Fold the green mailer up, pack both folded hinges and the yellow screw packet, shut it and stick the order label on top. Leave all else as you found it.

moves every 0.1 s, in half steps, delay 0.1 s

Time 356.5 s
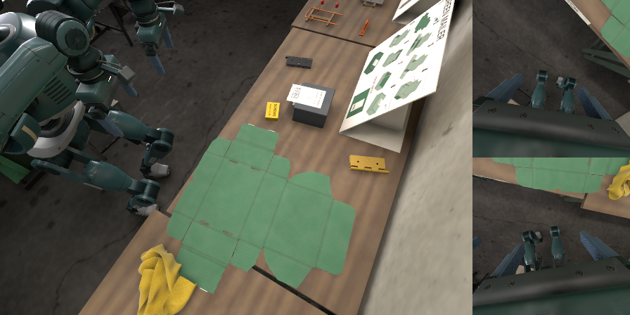C562 R420617347500600501490501400110e378575285 L431634411500600501491501400110e413592483

hold
B502501495
B508504484
B516507468
B523510453
B529512441
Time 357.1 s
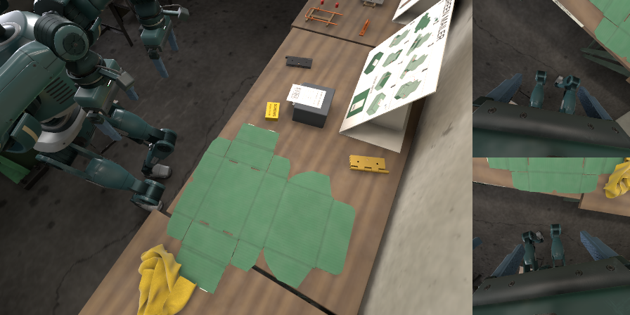C562 R422617341500600501481501402110e374575283 L439634404500600501482501402110e427592477

B532513434
B534514431
B533514432
B530512438
B526511446
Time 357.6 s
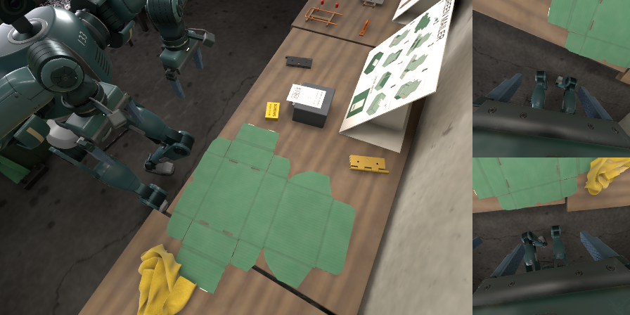C562 R424617324500600501457501410110e364575279 L457634381500600501458501409110e463591454

B520508459
B513505473
hold
hold
hold
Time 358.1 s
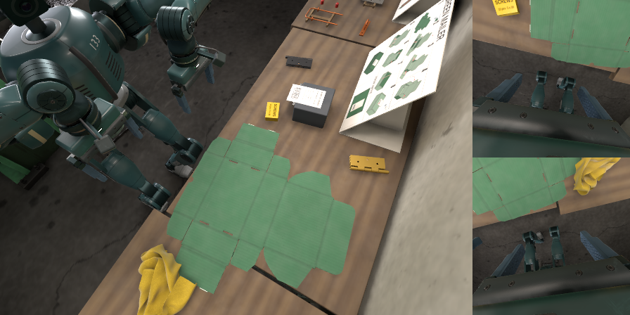C562 R424617317500600501450501414110e360575279 L461634371500600501450501413110e474592444

hold
hold
hold
hold
R507508496515516498460 L509500504495480511460
R517516490532534498460 L519500507490460522460
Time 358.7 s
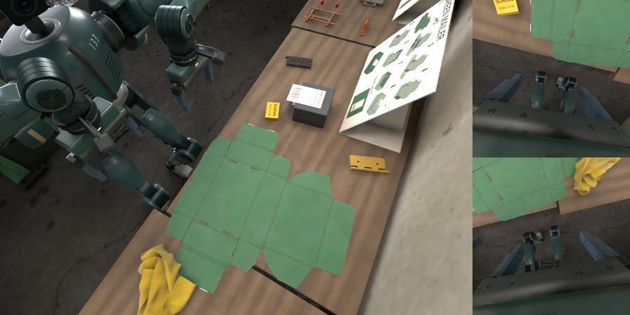C562 R425618317501600505446505416109e359576278 L461634372497600499455498411108e474592446

R523520485542546499460 L527500509488448530460
R527520482544552497460 L528498510485442533460
R528518480547556496460 L528494510483438535460
R530514481547554496460e461540477 L529492508483440535460
R532512480549554494460e460538481 L530490504483440535460
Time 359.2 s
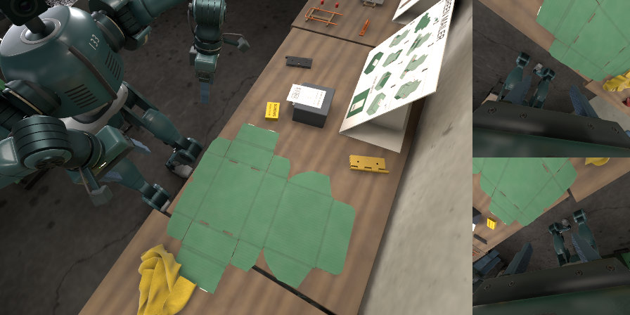C562 R431622313513591539417531454069e351588271 L468633374475595480505480402067e474600460

R533510478547554496460 L529488501482442537460
R531510475546554498460 L529484501480442538460e486522554
R532508473546552498460 L531482502480444538460e481516557
R532508471549552496463 L531482502480444538465
R530506471548554498500 L531482500479444540500
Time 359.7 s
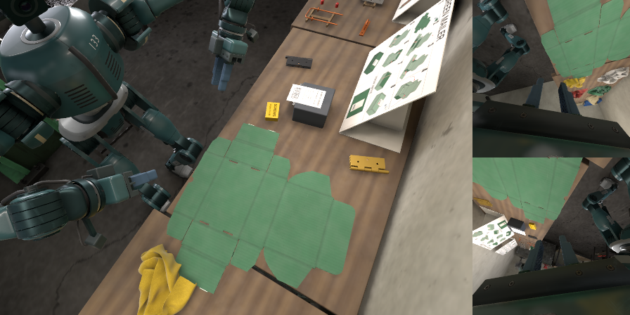C562 R441625305545564563411540524019e341599267 L477629375465574443568478430018e470606474

R529506470548552500500 L531480500479448542500
R529506470549554501500 L533480500479448542500
R525506469549552501500 L531480500478448544500
R522506471549550501500e467518501 L529482501478450546500
R520508472551550503500 L529484501477450548500
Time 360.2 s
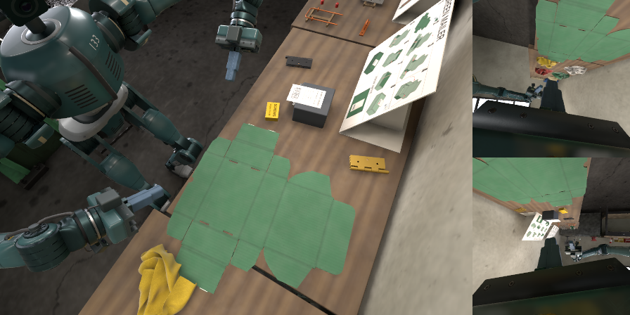C562 R448627297572538557433518572000e331607267 L485624374474550417595500470000e463611486

R517510474550550505500 L531486502479452548500
R515512475550550507500 L529490501478454550500
R512512478552550507500 L527492501478454552500
R508514484551548509500 L524498502480456553500
R507516487553548512500 L522502502481458555500
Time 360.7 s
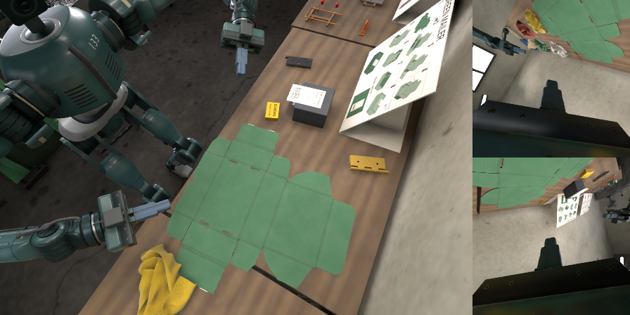C562 R452630291592521532474473593000e326608267 L493621375498525403589544509000e457614494

R506516491553548512500 L520508503483458556500
R502516492550544513500e515452504 L518512503486460552500
R500514492534532511500e514470504 L512510501490472537500
R500512494519520507500e510488501 L506506500494482523500
R501506498513514506500e508494500 L504508501495488517500
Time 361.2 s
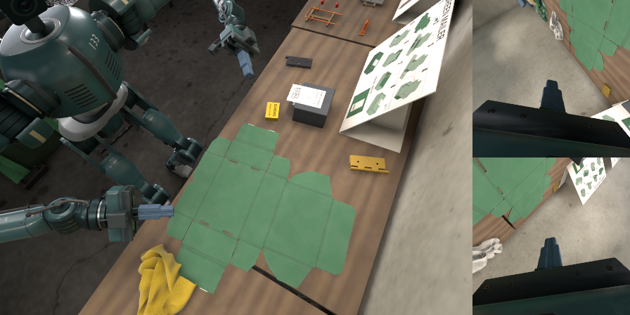C562 R452634288597524505512437576000e329599268 L497624375522517404556579527000e454612497

R501504498513512506500 L502506501496490515500
R502504499513512506500 L504510499498490516500
R502506499511512505500e509502498 L503506497498490516500
R501506498511512505500 L501508496498490516500
R499506496514512504500 L504508501496490514500
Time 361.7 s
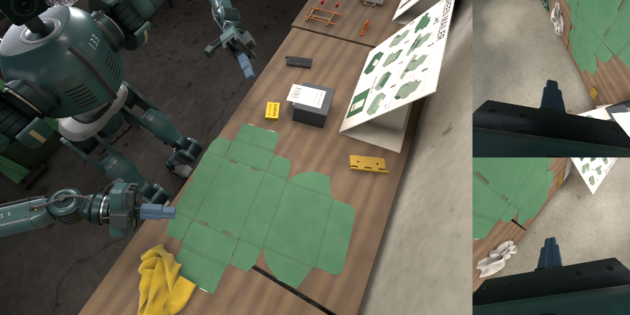C562 R453636288596529496524429566000e331598268 L498625375529518406541587529000e455602495

R501502496512512503500 L507508506498488514500e498466491
R503504497512512503500e508500500 L507510506500488515500e499482496
R503504497512510503500 L506510502501488513500e501492496
R501504496511510505500e509504498 L504512501499490512500e501498496
R503500497509512504500 L504512501498490514500e503498497
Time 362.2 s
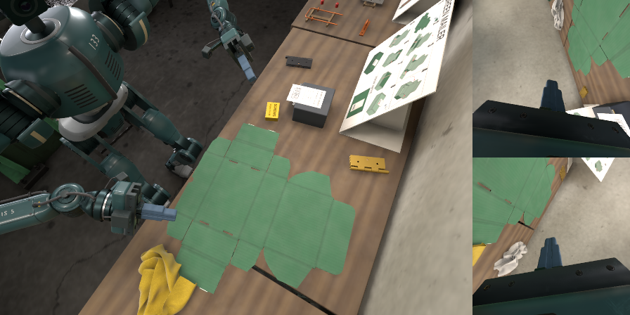C562 R453637286594533489534422553000e333598268 L499628376537521410525592531000e455597494

R503504497510512503500 L502510501498490514500e503498497
R503504497512512503500e509504498 L502510501499490512500e503496497
R502504494512512503500 L504510501501490513500e503496497
R507504487521522506500e521500499 L508518502500480525500
R516506477535538509500e541490501 L513534506498464541500e512478478
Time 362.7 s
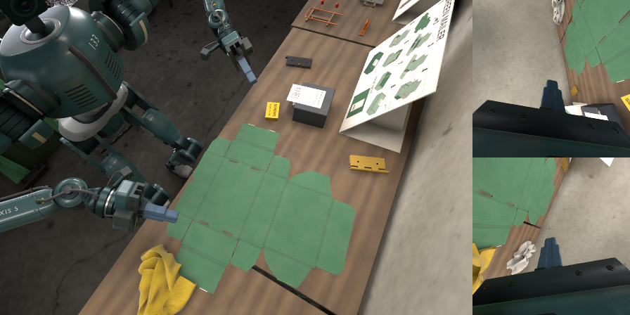C562 R454638285590539480543418537000e337598267 L501631376545526414506594532000e456595492

R523508469545550510500 L519544507499454549500e518480470
R526504463547554508500 L521546506501450550500e527488462
R528504464548552506500 L526542503500446548500e533496453
R530504465548552505500 L530536497498444547500e538500444
R530508466548552505500 L530530487496444545500e542506435
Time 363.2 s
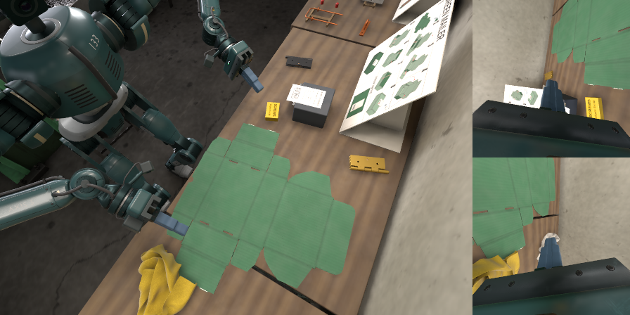C562 R460639277574556464553417481000e352593269 L506641377562548438456587523000e463593481

R530508471549554503500 L531524477495442544500e542500420
R528512474549552503500 L527522468491442543500
R526518478551552503500 L519518458487442542500
R523522483550550505500 L509516449486446544500
R520526489550550507500 L500520444484448545500
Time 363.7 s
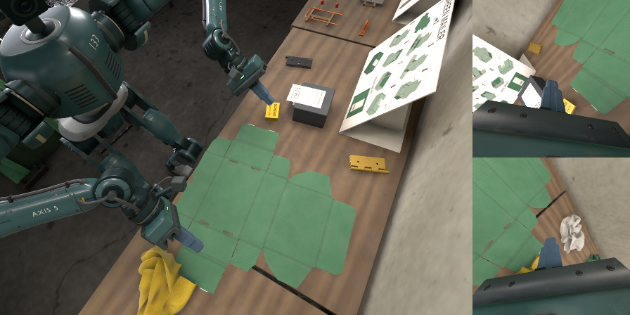C562 R468643270553577463531442424000e367593273 L513647369563571467422561482000e472591457

R517530492552548507500 L492524444483450547500
R515536498551548509500 L483528446485452550500
R512540503551548511500 L475530448486454552500
R508542510551548511500e543524518 L470534449488456553500e505524435
R505546514550548513500 L463540451490458555500e502528438
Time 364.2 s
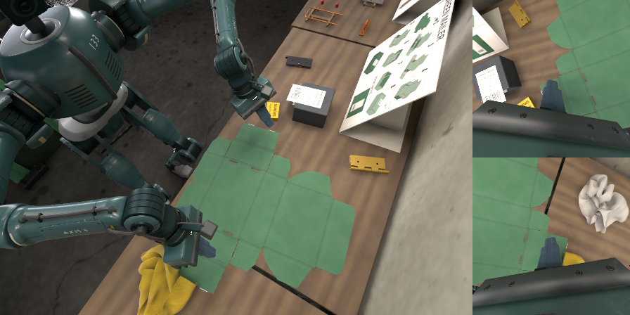C562 R472654270530595490487493401000e380599277 L508656352532593481425512435000e475596436

R503550519549546517500 L456542455491460558500
R502548523547542519500 L457538460494464554500
R501540521540534515500 L465532468495472544500
R500526515527524509500 L475522479496482530500
R500512506511510505500
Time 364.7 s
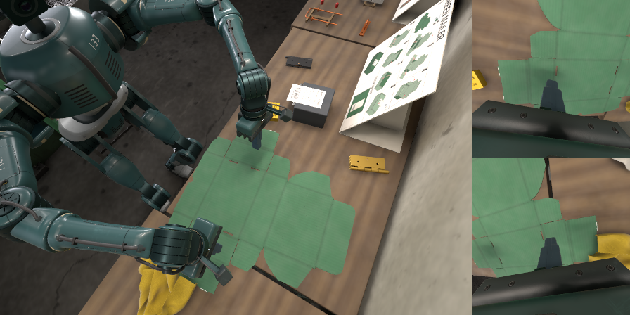C562 R473665275518597519453525415000e389608282 L498665342495598480450480416000e475606424

L498500499499498502500
L501500502500500500500
hold
hold
R501514498 L501516498
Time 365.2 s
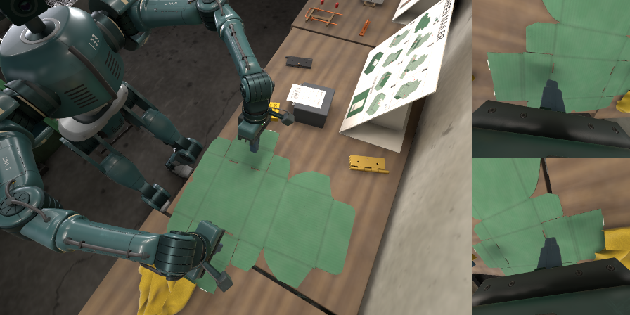C562 R473665275517596520452526416000e390609282 L498665342494598479450479416000e475606424

R501538498 L501538496
R502562501 L503560495
R503574503 L504574493e498532483
R504566501e506528508 L504568493
R502548499 L503546497
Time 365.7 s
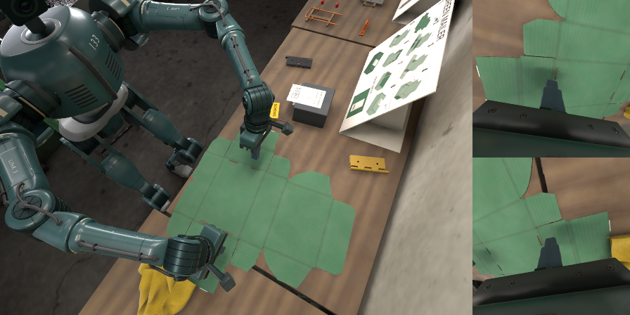C562 R473681276517597520452526416000e391617283 L499681341494598480450479416000e474613421

R500530500 L501528498
R499526502 L500526500
R508514510 L506516510
R514508526 L514508526
R522508543 L522508543
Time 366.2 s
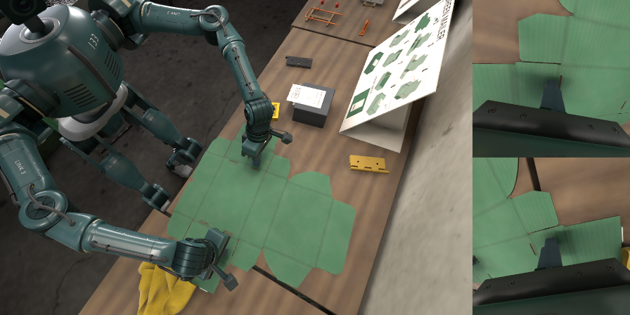C562 R474685278518596520452526416000e393619285 L500685343494598479450479416000e475615422

R526508550 L526508550
R524508550 L525508552
R521508545 L523508545
R516508533 L518508534
hold
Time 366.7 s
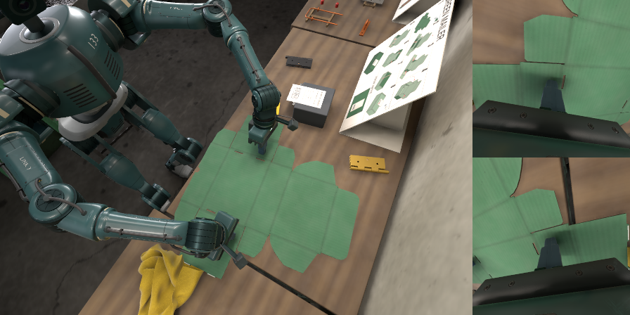C562 R480685289517597519452525416000e397619289 L505685354494598479450479416000e476615431

hold
hold
hold
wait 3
R499482498
R494460490500496500540e492472490
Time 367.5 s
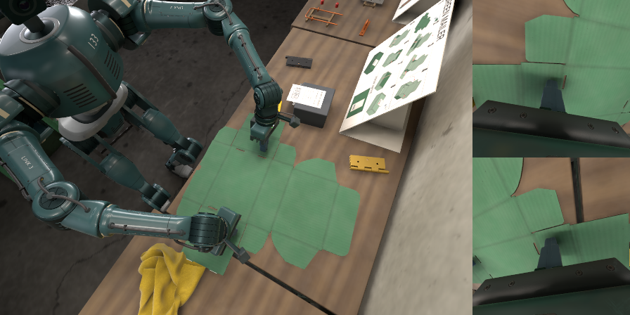C562 R480684289517597520452526416000e397619288 L505686354494598479450479416000e476615432

R485452477496478499540
R473460468492458500540 L503506505
R466474464489442501540
R463482461487432501533
R463488461487428501500
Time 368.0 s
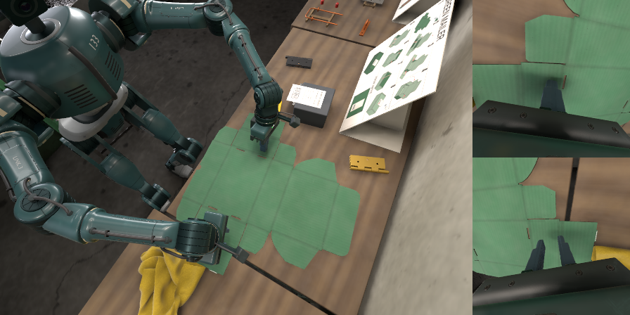C562 R472675280509598517498518402040e393613285 L505685354494598479450479416000e477616432

R463490461485426500500e485486488
R463492461485428500500e481486485
R460490463485428500500e474486481
R460490463485428500500e473488478
R463490461487428501500e472490480
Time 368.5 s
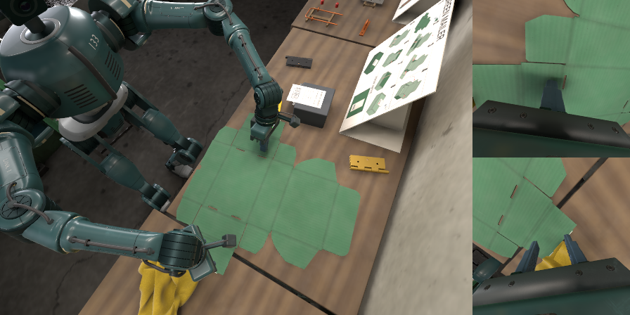C562 R462672270502600508556506417050e387610280 L505686354494598479450479416000e477616432

R464496464487428501500e472490480
R467506467487434501500
R477530471492460500500
R487552478
R493552488
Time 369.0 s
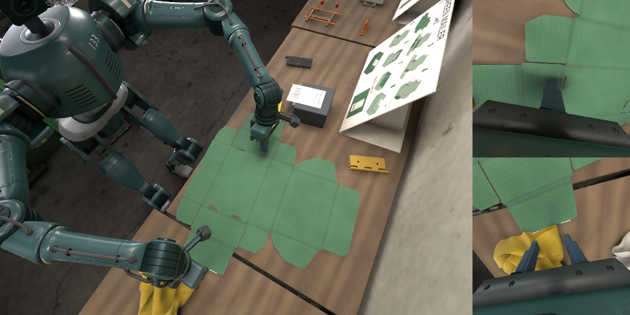C562 R455677262500600500587500450050e381611276 L505686354494598479450479416000e477616432

R498542493
R501534498
R502528501
R500516500
R500506500
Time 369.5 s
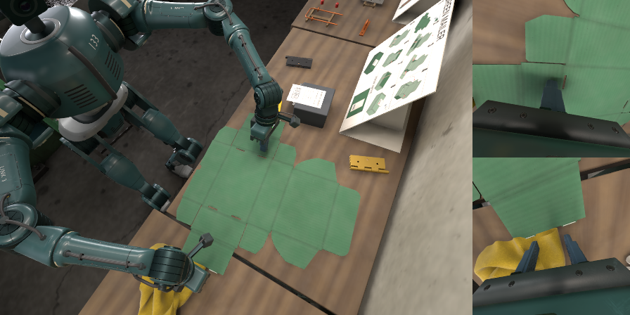C562 R454685261500600500586500450050e381616276 L505685354494598479450479416000e477616432

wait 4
R500504500
R500504500500498500487
hold
R501504498
hold
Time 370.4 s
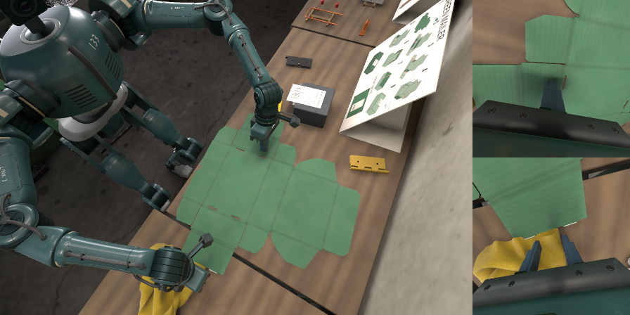C562 R454686261500600501587500450037e381616276 L505686354494598479450479416000e477616432

R502502501498500499490
R502502501500500500490
R501504498500502500496
hold
R500506500
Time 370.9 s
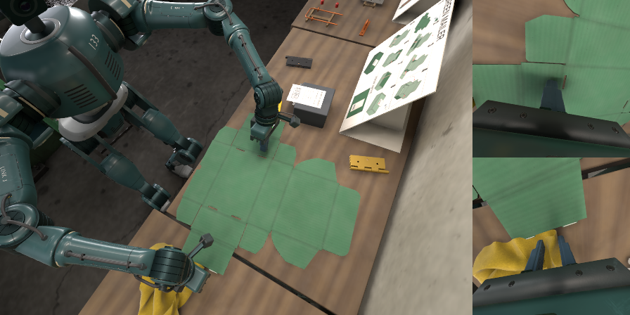C562 R454686261500600500586500450025e382616276 L505685354494598479450479416000e476616432

hold
R502506501500500500490
R502506501500500500490
R500504500500498500496
R500506500
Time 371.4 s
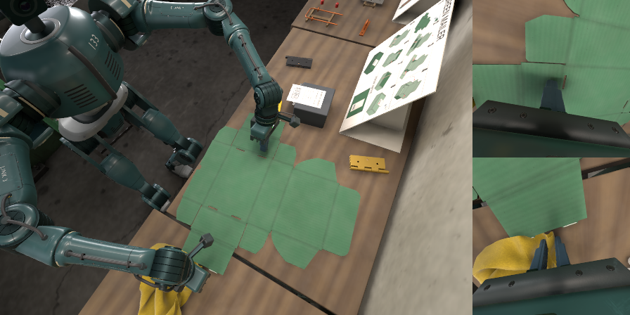C562 R454686261500600500587500450014e382616276 L505686354494598479450479416000e476616432

hold
hold
R500504500500500500493
R500504500500500500493
R502506501500502500495
R502506501499502502495
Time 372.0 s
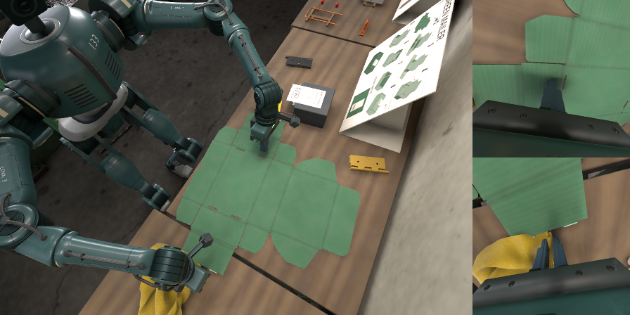C562 R454686261500600500587500450010e381616276 L505685354494598479450479416000e476616432

hold
R500506500
hold
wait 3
R496496491
R488488482
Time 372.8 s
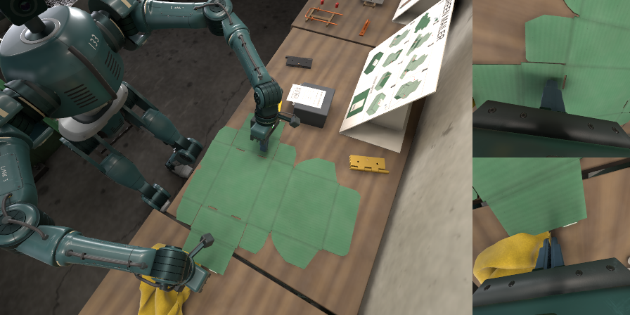C562 R453685260500600500586500450003e382616276 L505686354494598479450479416000e476616432

R482488473
R476494465
R473498460
R475500460
R478500465
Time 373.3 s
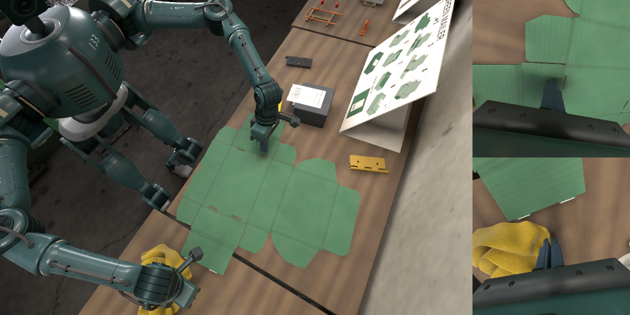C562 R447684250500600500586500450003e377616274 L505685354494598479450479416000e477616432

R482500473
R490500485
R497500495
hold
hold
R502500501500500500521
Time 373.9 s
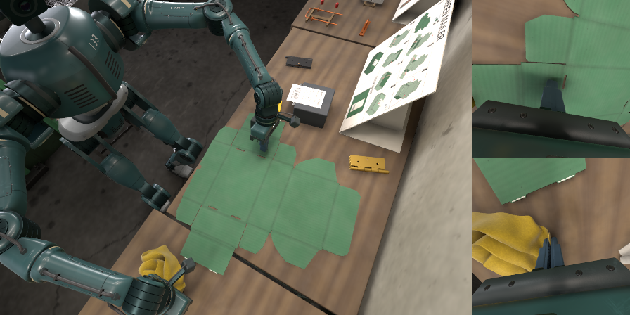C562 R445684247500600500586500450003e375616273 L505686354494598479450479416000e477616432

hold
hold
R500500500
hold
hold
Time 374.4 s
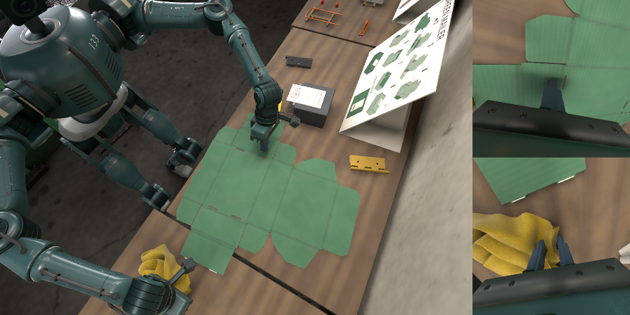C562 R445684247500600500586500450024e375616273 L505686354494598479450479416000e477616432

R500488500
R501466502
R506444508500502500490e500470500
R511430513502506501476e507460504
R524440525506522502500e524474512
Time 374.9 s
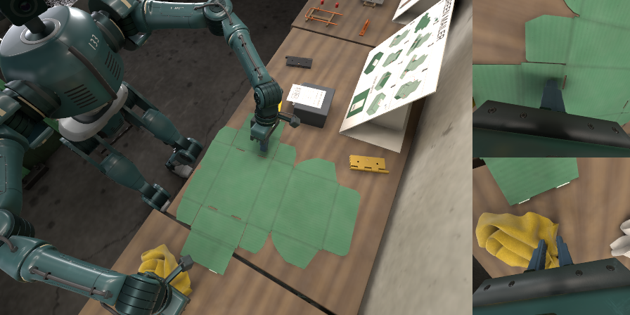C562 R446673249500600500585500448012e375610273 L505686354494598479450479416000e477616432

R543466542512546503500e545494524
R557492557515562504500e563504535
R563502560517568505500e561508543
R564504562517570505500
R565502561515568504500
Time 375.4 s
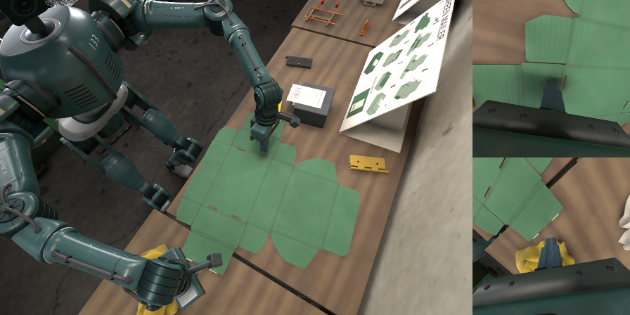C562 R461669263500599514545513412000e390611283 L505686354494598479450479416000e477616432

R564504562516568502500
R561508560515568500500
R555520558513566499500
R546536560510564501500
R537548557506562502500e498514493
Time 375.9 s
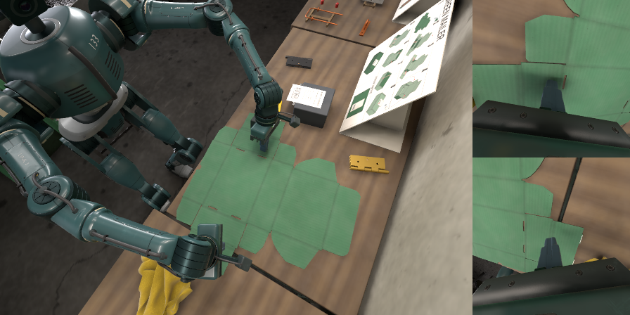C562 R477674282511596524479526406000e399615290 L505686354494598479450479416000e477616432

R528556551502558501500e490510489
R518552540502546499500
R510540525502528499500
R505528512500512500500
R503522505500504500500
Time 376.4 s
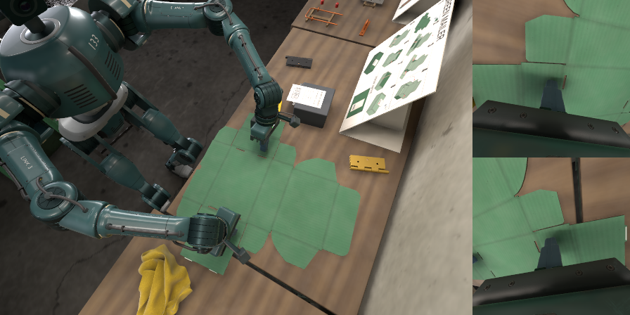C562 R480685289517596520453526416000e397619289 L505686354494598479450479416000e477616432

R500516500
R501512498
hold
hold
R481510509 L487506509
R458512524 L473506516
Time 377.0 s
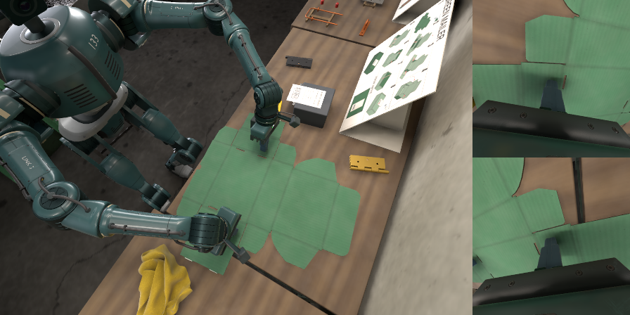C562 R480686289518596520452527416000e395619287 L505685354494598479450479416000e477615433

R434512536 L454506525
R422512544e435484450 L444508531
R417514546e438484455 L441508534e502488548
R415514548e439486463 L441508536e499482543
R414514550e444486469 L439506536e498486541
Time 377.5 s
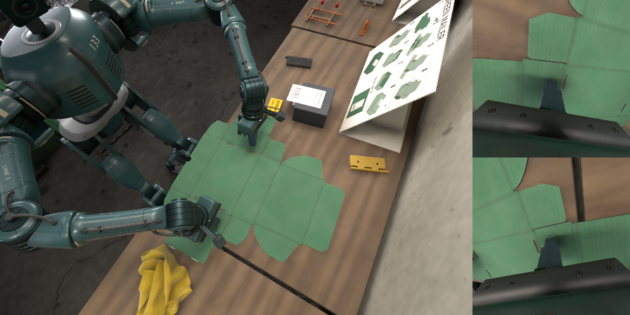C562 R463685299519596519452526416000e379614275 L493685362495598479450479416000e477612445

R417514548 L443508535
R429514541 L453508529
R444514531 L466506520
R468514518 L481506509
hold
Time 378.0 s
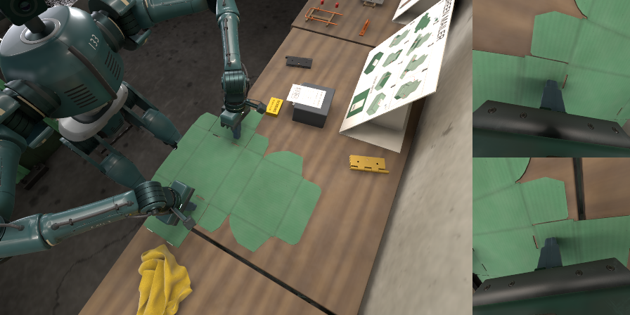C562 R447685308519596519452526416000e368612270 L482685368495598479450479416000e476611452

hold
L498506501
R495514503
R505514495 L505506497
R520514489 L512506493
R529514483 L520506489
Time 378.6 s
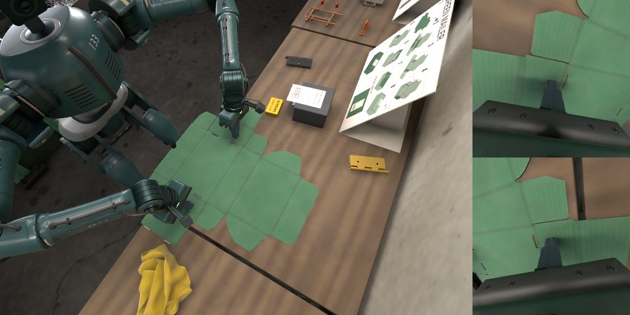C562 R447685309518596519452526416000e370612271 L482685368494598479450479416000e477611451

R529514483 L520506489
R520514487
hold
hold
hold
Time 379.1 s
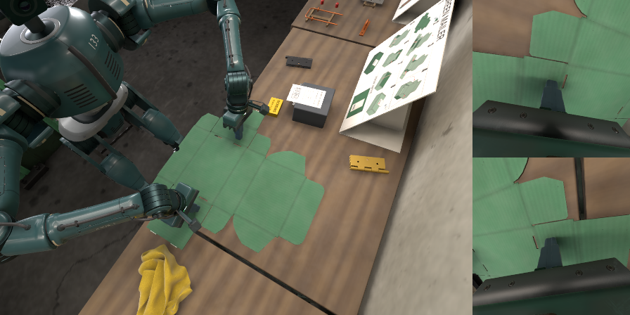C562 R451685306517596520452526416000e373613272 L484686367494598480450479416000e477612450

R504490493 L491484496
R506468487502502499500 L473466493
R503448482511508499500e481480493 L433468488501500498500e499474498
R500442477521518499500 L396486485503500497500e500474477
R499452473535530499500 L381498481
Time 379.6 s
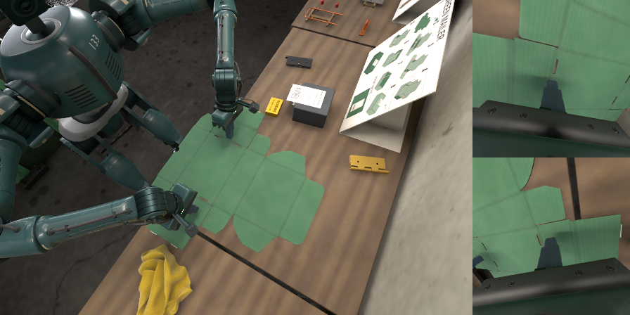C562 R452676303519594526447533422000e369610270 L471680365495598480450481416000e477607448

R497462470546538498500 L379504480502500499500
R499466471548540498500 L401510482502500499500
R504468468548540498500 L427520485501500498500
R511474466550542499500 L457526491497500495500
R518480463552540499500 L479528494494500490500
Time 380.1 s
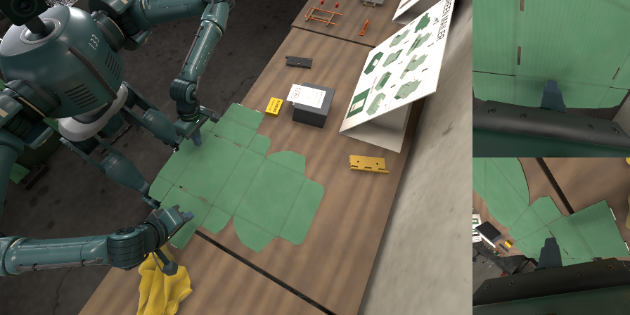C562 R453666293539572557425561474000e358616267 L447685360499598480449483416000e477607437

R532486459551536501500 L494522498491500485500e498500485
R543494454553534504500 L501514498489500480500
R554500452553534504500 L501512498487500478500
R558504451552532506500e549564525 L500512500487500478500
R551504458545526504500e548566529 L502512501487500478500
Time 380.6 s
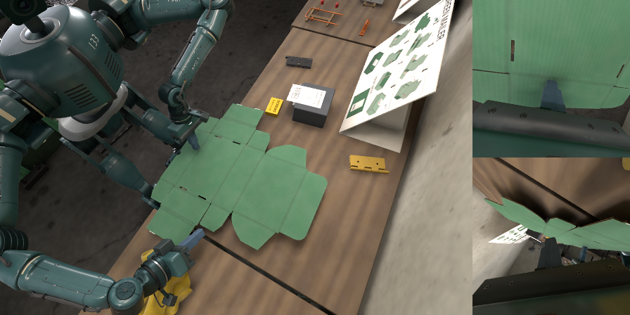C562 R466665280557542571423557529000e365629270 L446688360518594469446483418000e476608434

R539510471534520503500e540554529 L502510501489500480500
R534516497518512501500e531536523 L502508501490500483500
R533530523e525530521 L502506501493500488500
R541542542e530532527 L502506501494498490500
R548550554 L502506499496498491500
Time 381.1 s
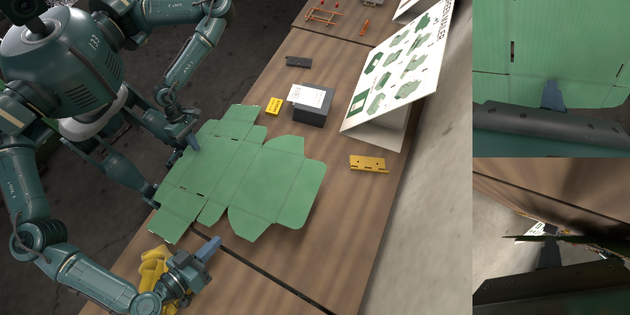C562 R475671283562533571425552541000e375640277 L447690360529588463444484419000e476611432

R546546552 L502504499497500495500
R540534544 L500502500
R532526537
R527522530 L500502500501500502500
R516514517 L499498502509500513500
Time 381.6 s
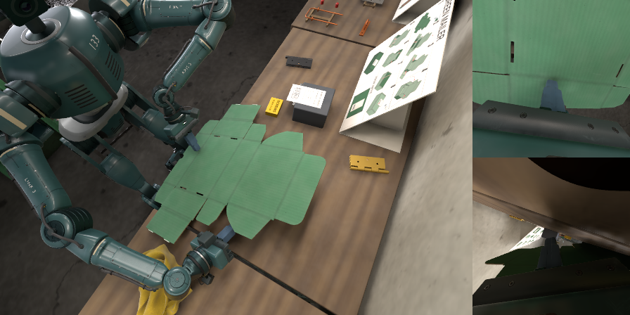C562 R486681295562533571425552541000e384644285 L447690360530588463444484419000e476612432

R505504505 L499492502514500524500
L500484500517500529500e499466512
L500478500516500527500
L501460496509500515500
L506448491500500500500
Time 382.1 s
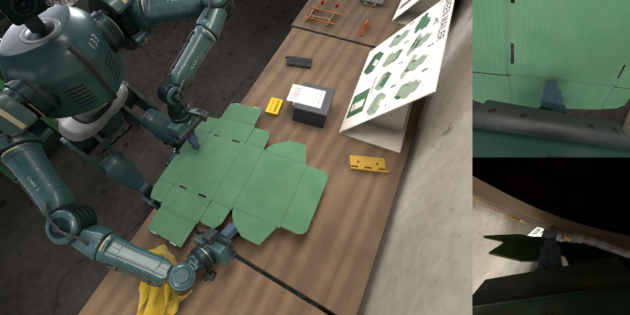C562 R486681295562534571425552541000e385644286 L447683360512596473448483416000e476605435

L523454475485498477500
L539470461474494456500e495484474
L546478452469492446500e493498455
L547482448466494448500e496514453
L540502457473496460500e497530458
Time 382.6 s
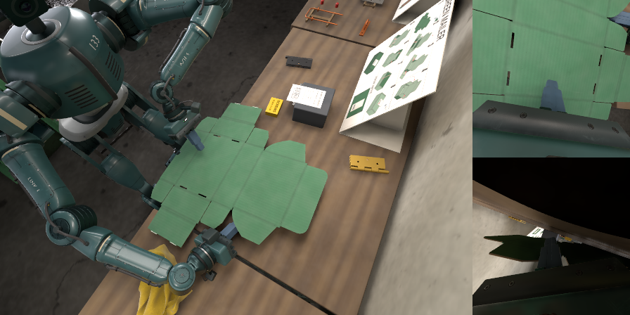C562 R486681295562534571425552541000e385644285 L456676350545577455445484418000e475602428

L533526467482496473500e499540467
L522538481e498538477
L510536492e499530489
L504532499498500499500e500520494
R500496500 L500530500e500518494
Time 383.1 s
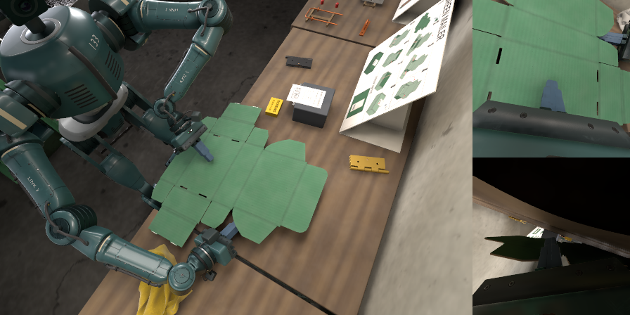C562 R486681295562534571425552541000e385645285 L462683345555566449445484418000e474610422

R495480503503496495500 L499526502502500501500e501514496
R488464507506490487500
R476452512502482484500
R468446520498478483500
R457444528491478485500
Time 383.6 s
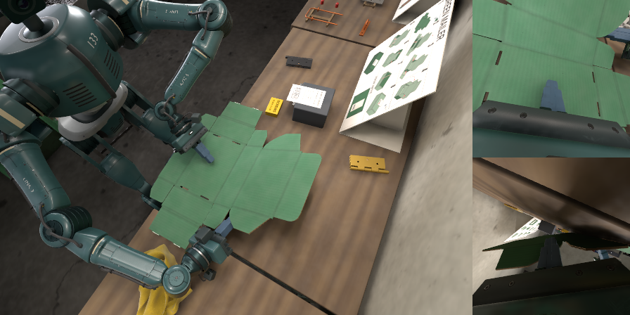C562 R480669298556526578427561532000e381643283 L462684344556564449444484419000e474611422

R450448534485482488500
R442456540482486489500
R435468541482492489500e420488458
R431482544484492490500e419486464
R430494546484492490500
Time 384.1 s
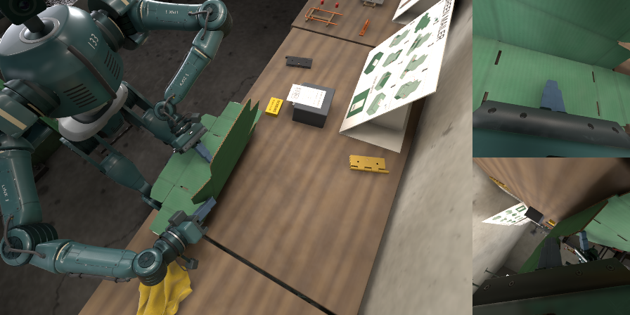C562 R464661307552534578432572515000e361640272 L462684344556565449444484419000e474612422

R431510544484492490500
R433524540486492490500
R446526533487492493500
R463524523491494496500
R480516511
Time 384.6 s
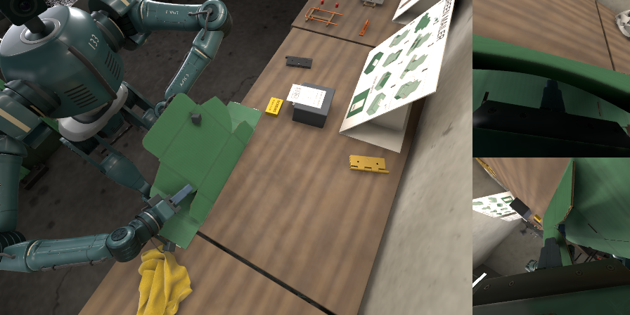C562 R449665316551540576438578501000e346639270 L462684344556565449444484419000e474612422

R495506503
R517492492505498503500
R539478477511502507500
R568474460516506510500
R588480449521508514500e585498514
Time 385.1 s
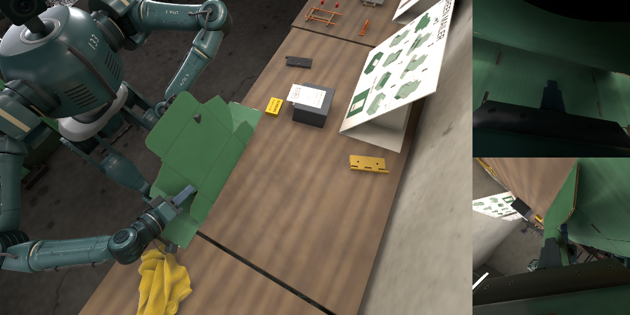C562 R456662312551536578435575508000e353640271 L462684344556565449444484418000e474612422

R593500446523508514500
R590516447523510514500
R573528459519508513500
R551528472514506510500
R524518486507504504500
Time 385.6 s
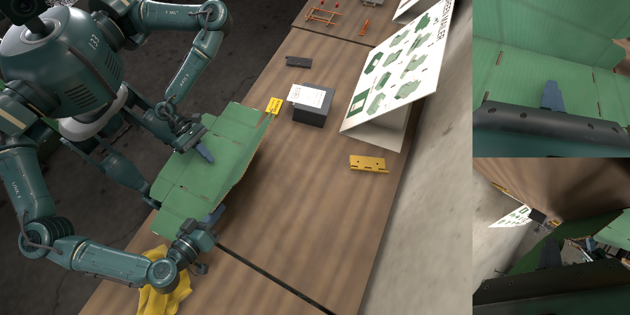C562 R477665300552527581427564525000e377642279 L462684344556565449444484418000e474612422

hold
hold
hold
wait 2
R502502499
hold
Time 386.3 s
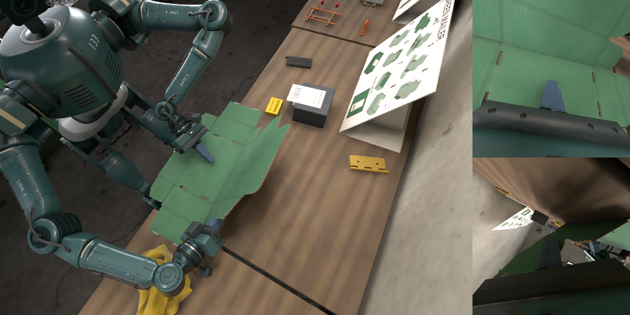C562 R477666300553527581427563527000e378642280 L462684344556565449444484419000e474612422

R502502499
hold
R502502501
R501502496
R493498480501498502500
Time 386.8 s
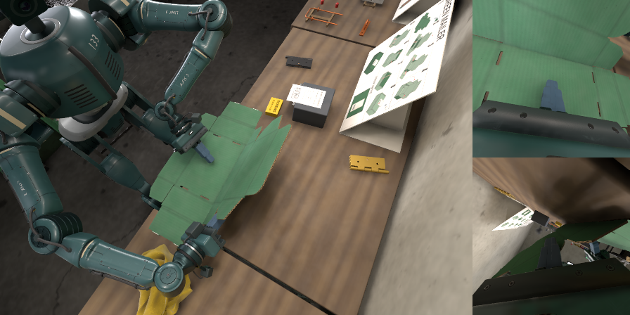C562 R477666299552527581427563526000e378642280 L462684344556565449444484419000e474612422

R487494457
R479494439500494500500
R472498433495490497500
R475508454478482488500
R481518478460472479500
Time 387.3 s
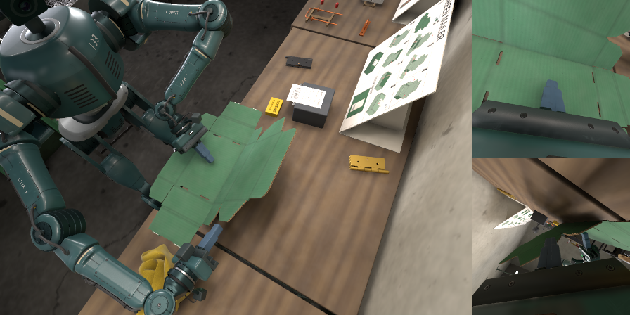C562 R471666285545533583429569512000e384637282 L462684344556565449444484418000e474612422

R484524492451466475500
R483528495451464475500
R483530495453462475500
R485530496455464476500e491484487
R489530503457466476500
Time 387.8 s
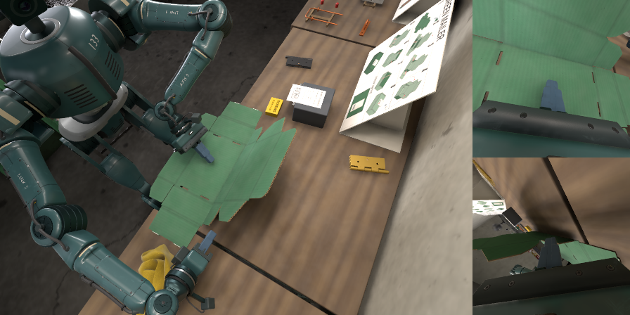C562 R467673285531557576450578462000e386632282 L462684344556565449444484418000e474612422

R495532511461470477500
R510534532475482485500
R519530546
R498514547
R469496539
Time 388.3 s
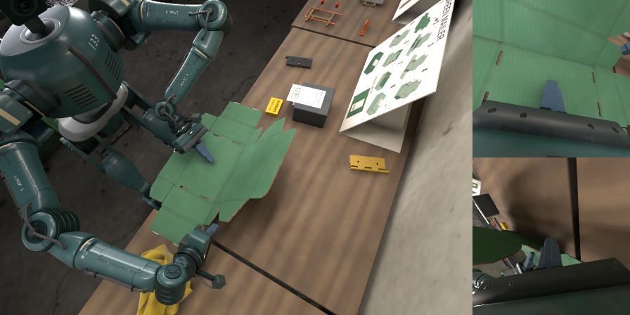C562 R466679294528568568466573441000e380634279 L462684344556565449444484419000e474612422

R451490537
R448492542500500500500e430500469
R454502550491504494500e425492470
R466508557481508485500e428492475
R484506562475512479500
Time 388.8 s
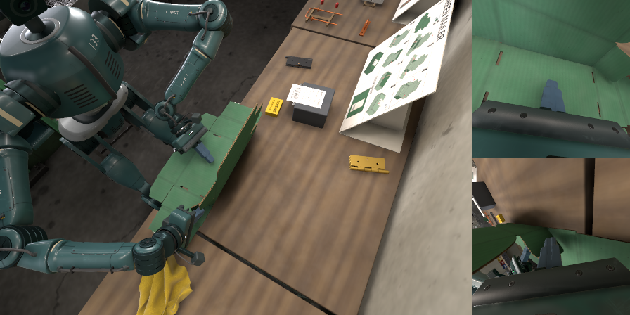C562 R455678305535571561468570437000e361634270 L462684344556565449444484419000e474612422

R503504565471514478500
R523502560469512484500
R538502553470510490500
R544506538473508493500
R541508523478506496500
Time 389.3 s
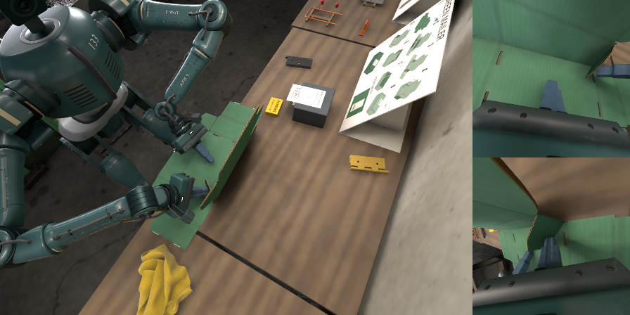C562 R461679320551579535469554422000e364631270 L462684344556565449444484418000e474612422

R527506509488504499500
R506504500498500499500
R481498487512496501500
R461492477522494504500
R456494470525492507500
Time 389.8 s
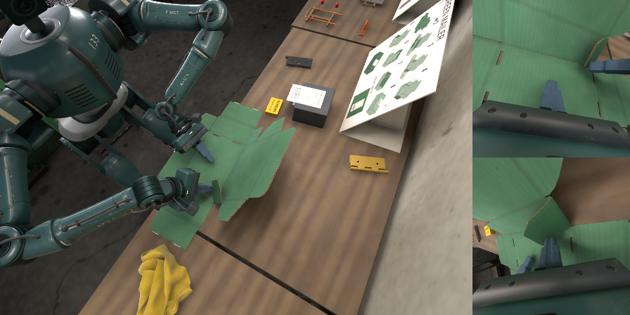C562 R459679318549577540469558425000e362631270 L462684344556565449444484419000e474612422

R463496467523492506500 L499518504505500505500
R464490472508496508500 L499518504505502514500
R457480482489500511500 L499518504506504522500
R441470487472502520500e482452489 L500520506507504527500
R426466489465504524500e482444489 L500520506508506531500
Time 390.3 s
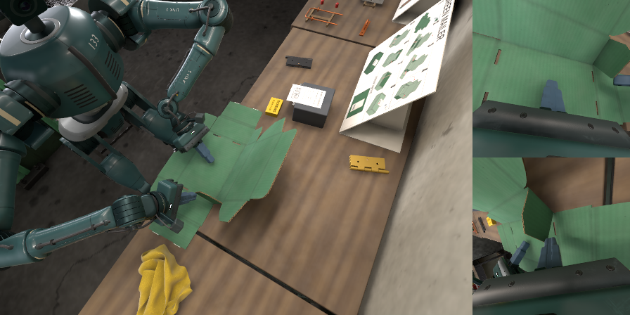C562 R445673312539585535464549421000e353626267 L462684344545573449444478420000e475610426

R426474507463504523500 L500520508508506533500
R431488534468504520500 L500520508508506531500e503486528
R445502560474502514500 L500520508508506531500e502484523
R453512576479502509500 L497520510508504531500e501488519
R459518584481502509500 L497518510508504531500
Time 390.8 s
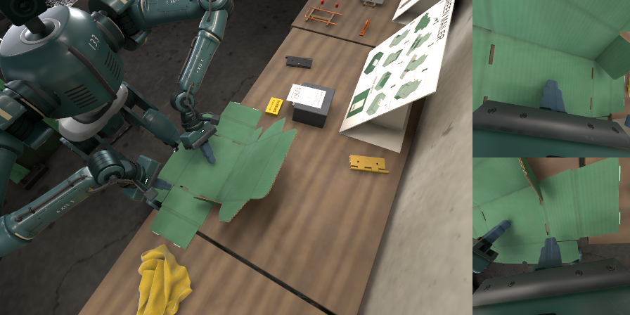C562 R430672323528595512457523413000e358619267 L462685344523583450447467422000e476605434

R461520585481502508500 L497518510508506531500
R462520583481502508500 L497518510508506531500
R460522580481502508500 L499518510509506529500
R465530569480502499500 L500518508509506529500
R474536553480502489500e579518552 L500518508507504529500
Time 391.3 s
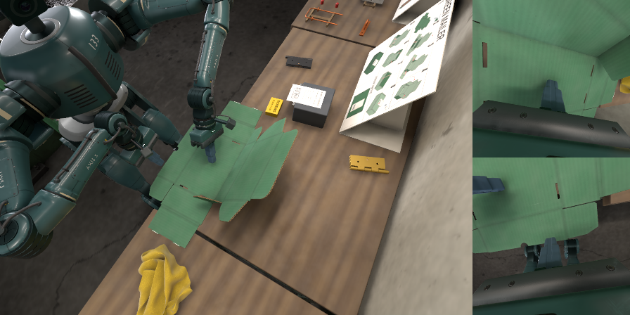C562 R419678345524597493454505411000e382622277 L462685345496588453453457423000e476604438

R482534539484502483500e562520547 L500516506508504525500
R489532526486502484500e547524539 L500516506506504518500
R496538514488502482500e533528533 L500514506504502509500
R505546503489500480500
R514550495489500479500
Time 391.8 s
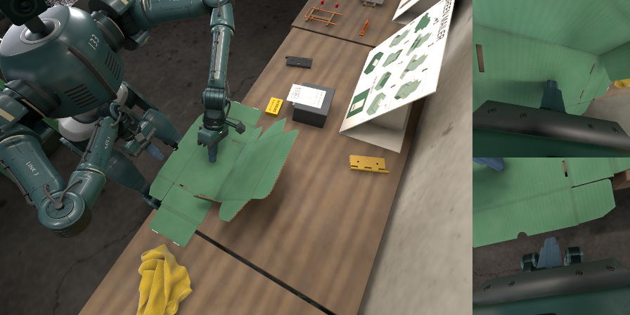C562 R417688351540589479453500412000e395629288 L462685345483587455458452423000e477608440

R521546491489500479500
R529514485
R536478483 L500516506504500501500
R536448483500500500500e496452484
R536434483e494446482 L498516506
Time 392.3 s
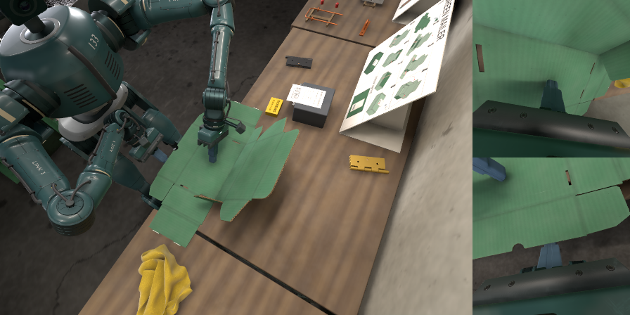C562 R424688348548584475453500412000e395627287 L463685345483587455458452423000e477608440

R547434477e487448478
R558448470e483454479
R567470464
R572494461
R563508467
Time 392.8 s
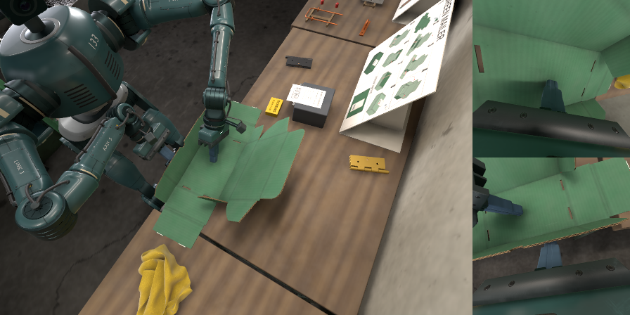C562 R438678341548584475453500412000e391618283 L463685345484588455457452423000e477608440

R543514476499500498500
R512506493
R481492509
R455490523e507496504
R440498532e514500510
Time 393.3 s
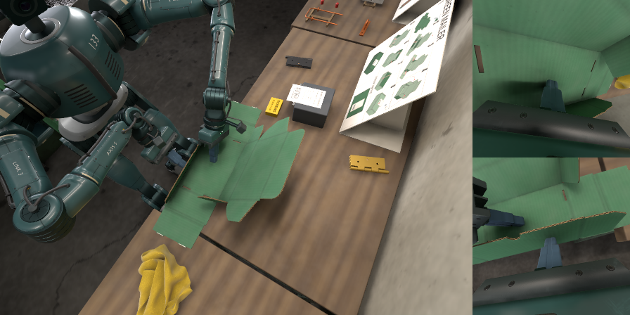C562 R438677341549584475453500412000e391618283 L463685345484588455457452423000e477608440

R447510527
R464516519
R481512509
hold
hold
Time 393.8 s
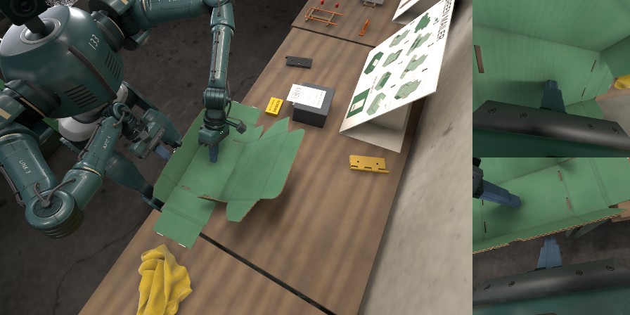C562 R429679345549584474453500412000e393621285 L463685345484588455457452423000e477608440

hold
R487514486508496508500
R472528472517494515500
R461538459522492520500
R458538449525490523500
R462524434527492524500e366482438
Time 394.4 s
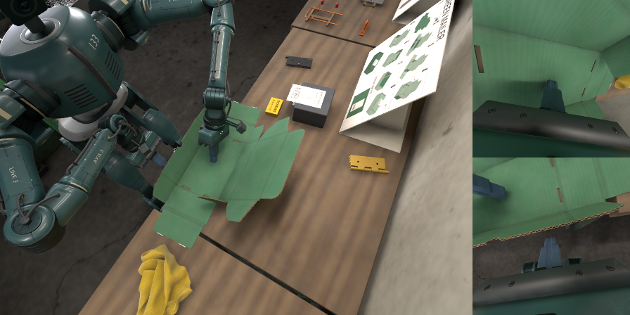C562 R423686338539591488457506410000e374622273 L463685345484588455457452423000e477608440

R470508424528494520500e363472454
R493490426521496514500e394472472
R515480434513498507500e437476488
R539474448508500500500
R554472460505500495500
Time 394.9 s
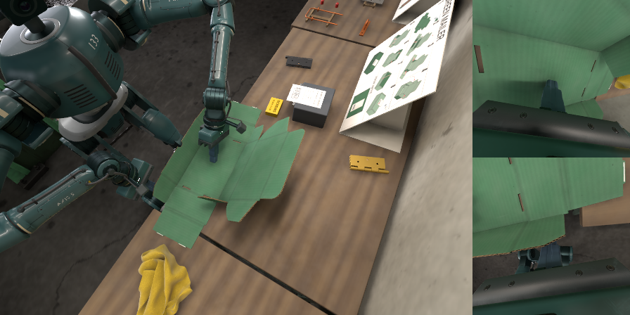C562 R420685320527596507460518410000e350615266 L463685345484588455457452423000e477608440

R564476476503500495500
R570482494504500493500
R568488516504500493500
R561492535503500497500
R546496552502498509500e581490523 Le501506498
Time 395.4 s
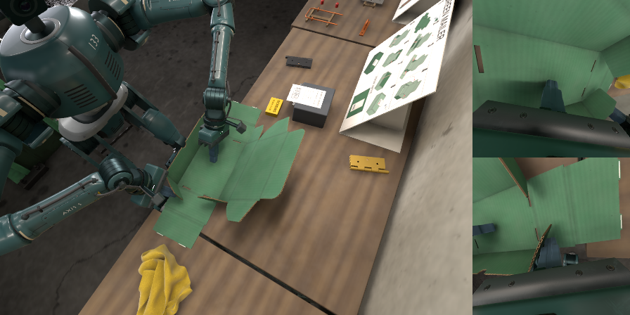C562 R439679320532594512461525411000e362615268 L463685345484588455457452423000e477608440

R527500561501498521500 Le500500494
R511504559498500522500
R498508547500500516500
R495506528500500508500
R498502506
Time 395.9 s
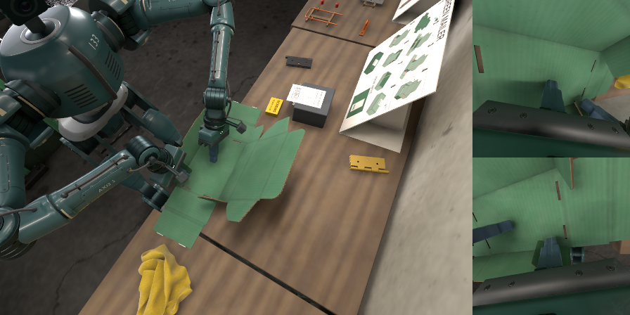C562 R442680332517598512459518411000e378613275 L463685345484588455457452423000e477608439

R504498476502500492500
R503494451502500484500
R483498431499500479500
R459504427500502475500
R432512445510502472500
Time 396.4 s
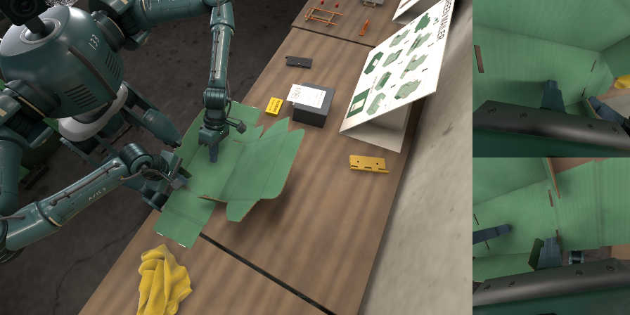C562 R440679321529595512461523411000e361615268 L463685345483588455457452423000e477608439

R413516471516498469500
R407516486519498468500
R407516490521498468500
R423512492517498474500
R446508494511500482500
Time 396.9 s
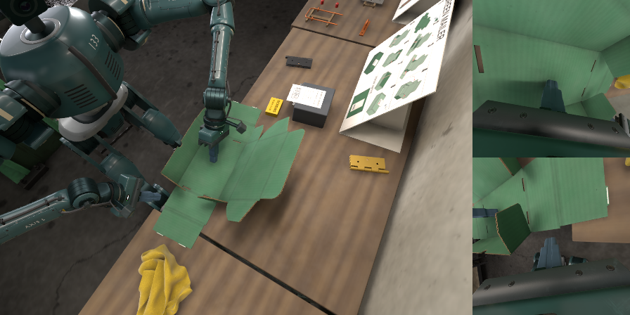C562 R415683314556578527473548417000e318619269 L463685345484588455457452423000e477608439

R474506497506500491500
R494504498
R501502498500500500500
hold
hold
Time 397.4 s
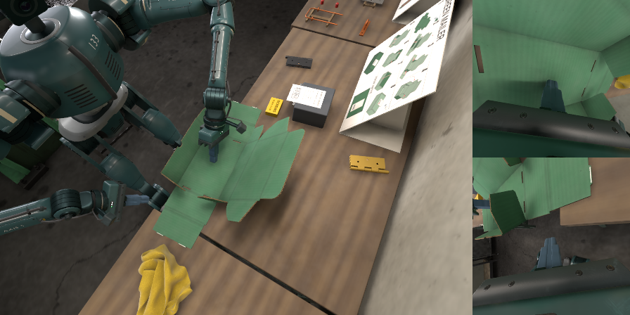C562 R411684314560575529475551418000e312618272 L463685345484588455457452423000e477608439

R512518503491504496500
R521536508482508489500
R528544512479508486500
R530542512477508486500
R533538509477510484500e547556496
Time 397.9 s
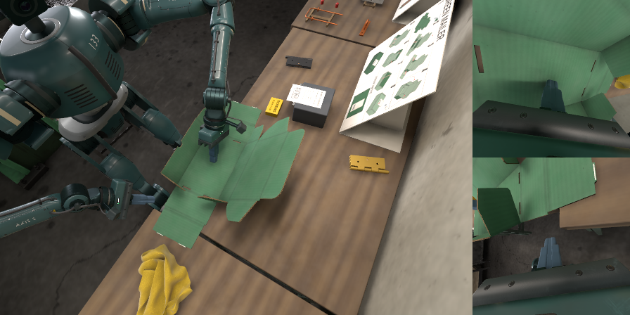C562 R416692316567573516474542413000e321624269 L463685345484588455457452423000e477608439

R544526499485508488500e543554501
R554512490e544530497
R541490480503500497500e520496495
R515468475510496494500
R500454477515494491500
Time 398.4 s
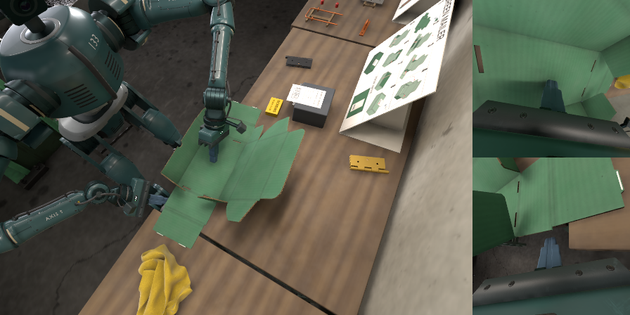C562 R426694314573568508474539412000e327629268 L463685345483588455457452423000e477608439

R498446485517492490500
R505446495515494491500
R518444501512496493500
R527444513511496499500
R529446524509494506500
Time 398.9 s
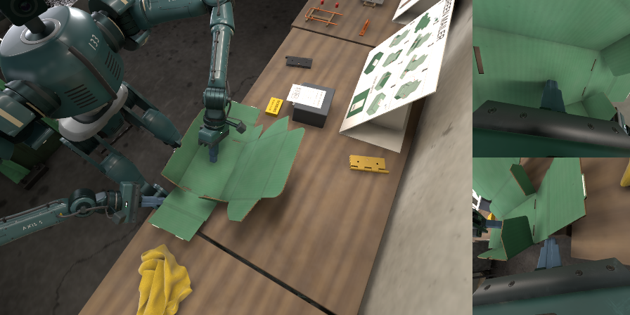C562 R428680312576561521482552416000e322622268 L463685345484587454458452423000e477608439

R527458532510492517500
R523470537512492526500
R521480539511490530500
R519488538509490527500e570482494
R514492526508494517500e545482495
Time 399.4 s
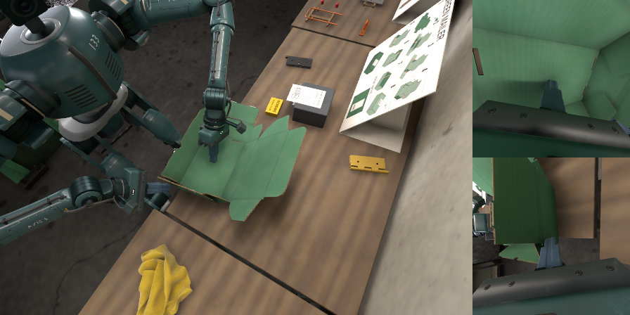C562 R434671322558574534476556420000e337618266 L463685345484588455458452423000e477607439

Re518494501
R497504489496502491500
R489510470492506477500
R481520462489510470500
R482524460488512468500
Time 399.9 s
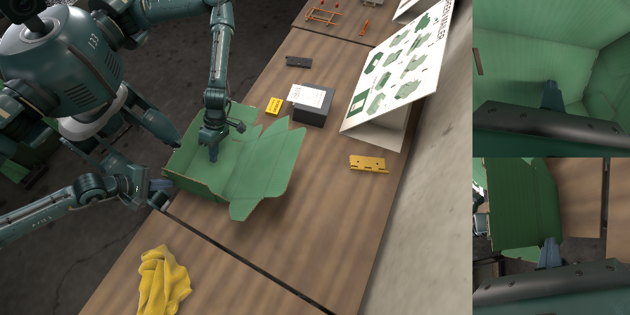C562 R432673318567568529480555419000e330619266 L463685345483588455457452423000e477607439

R482528466490508475500
R485530471494504484500
R492522481
hold
R501502498
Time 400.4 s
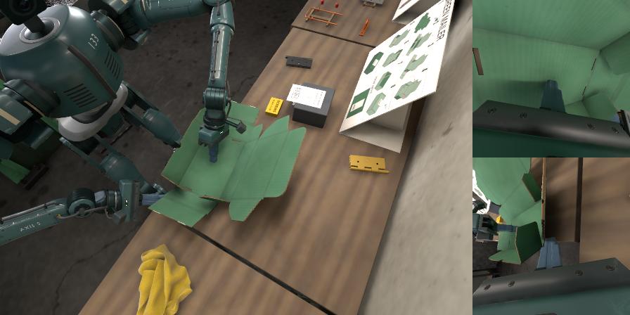C562 R429678311577559523483553417000e322621268 L463685345483588455457452423000e477607439

hold
hold
R492500500500494508500 L496508507
R481496503501488521500 L497496510
R474492504503484528500 L499486512
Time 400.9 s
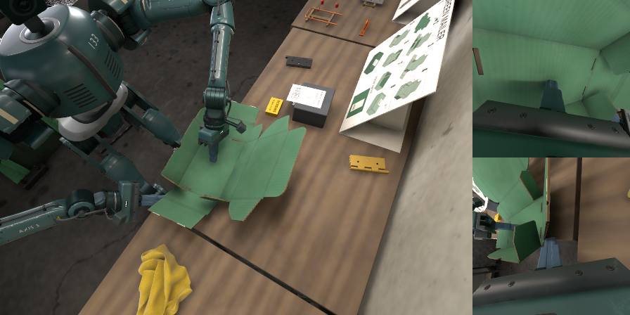C562 R427678312572565526483552416000e322619268 L463685346483588456458453423000e477607440

R469488508504476532500e509472496 L505464514e498494508
R466484510502470538500 L510446515e497476528
R479468515490464530500 L518446527e495474542
R501452521473456518500 L525454540498500499500e494482554
R513444522464454511500 L533470554496498499500e491494564
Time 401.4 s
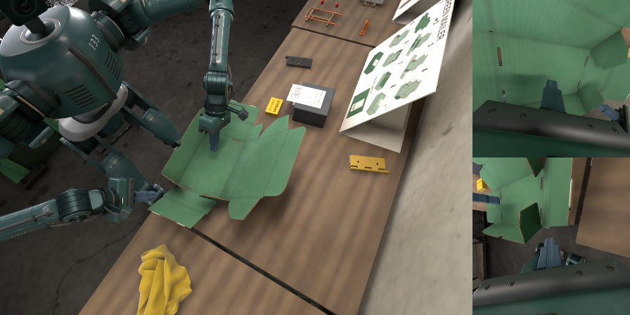C562 R421670315542583537497542409000e329612267 L467673353483588455458453423000e476602449

R520444520463454509500 L541486565494496500500e488504576
R523448521461454506500 L544494569494494500500
R529456522463454507500 L544498569496494501500
R545468526468452504500 L544498569496496499500
R566480532471448499500 L544498569494496498500
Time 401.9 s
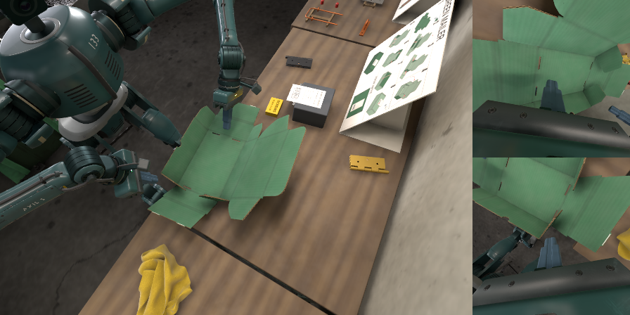C562 R429657321523595520538510408000e354601268 L478670371485585450461449423000e471605470

R580494536476448498500e611472535 L547498564494496500500
R589502540476446496500e610478544 L554500560494494500500
R587512538476444496500e601490547 L564506538494496498500
R580522536476444496500 L575514507495498497500
R563548529482456497500 L578518486497498497500e520508464
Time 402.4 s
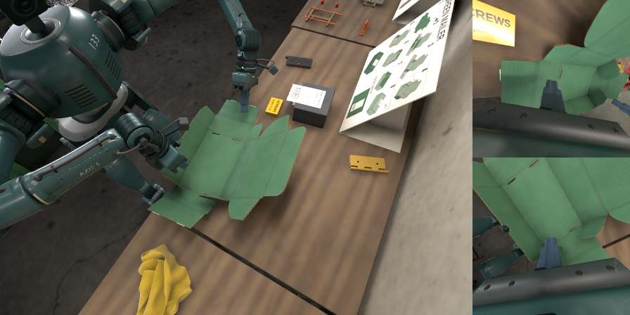C562 R453660333518598508581490442000e383597279 L497672383488582444463444426000e468610479

R544574522490468497500 L577520475496498499500e522508454
R527590515496476499500 L568520468495498497500e523516450
R518594511498480499500 L559524464e523518446
R508580508499486498500 L537528460499498498500
R503562505 L512534456
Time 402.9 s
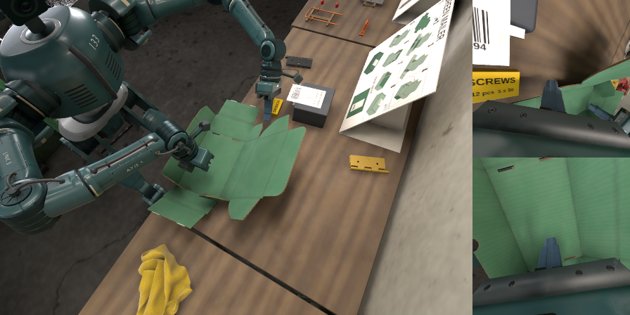C562 R459681336517598508590488459000e393608285 L511678374490581442463443427000e474614465

R502544501500498500500 L496530460
R500536500 L494522469
R500528500 L483504487496500501500
L469488508495500503500
L454478519493500504500
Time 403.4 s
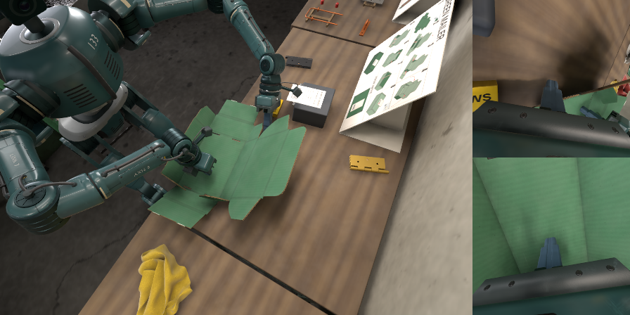C562 R459685336517598508591487460000e394610285 L506680370490579440464441428000e474616463

Re500514500 L441478520488502505500e481488557
L429486512488502505500
L426492499491502502500
L429498477496500501500
L438502459499498498500
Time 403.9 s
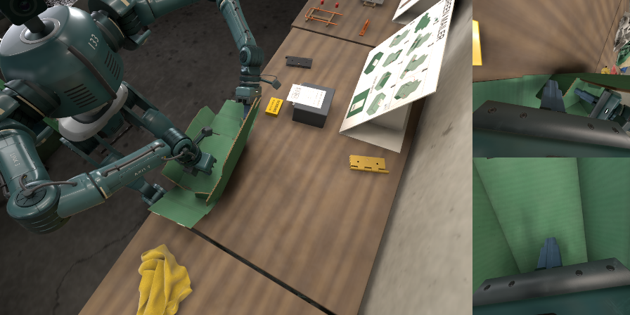C562 R459685336517598507591487460000e394611285 L487676369489574433465434433000e470613474

L455506445505496489500
L474506435512492478500e522440423
Re502506501 L494510438515492475500e521444414
L508514446512492476500e516476426
L513514466508494486500e509498457
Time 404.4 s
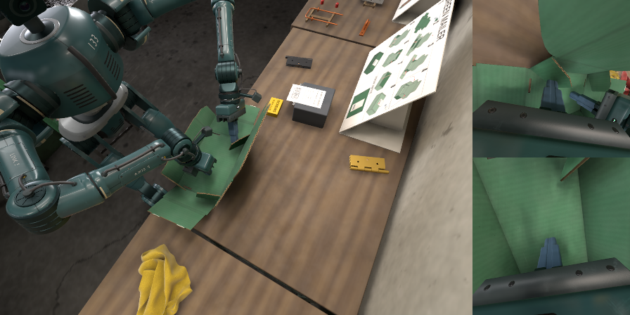C562 R459685336517598507591487460000e394610286 L482678355506580440458448426000e475603456

L508506486
L500496515496502507500
L494488538491506518500
L497490551488508522500
L503494550488508524500
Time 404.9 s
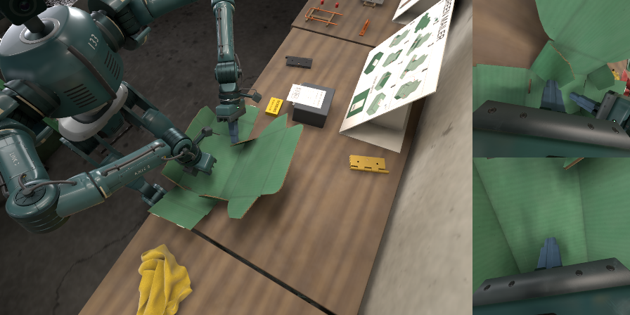C562 R459685336517598507591487460000e394610286 L482677360499577437460442429000e473606464

L505498535491506518500
L505500512
hold
hold
hold
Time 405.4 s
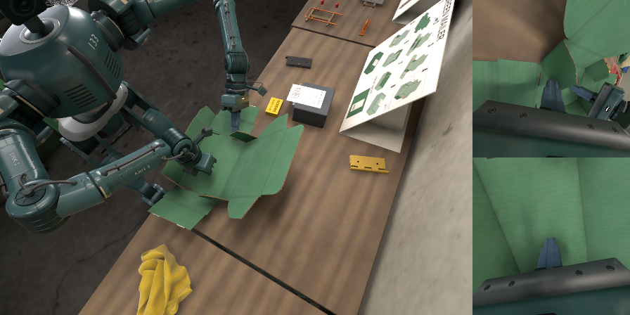C562 R459685336517598507591487460000e394610286 L482676365491575434463436433000e472611471

hold
L504504499
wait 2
L505496522507500498500
L506490549516500496500
L503486575522500494500
L494490592529500491500e470470552
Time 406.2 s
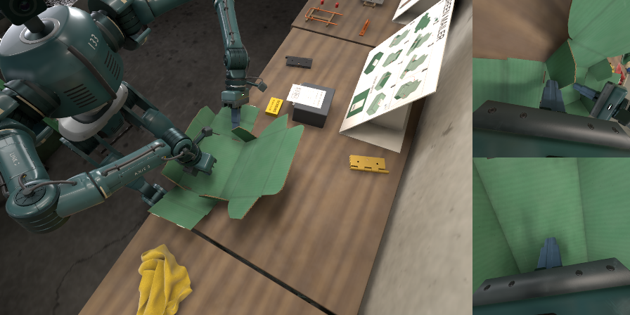C562 R459685336517598507591487460000e394610286 L483674372493579440462442428000e469608477

L470506591532498488500
L445522583533496486500
L431534575533496484500e481508532
L425540565531496483500
L419544547522496487500
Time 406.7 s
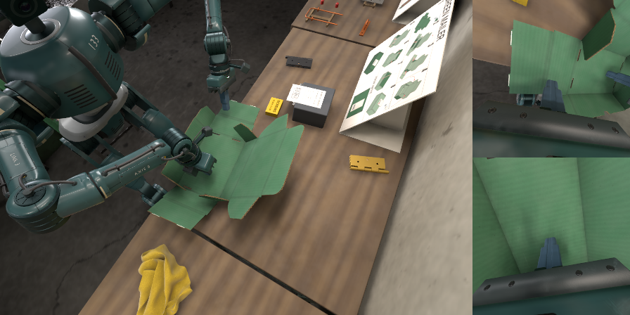C562 R459685336517598507591487460000e394610286 L470678395506593465458470414000e462606487

L414546527514498493500
L419542493511498497500e536524451
L439530463e548516420
L478508457504500501500e536500433
L519484466
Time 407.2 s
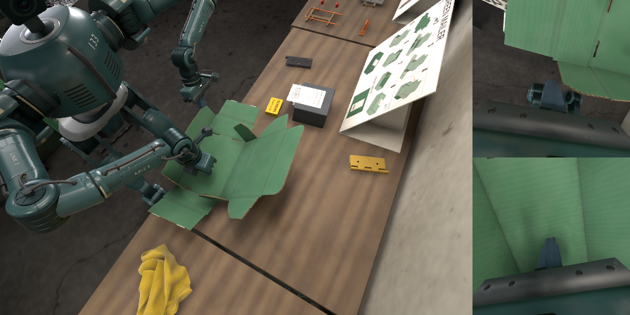C562 R459685336517598508591487460000e394610286 L451687394513596476458483411000e470610474

L546472473496500501500
L560468475492500500500
L563472465492500500500
L553478450492502500500
L533482436492502500500e516486455
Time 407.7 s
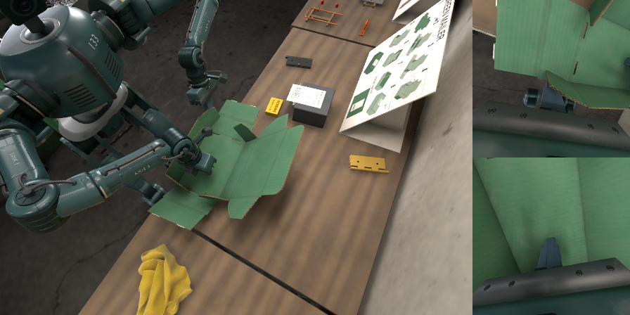C562 R459685336517598507591487460000e394610286 L464679385513595470458478412000e471607473

L515488429e522486440
L494496430504500507500e523486419
L475502438515500514500
L463506451517502515500
L461510467513502512500
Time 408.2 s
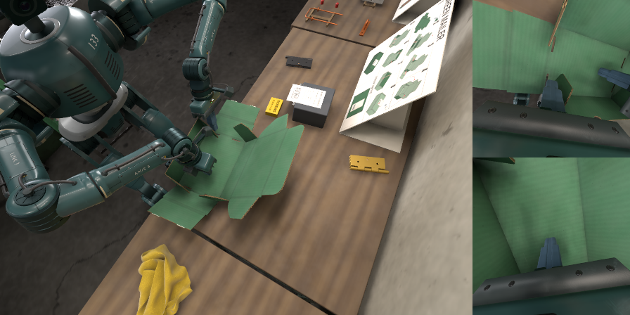C562 R459685336517598507591487460000e394610286 L462678369506597475459480411000e476603451

L477510486508500508500
L497504497501500502500
L520498511493500496500
L538494527488498491500
L544498551485498488500
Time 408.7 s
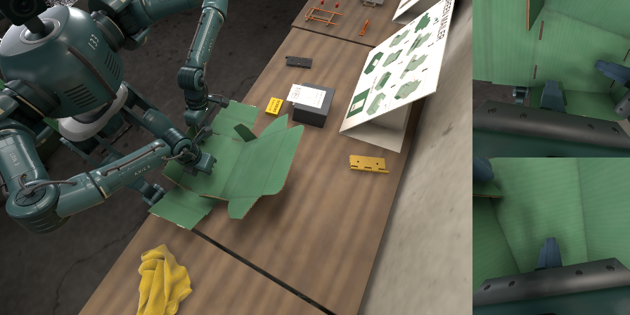C562 R459685336517598508591487460000e394610286 L460678368505597476459480411000e476604453

L537504570481500485500e474510613
L515512583474500489500
L492516585466500495500
L477522585459502498500
L473524580457502497500
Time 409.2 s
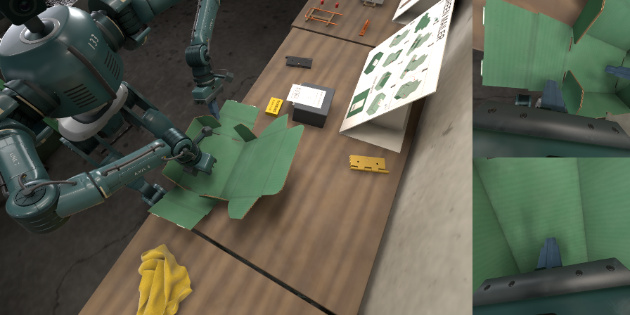C562 R459685336517598507591487460000e394610286 L464680389513587453457462418000e460613491

L475530570456500495500
L484534554461498490500
L493534525477496486500
L502532499491496487500
L506528485497496487500
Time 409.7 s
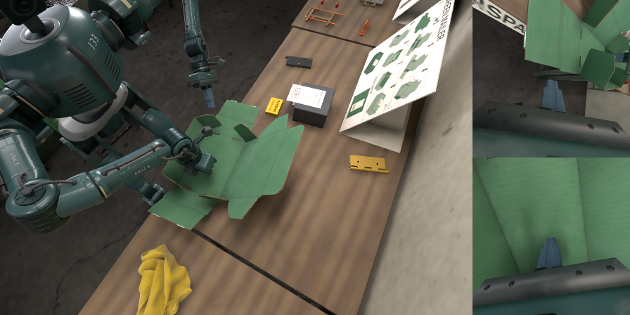C562 R459685336517598507591487460000e394610286 L459689402521566428452443433000e440618508

L506528485497494487500
L506528485497494487500e534514474
L509526482495494486500e532522473
L520520470497494489500e538526467
L533512461498496493500e541520461
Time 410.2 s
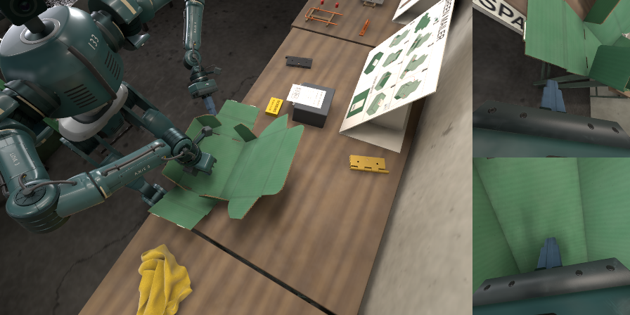C562 R459685336517598507591487460000e394610286 L460695398531561427449446433000e450622500

L537494468
L530472481
L515454491
L505444495
L501440490
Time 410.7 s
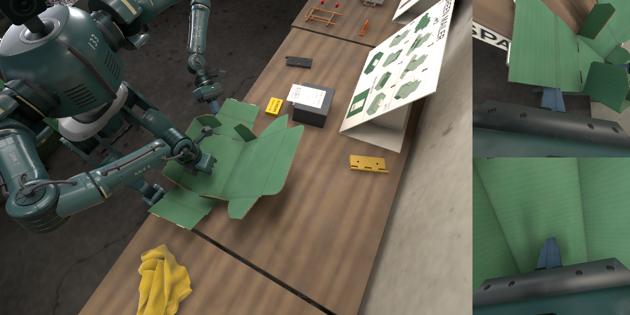C562 R459685337518598507591487460000e394610286 L466689392534560427449447432000e452620499

L496440482500502500500
L493444473502506507500
L488452466506510516500
Re501512502 L485462461509510521500e536466464
L482474458512506524500
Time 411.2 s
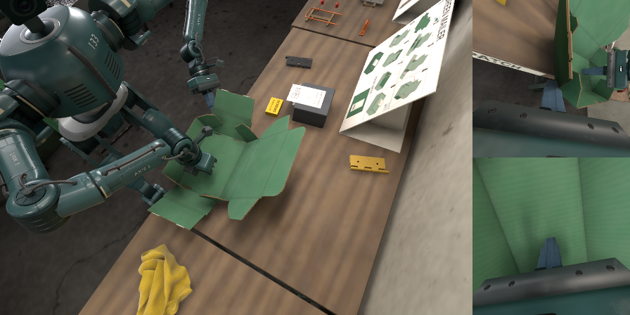C562 R460685337518598507591487460000e394610286 L463673385523566429450445433000e456614496

L484486460514504524500
L484492465512506524500
L492494477508506517500
L498498491503502505500
L507506512494496490500
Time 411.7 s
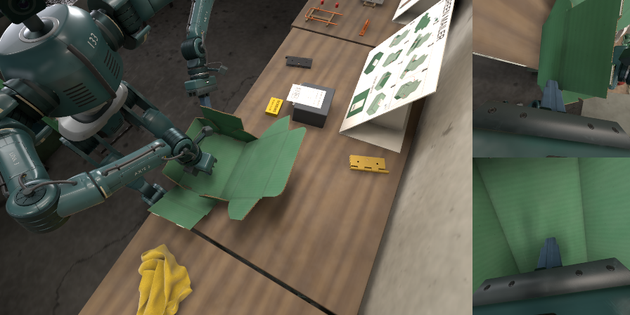C562 R460685337518598508591487460000e394610286 L460670378510575435456445429000e464607485

L517512529487492480500
L521518539483494477500
L521524539481496476500
L517532536487494480500
L513532528494492484500
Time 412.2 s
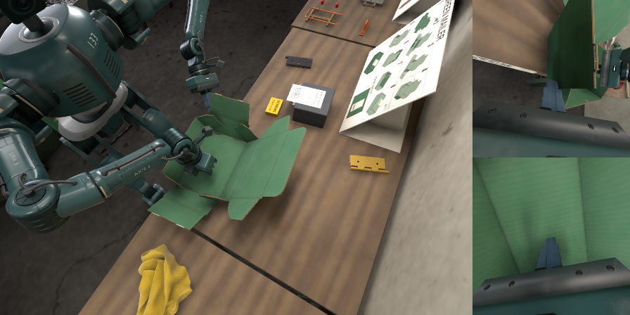C562 R460685337518598508591487460000e394610286 L464674387526563427449444434000e453616499

L510522517499494489500
hold
L504502499500500500500
hold
hold
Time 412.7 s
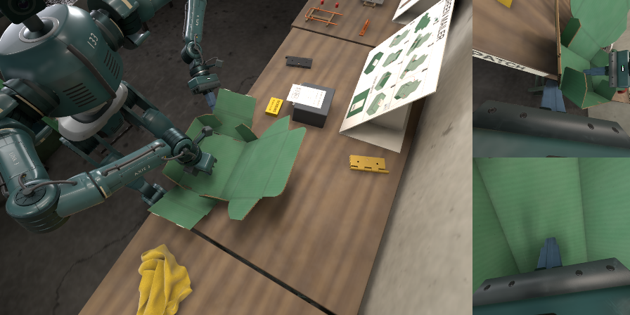C562 R460685337518598508591487460000e394610286 L465678390532560426448446434000e451617500

R497510497 L507502506
R497494495501500502540 L515502514
R496474493501500502540 L522500520502500501500
R496456491503502503540 L528498520503500503510
R496452491503502505540 L533496515505500503507
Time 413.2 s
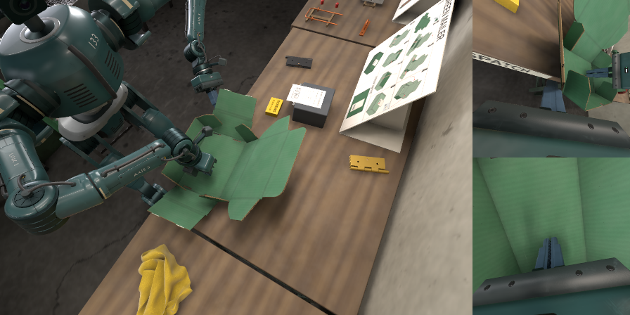C562 R459682336516598508591488460012e393608285 L469678393532560427448447433000e447617503

R495454488503502505540 L535494507505502503508
R495454488503500505540 L536494503507502506500
R494456490502500507540 L534494503507502506504
R495456488502502507540 L534494503507502506500
R493456486503502505540e488476497 L536494503507500506504
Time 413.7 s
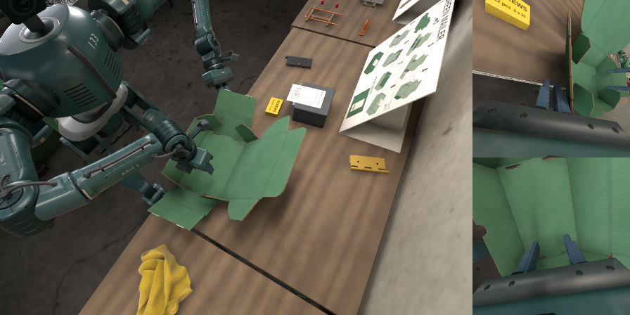C562 R458669333511599511591494459057e390603283 L479676395528566430449448431009e448615502

R491462479501500504540 L536492503507500504500
R487470472501500504540 L534492503507502504500
R484484467 L534492503507502506500
R483496462 L535494501507502506505
R482504460 L536494503507502506500
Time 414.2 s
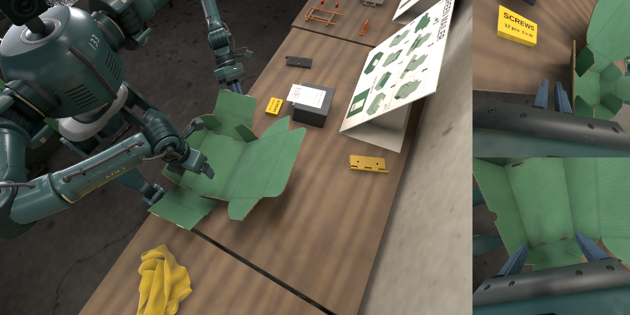C562 R454661325508599512591498458102e384600279 L489674395524572434451450428017e452614499

R481508462 L534494503505500503500
R483510464499500502500 L529494501505500503500
R487510472 L518494501
R494514484 L506488493
R497520495e497504497 L497480487502500501503
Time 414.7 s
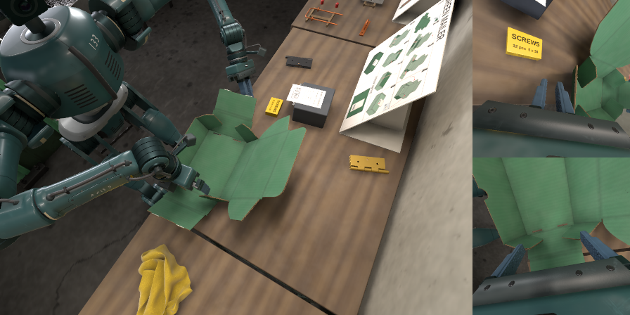C562 R450663316508599512591498458110e378602276 L496672396521575437452452427018e455612497

R500522500e500500500 L492478483
R502520501500500500492 L491478481500500500500
R502520507500500500500 L490476477
R503522513500500500480 L487472470
R504522518 L484470465e516480479
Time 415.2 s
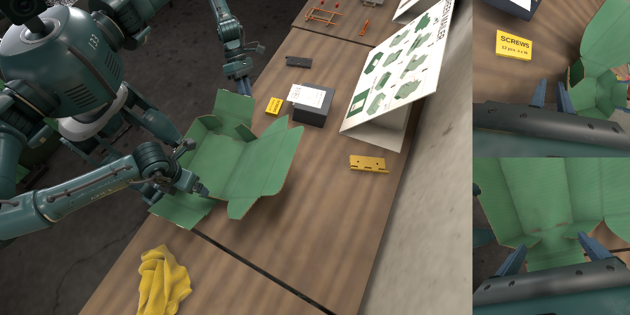C562 R451665317509599511591496458091e379602276 L493664389521575438452452426021e457610494

R504524518500500500478 L484472460502500499500
R504524516 L485474461
R504524516502500501480 L486480465502498501503
R506526518500500500500 L491486473502498501500
R507526520499500498483 L493492480502500499506
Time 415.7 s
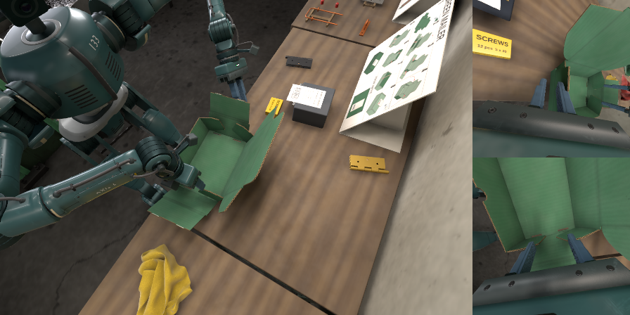C562 R452667321511599511590495458053e381603277 L489658381522576439453454425024e462605486

R505528520497500495500 L493496480
R505528520498500493490 L490494475502500499505
R502532515497500495500 L488496474
R501532511499500498500 L490496475502500499504
R498536506498500499500 L491500479
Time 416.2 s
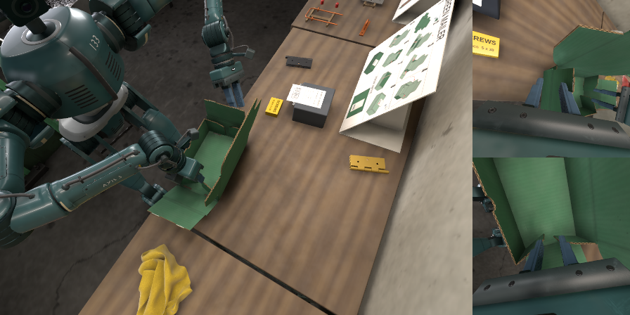C562 R454670326518598508590487458031e383604278 L486657375523577441452456424036e466602480

R496540499 L494500484502500501500
R497540497 L498502491502500501500
L502502494
L503502497
hold
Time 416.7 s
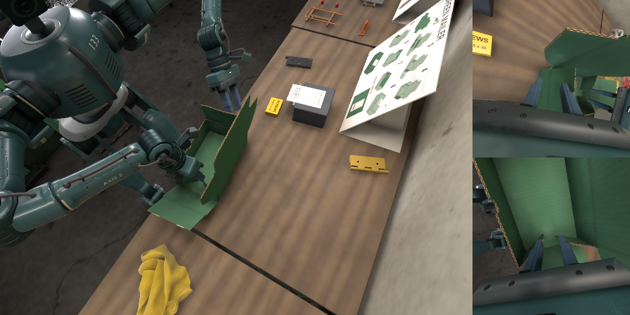C562 R454671326519598509590486458031e383604278 L485656372523578442452457423037e467602478

L503502497502500501514
L496508484507496498500
L491516471514494495526
L486524465519494492500
L486528465519494492517
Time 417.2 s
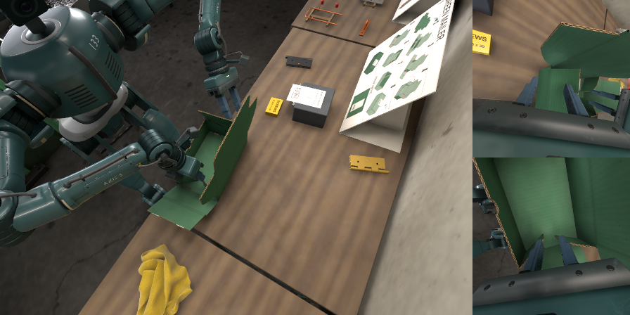C562 R454671327519598509590487458031e383604278 L483659368528582450454466418064e471599469

L488534468520496493500
L491538473523496492496e517486420
L493540480525494490500e513484419
L493536486525492490500e508486423
L498536493525494490500
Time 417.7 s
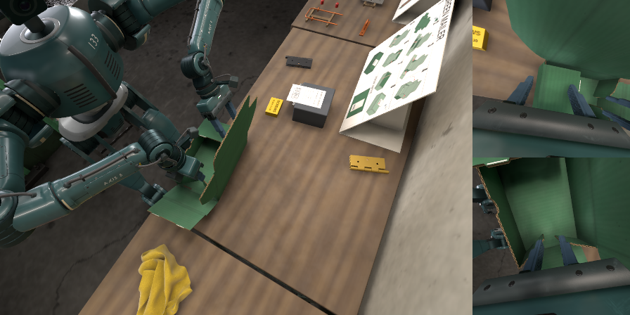C562 R454671327519598509590487458031e383604278 L480667362537587467456486411068e475595448

L501538498523494492500
L501546498516496496500
L501552498
L502554499502500501497
L504548499499500502483
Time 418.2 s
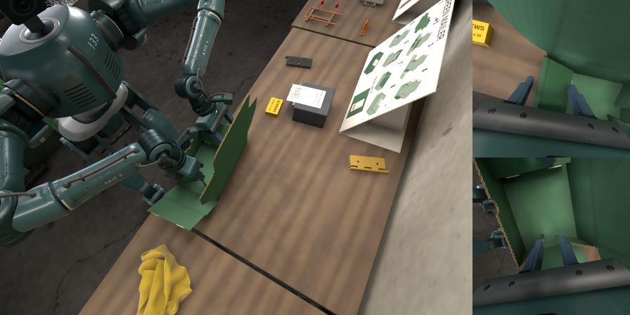C562 R453671327518598509590487458031e383604278 L479677362543588480459500409068e476599438

L505532503
L508516510502500501478e500500506
L509506513e499494510
L511502513500500500475e500496516
L511500513500500500500
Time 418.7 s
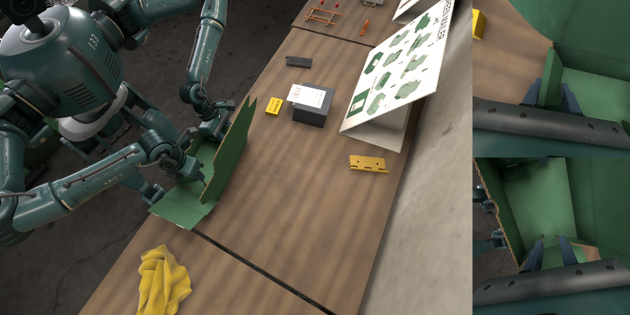C562 R453671326518598509590487458031e383604278 L480683364543588480458500409033e476601440

L510500511
L505506503
L504512501
L502516501
L502520499
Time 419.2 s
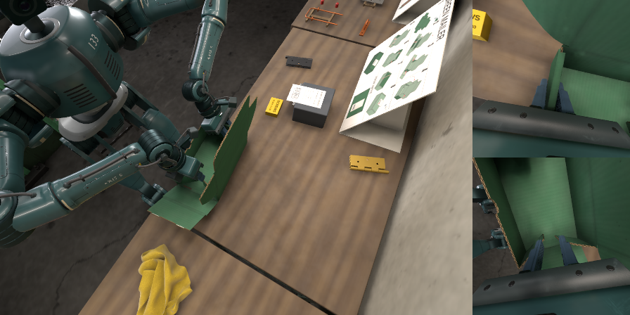C562 R453671326518598509590487458031e383604278 L481683366543588480458499409018e476601441

L502518499502500501482
hold
hold
hold
hold
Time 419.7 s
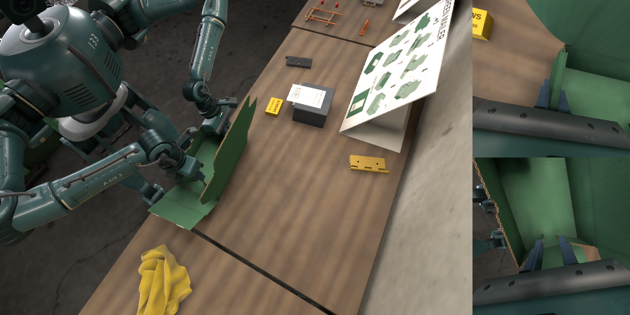C562 R453671327519598509590487458031e383604278 L481683366543588481459500409009e476601441

hold
R498518493 L502520494
R497496489497500503489 L502524494
R496472484499502502500e488478497 L501526496
R494450482502506501500 L502530499
R484448465508524502500 L502534499
R476460448518546503500 L502536499500500500510
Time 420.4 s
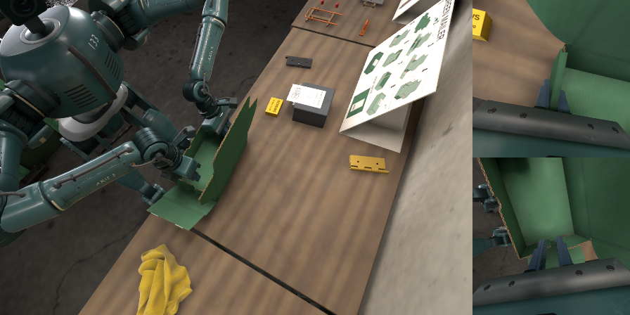C562 R452663323518598509588488454020e378600276 L481683366543588481458500409009e476601441

R471466437522556504500 L502538499500500500506
R469468436522556504500 L504534501
R469472436522558504500e429496477 L508534502499498496500
R472480435522556502500 L507534504
R480492437523554498500 L509534506
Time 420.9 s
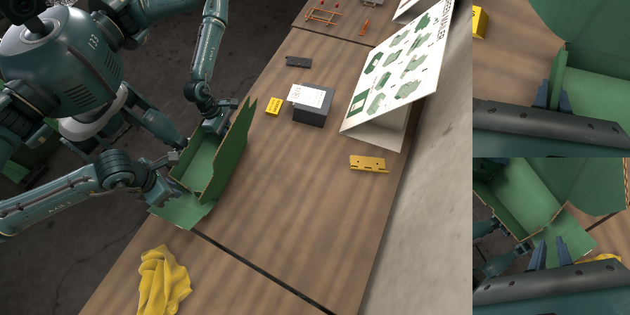C562 R443653306522596517553503415020e358600269 L481684366541589480458499409015e476602442

R487504439526554495500 L509536506
R495520441529552491500
R501532440530550487500
R503538441531550485500
R505540443531550485500 L509534506500498494495
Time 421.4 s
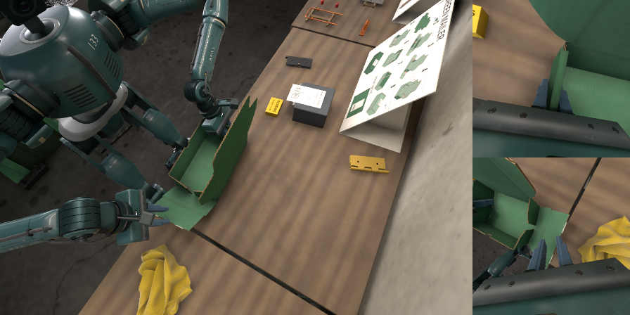C562 R440658288543586527504529404020e341608266 L481684366540589480458499409015e476602442

R507542448531552485500 L509530504
R509542457528548487500e462518502 L508528502
R511546482517530490500e487512501 L508524502500500494497
R515552506507514496500e506510500 L506520500
R517548523 L506516500
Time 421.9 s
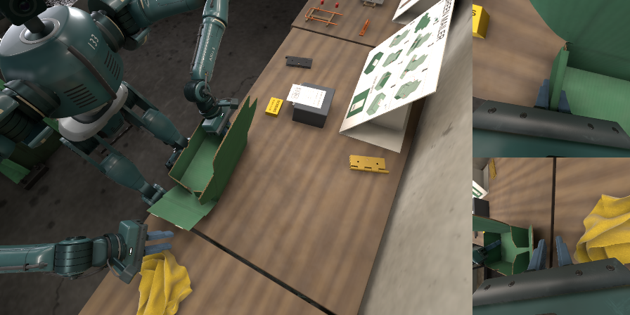C562 R442670280561575526476548416020e335614266 L481684366540589481458500409009e476602442

R516536527 L505514497
R514504526
R512476526 L505512497
R515462531500500500500
R517460536
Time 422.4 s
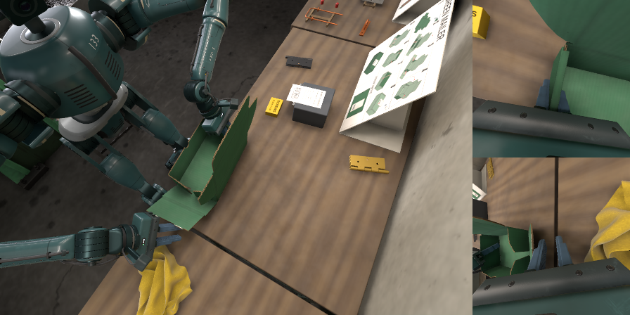C562 R446669288561575525476548416020e339613266 L481684366541589481458500409009e476602442

R521460539
R520464541498500501503
R521468545498500501503
R521472545498502501511e532478502
R523480545495502503500e536476503
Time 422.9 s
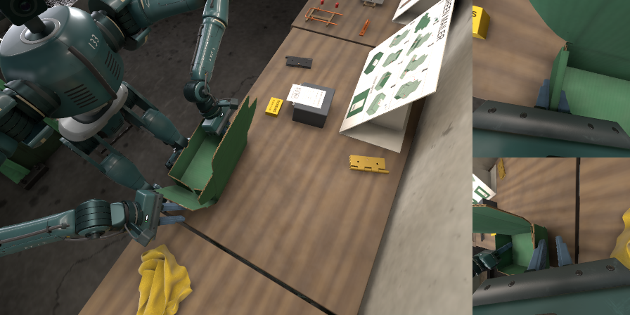C562 R451659300560576524475547415020e345608266 L481684366541589481458500409009e476602442

R524486550495502503524e545474508
R524498550493502504500e549480509 Le500504492
R523504545490502506531e551484509
R522512541486504507500e557482513
R519522536481504509524e563480519
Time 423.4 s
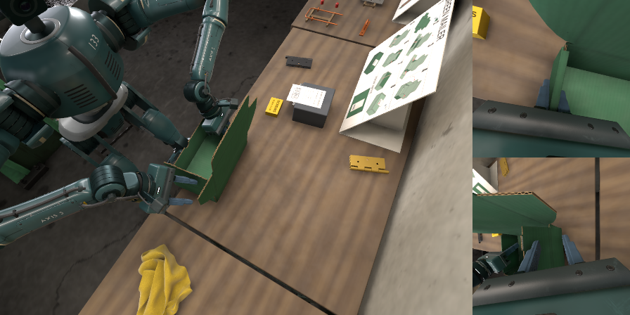C562 R456658311558580516471539413052e360602268 L481684366541589481458500409009e476601442

R516530533481504509500
R513538528479506511500 L505514497
R510542523478506513496
R508540519476506512500
R504538509474508514504
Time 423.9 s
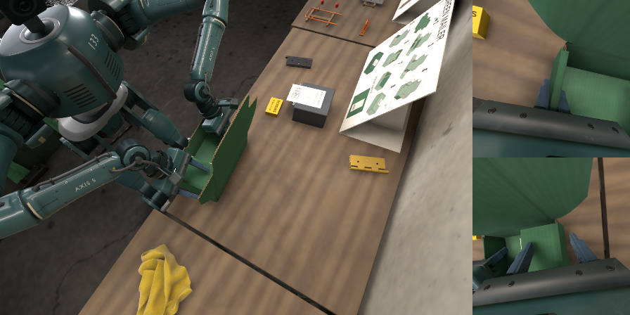C562 R460667319549587494463515408067e377600275 L481684366541589481458500409009e476601441

R499534504472508513500e558488538
R500542500481504509497e539500525
R500550500493500504495e520516509
R501554498499500502500
R502550499502500501485
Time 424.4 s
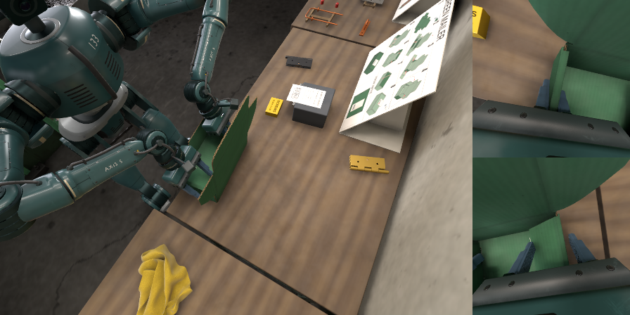C562 R460678320543588481459500409066e386601281 L481684366540590481458500409009e476601441

R499534496
R496518491500500500480
R496508484
R496502482500500500475
R496502482
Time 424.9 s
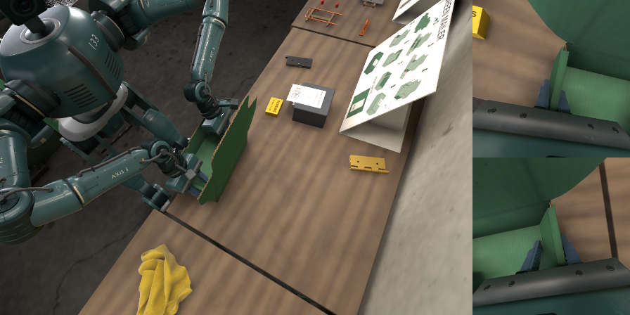C562 R459683318543588481459501409033e385604279 L481684366541589481458500409009e476601441

R495502486
R498508491
R500514494
R500518494
R500522494498500501490
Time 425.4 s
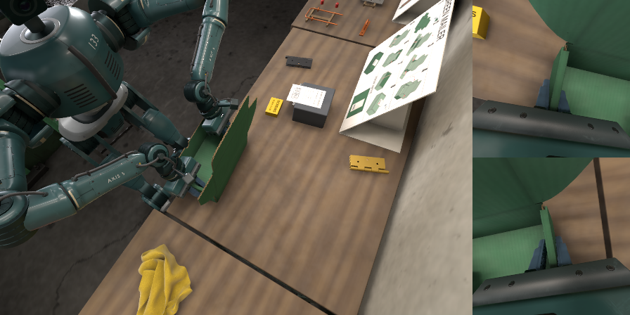C562 R458683317544588482459502409019e384605278 L481684366540590481458500409009e476601441

R500522494498500501490
R500522494498500501491
R501522496498500501492
R501522498498500501493
R501522498498498501493
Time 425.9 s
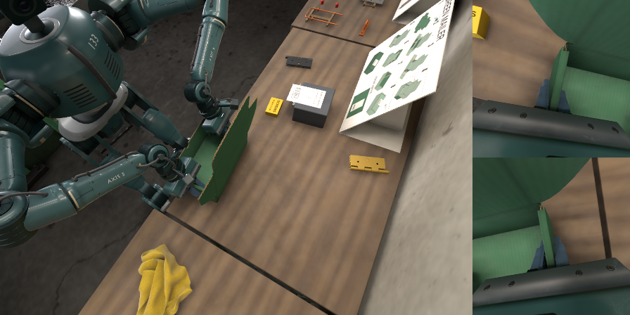C562 R458683316543588481458501409013e384605278 L481684366540590481458500409009e476601441

R501522498500498500493
R500522500500498500494
R501522502500498500495
R501522502500498500500
hold
hold
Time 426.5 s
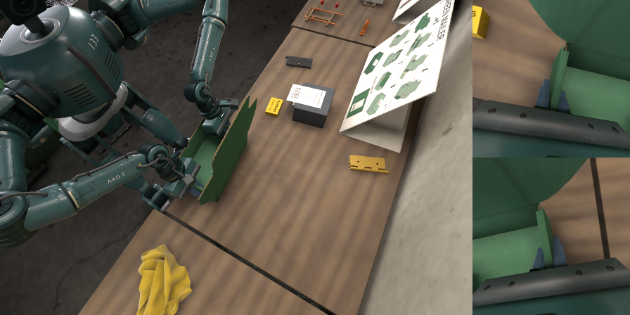C562 R458683315543588480458500409009e384605278 L481684366540590481458500409009e476601441

R503526503 L504512499498500493495
R503532503 L504512499498500493495
R503536503 L504512499498500493495
R501542502500498500510e509516504 L505514497
R502544501500498500506 L505520497
R501542498 L504528499498498493510
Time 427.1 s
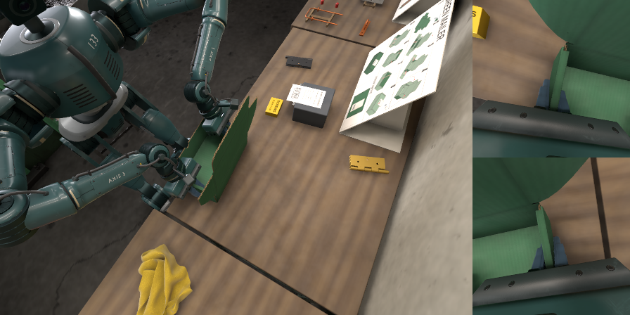C562 R458684316542589481459500409019e384605279 L481684366540590481458500409009e476602441

R502538494 L506532502498498493506
R500540492 L509534506
hold
hold
L507534506499500496500
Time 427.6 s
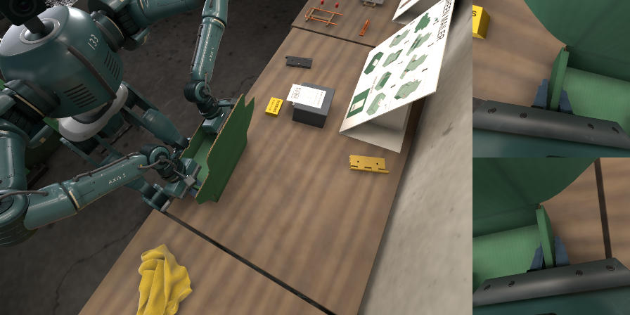C562 R457684316541589482459501409015e384605279 L481684366541589481459499409015e476602441

R502538492497500495494 L507534506499500496494
R503530495 L507526504
R503522495 L506518502
R504514499 L504508499
R506506502 L504502499
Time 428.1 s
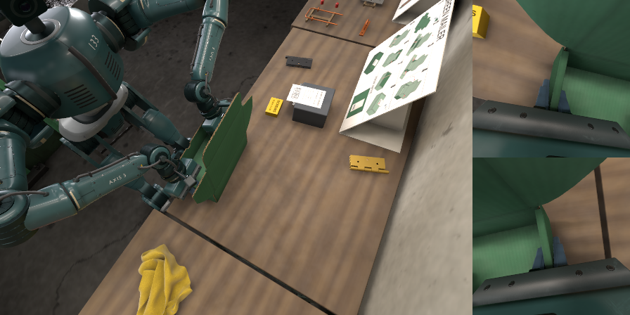C562 R457684316540590482458500409010e384605279 L481684366540590481458500409010e476602441

R506504502 L504500499
hold
hold
hold
R505508481499502496500 L509504475499502496500
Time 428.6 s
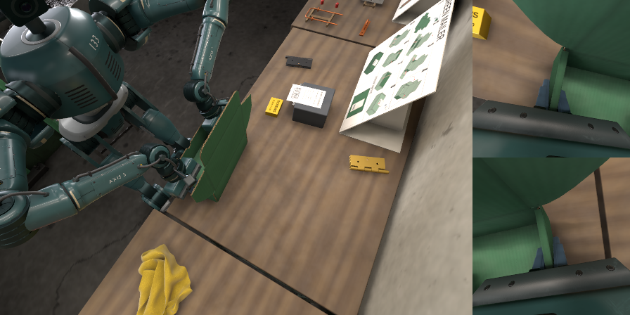C562 R458684316542589481458500409009e384605279 L481684366542589481458500409010e476602442

R506508460499504496500 L515504452499504498500e499502456
R506510446499504498500 L517504436499506498500e497500448
R507510442499504498500 L518506432499506498500
R508510438499506498500 L516506430499506498500
R508508438497506495500e480504489 L516506430499506498500
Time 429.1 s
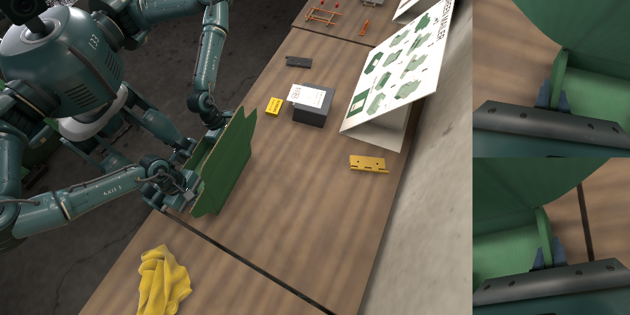C562 R459684303540589479453500412009e379605275 L485684351541589479453501412010e475603429

R507508444497506495500e486502492 L515504436497506497500
R506508454497504495514 L512504445497504497515
R505508472 L507504467
hold
L502504494497500497500
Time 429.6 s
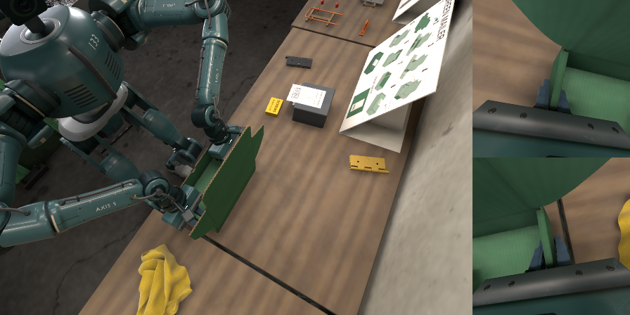C562 R460684293540589477450500413024e376605274 L488684341539589478450500413010e474604422

hold
hold
hold
hold
R501508498 L499502498
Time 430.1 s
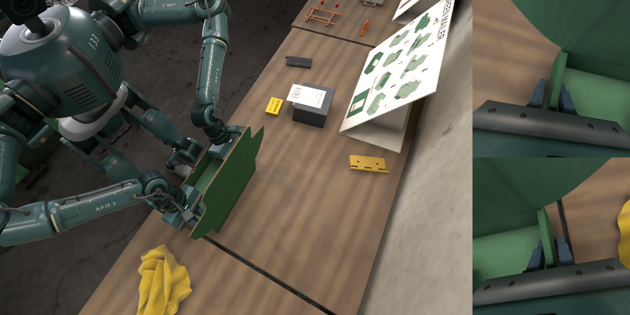C562 R460684293541588477450500413024e376605274 L488684341540588477450500413025e474604422

R496498499 L493484502
R491482502 L486458507
R486458507 L479428511e495452517
R483440510 L475410518500500500540
R479434511 L488420544503496505540
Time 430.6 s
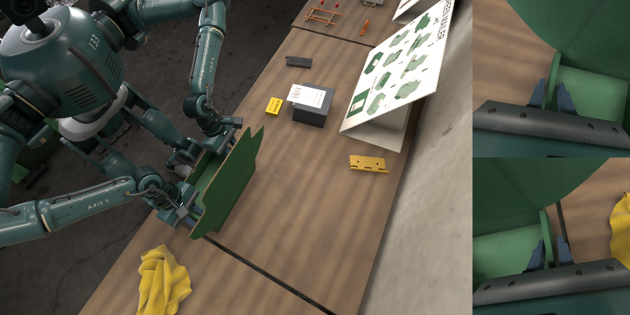C562 R456674294541588477451500413024e372601273 L483667344540589477450500413033e473596426

R477430510e470464496 L510442573506494510540
R468432504e464462497 L532468599506490516539
R457438497 L546486616508488519500
R449448489 L555496620509490519500e495506604
R446456484502500501506 L560498619508490517500e488508600
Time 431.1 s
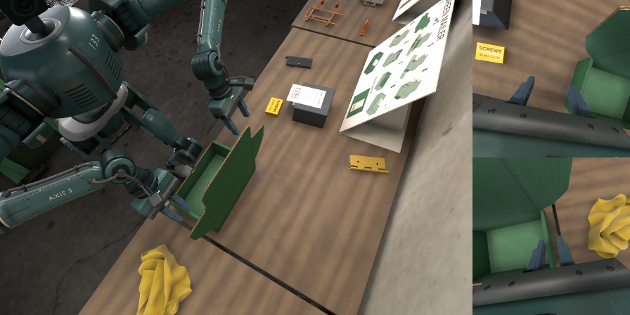C562 R445657294542588477451500413024e360593271 L494660373528595486458499409076e473592452

R453464481512498501500 L566500619507492514500e484514593
R464472480520496501500 L571500616506494510500
R472478480529494501500 L572502610504494509500
R477478479535492501500 L574502613504494509500
R478478480537492501500 L570502612504494507500e480516551
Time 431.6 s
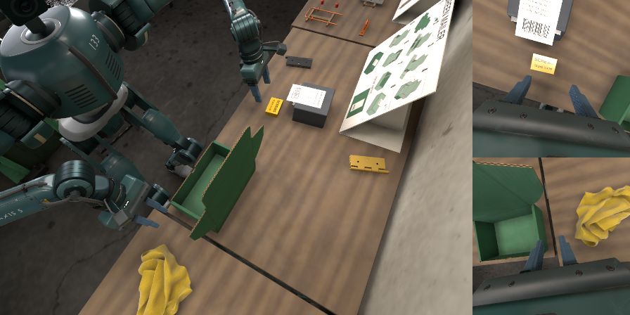C562 R437650289542591497455518413030e342597268 L511660401520597490463498407076e468598474

R477478477539492502500 L571502614506494508500e481512542
R477478477537492501500 L572500610506494508500e486512529
R477480477537492501500 L572500612504494509500e491512520
R477480477537492501500 L572500612504494509500e498506506
R477478477537492501500 L572504612504494507500
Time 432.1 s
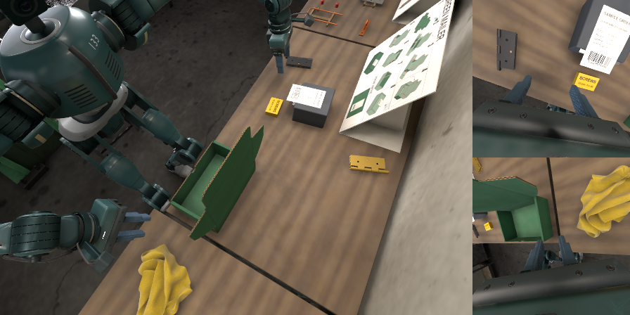C562 R430644283540586532461548422030e333602267 L531660432512599495469498405076e465601481

R477478477537492501500 L568514603505496505500
R477478479537492501500 L562524595505496505500
R480482482533494500500 L544530568
R485486486525496500500 L527530538
R490492491514496502500 L514520518
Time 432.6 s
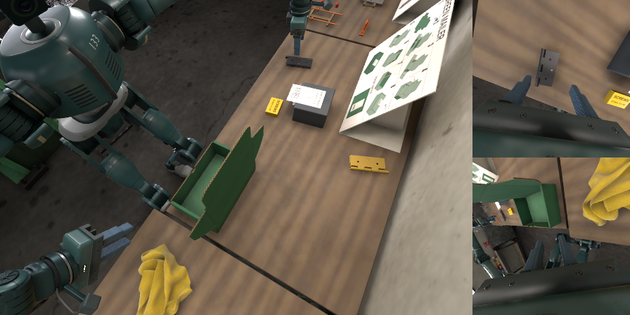C562 R425638278537571560465570438030e332605267 L545666454508600497472500404076e468606477

hold
hold
hold
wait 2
L500498500
L498498501
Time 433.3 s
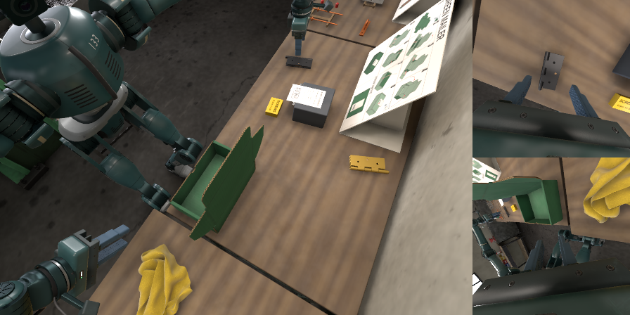C562 R424638277535570562465571439030e333605267 L545667454508600498472500404076e469606477

hold
hold
hold
L502520499
L502542499
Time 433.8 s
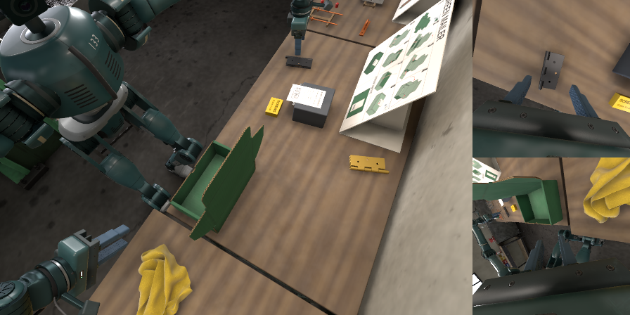C562 R424638277535570561465571439030e333605267 L545668454508600498472500404076e469607477

R500500500 L504554499500502500500
L506554500e505518489
L504548499e505514489
L502542501e504512491
L502536501
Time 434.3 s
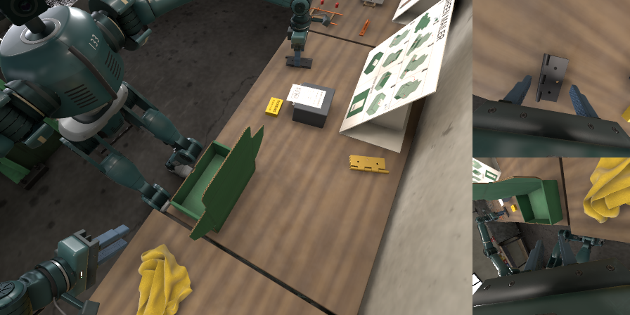C562 R424638277535571561465571439030e333605267 L546682454508600498471500404076e470611474

L502530499
L502516499
hold
L500500500
L500500500500500500464
hold
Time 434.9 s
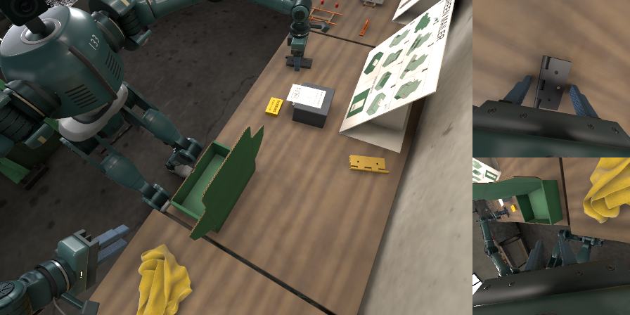C562 R424638277535571561465571439030e333605267 L546686454508600498471500404071e471613473

hold
hold
hold
hold
hold
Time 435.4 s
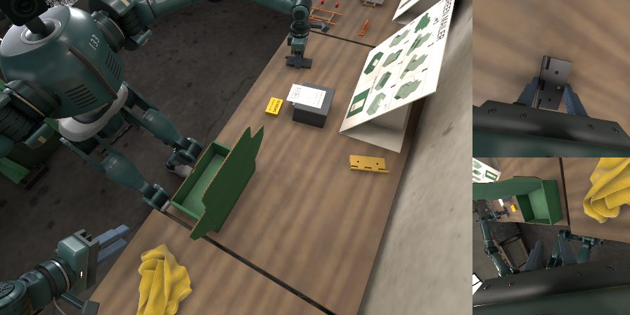C562 R424638277535571561465571439030e333605267 L546686454508600498471500404049e471613473

hold
L500476500
L500450500
L500420500500502500500
L497400495500504500500
L482402473500504500500
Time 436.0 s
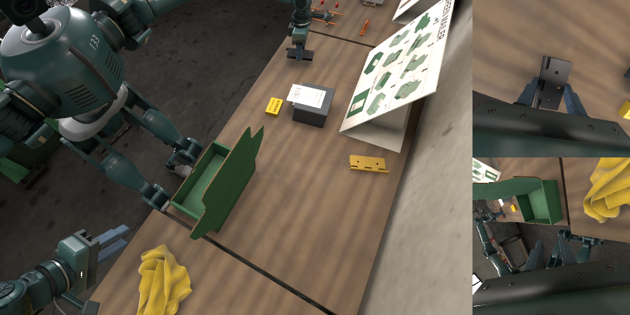C562 R424638278535571561465571439030e333605267 L546668453508600497469500405049e469608475

L464420447500506500500e485460519
L447454420500506500500e488468515
L432484397500506500500e491480510
L428500390e498490499
L428500390499504502500e506490485
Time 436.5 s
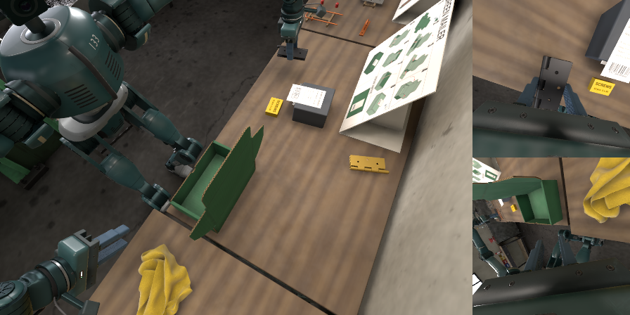C562 R424638277535571561465571439030e333605267 L529660428509600498465501406049e467600478

L426500387499506502500e511488474
L426500387500506500500e513486466
L426500387498506499500e515484458
L426500387e518484447
L428498390499504502500e518484439
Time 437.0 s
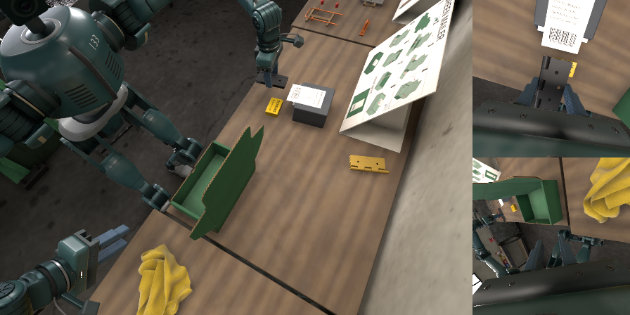C562 R424638277535571561465571439030e333605267 L511660401509600497461500408049e470596468

R500500500 L428500390499506502500e516482430
L428500390500506500500e515484421
L430498388500504500500e510484414
L433498385498504499500e507488405
L439498385498506499500e502494399
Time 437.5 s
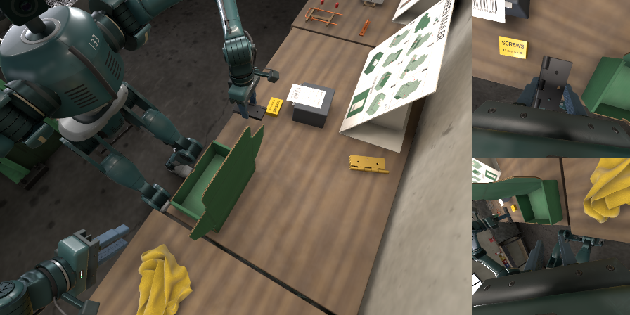C562 R424638277535571561465571439030e333605267 L490660367508600496456500410049e474592445

L442496383499506502500e493494393
L442494383499504502500
L440496381500504500500
L444496382498504499500
L444496382498504499500e457510387
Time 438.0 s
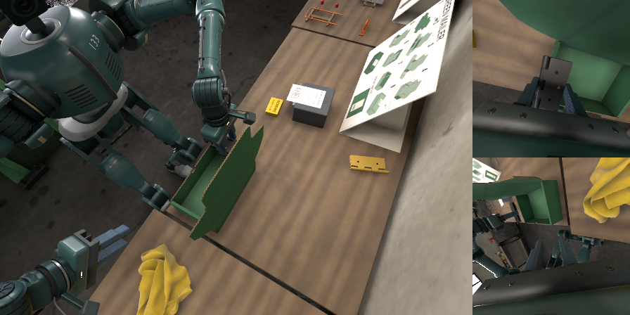C562 R424638277535571561465571439030e333605267 L474659335507600496452500412049e469593414

L444496382498504499500e445512386
L444496382498506499500e435522388
L449504389e425530393
L466532427
L485562463499502498500
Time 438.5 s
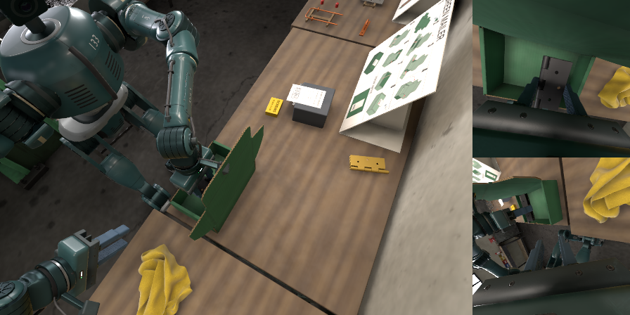C562 R424638277535571561465571439030e333605267 L461664308507600496450500414049e452600386

L499580487
L503582497500500500500
L502570501
L502552501
L500536500e495514495
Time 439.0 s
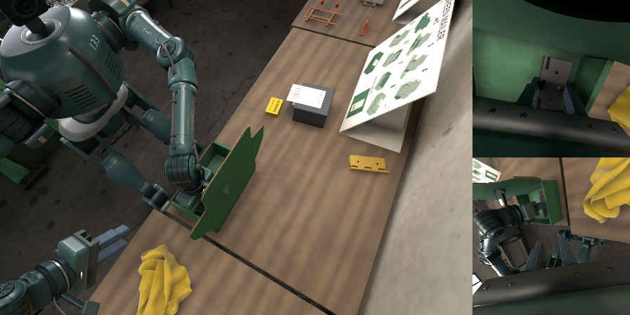C562 R424638277535571561465571439030e333605267 L461682307507600496449500414049e450612383

L500526500
L500512500
hold
hold
L499500502500500500510
hold
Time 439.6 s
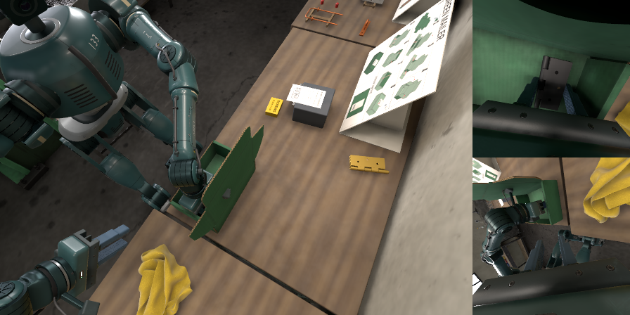C562 R424638277535571561465571439030e333605267 L461685307508600495449500414049e450613383

hold
hold
L500496500
R498500501 L500474500
R493500504 L500448500
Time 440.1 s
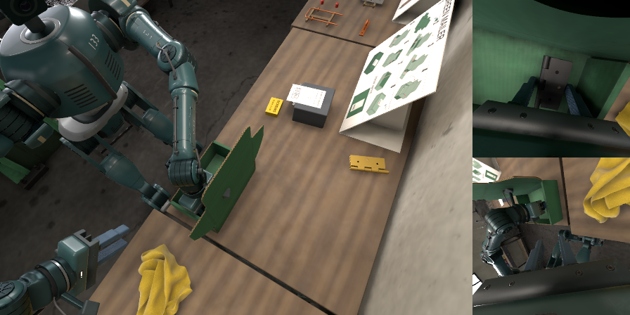C562 R424638278535571561465571439030e333605267 L461683307508600495449500414059e450612383

R490500506 L500420500
R488500507 L502402507500500500517
R487498509 L517416536501498498500e527438538
R484498512 L534442569499494498500e551438567
R482500514 L549468598499490496500
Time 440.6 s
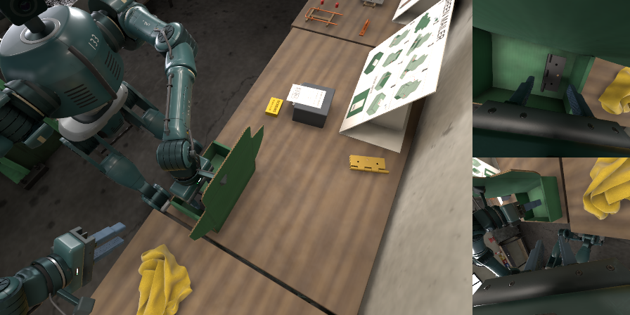C562 R421637280535571561465571439030e329606267 L465662315509599495451500413076e457598392

R477500515 L556488618500488494500
R474500514 L560500625500488494500e557470621
R473500516 L560502625499490496500e544476621
R473502518 L560500625499490496500e534482623
R472500520500502500500 L560500624500488494500e522486620
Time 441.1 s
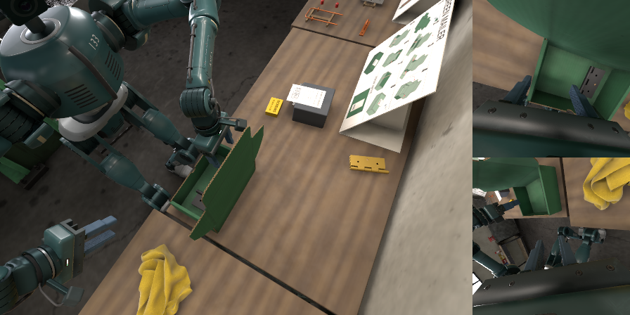C562 R414638284536571561465571439030e321608269 L481660348515599494460501408076e471590425

R471500517 L567500621500488494500e513492615
R473500516 L574500611500488494500
R476500514 L593500578498484493500
R477500515 L614500545498480491500
R480502511 L626500517499478489500e506514487
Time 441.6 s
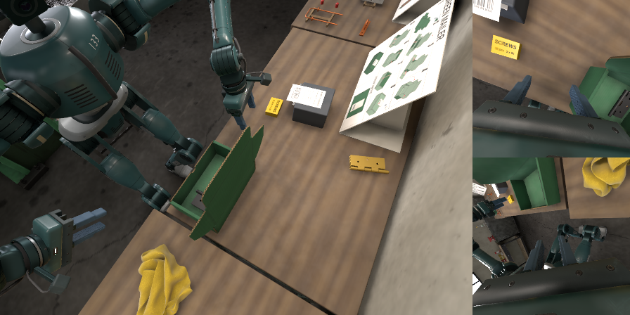C562 R407637288536571561465571439030e314611271 L501660372522597494472501404076e473591447

R485500509 L628500501497480489500e505514464
R488500507 L628500494497480487500
R490500508 L621500497497482489500
R492500506 L592498495498486491500
R493500502 L563500496498490493500
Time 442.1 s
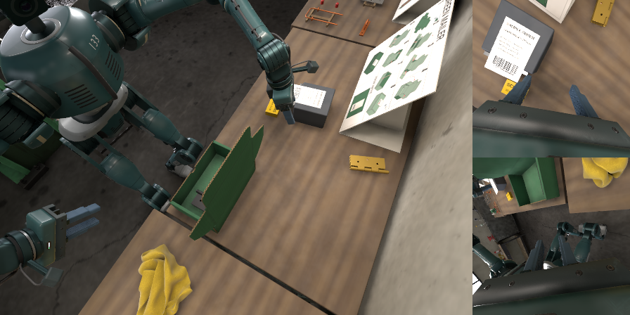C562 R403638290536571561464571439030e310612272 L534660373531595497490500401076e475598435

R496500501 L532500496
hold
L501500498501500498500
hold
hold
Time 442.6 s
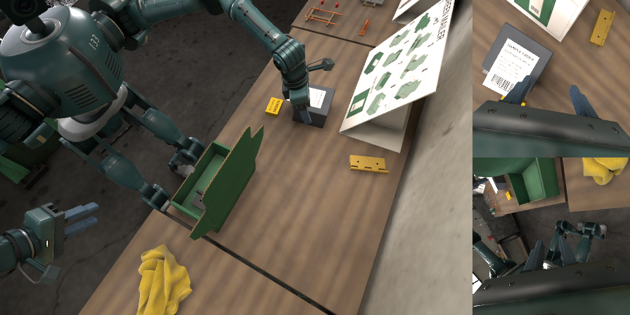C562 R403638291536571561465571439030e310612272 L540660372534594497493500400076e475599432

B508502498
B521504493
B536507487
B547510484
B554512481
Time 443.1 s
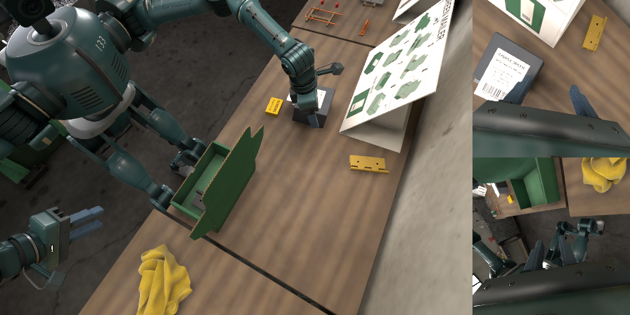C562 R412637285538571560463571440030e319613270 L552659361534594496489500401076e489599424

B556512481
B554511481
B548510483
L500498500 B538508487
B524505492
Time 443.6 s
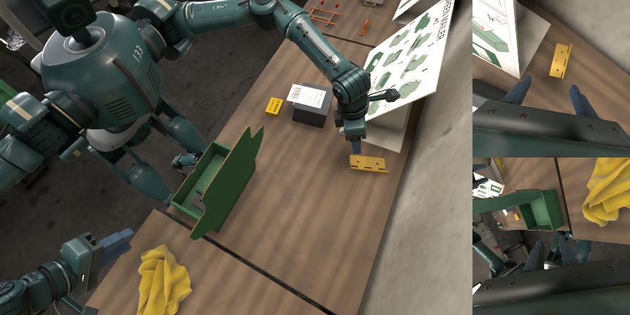C562 R430638273542571557459571443030e337612263 L575660341533594494483500401076e517599406

B509502496
hold
hold
hold
hold
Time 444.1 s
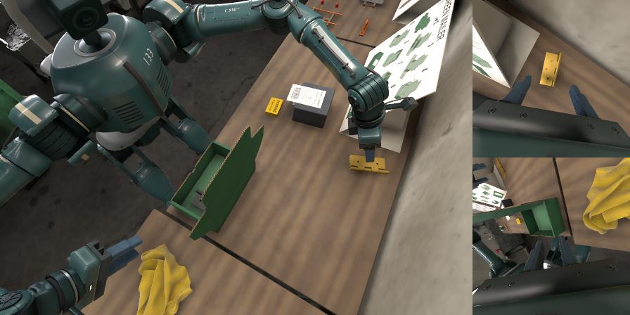C562 R433638271542571557458571443030e338612263 L578660338533594494482500402076e519599404

hold
hold
L506520500
L513540497
L518560496
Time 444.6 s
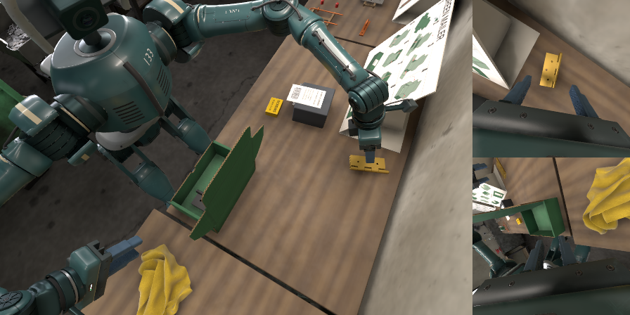C562 R433638271542571557458571443030e339612263 L579664337533594494482500402076e520602403

L521568497
L521566497
L518556496
L513542497
L513536497
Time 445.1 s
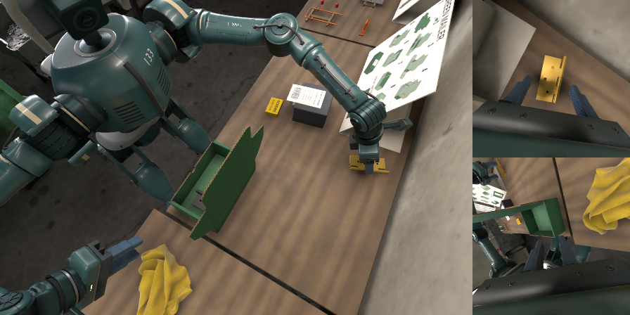C562 R433638271542571557458571443030e339612263 L584681336533594494482500402076e519613397

L513532499
L509528498
L505516497
hold
L500500500
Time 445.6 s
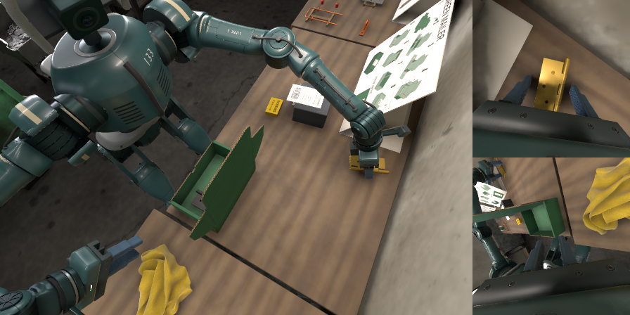C562 R433638271542571557458571443030e339612263 L586685336534594494482500402076e518618393

L500500500500500500464
hold
L500500500
hold
hold
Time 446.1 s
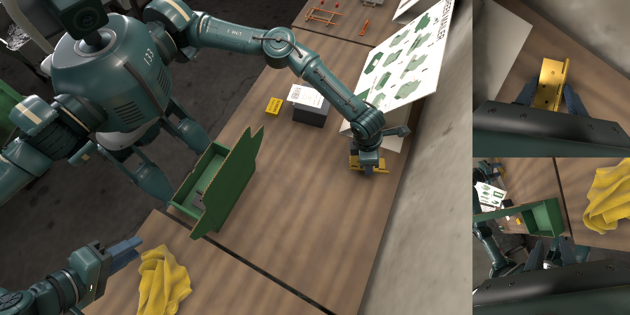C562 R433638271542571557458571443030e339612263 L586685336534594494482500402050e518618394

hold
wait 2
L498472499
L496442501e505458514
L494410500e503438519
L491394502
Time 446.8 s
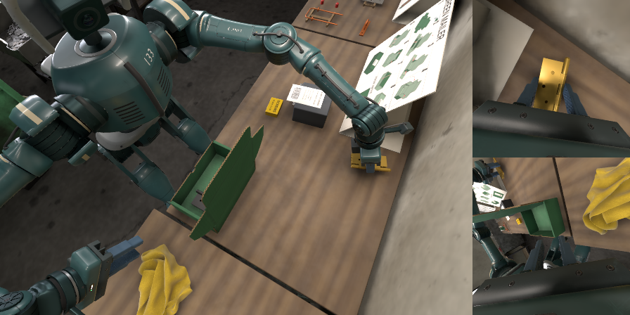C562 R433638271542571557458571443030e339612263 L585674336534594494482500402049e519610396

L493406502
L495434503
L498466501
hold
hold
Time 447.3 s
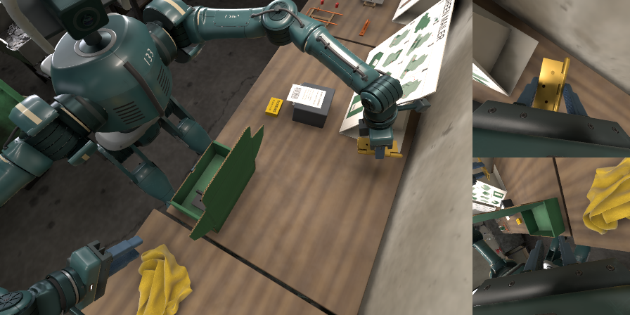C562 R433638271542571557458571443030e339612263 L584659337533594494482500402049e518602398

hold
hold
B499499500
B493496502
B482490506
B469484511
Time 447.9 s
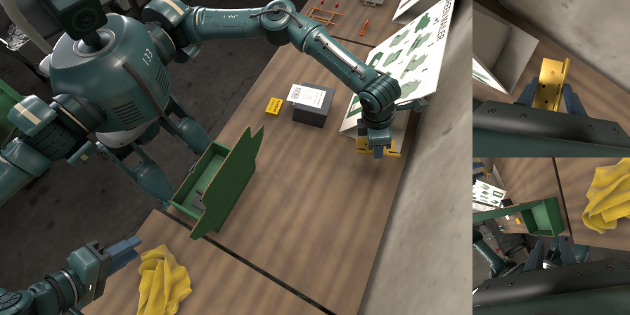C562 R430638272542571557458571443030e336612263 L581660338533594494483500401049e514602400

B458478515
B452473517
L498496499 B449471518
B450472517
B453474516
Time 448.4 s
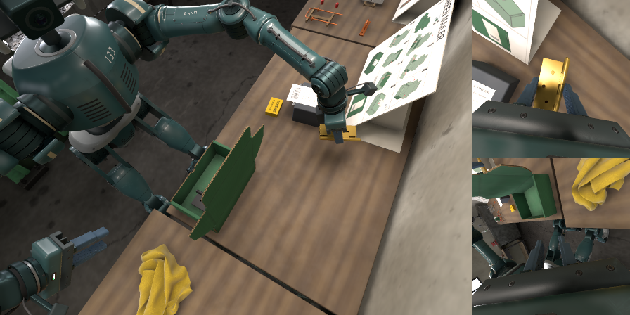C562 R408638277538571560462571440030e314612262 L554660353534594496489500401049e484602410

B460478514
B470484511
B482490507
hold
hold
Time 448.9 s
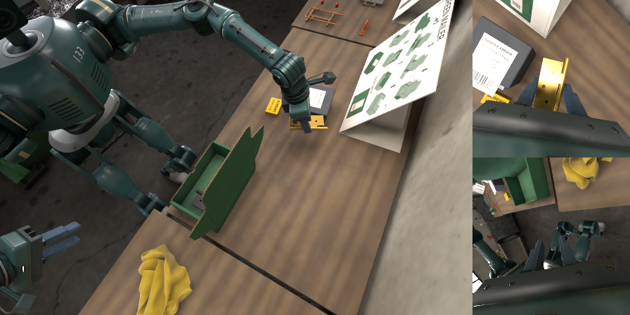C562 R395638279536571561464571439030e302612261 L539659360534594497493500400049e467602415

hold
hold
hold
hold
hold
L476498506500504500500
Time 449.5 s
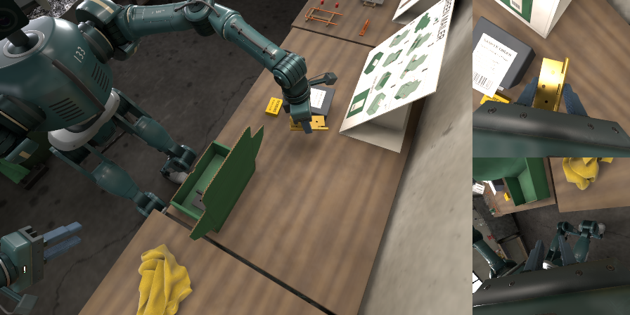C562 R396638279536571561464571439030e303612261 L539660360534594497493500400049e468602415

L448498515500510500500
L422496523500514500500
L404498526500518500500e496468592
L387500530500520500500e489468594
L375500535500522500500e484474591
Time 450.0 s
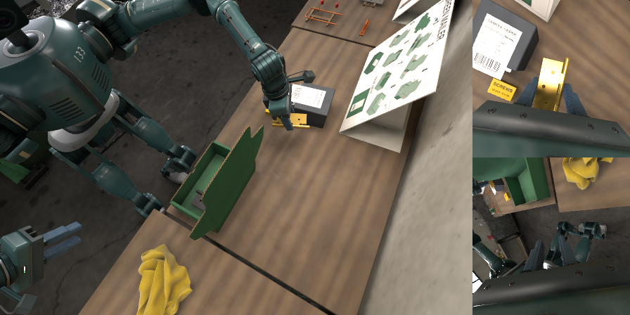C562 R396638279536571561464571439030e303612261 L521660365534594493481500402049e467595437

L368498521499524502500e484482570
L368498498501524502500e488486538
L387498458502522501500e498484483
L411496412500516500500e507482427
L429496384500512500500e506482392
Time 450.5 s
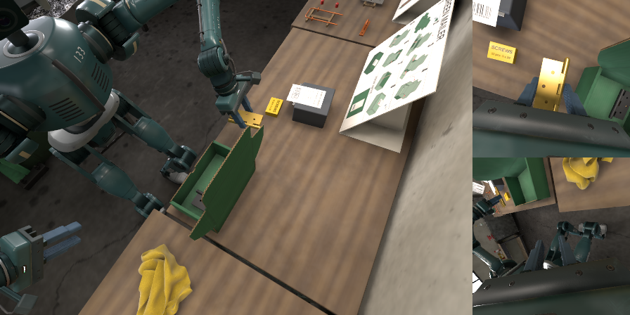C562 R396637280536571561464571439030e303612261 L488660363532594487461500408049e466590440

L438496376500512500500e500490382
L440494376499512502500e491498384
L440494376499512502500e483502384
L450514400498510499500e482510404
L465542431498506499500
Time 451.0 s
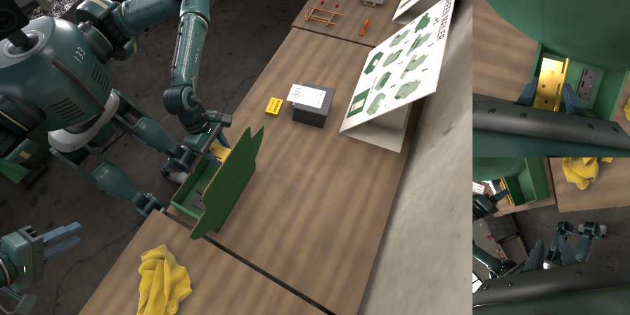C562 R396638279536571561464571439030e303612261 L470660327530594484451500413049e463590409

L483568464498504499500
L495582488
L500578500
L501564502e502530486
L501546502
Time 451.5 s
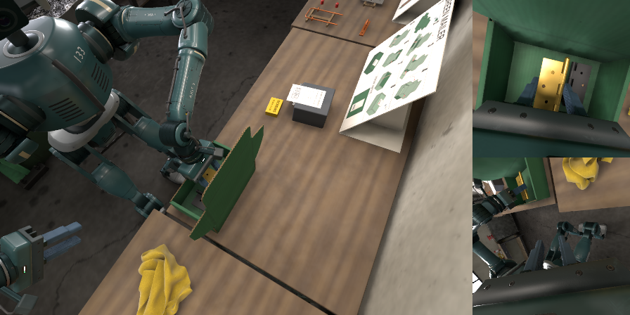C562 R396638279536571561464571439030e303613261 L468680323529594482449500414049e463600401

L500532500
L500518500
hold
hold
hold
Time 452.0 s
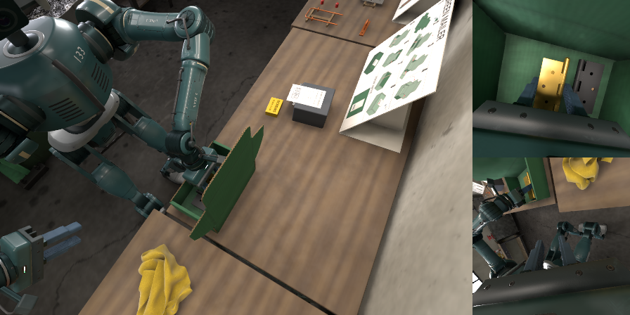C562 R396638279536571561464571439030e303613261 L468685323529594482449500414049e463603401

hold
L502498501
hold
L502498501
hold
hold
L500500500500500500510
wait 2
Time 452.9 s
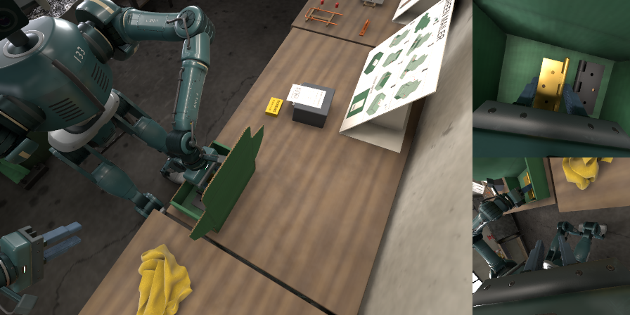C562 R396638279536571561464571439030e303613261 L468685323529594482449500414059e463603401

hold
L500494500
R506500500 L500472500
R513500499 L500444500
R516498500 L499418502e494452513
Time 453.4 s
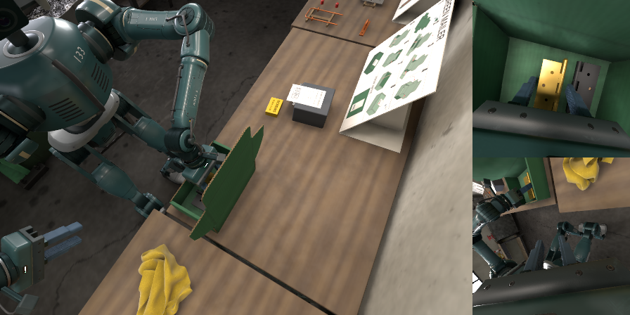C562 R397638279536571561464571439030e304612261 L468679323529594482449500414059e463600402

R521498499 L504404509502500501536
R527500499 L520420542503498503500
R532500498 L539450579504496507500
R539498500 L553474605504496509500e520488605
R542496499 L560490619504496509500e515498614
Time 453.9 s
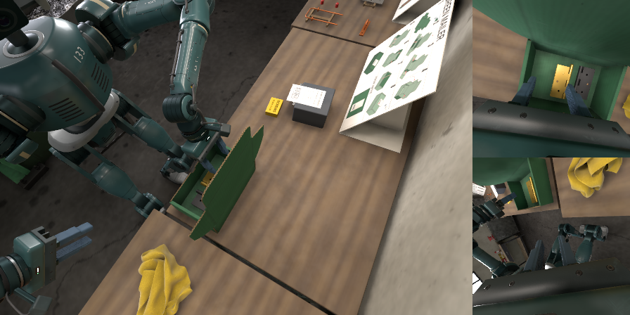C562 R405637279536571561464571439030e311609258 L476661338526595485451500413063e465590420

R544498499 L560500624506496510500e508506612
R546500498 L562500624506496510500e500512610
R544498497 L565498623506496510500e494516602
R540498498 L570498620507494512500e489518588
R535498499 L579500610509492519500e491518556
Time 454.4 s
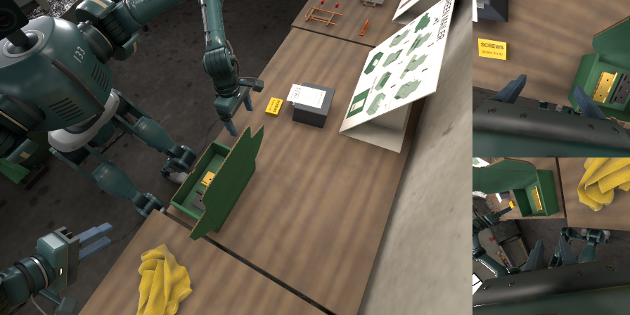C562 R418637279536571561464571439030e322606256 L495660375515598491456499410095e465594449

R532500498 L586502604512490524500e497518528
R525500498 L588510596513490522500e502518509
R519498499 L579518585510492517500e507520496
R515498498 L560526563
R511500499 L538528537
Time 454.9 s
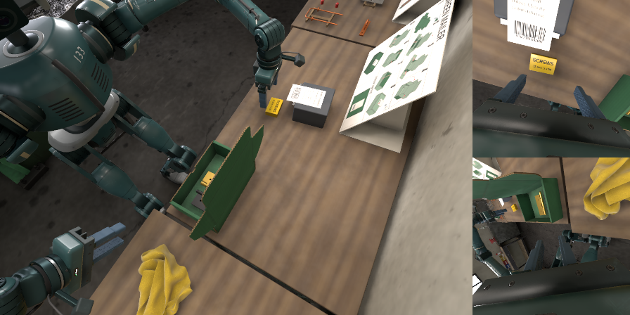C562 R424637278536571561464571439030e329605255 L515664397500600499462499408095e466599453

L519518515502500499500
L505506503
R500500500
hold
hold
L500504500
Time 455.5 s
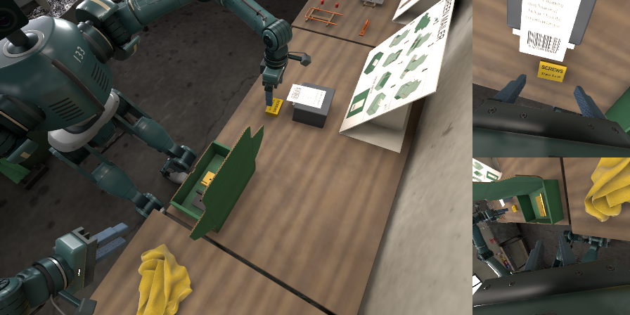C562 R424637278536571561464571439030e329605255 L517666398500600500462500408095e466600452

L501520498
L502540499
L502552499500502500500
L502556499
L500550500
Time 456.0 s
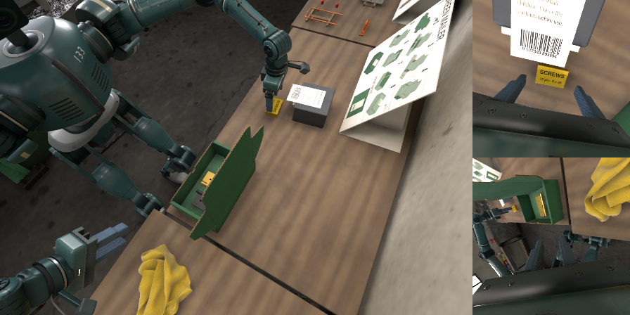C562 R424637278536571561464571439030e329605255 L517676398500600500461500408095e467605451

L500542500e504514493
L500534500e501508496
L500528500e501506496
L500516500
L500506500
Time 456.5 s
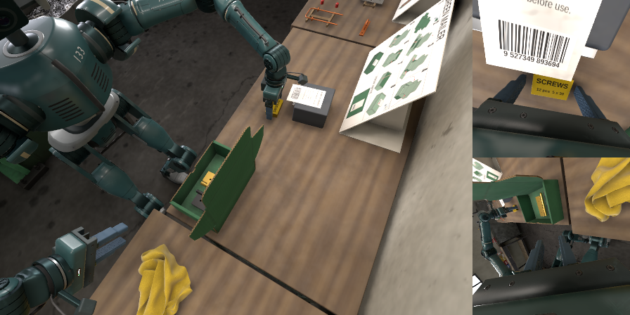C562 R424637278536571561465571439030e329605255 L517685397500600500461500408095e468608450

hold
L500500500500500500468
hold
hold
hold
hold
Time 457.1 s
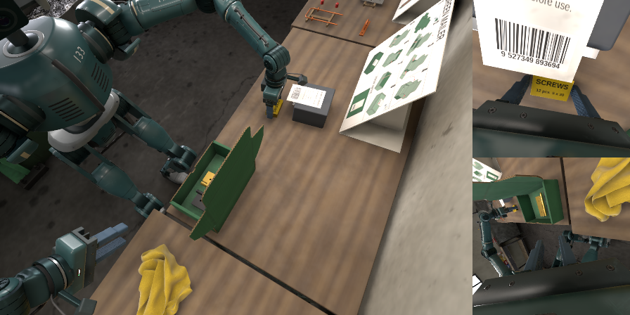C562 R424637278536571561464571439030e329605255 L517685398500600500461500408072e468608450

hold
hold
hold
L500476500
L500448500500502500500
L500418500500514500500
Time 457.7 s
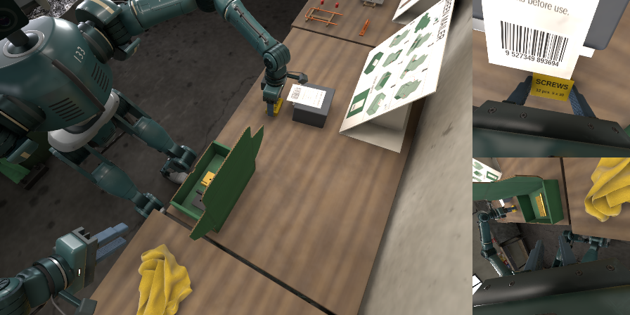C562 R424637278536571561464571439030e329605255 L517678397501600500459500409069e467606451

L498406499500526500500
L489414489500536500500
L478434475502544501500e496468493
L463460461502554501500e499478489
L451484450500560500500e501488488
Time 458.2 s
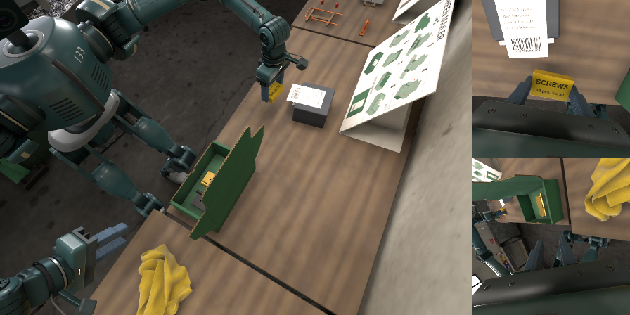C562 R424637278536570561464571439030e329605255 L512660392501600501429501429069e466598451

L446498444500560500500e502492484
L445500442500560500500e504494478
L442500439499564502500e505496474
L444500438499562502500
L446500430500558500500
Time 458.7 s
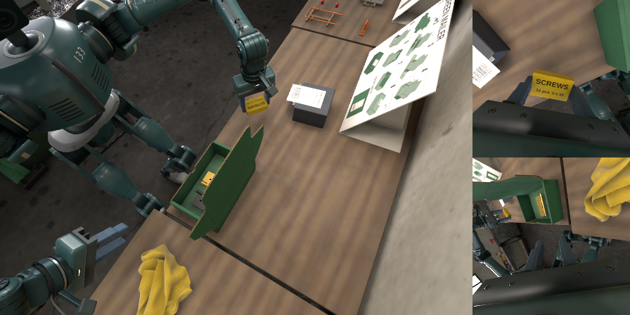C562 R424636278536571561464571439030e329605255 L497660376500600500402500480069e467597445

L446500422500554500500
L443498404500554500500e505494427
L442496392499554502500e502492407
L442494383499554502500e496496400
L445500388498552499500e491506402
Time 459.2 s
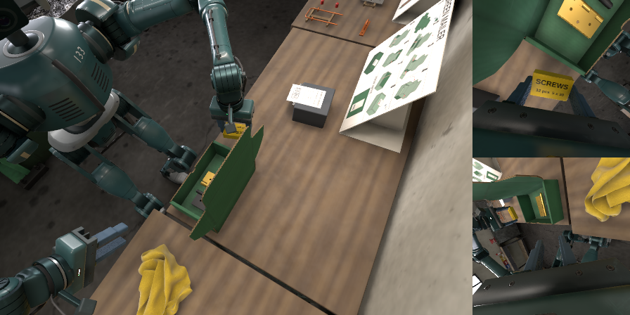C562 R424637278536571561464571439030e329604255 L480659346500600501407500537069e467596423

L457528418498538499500e492520430
L477558455498522499500e497530456
L491578481498510499500e502538476
L499582496e505542489
L502570501500500500500e503534495
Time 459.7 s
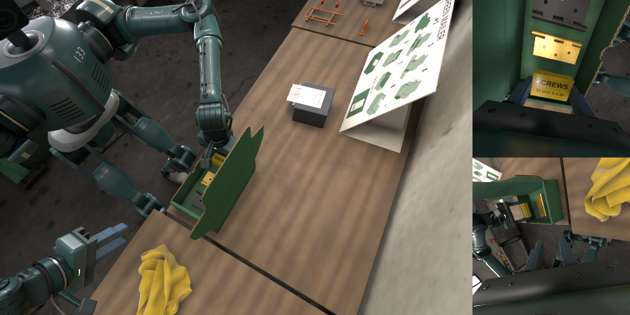C562 R424636278536571561464571439030e329605255 L475677337500600500414500551069e467604411

L500554500e502526494
L500538500e501518498
L500528500e501516498
L502514501e500508500
L500504500
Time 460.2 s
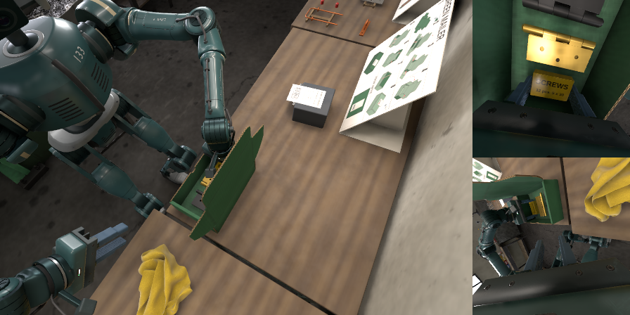C562 R424637278536571561464571439030e329605255 L475685337500600500414500551069e467609409

hold
hold
L500500500500500500512
hold
hold
hold
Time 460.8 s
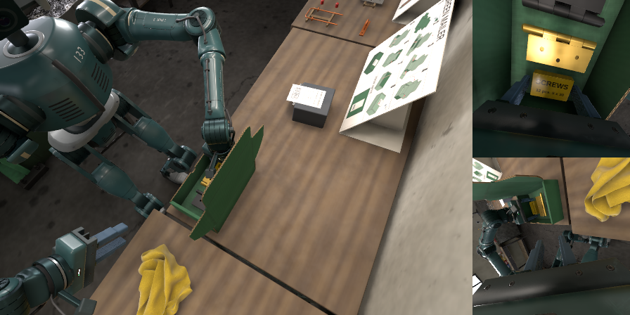C562 R424636278536571561464571439030e329605255 L475685337500600500414500551081e467609409

R508496500505506505500 L500488500
R521490497513514514500 L500466500
R535486495520522520500 L500440500
R545482493524530525500 L500416500e496454507
R549478494528532528500 L504404509e496448515
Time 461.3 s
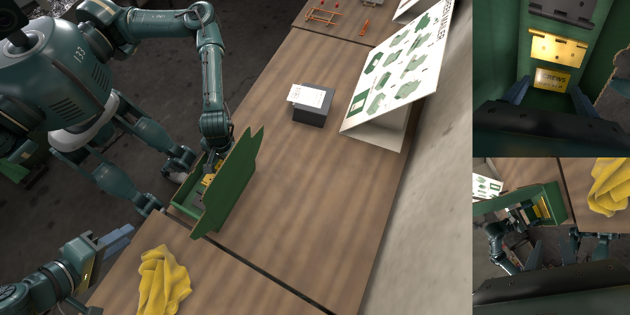C562 R431634277536567565446572456030e337603255 L475672337500600500414500551081e467603411

R549478494528532526500 L510400523e497450528
R547480494528532526500 L522406543e499458543
R547480496528534526500e540512504 L534412561e501462558
R546482500528530526500e541524502 L544418569e498466562
R545486502531526525500e542528505 L552420568
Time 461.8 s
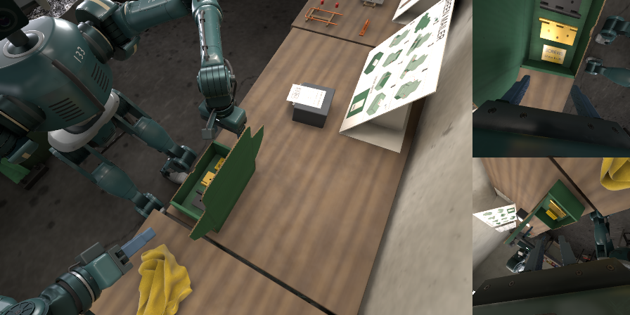C562 R445628276540557571419559498030e349604256 L484645352500600500414500551081e466591423

R543486503538522522500e546534506 L560424561
R540488506542518521500e547538508 L563432550
R539492510542514519500e543542511 L556450529493500504460
R538492512543512516500e543544511 L542472505477500515460
R538492514545512516500e535548516 L532492488467500522460
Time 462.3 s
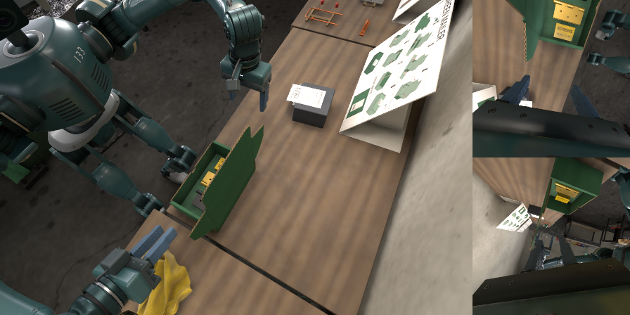C562 R455625278542537583412539527030e361614259 L497631360495600492414500551072e466589430

R538494514547512519500e533550517 L529504477460500525460
R536494514545512518500e526548517 L527506468456498526467
R536494514545514518500e525550515 L526510465455498528500
R534492513541512517500e521544516 L524510465458500526500
R530494512536510514500e512540516 L521510468463500523500
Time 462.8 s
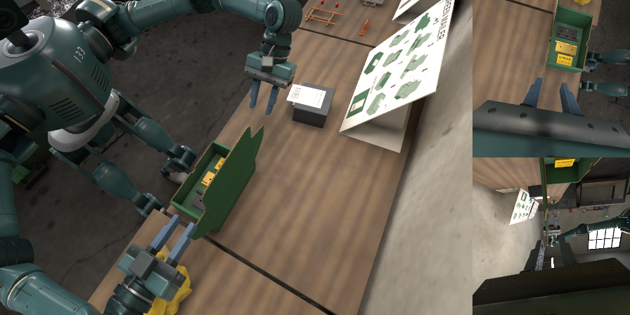C562 R465623282549506587413504548030e369627264 L505633351469582452414498551030e469600430

R521496508525508509500e508530510 L516506477473498516500
R510498503512504503500 L507502489488500507500
L501500498496500501500
hold
hold
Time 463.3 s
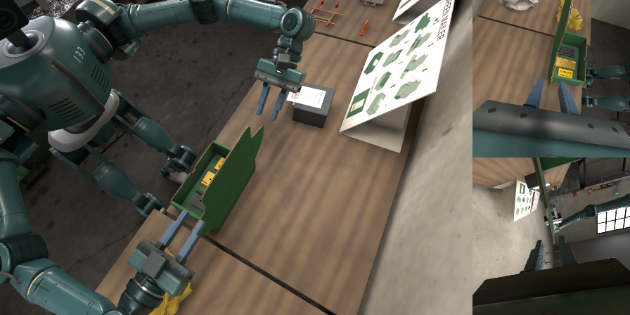C562 R467623283551500586414498551030e370631265 L506634349466576445414498551030e469604428

hold
R509500521
R522500541e511516511
R527500548e518524517 L500500500
R523500539500500500496e516520517
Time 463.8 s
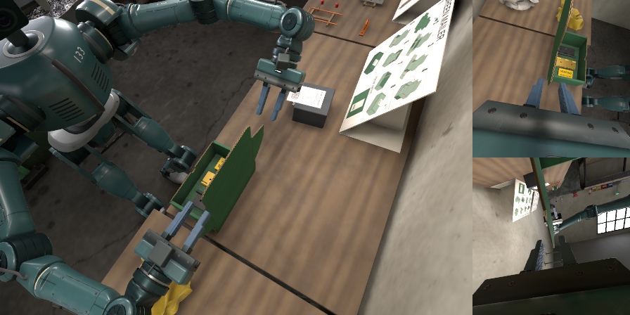C562 R471623290551500586414498551030e373634267 L507634349466576445414498551030e469604429

R513500522e510512511
R504500507500500500496
R500500500500500500496
R499500498500500500496
R498500499500500500496
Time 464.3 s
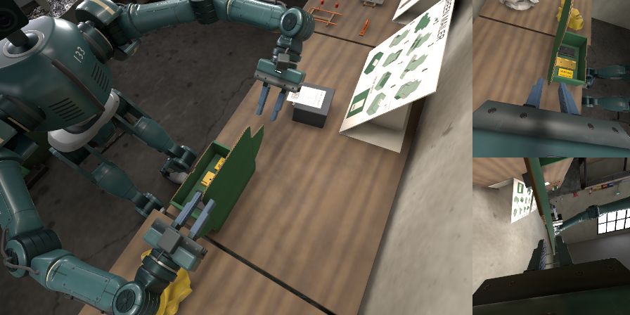C562 R473623293551500586414498551020e374636268 L506634349466576445414498551030e469604429

R500500500500500500496
R500500500500500500496
R500500500500500500496
R500500500500500500496
hold
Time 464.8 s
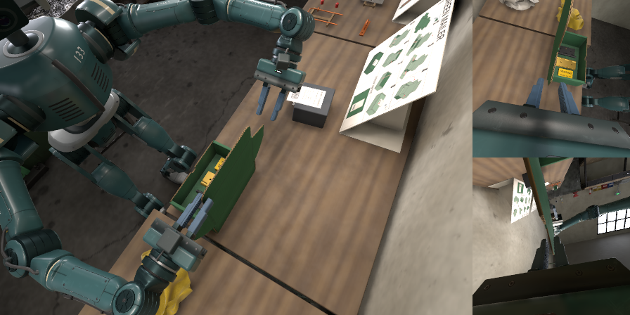C562 R473623293551500586414498551009e374636268 L506634349466576445414498551030e469604429

R500500500500500500497
hold
R500500500500500500497
hold
hold
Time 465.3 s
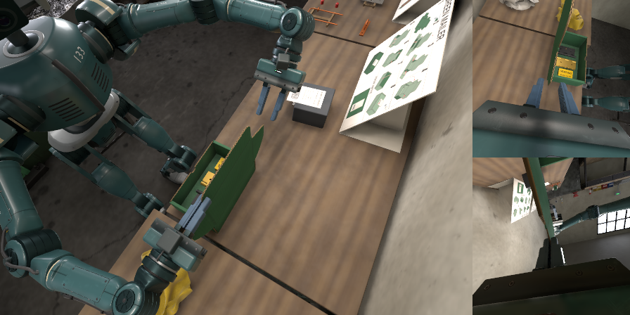C562 R472623293551500586414498551002e374636268 L506634349466576445414498551030e469604429

R500500500499500498505
R495500503488500482500e497514503
R490502506478500465500
R485504509472500451500
R485506510467500444500
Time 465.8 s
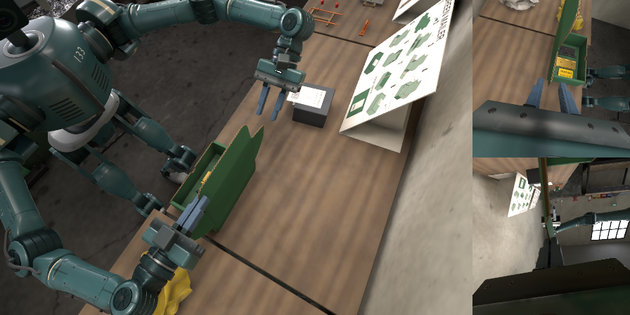C562 R470623294551500586416524549002e373639269 L506634349466576445414498551030e469604429

R485508510466500441500
R487512509464500441500
R488514507464500441505
R488516507464500441500
R490518506465500443500
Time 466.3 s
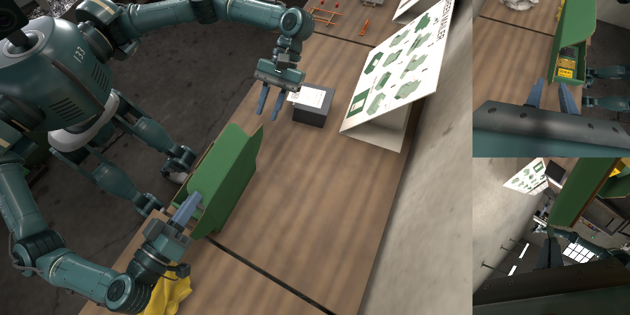C562 R466626296551500586449581530002e369646270 L506634349466576445414498551030e469604429

R493520504466500441500
R495522503464498441500
R497522503463498443500e498514508
R499522502465498443500e498512508
R499522502465498443500
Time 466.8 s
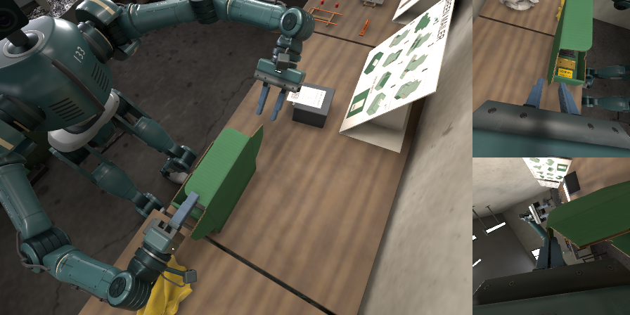C562 R465631297551499586495600504002e368652272 L506634349466576445414498551030e469604429

R502522501463498443500
R504522499465498443500
R507518498470498451500
R505514497475500462520
R502506499489500487500
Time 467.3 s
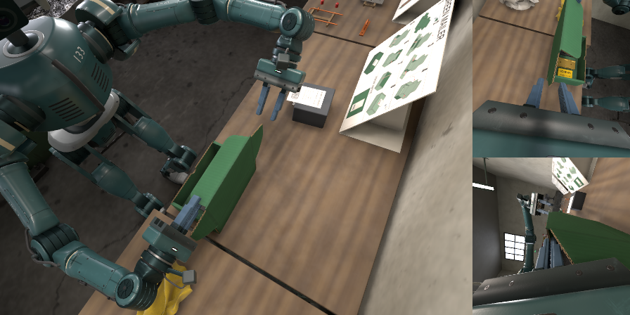C562 R466636297551499586541588477009e370655276 L506634349466576445414498551030e469604429

R499500502504500509500
R498496501509500519500
R496496499511500521500
R486494482511500521500
R473494460511502521500
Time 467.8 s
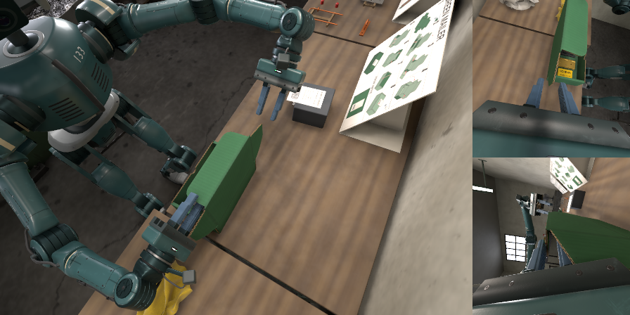C562 R463634294551500586527595484022e369654274 L507634349466576445414498551030e469604429

R464492439514502524500e472482472
R459492427516500525508e475474471
R464490424507498514500
R473490431494496500500
R488494453477488486500
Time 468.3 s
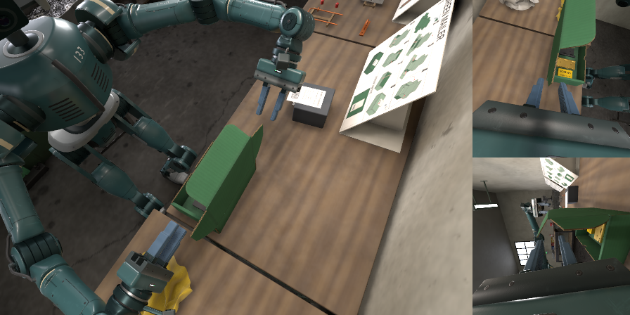C562 R454633276549503587516598487030e365647268 L506634349466576445414498551030e469604429

R500498477459480475500
R508502494451476473500
R509502496449476472500
R509502496451476473500
R509502496450476470500
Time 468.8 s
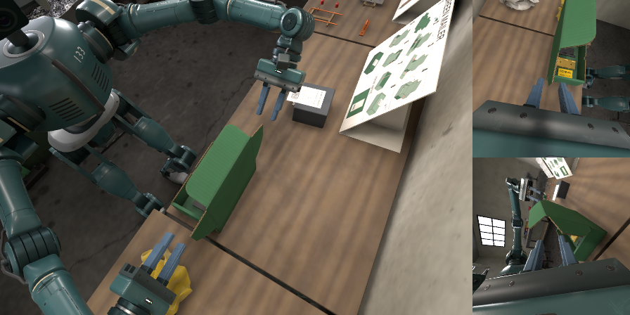C562 R456633274535528589543580458030e378630269 L506634349466576445414498551030e469604429

R509502498450476470500
R509502498449476472500
R509502496451478473500
R509502496452476471500
R509502496452476471500
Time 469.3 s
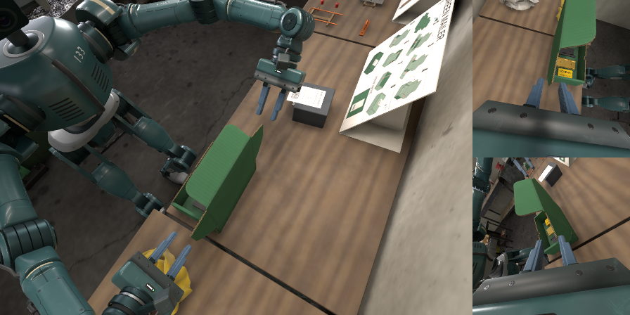C562 R459634273529561574575534443030e382621270 L506634349466576445414498551030e469604429

R509502498451478473500e487492488
R507502498457480474500
R507500498464482478500
R504502499478490488500
hold
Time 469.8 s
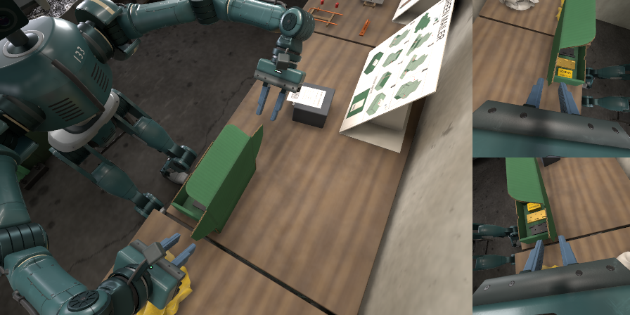C562 R461634273532576556586502449030e379620268 L506634349466576445414498551030e469604429

hold
hold
R505514512501508498500 L492514490501498498500
R510528525499514496500 L482528481499494498500
R512536532499514496500 L479536476497494497500
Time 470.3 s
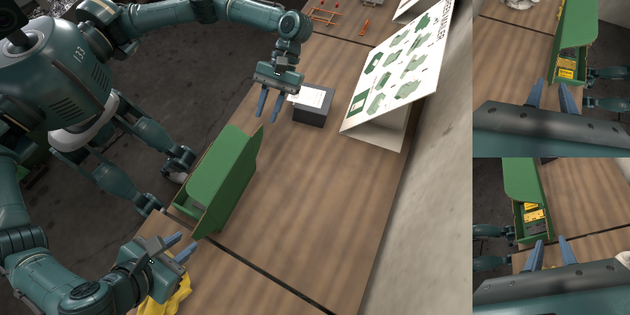C562 R462637275536576554583500444030e376625267 L505637347468576444413499549030e470606430

R514536533499512498500 L482538475497496497500
R516534525 L486534476
R514530518500502500497 L487528480500500500497
R508518510 L493516488
R503506505500500500497 L497506495500500500497
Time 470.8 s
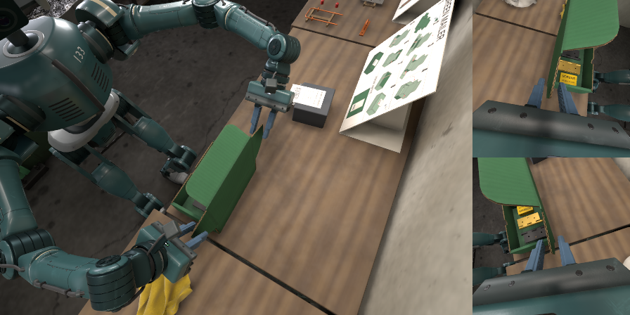C562 R465645281540576551580499439027e375631267 L501645341470576443412501547027e470610431

L500500500
R500500500500500500497 L500500500500500500497
hold
R500498500500500500497 L500500500500500500497
hold
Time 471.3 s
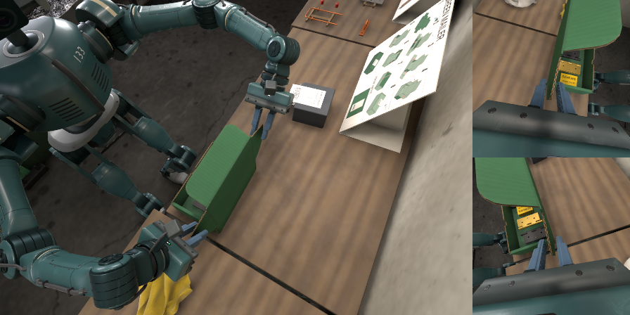C562 R465645281540576551580499439018e375631267 L501645341470576443412501547018e470610431

R500500500500500500497 L500500500500500500497
hold
R500500500500500500497 L500500500500500500497
hold
R500500500500500500497 L500500500500500500497
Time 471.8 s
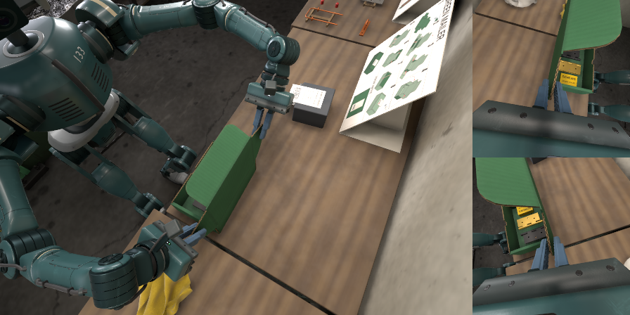C562 R465645282540576551580499439012e375631267 L501645341470576443412501547012e470610431

hold
R500500500500500500497 L500500500500500500497
hold
R498500499500504500500 L500500500500496500500
R495500503501518498500 L495500503500480500497
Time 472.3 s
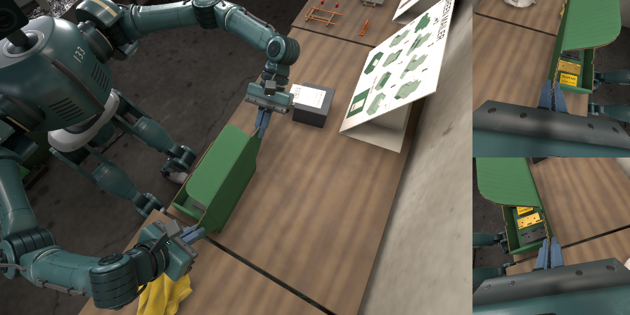C562 R465645282541576550578500437003e374631267 L501645341471576442411501545003e470610431

R492500508501534498497 L488500505500464500500
R491500512501544498500e454516479 L486500507502454501500e491480564
R493500513500548500500 L484500504502450501507
R492500514500548500507 L483500502501448502500
R492500514500548500500 L481500501503450503500
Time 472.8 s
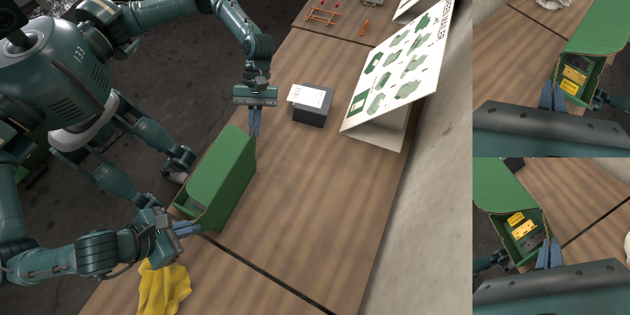C562 R462645284557576532549500413002e363636263 L497645342497576435400501506003e468605447

R494500515501548498500 L482502499503450503500
R495500517501548498500 L482502497501450502500e490456506
R495500517499548496500 L481502495500450500500e491454496
R495502519499546496500 L481504495498450499500
R495502519498546493500 L479504494496450499500
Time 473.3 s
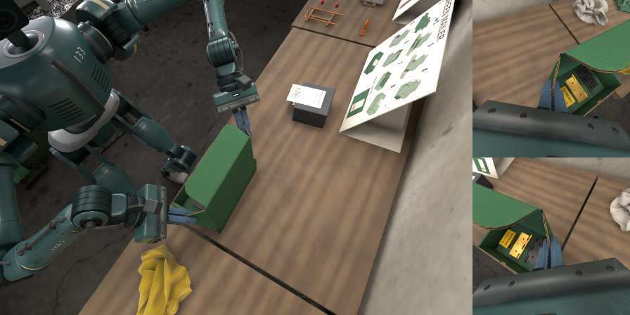C562 R460645289567574499500499400003e361637262 L492645342532574441411502455003e465595449

R497504520498546491500 L479506494497450497500
R499504520499544489500 L479506492495452497500
R497506520497544487500 L480506491493452496500
R496506522498544485500 L480508491491452494500
R496508522498544483500e537514526 L479510492488454491500
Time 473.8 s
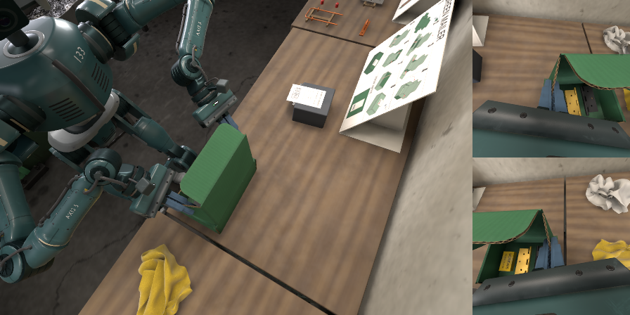C562 R459647294568565467457499410003e368642267 L487646340561566457441502419003e466592438

R494512521495538478500 L479514494483458487500
R488518522491532471500 L476518498480464482500
R482524520486518465500 L474524504478478474500e504526447
R479530517481504464500 L475530508476490465500e504536453
R477534515475496462500 L477536510478498459500e505546456
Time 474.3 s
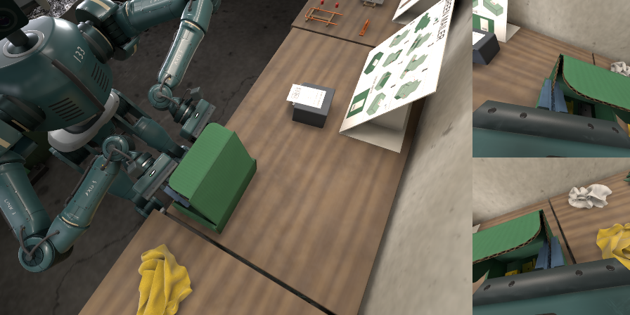C562 R455652299577535447441506420003e368650271 L480652341584537461460495408003e468597423

R480536513474494464500 L479538511480504458500e504554455
R482534512475492469500 L483538510484506460500e503560464
R487530509478492474500 L487536509486506467500e502572478
R494520507487494486500 L493524504492502481500e502554492
L496514501
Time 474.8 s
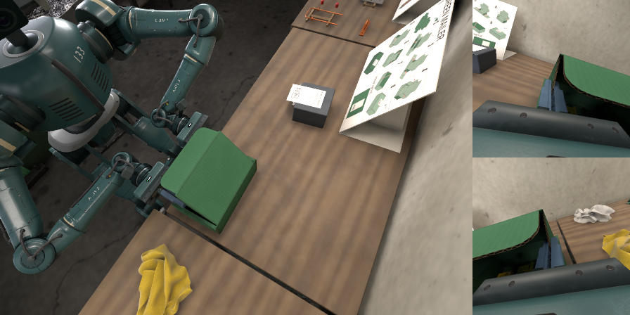C562 R451659300584506446446506416003e357657271 L476658344589505455455495411003e469613415

hold
hold
R503500505499498502513 L500508500502500501490
hold
hold
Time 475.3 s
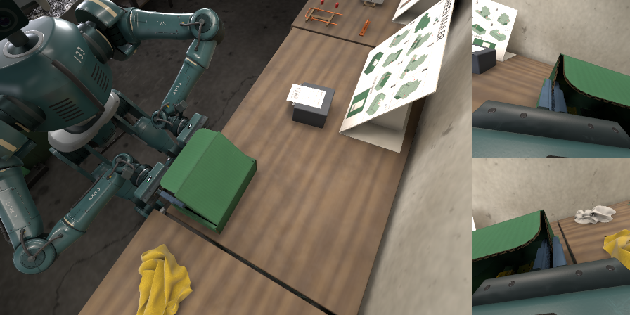C562 R451659301585506447447506416016e358657271 L476658344589504455455494411002e469613415

L500506500503500503500
R491500504
R473498516
R459496520500500506500
R451494514501498513500e485494494
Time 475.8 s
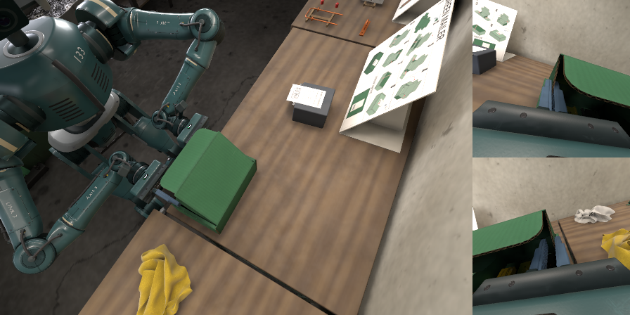C562 R444658304585509447447504415016e356658271 L476658344589504454455495411002e469613415

R453490490504496526500e474470472
R464484455505494545500e463438451
R475476440504488555500
R481472447504484555500
R488472466503478552500
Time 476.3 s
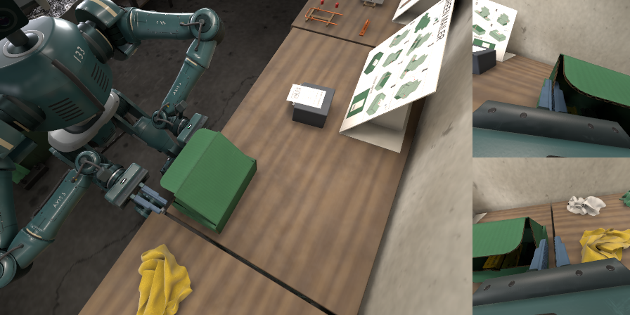C562 R437653294579542456457488411016e347642260 L476658344589504454455495411002e469613415

R496468484501468550500
R505466497500460546500
R510464503501458544500
R511462507499458543500
R510462509499458543500
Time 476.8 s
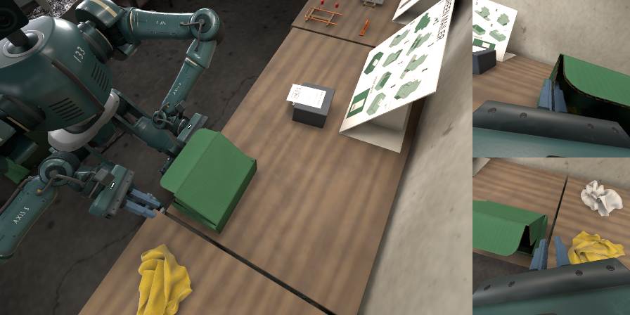C562 R438641293563576485503477403016e347626256 L476658344589504454455495411002e469613415

R511466511499456543500
R514468516499456543500
R520474528500454539537
R528484543500450531500
R537492557502446525500
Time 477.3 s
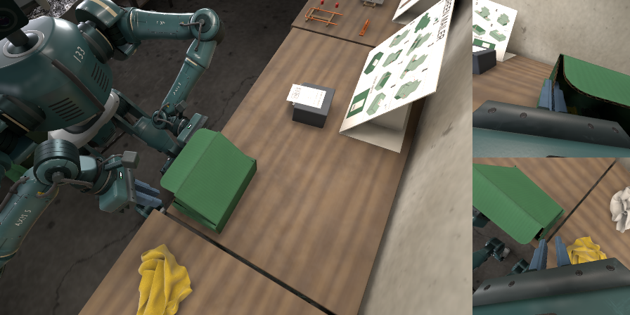C562 R443635300537593505548486413026e365617260 L476658344589504454455495411002e469613415

R541500571501446521500
R546506578502446517500
R546506578504446518500
R536512561502458515500
R522524535500476508500
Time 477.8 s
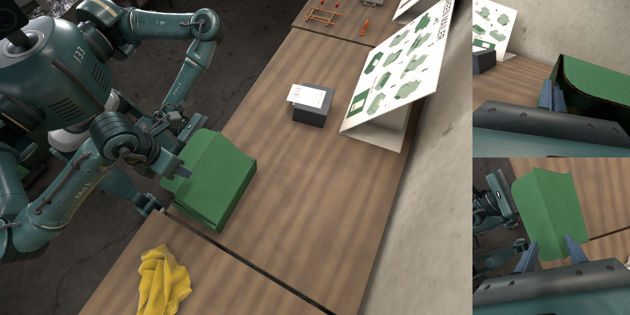C562 R454636320512597521585500448053e387614274 L476658344589504454455495411002e469613415

R509530513501490502500e507508506
R503530503502496501500
R500528500501500502500
R500526500
R500518500501500502500 L501506498503500503514
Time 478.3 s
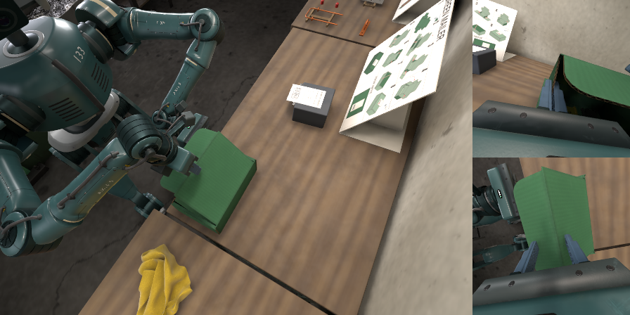C562 R455643321510597522587502450053e388617275 L476658344589504454455495411002e469613415

R500510500
hold
L500500500
L490498506
Re500498500 L476498514e502522509
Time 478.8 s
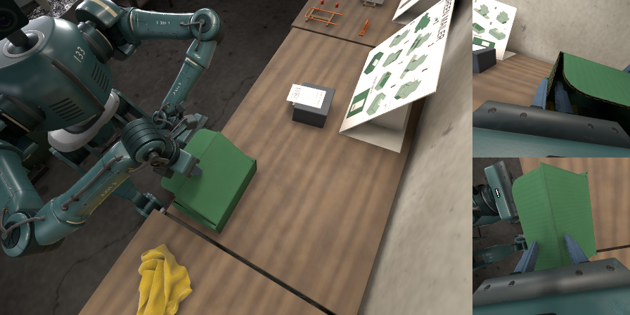C562 R455645321509597522587503451053e388618275 L475659345589506454454495411016e469613415

L465498524e505536522
L462496535e504544532
L478496550e503548559
L514500566e503540600
R500500500 L532500566e497526613
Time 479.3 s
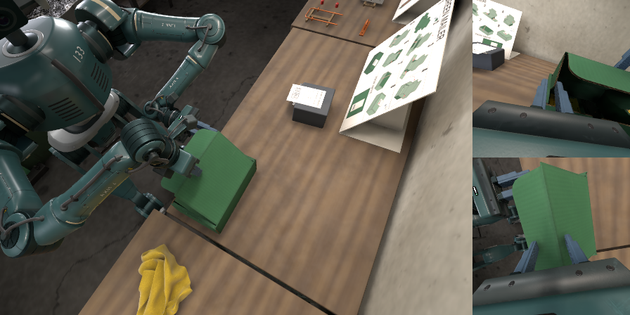C562 R455645321509597522587503451053e388617275 L470658356589507454455495411016e470624430

L529500553e490518593
R498504499496500493500 L520500534502500499500e490512568
R498514499489500480500 L514498524505500495500e492506545
R498520501483500471497 L513498528513502491500e490500547
R498522501482500466500 L519498538522502487500e486494560
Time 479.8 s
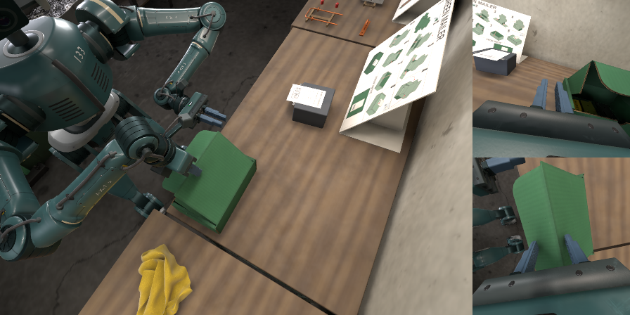C562 R455647321522596515586488451050e384619272 L476658366589506454454501411016e467627449

R498522501482500468496 L525498548527502484500e481488573
R500522500482500468500 L527498553529504483500e470488581
R500520500482498468500 L531496556530504481500e462486587
R500520500482498468500 L530496558532504482500e454486589
R502518499482500468495 L530496558532504482500e449484584
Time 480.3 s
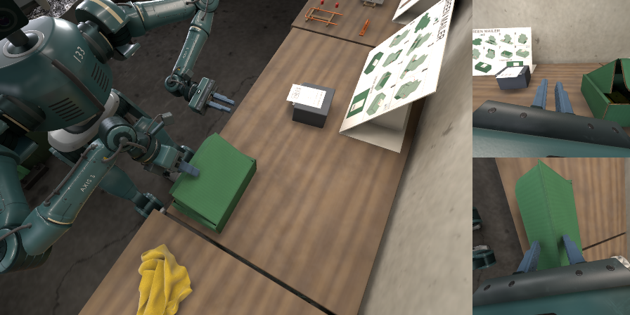C562 R454652322553585497576451457042e377623268 L484657382588504452454537419016e458623471

R502518499482500468500 L530498558532504482500e444486578
R502520499482500468497 L533498556532502482500
R501520498482500466500 L536496551532502482500
R498520499485500471500 L538494543532504482514
R495524503489500480500 L540496537531504483500
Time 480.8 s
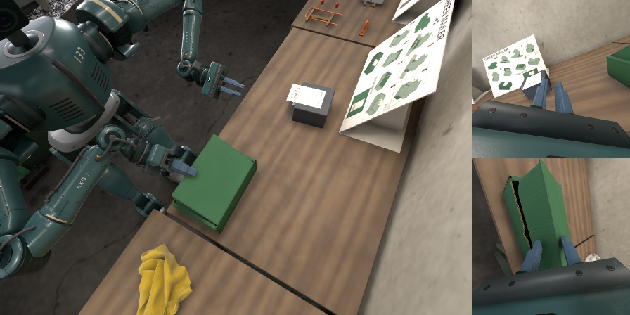C562 R454657322575565485558426467039e373629266 L494656396587504451461567436021e444619489

R493524504497500495510 L540496529533502486500
R490522506508500517500 L539494523534500488500
R488520505515500531509 L539494517534498488500
R488518507518502534500 L542496513536498489500
R488520507520502534500 L545496510536498491500
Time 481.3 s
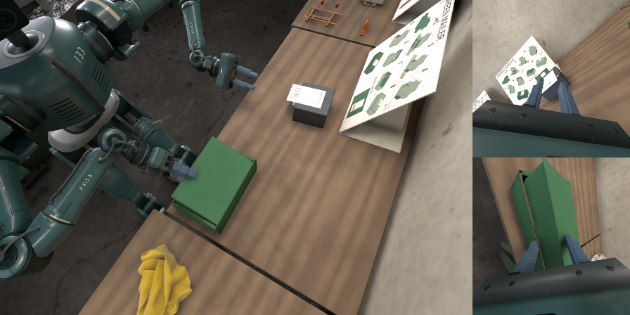C562 R451661324564576491568438461054e374630266 L504655401588509452469586459030e439618493

R488522505520500534500 L546494506536498491500
R491528504518500532500 L548492505536498489500
R493534504516500527500 L549494503536500489500
R495534503511500520503 L549494503536500489500
R498526501506500510500 L547494504534498490500
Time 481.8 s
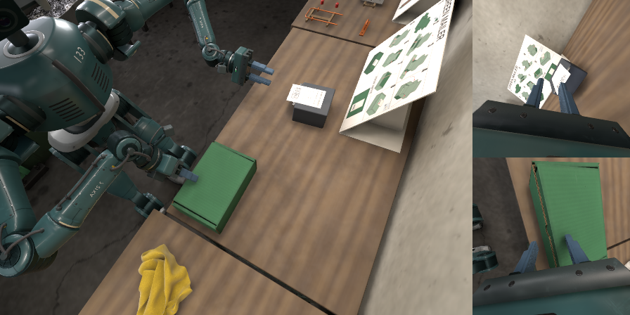C562 R448669325542591504581464454057e375631268 L517653402589515457479597490030e442617491

R500516500 L539494502529498491500
R500508500 L529496501520498493500
L516498500511500497500
L508500502506500500500
hold
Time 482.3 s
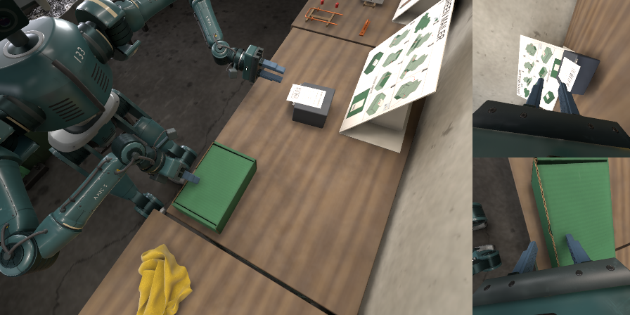C562 R448670325542591504581465453057e375632268 L524652403590518461484598507030e445616489

L500500500
hold
R500494500 L502508501499500498500
R500474500 L504524501496500493500
R509456488501500504496 L506538500495500488500e522504481
R521452466503500511500 L506548500493500486500
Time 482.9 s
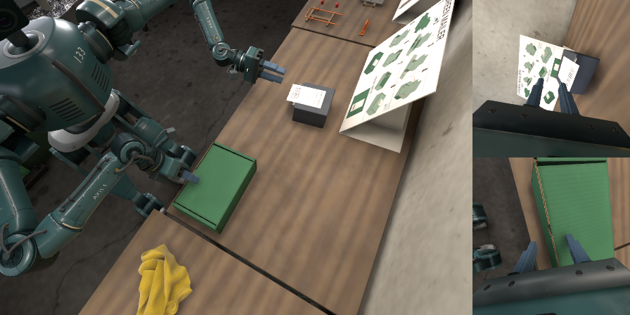C562 R448667325541591505582466453056e376630268 L524656403591514460488599505030e447617486

R533458445508502517496 L509550498493500486500
R541464430509502519500 L511550497493500486500
R545466425509500521496 L519536492495500488500
R545470425507500520500 L528520489498500493500
R540472434506502518496 L532508488
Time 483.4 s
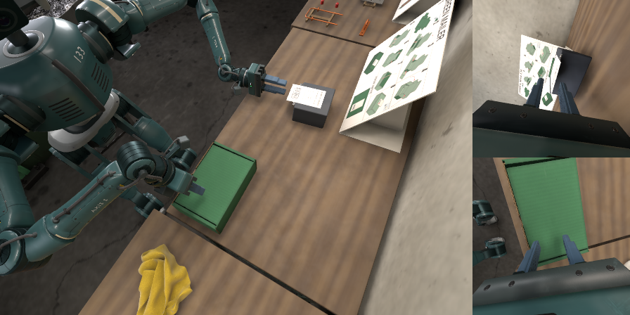C562 R459656308525596512586484451045e381622270 L528667402591500460500600500030e454622478

R527480451505502514500 L530504487
R516488469502500507496 L521500491
R507494487501500502500
R501498498500500500496
R500500500 L500500500
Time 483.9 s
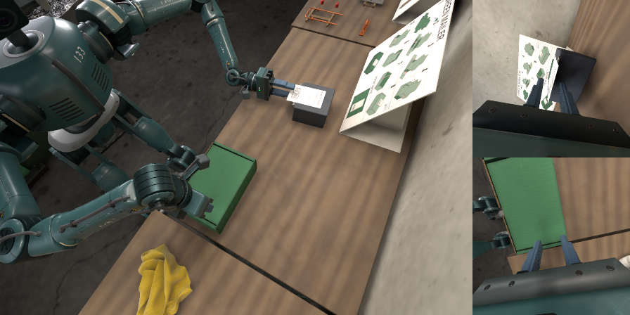C562 R464652299516598515587494451033e384619272 L533668399591500460500600500030e456622475

R501502498500502500496 L500500500500500500496
hold
R499500502500500500496 L500500500500500500496
hold
R500500500500500500496 L500500500500500500496
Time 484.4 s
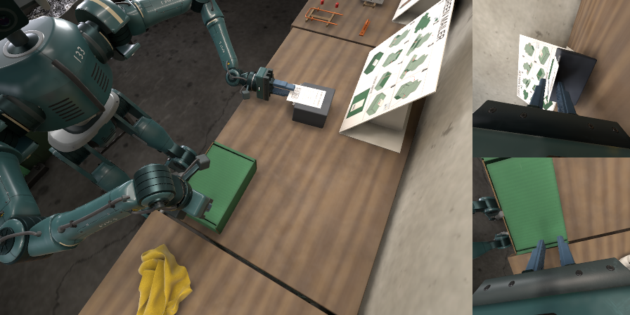C562 R464653299516598515587493450025e384619272 L533668399591500460500600500022e456622475

hold
R500500500500500500496 L500500500500500500496
hold
R500500500500500500496 L500500500500500500496
hold
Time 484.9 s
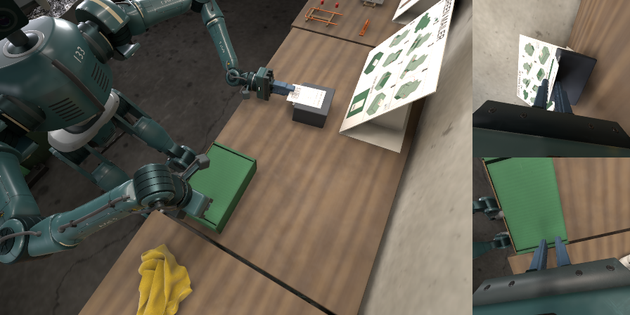C562 R464653299516598515587493450013e384619272 L533668399591500460500600500010e456622475

R500500500500500500497 L500500500500500500497
hold
L500500500500500500497
hold
hold
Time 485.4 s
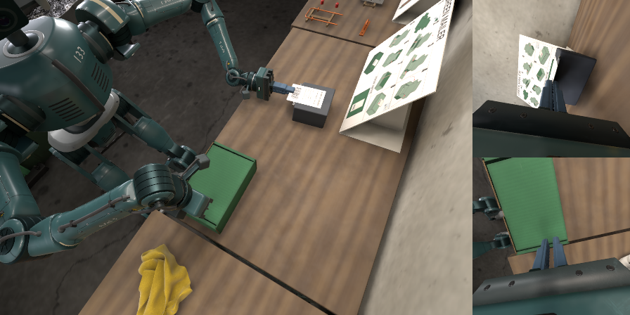C562 R464653299516598515587493450009e384619272 L533668399591500460500600500000e456622475

hold
hold
hold
R502500499
hold
hold
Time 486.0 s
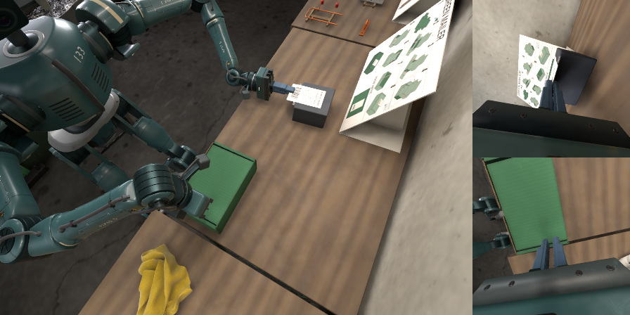C562 R464653299516598515587493450009e385619273 L533668399591500460500600500000e456622475

hold
L500484500
L500466500
L496450499
L491442496e486478521
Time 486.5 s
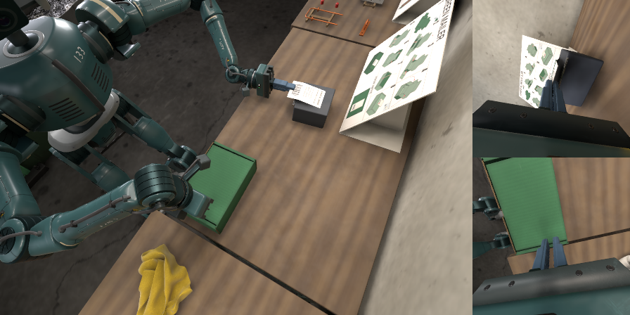C562 R464653299516598515587493450009e385619273 L533660399592500460500600500000e454620478

L483434485e490476516
R500500500 L472436472e493480513
L451460450501502502500e506490493
L432488428501504502500e522498471
L424502418501504502500e536498451
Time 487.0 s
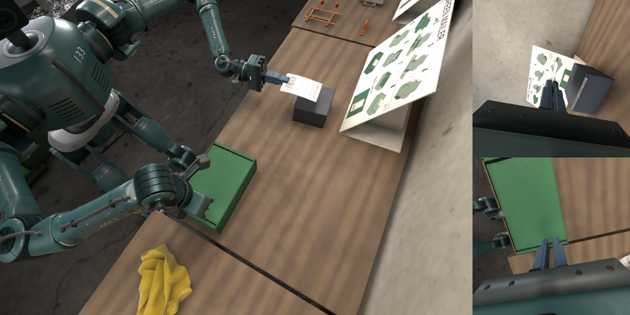C562 R464652299516598515587493450009e385619273 L522649389591501458499600501000e455616477

L423508417501502504500
L424508418501502502500
L421508415501504502500
L423506417501504502500e537512417
L424506418501504504500e533510407
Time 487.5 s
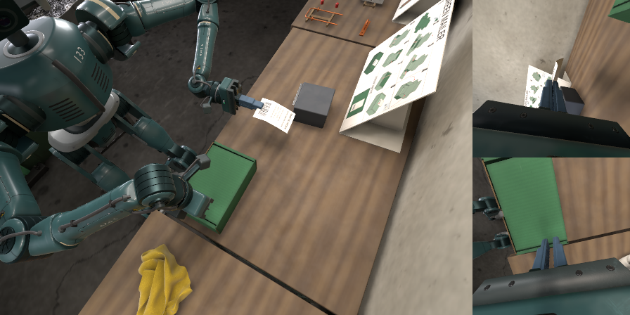C562 R464652299516598515587493450009e385619273 L499651364589504455496600502000e465619458

L424506418501504504500e527514399
L423506417501504502500e521520398
L423508417503504503500e511524389
L423506417e506524392
L424506418501502502500e496524391
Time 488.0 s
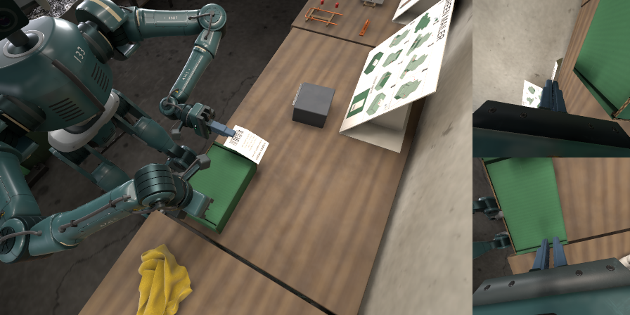C562 R464653299516598515587493450009e385619273 L478652341588508453494600504000e470624429

L424508418501504504500e485526393
L427508423501504504500e479524401
L435510431501504502500e474522412
L456522453
L478536475
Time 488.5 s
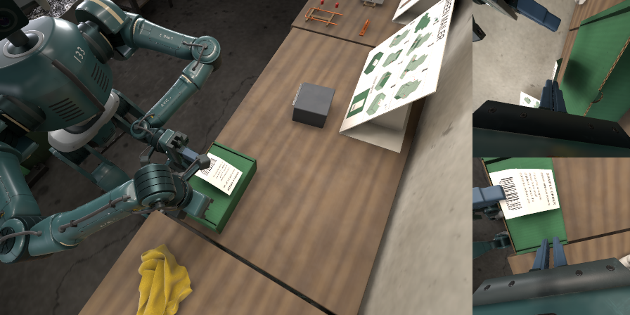C562 R464652299516598515587493450009e385619273 L461657324587510451491599505000e464631405

L492542492
L499536498
L500522500
hold
hold
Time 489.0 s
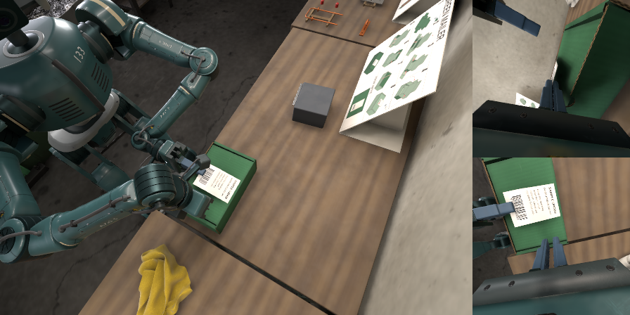C562 R464652299516598515587493450009e385619273 L461663323586510451491600505000e462635404

hold
R512506518
R527510538
R539516556e540498537
R547520564e545496547
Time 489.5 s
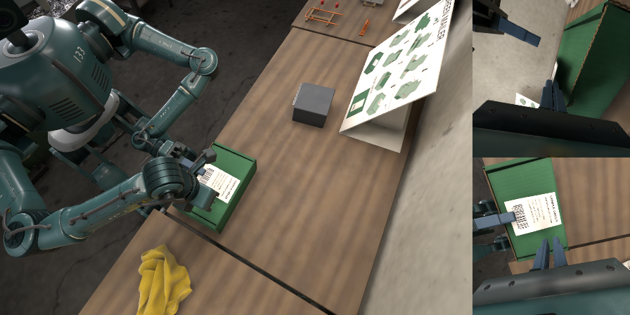C562 R469655306516598515587494450009e390619277 L461663323586510451491599505000e462635404

R544532561e540504546
R533542546
R517544523
R506540508
R500536500
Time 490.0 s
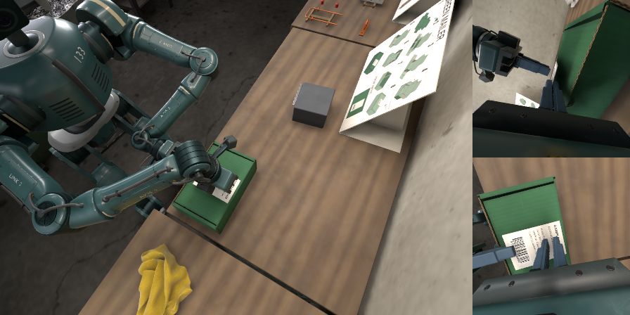C562 R477666316516598515587494450009e397622285 L461663323586510451491599505000e462635404

R500528500 L500500500500500500510
R500516500 L500498500
L498494501
L485494509
L472498520e497502495
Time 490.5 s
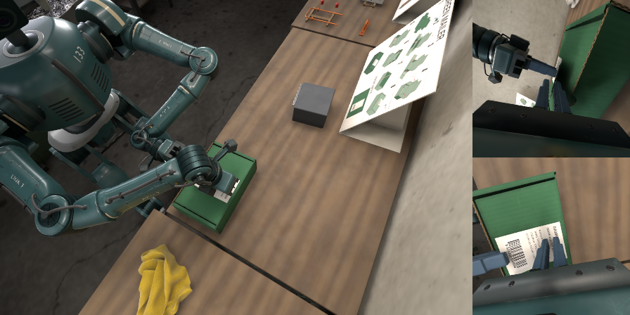C562 R476667316516598515587493450009e396624285 L459662324586510451491600505010e462635404

L469500531
L478498544
L498498564
L515496576e520486557
L519496567e520482557
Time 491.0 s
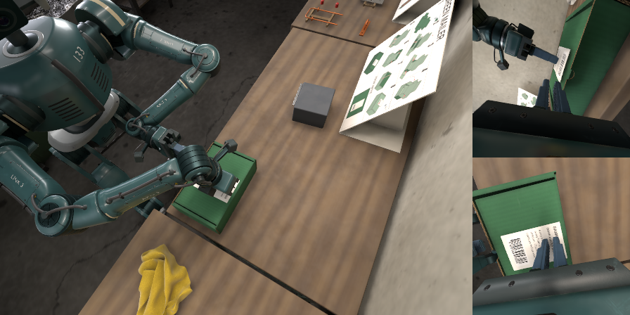C562 R477667316516598515587493450009e396624285 L456661341586510450491599505010e465634411

R500510500 L516498548500500500530e513488545
R498496499 L513498530e507490529
R493482502 L512498518e505494522
R476480514 L514500518e501506529
R458490524 L517500523e501514544
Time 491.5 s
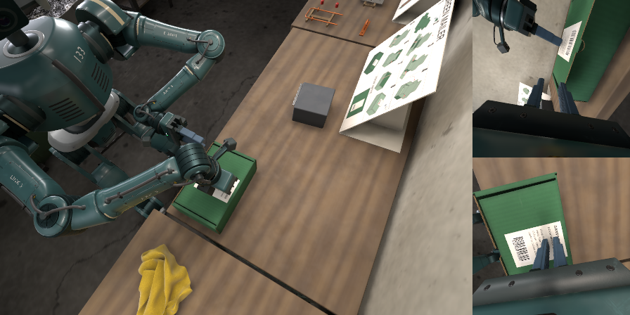C562 R473664318516598515587493450009e395623284 L460661348586510450491599505040e467633421

R461506521 L521498530
R476514514500500500500 L526496534
R488520507 L528498536
R495522503 L527498538
R500514500 L527498538
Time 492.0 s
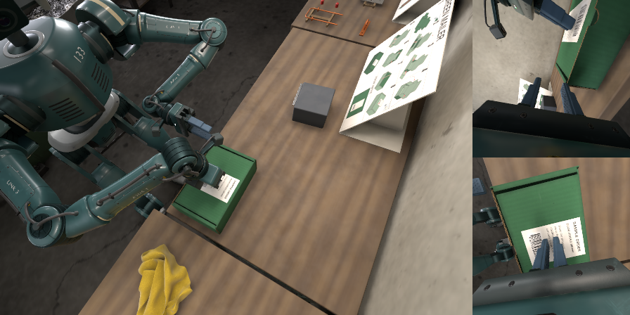C562 R468667321517597515586493450009e392626280 L467660358586510450491599505040e468631436

R500510500 L530498537
R500494500 L532500537e494478554
R495480503 L530498537e492476554
R476478514 L527496538e488480555
R458492524 L527498538e485482556
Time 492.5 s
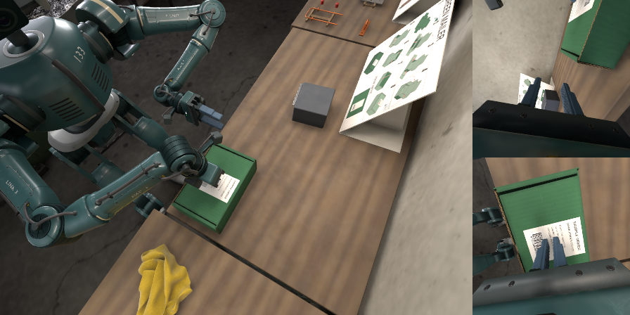C562 R464664323516598515586493450009e391625279 L475659368586510450491599505040e467625452

R463508521 L528498536
R476516514 L526498534
R488520507 L521500530e476502552
R496520501 L516498525e478504546
R500514500 L514498518e484498529
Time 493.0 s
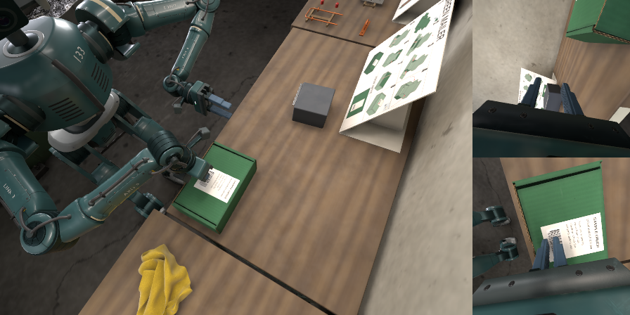C562 R460667326517598515586493450009e388627277 L481659376586511450491599505040e461623466

R500510500 L511498511e489498518
hold
hold
hold
R500488500
R494464498500500500531
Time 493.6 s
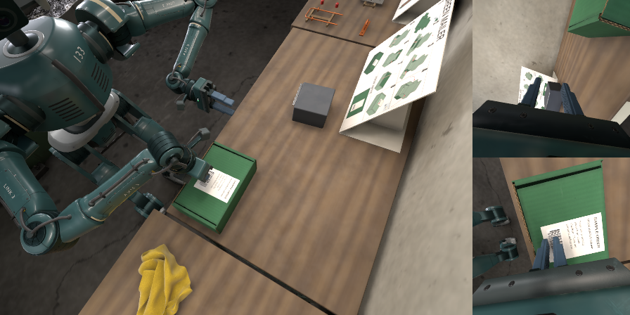C562 R460667326516598515587493450009e389627277 L482659377586510450491599505040e460623469

R479444484501506498500
R461442467503514497500
R447448451505522495500e443478450 L500500500
R437460440506526493500
R432464436504528493500
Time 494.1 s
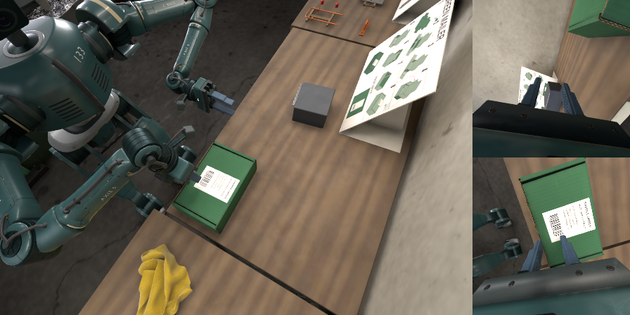C562 R451654317521597514579492440040e376622267 L482659377586510450491599505040e460622469

R432466436505526495500
R432464436505526495500
R431466434505528495500
R430466436505528495500
R435466439505526495500
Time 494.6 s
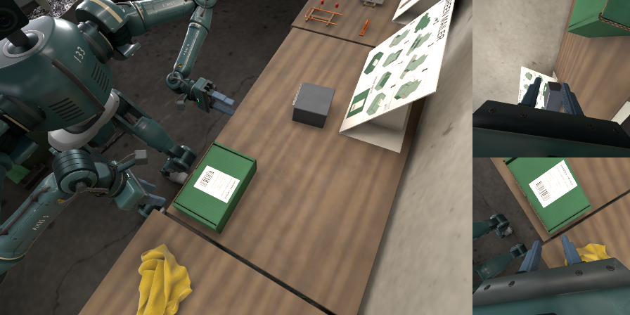C562 R432644299531594512560490421040e352620256 L482659377586510450491599505040e460623469

R449474451503520497500
R466484466502514499500
R484492483
R495498495500502500500
hold
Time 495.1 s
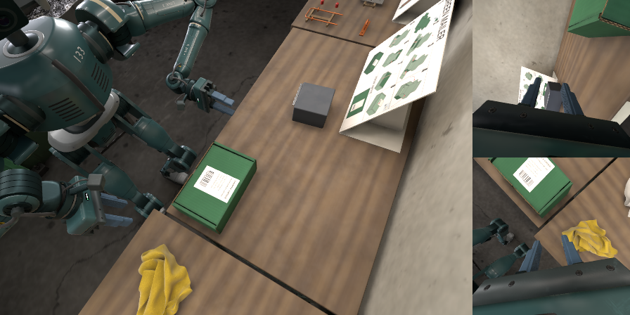C562 R422639290535593510549491413040e341619255 L482659377586510450491599505040e460623469

R500500500
hold
hold
hold
hold
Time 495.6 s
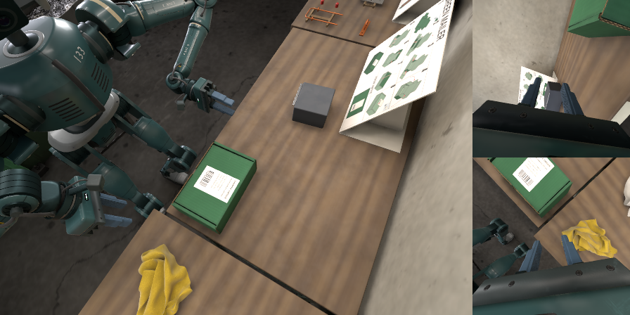C562 R422639290535593509549491413040e341619255 L482659377586510450491599505040e460623469

hold
hold
hold
hold
hold
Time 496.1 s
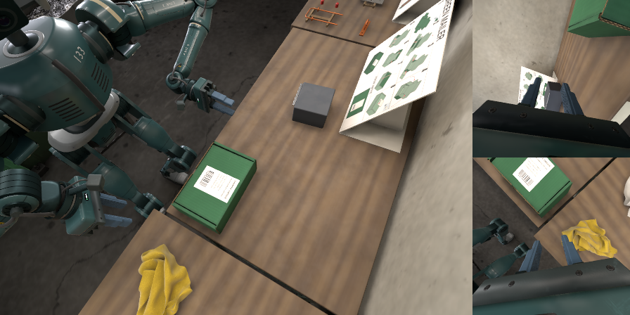C562 R422639290535593509549491413040e341619255 L482659377586510450491599505040e460623469

done
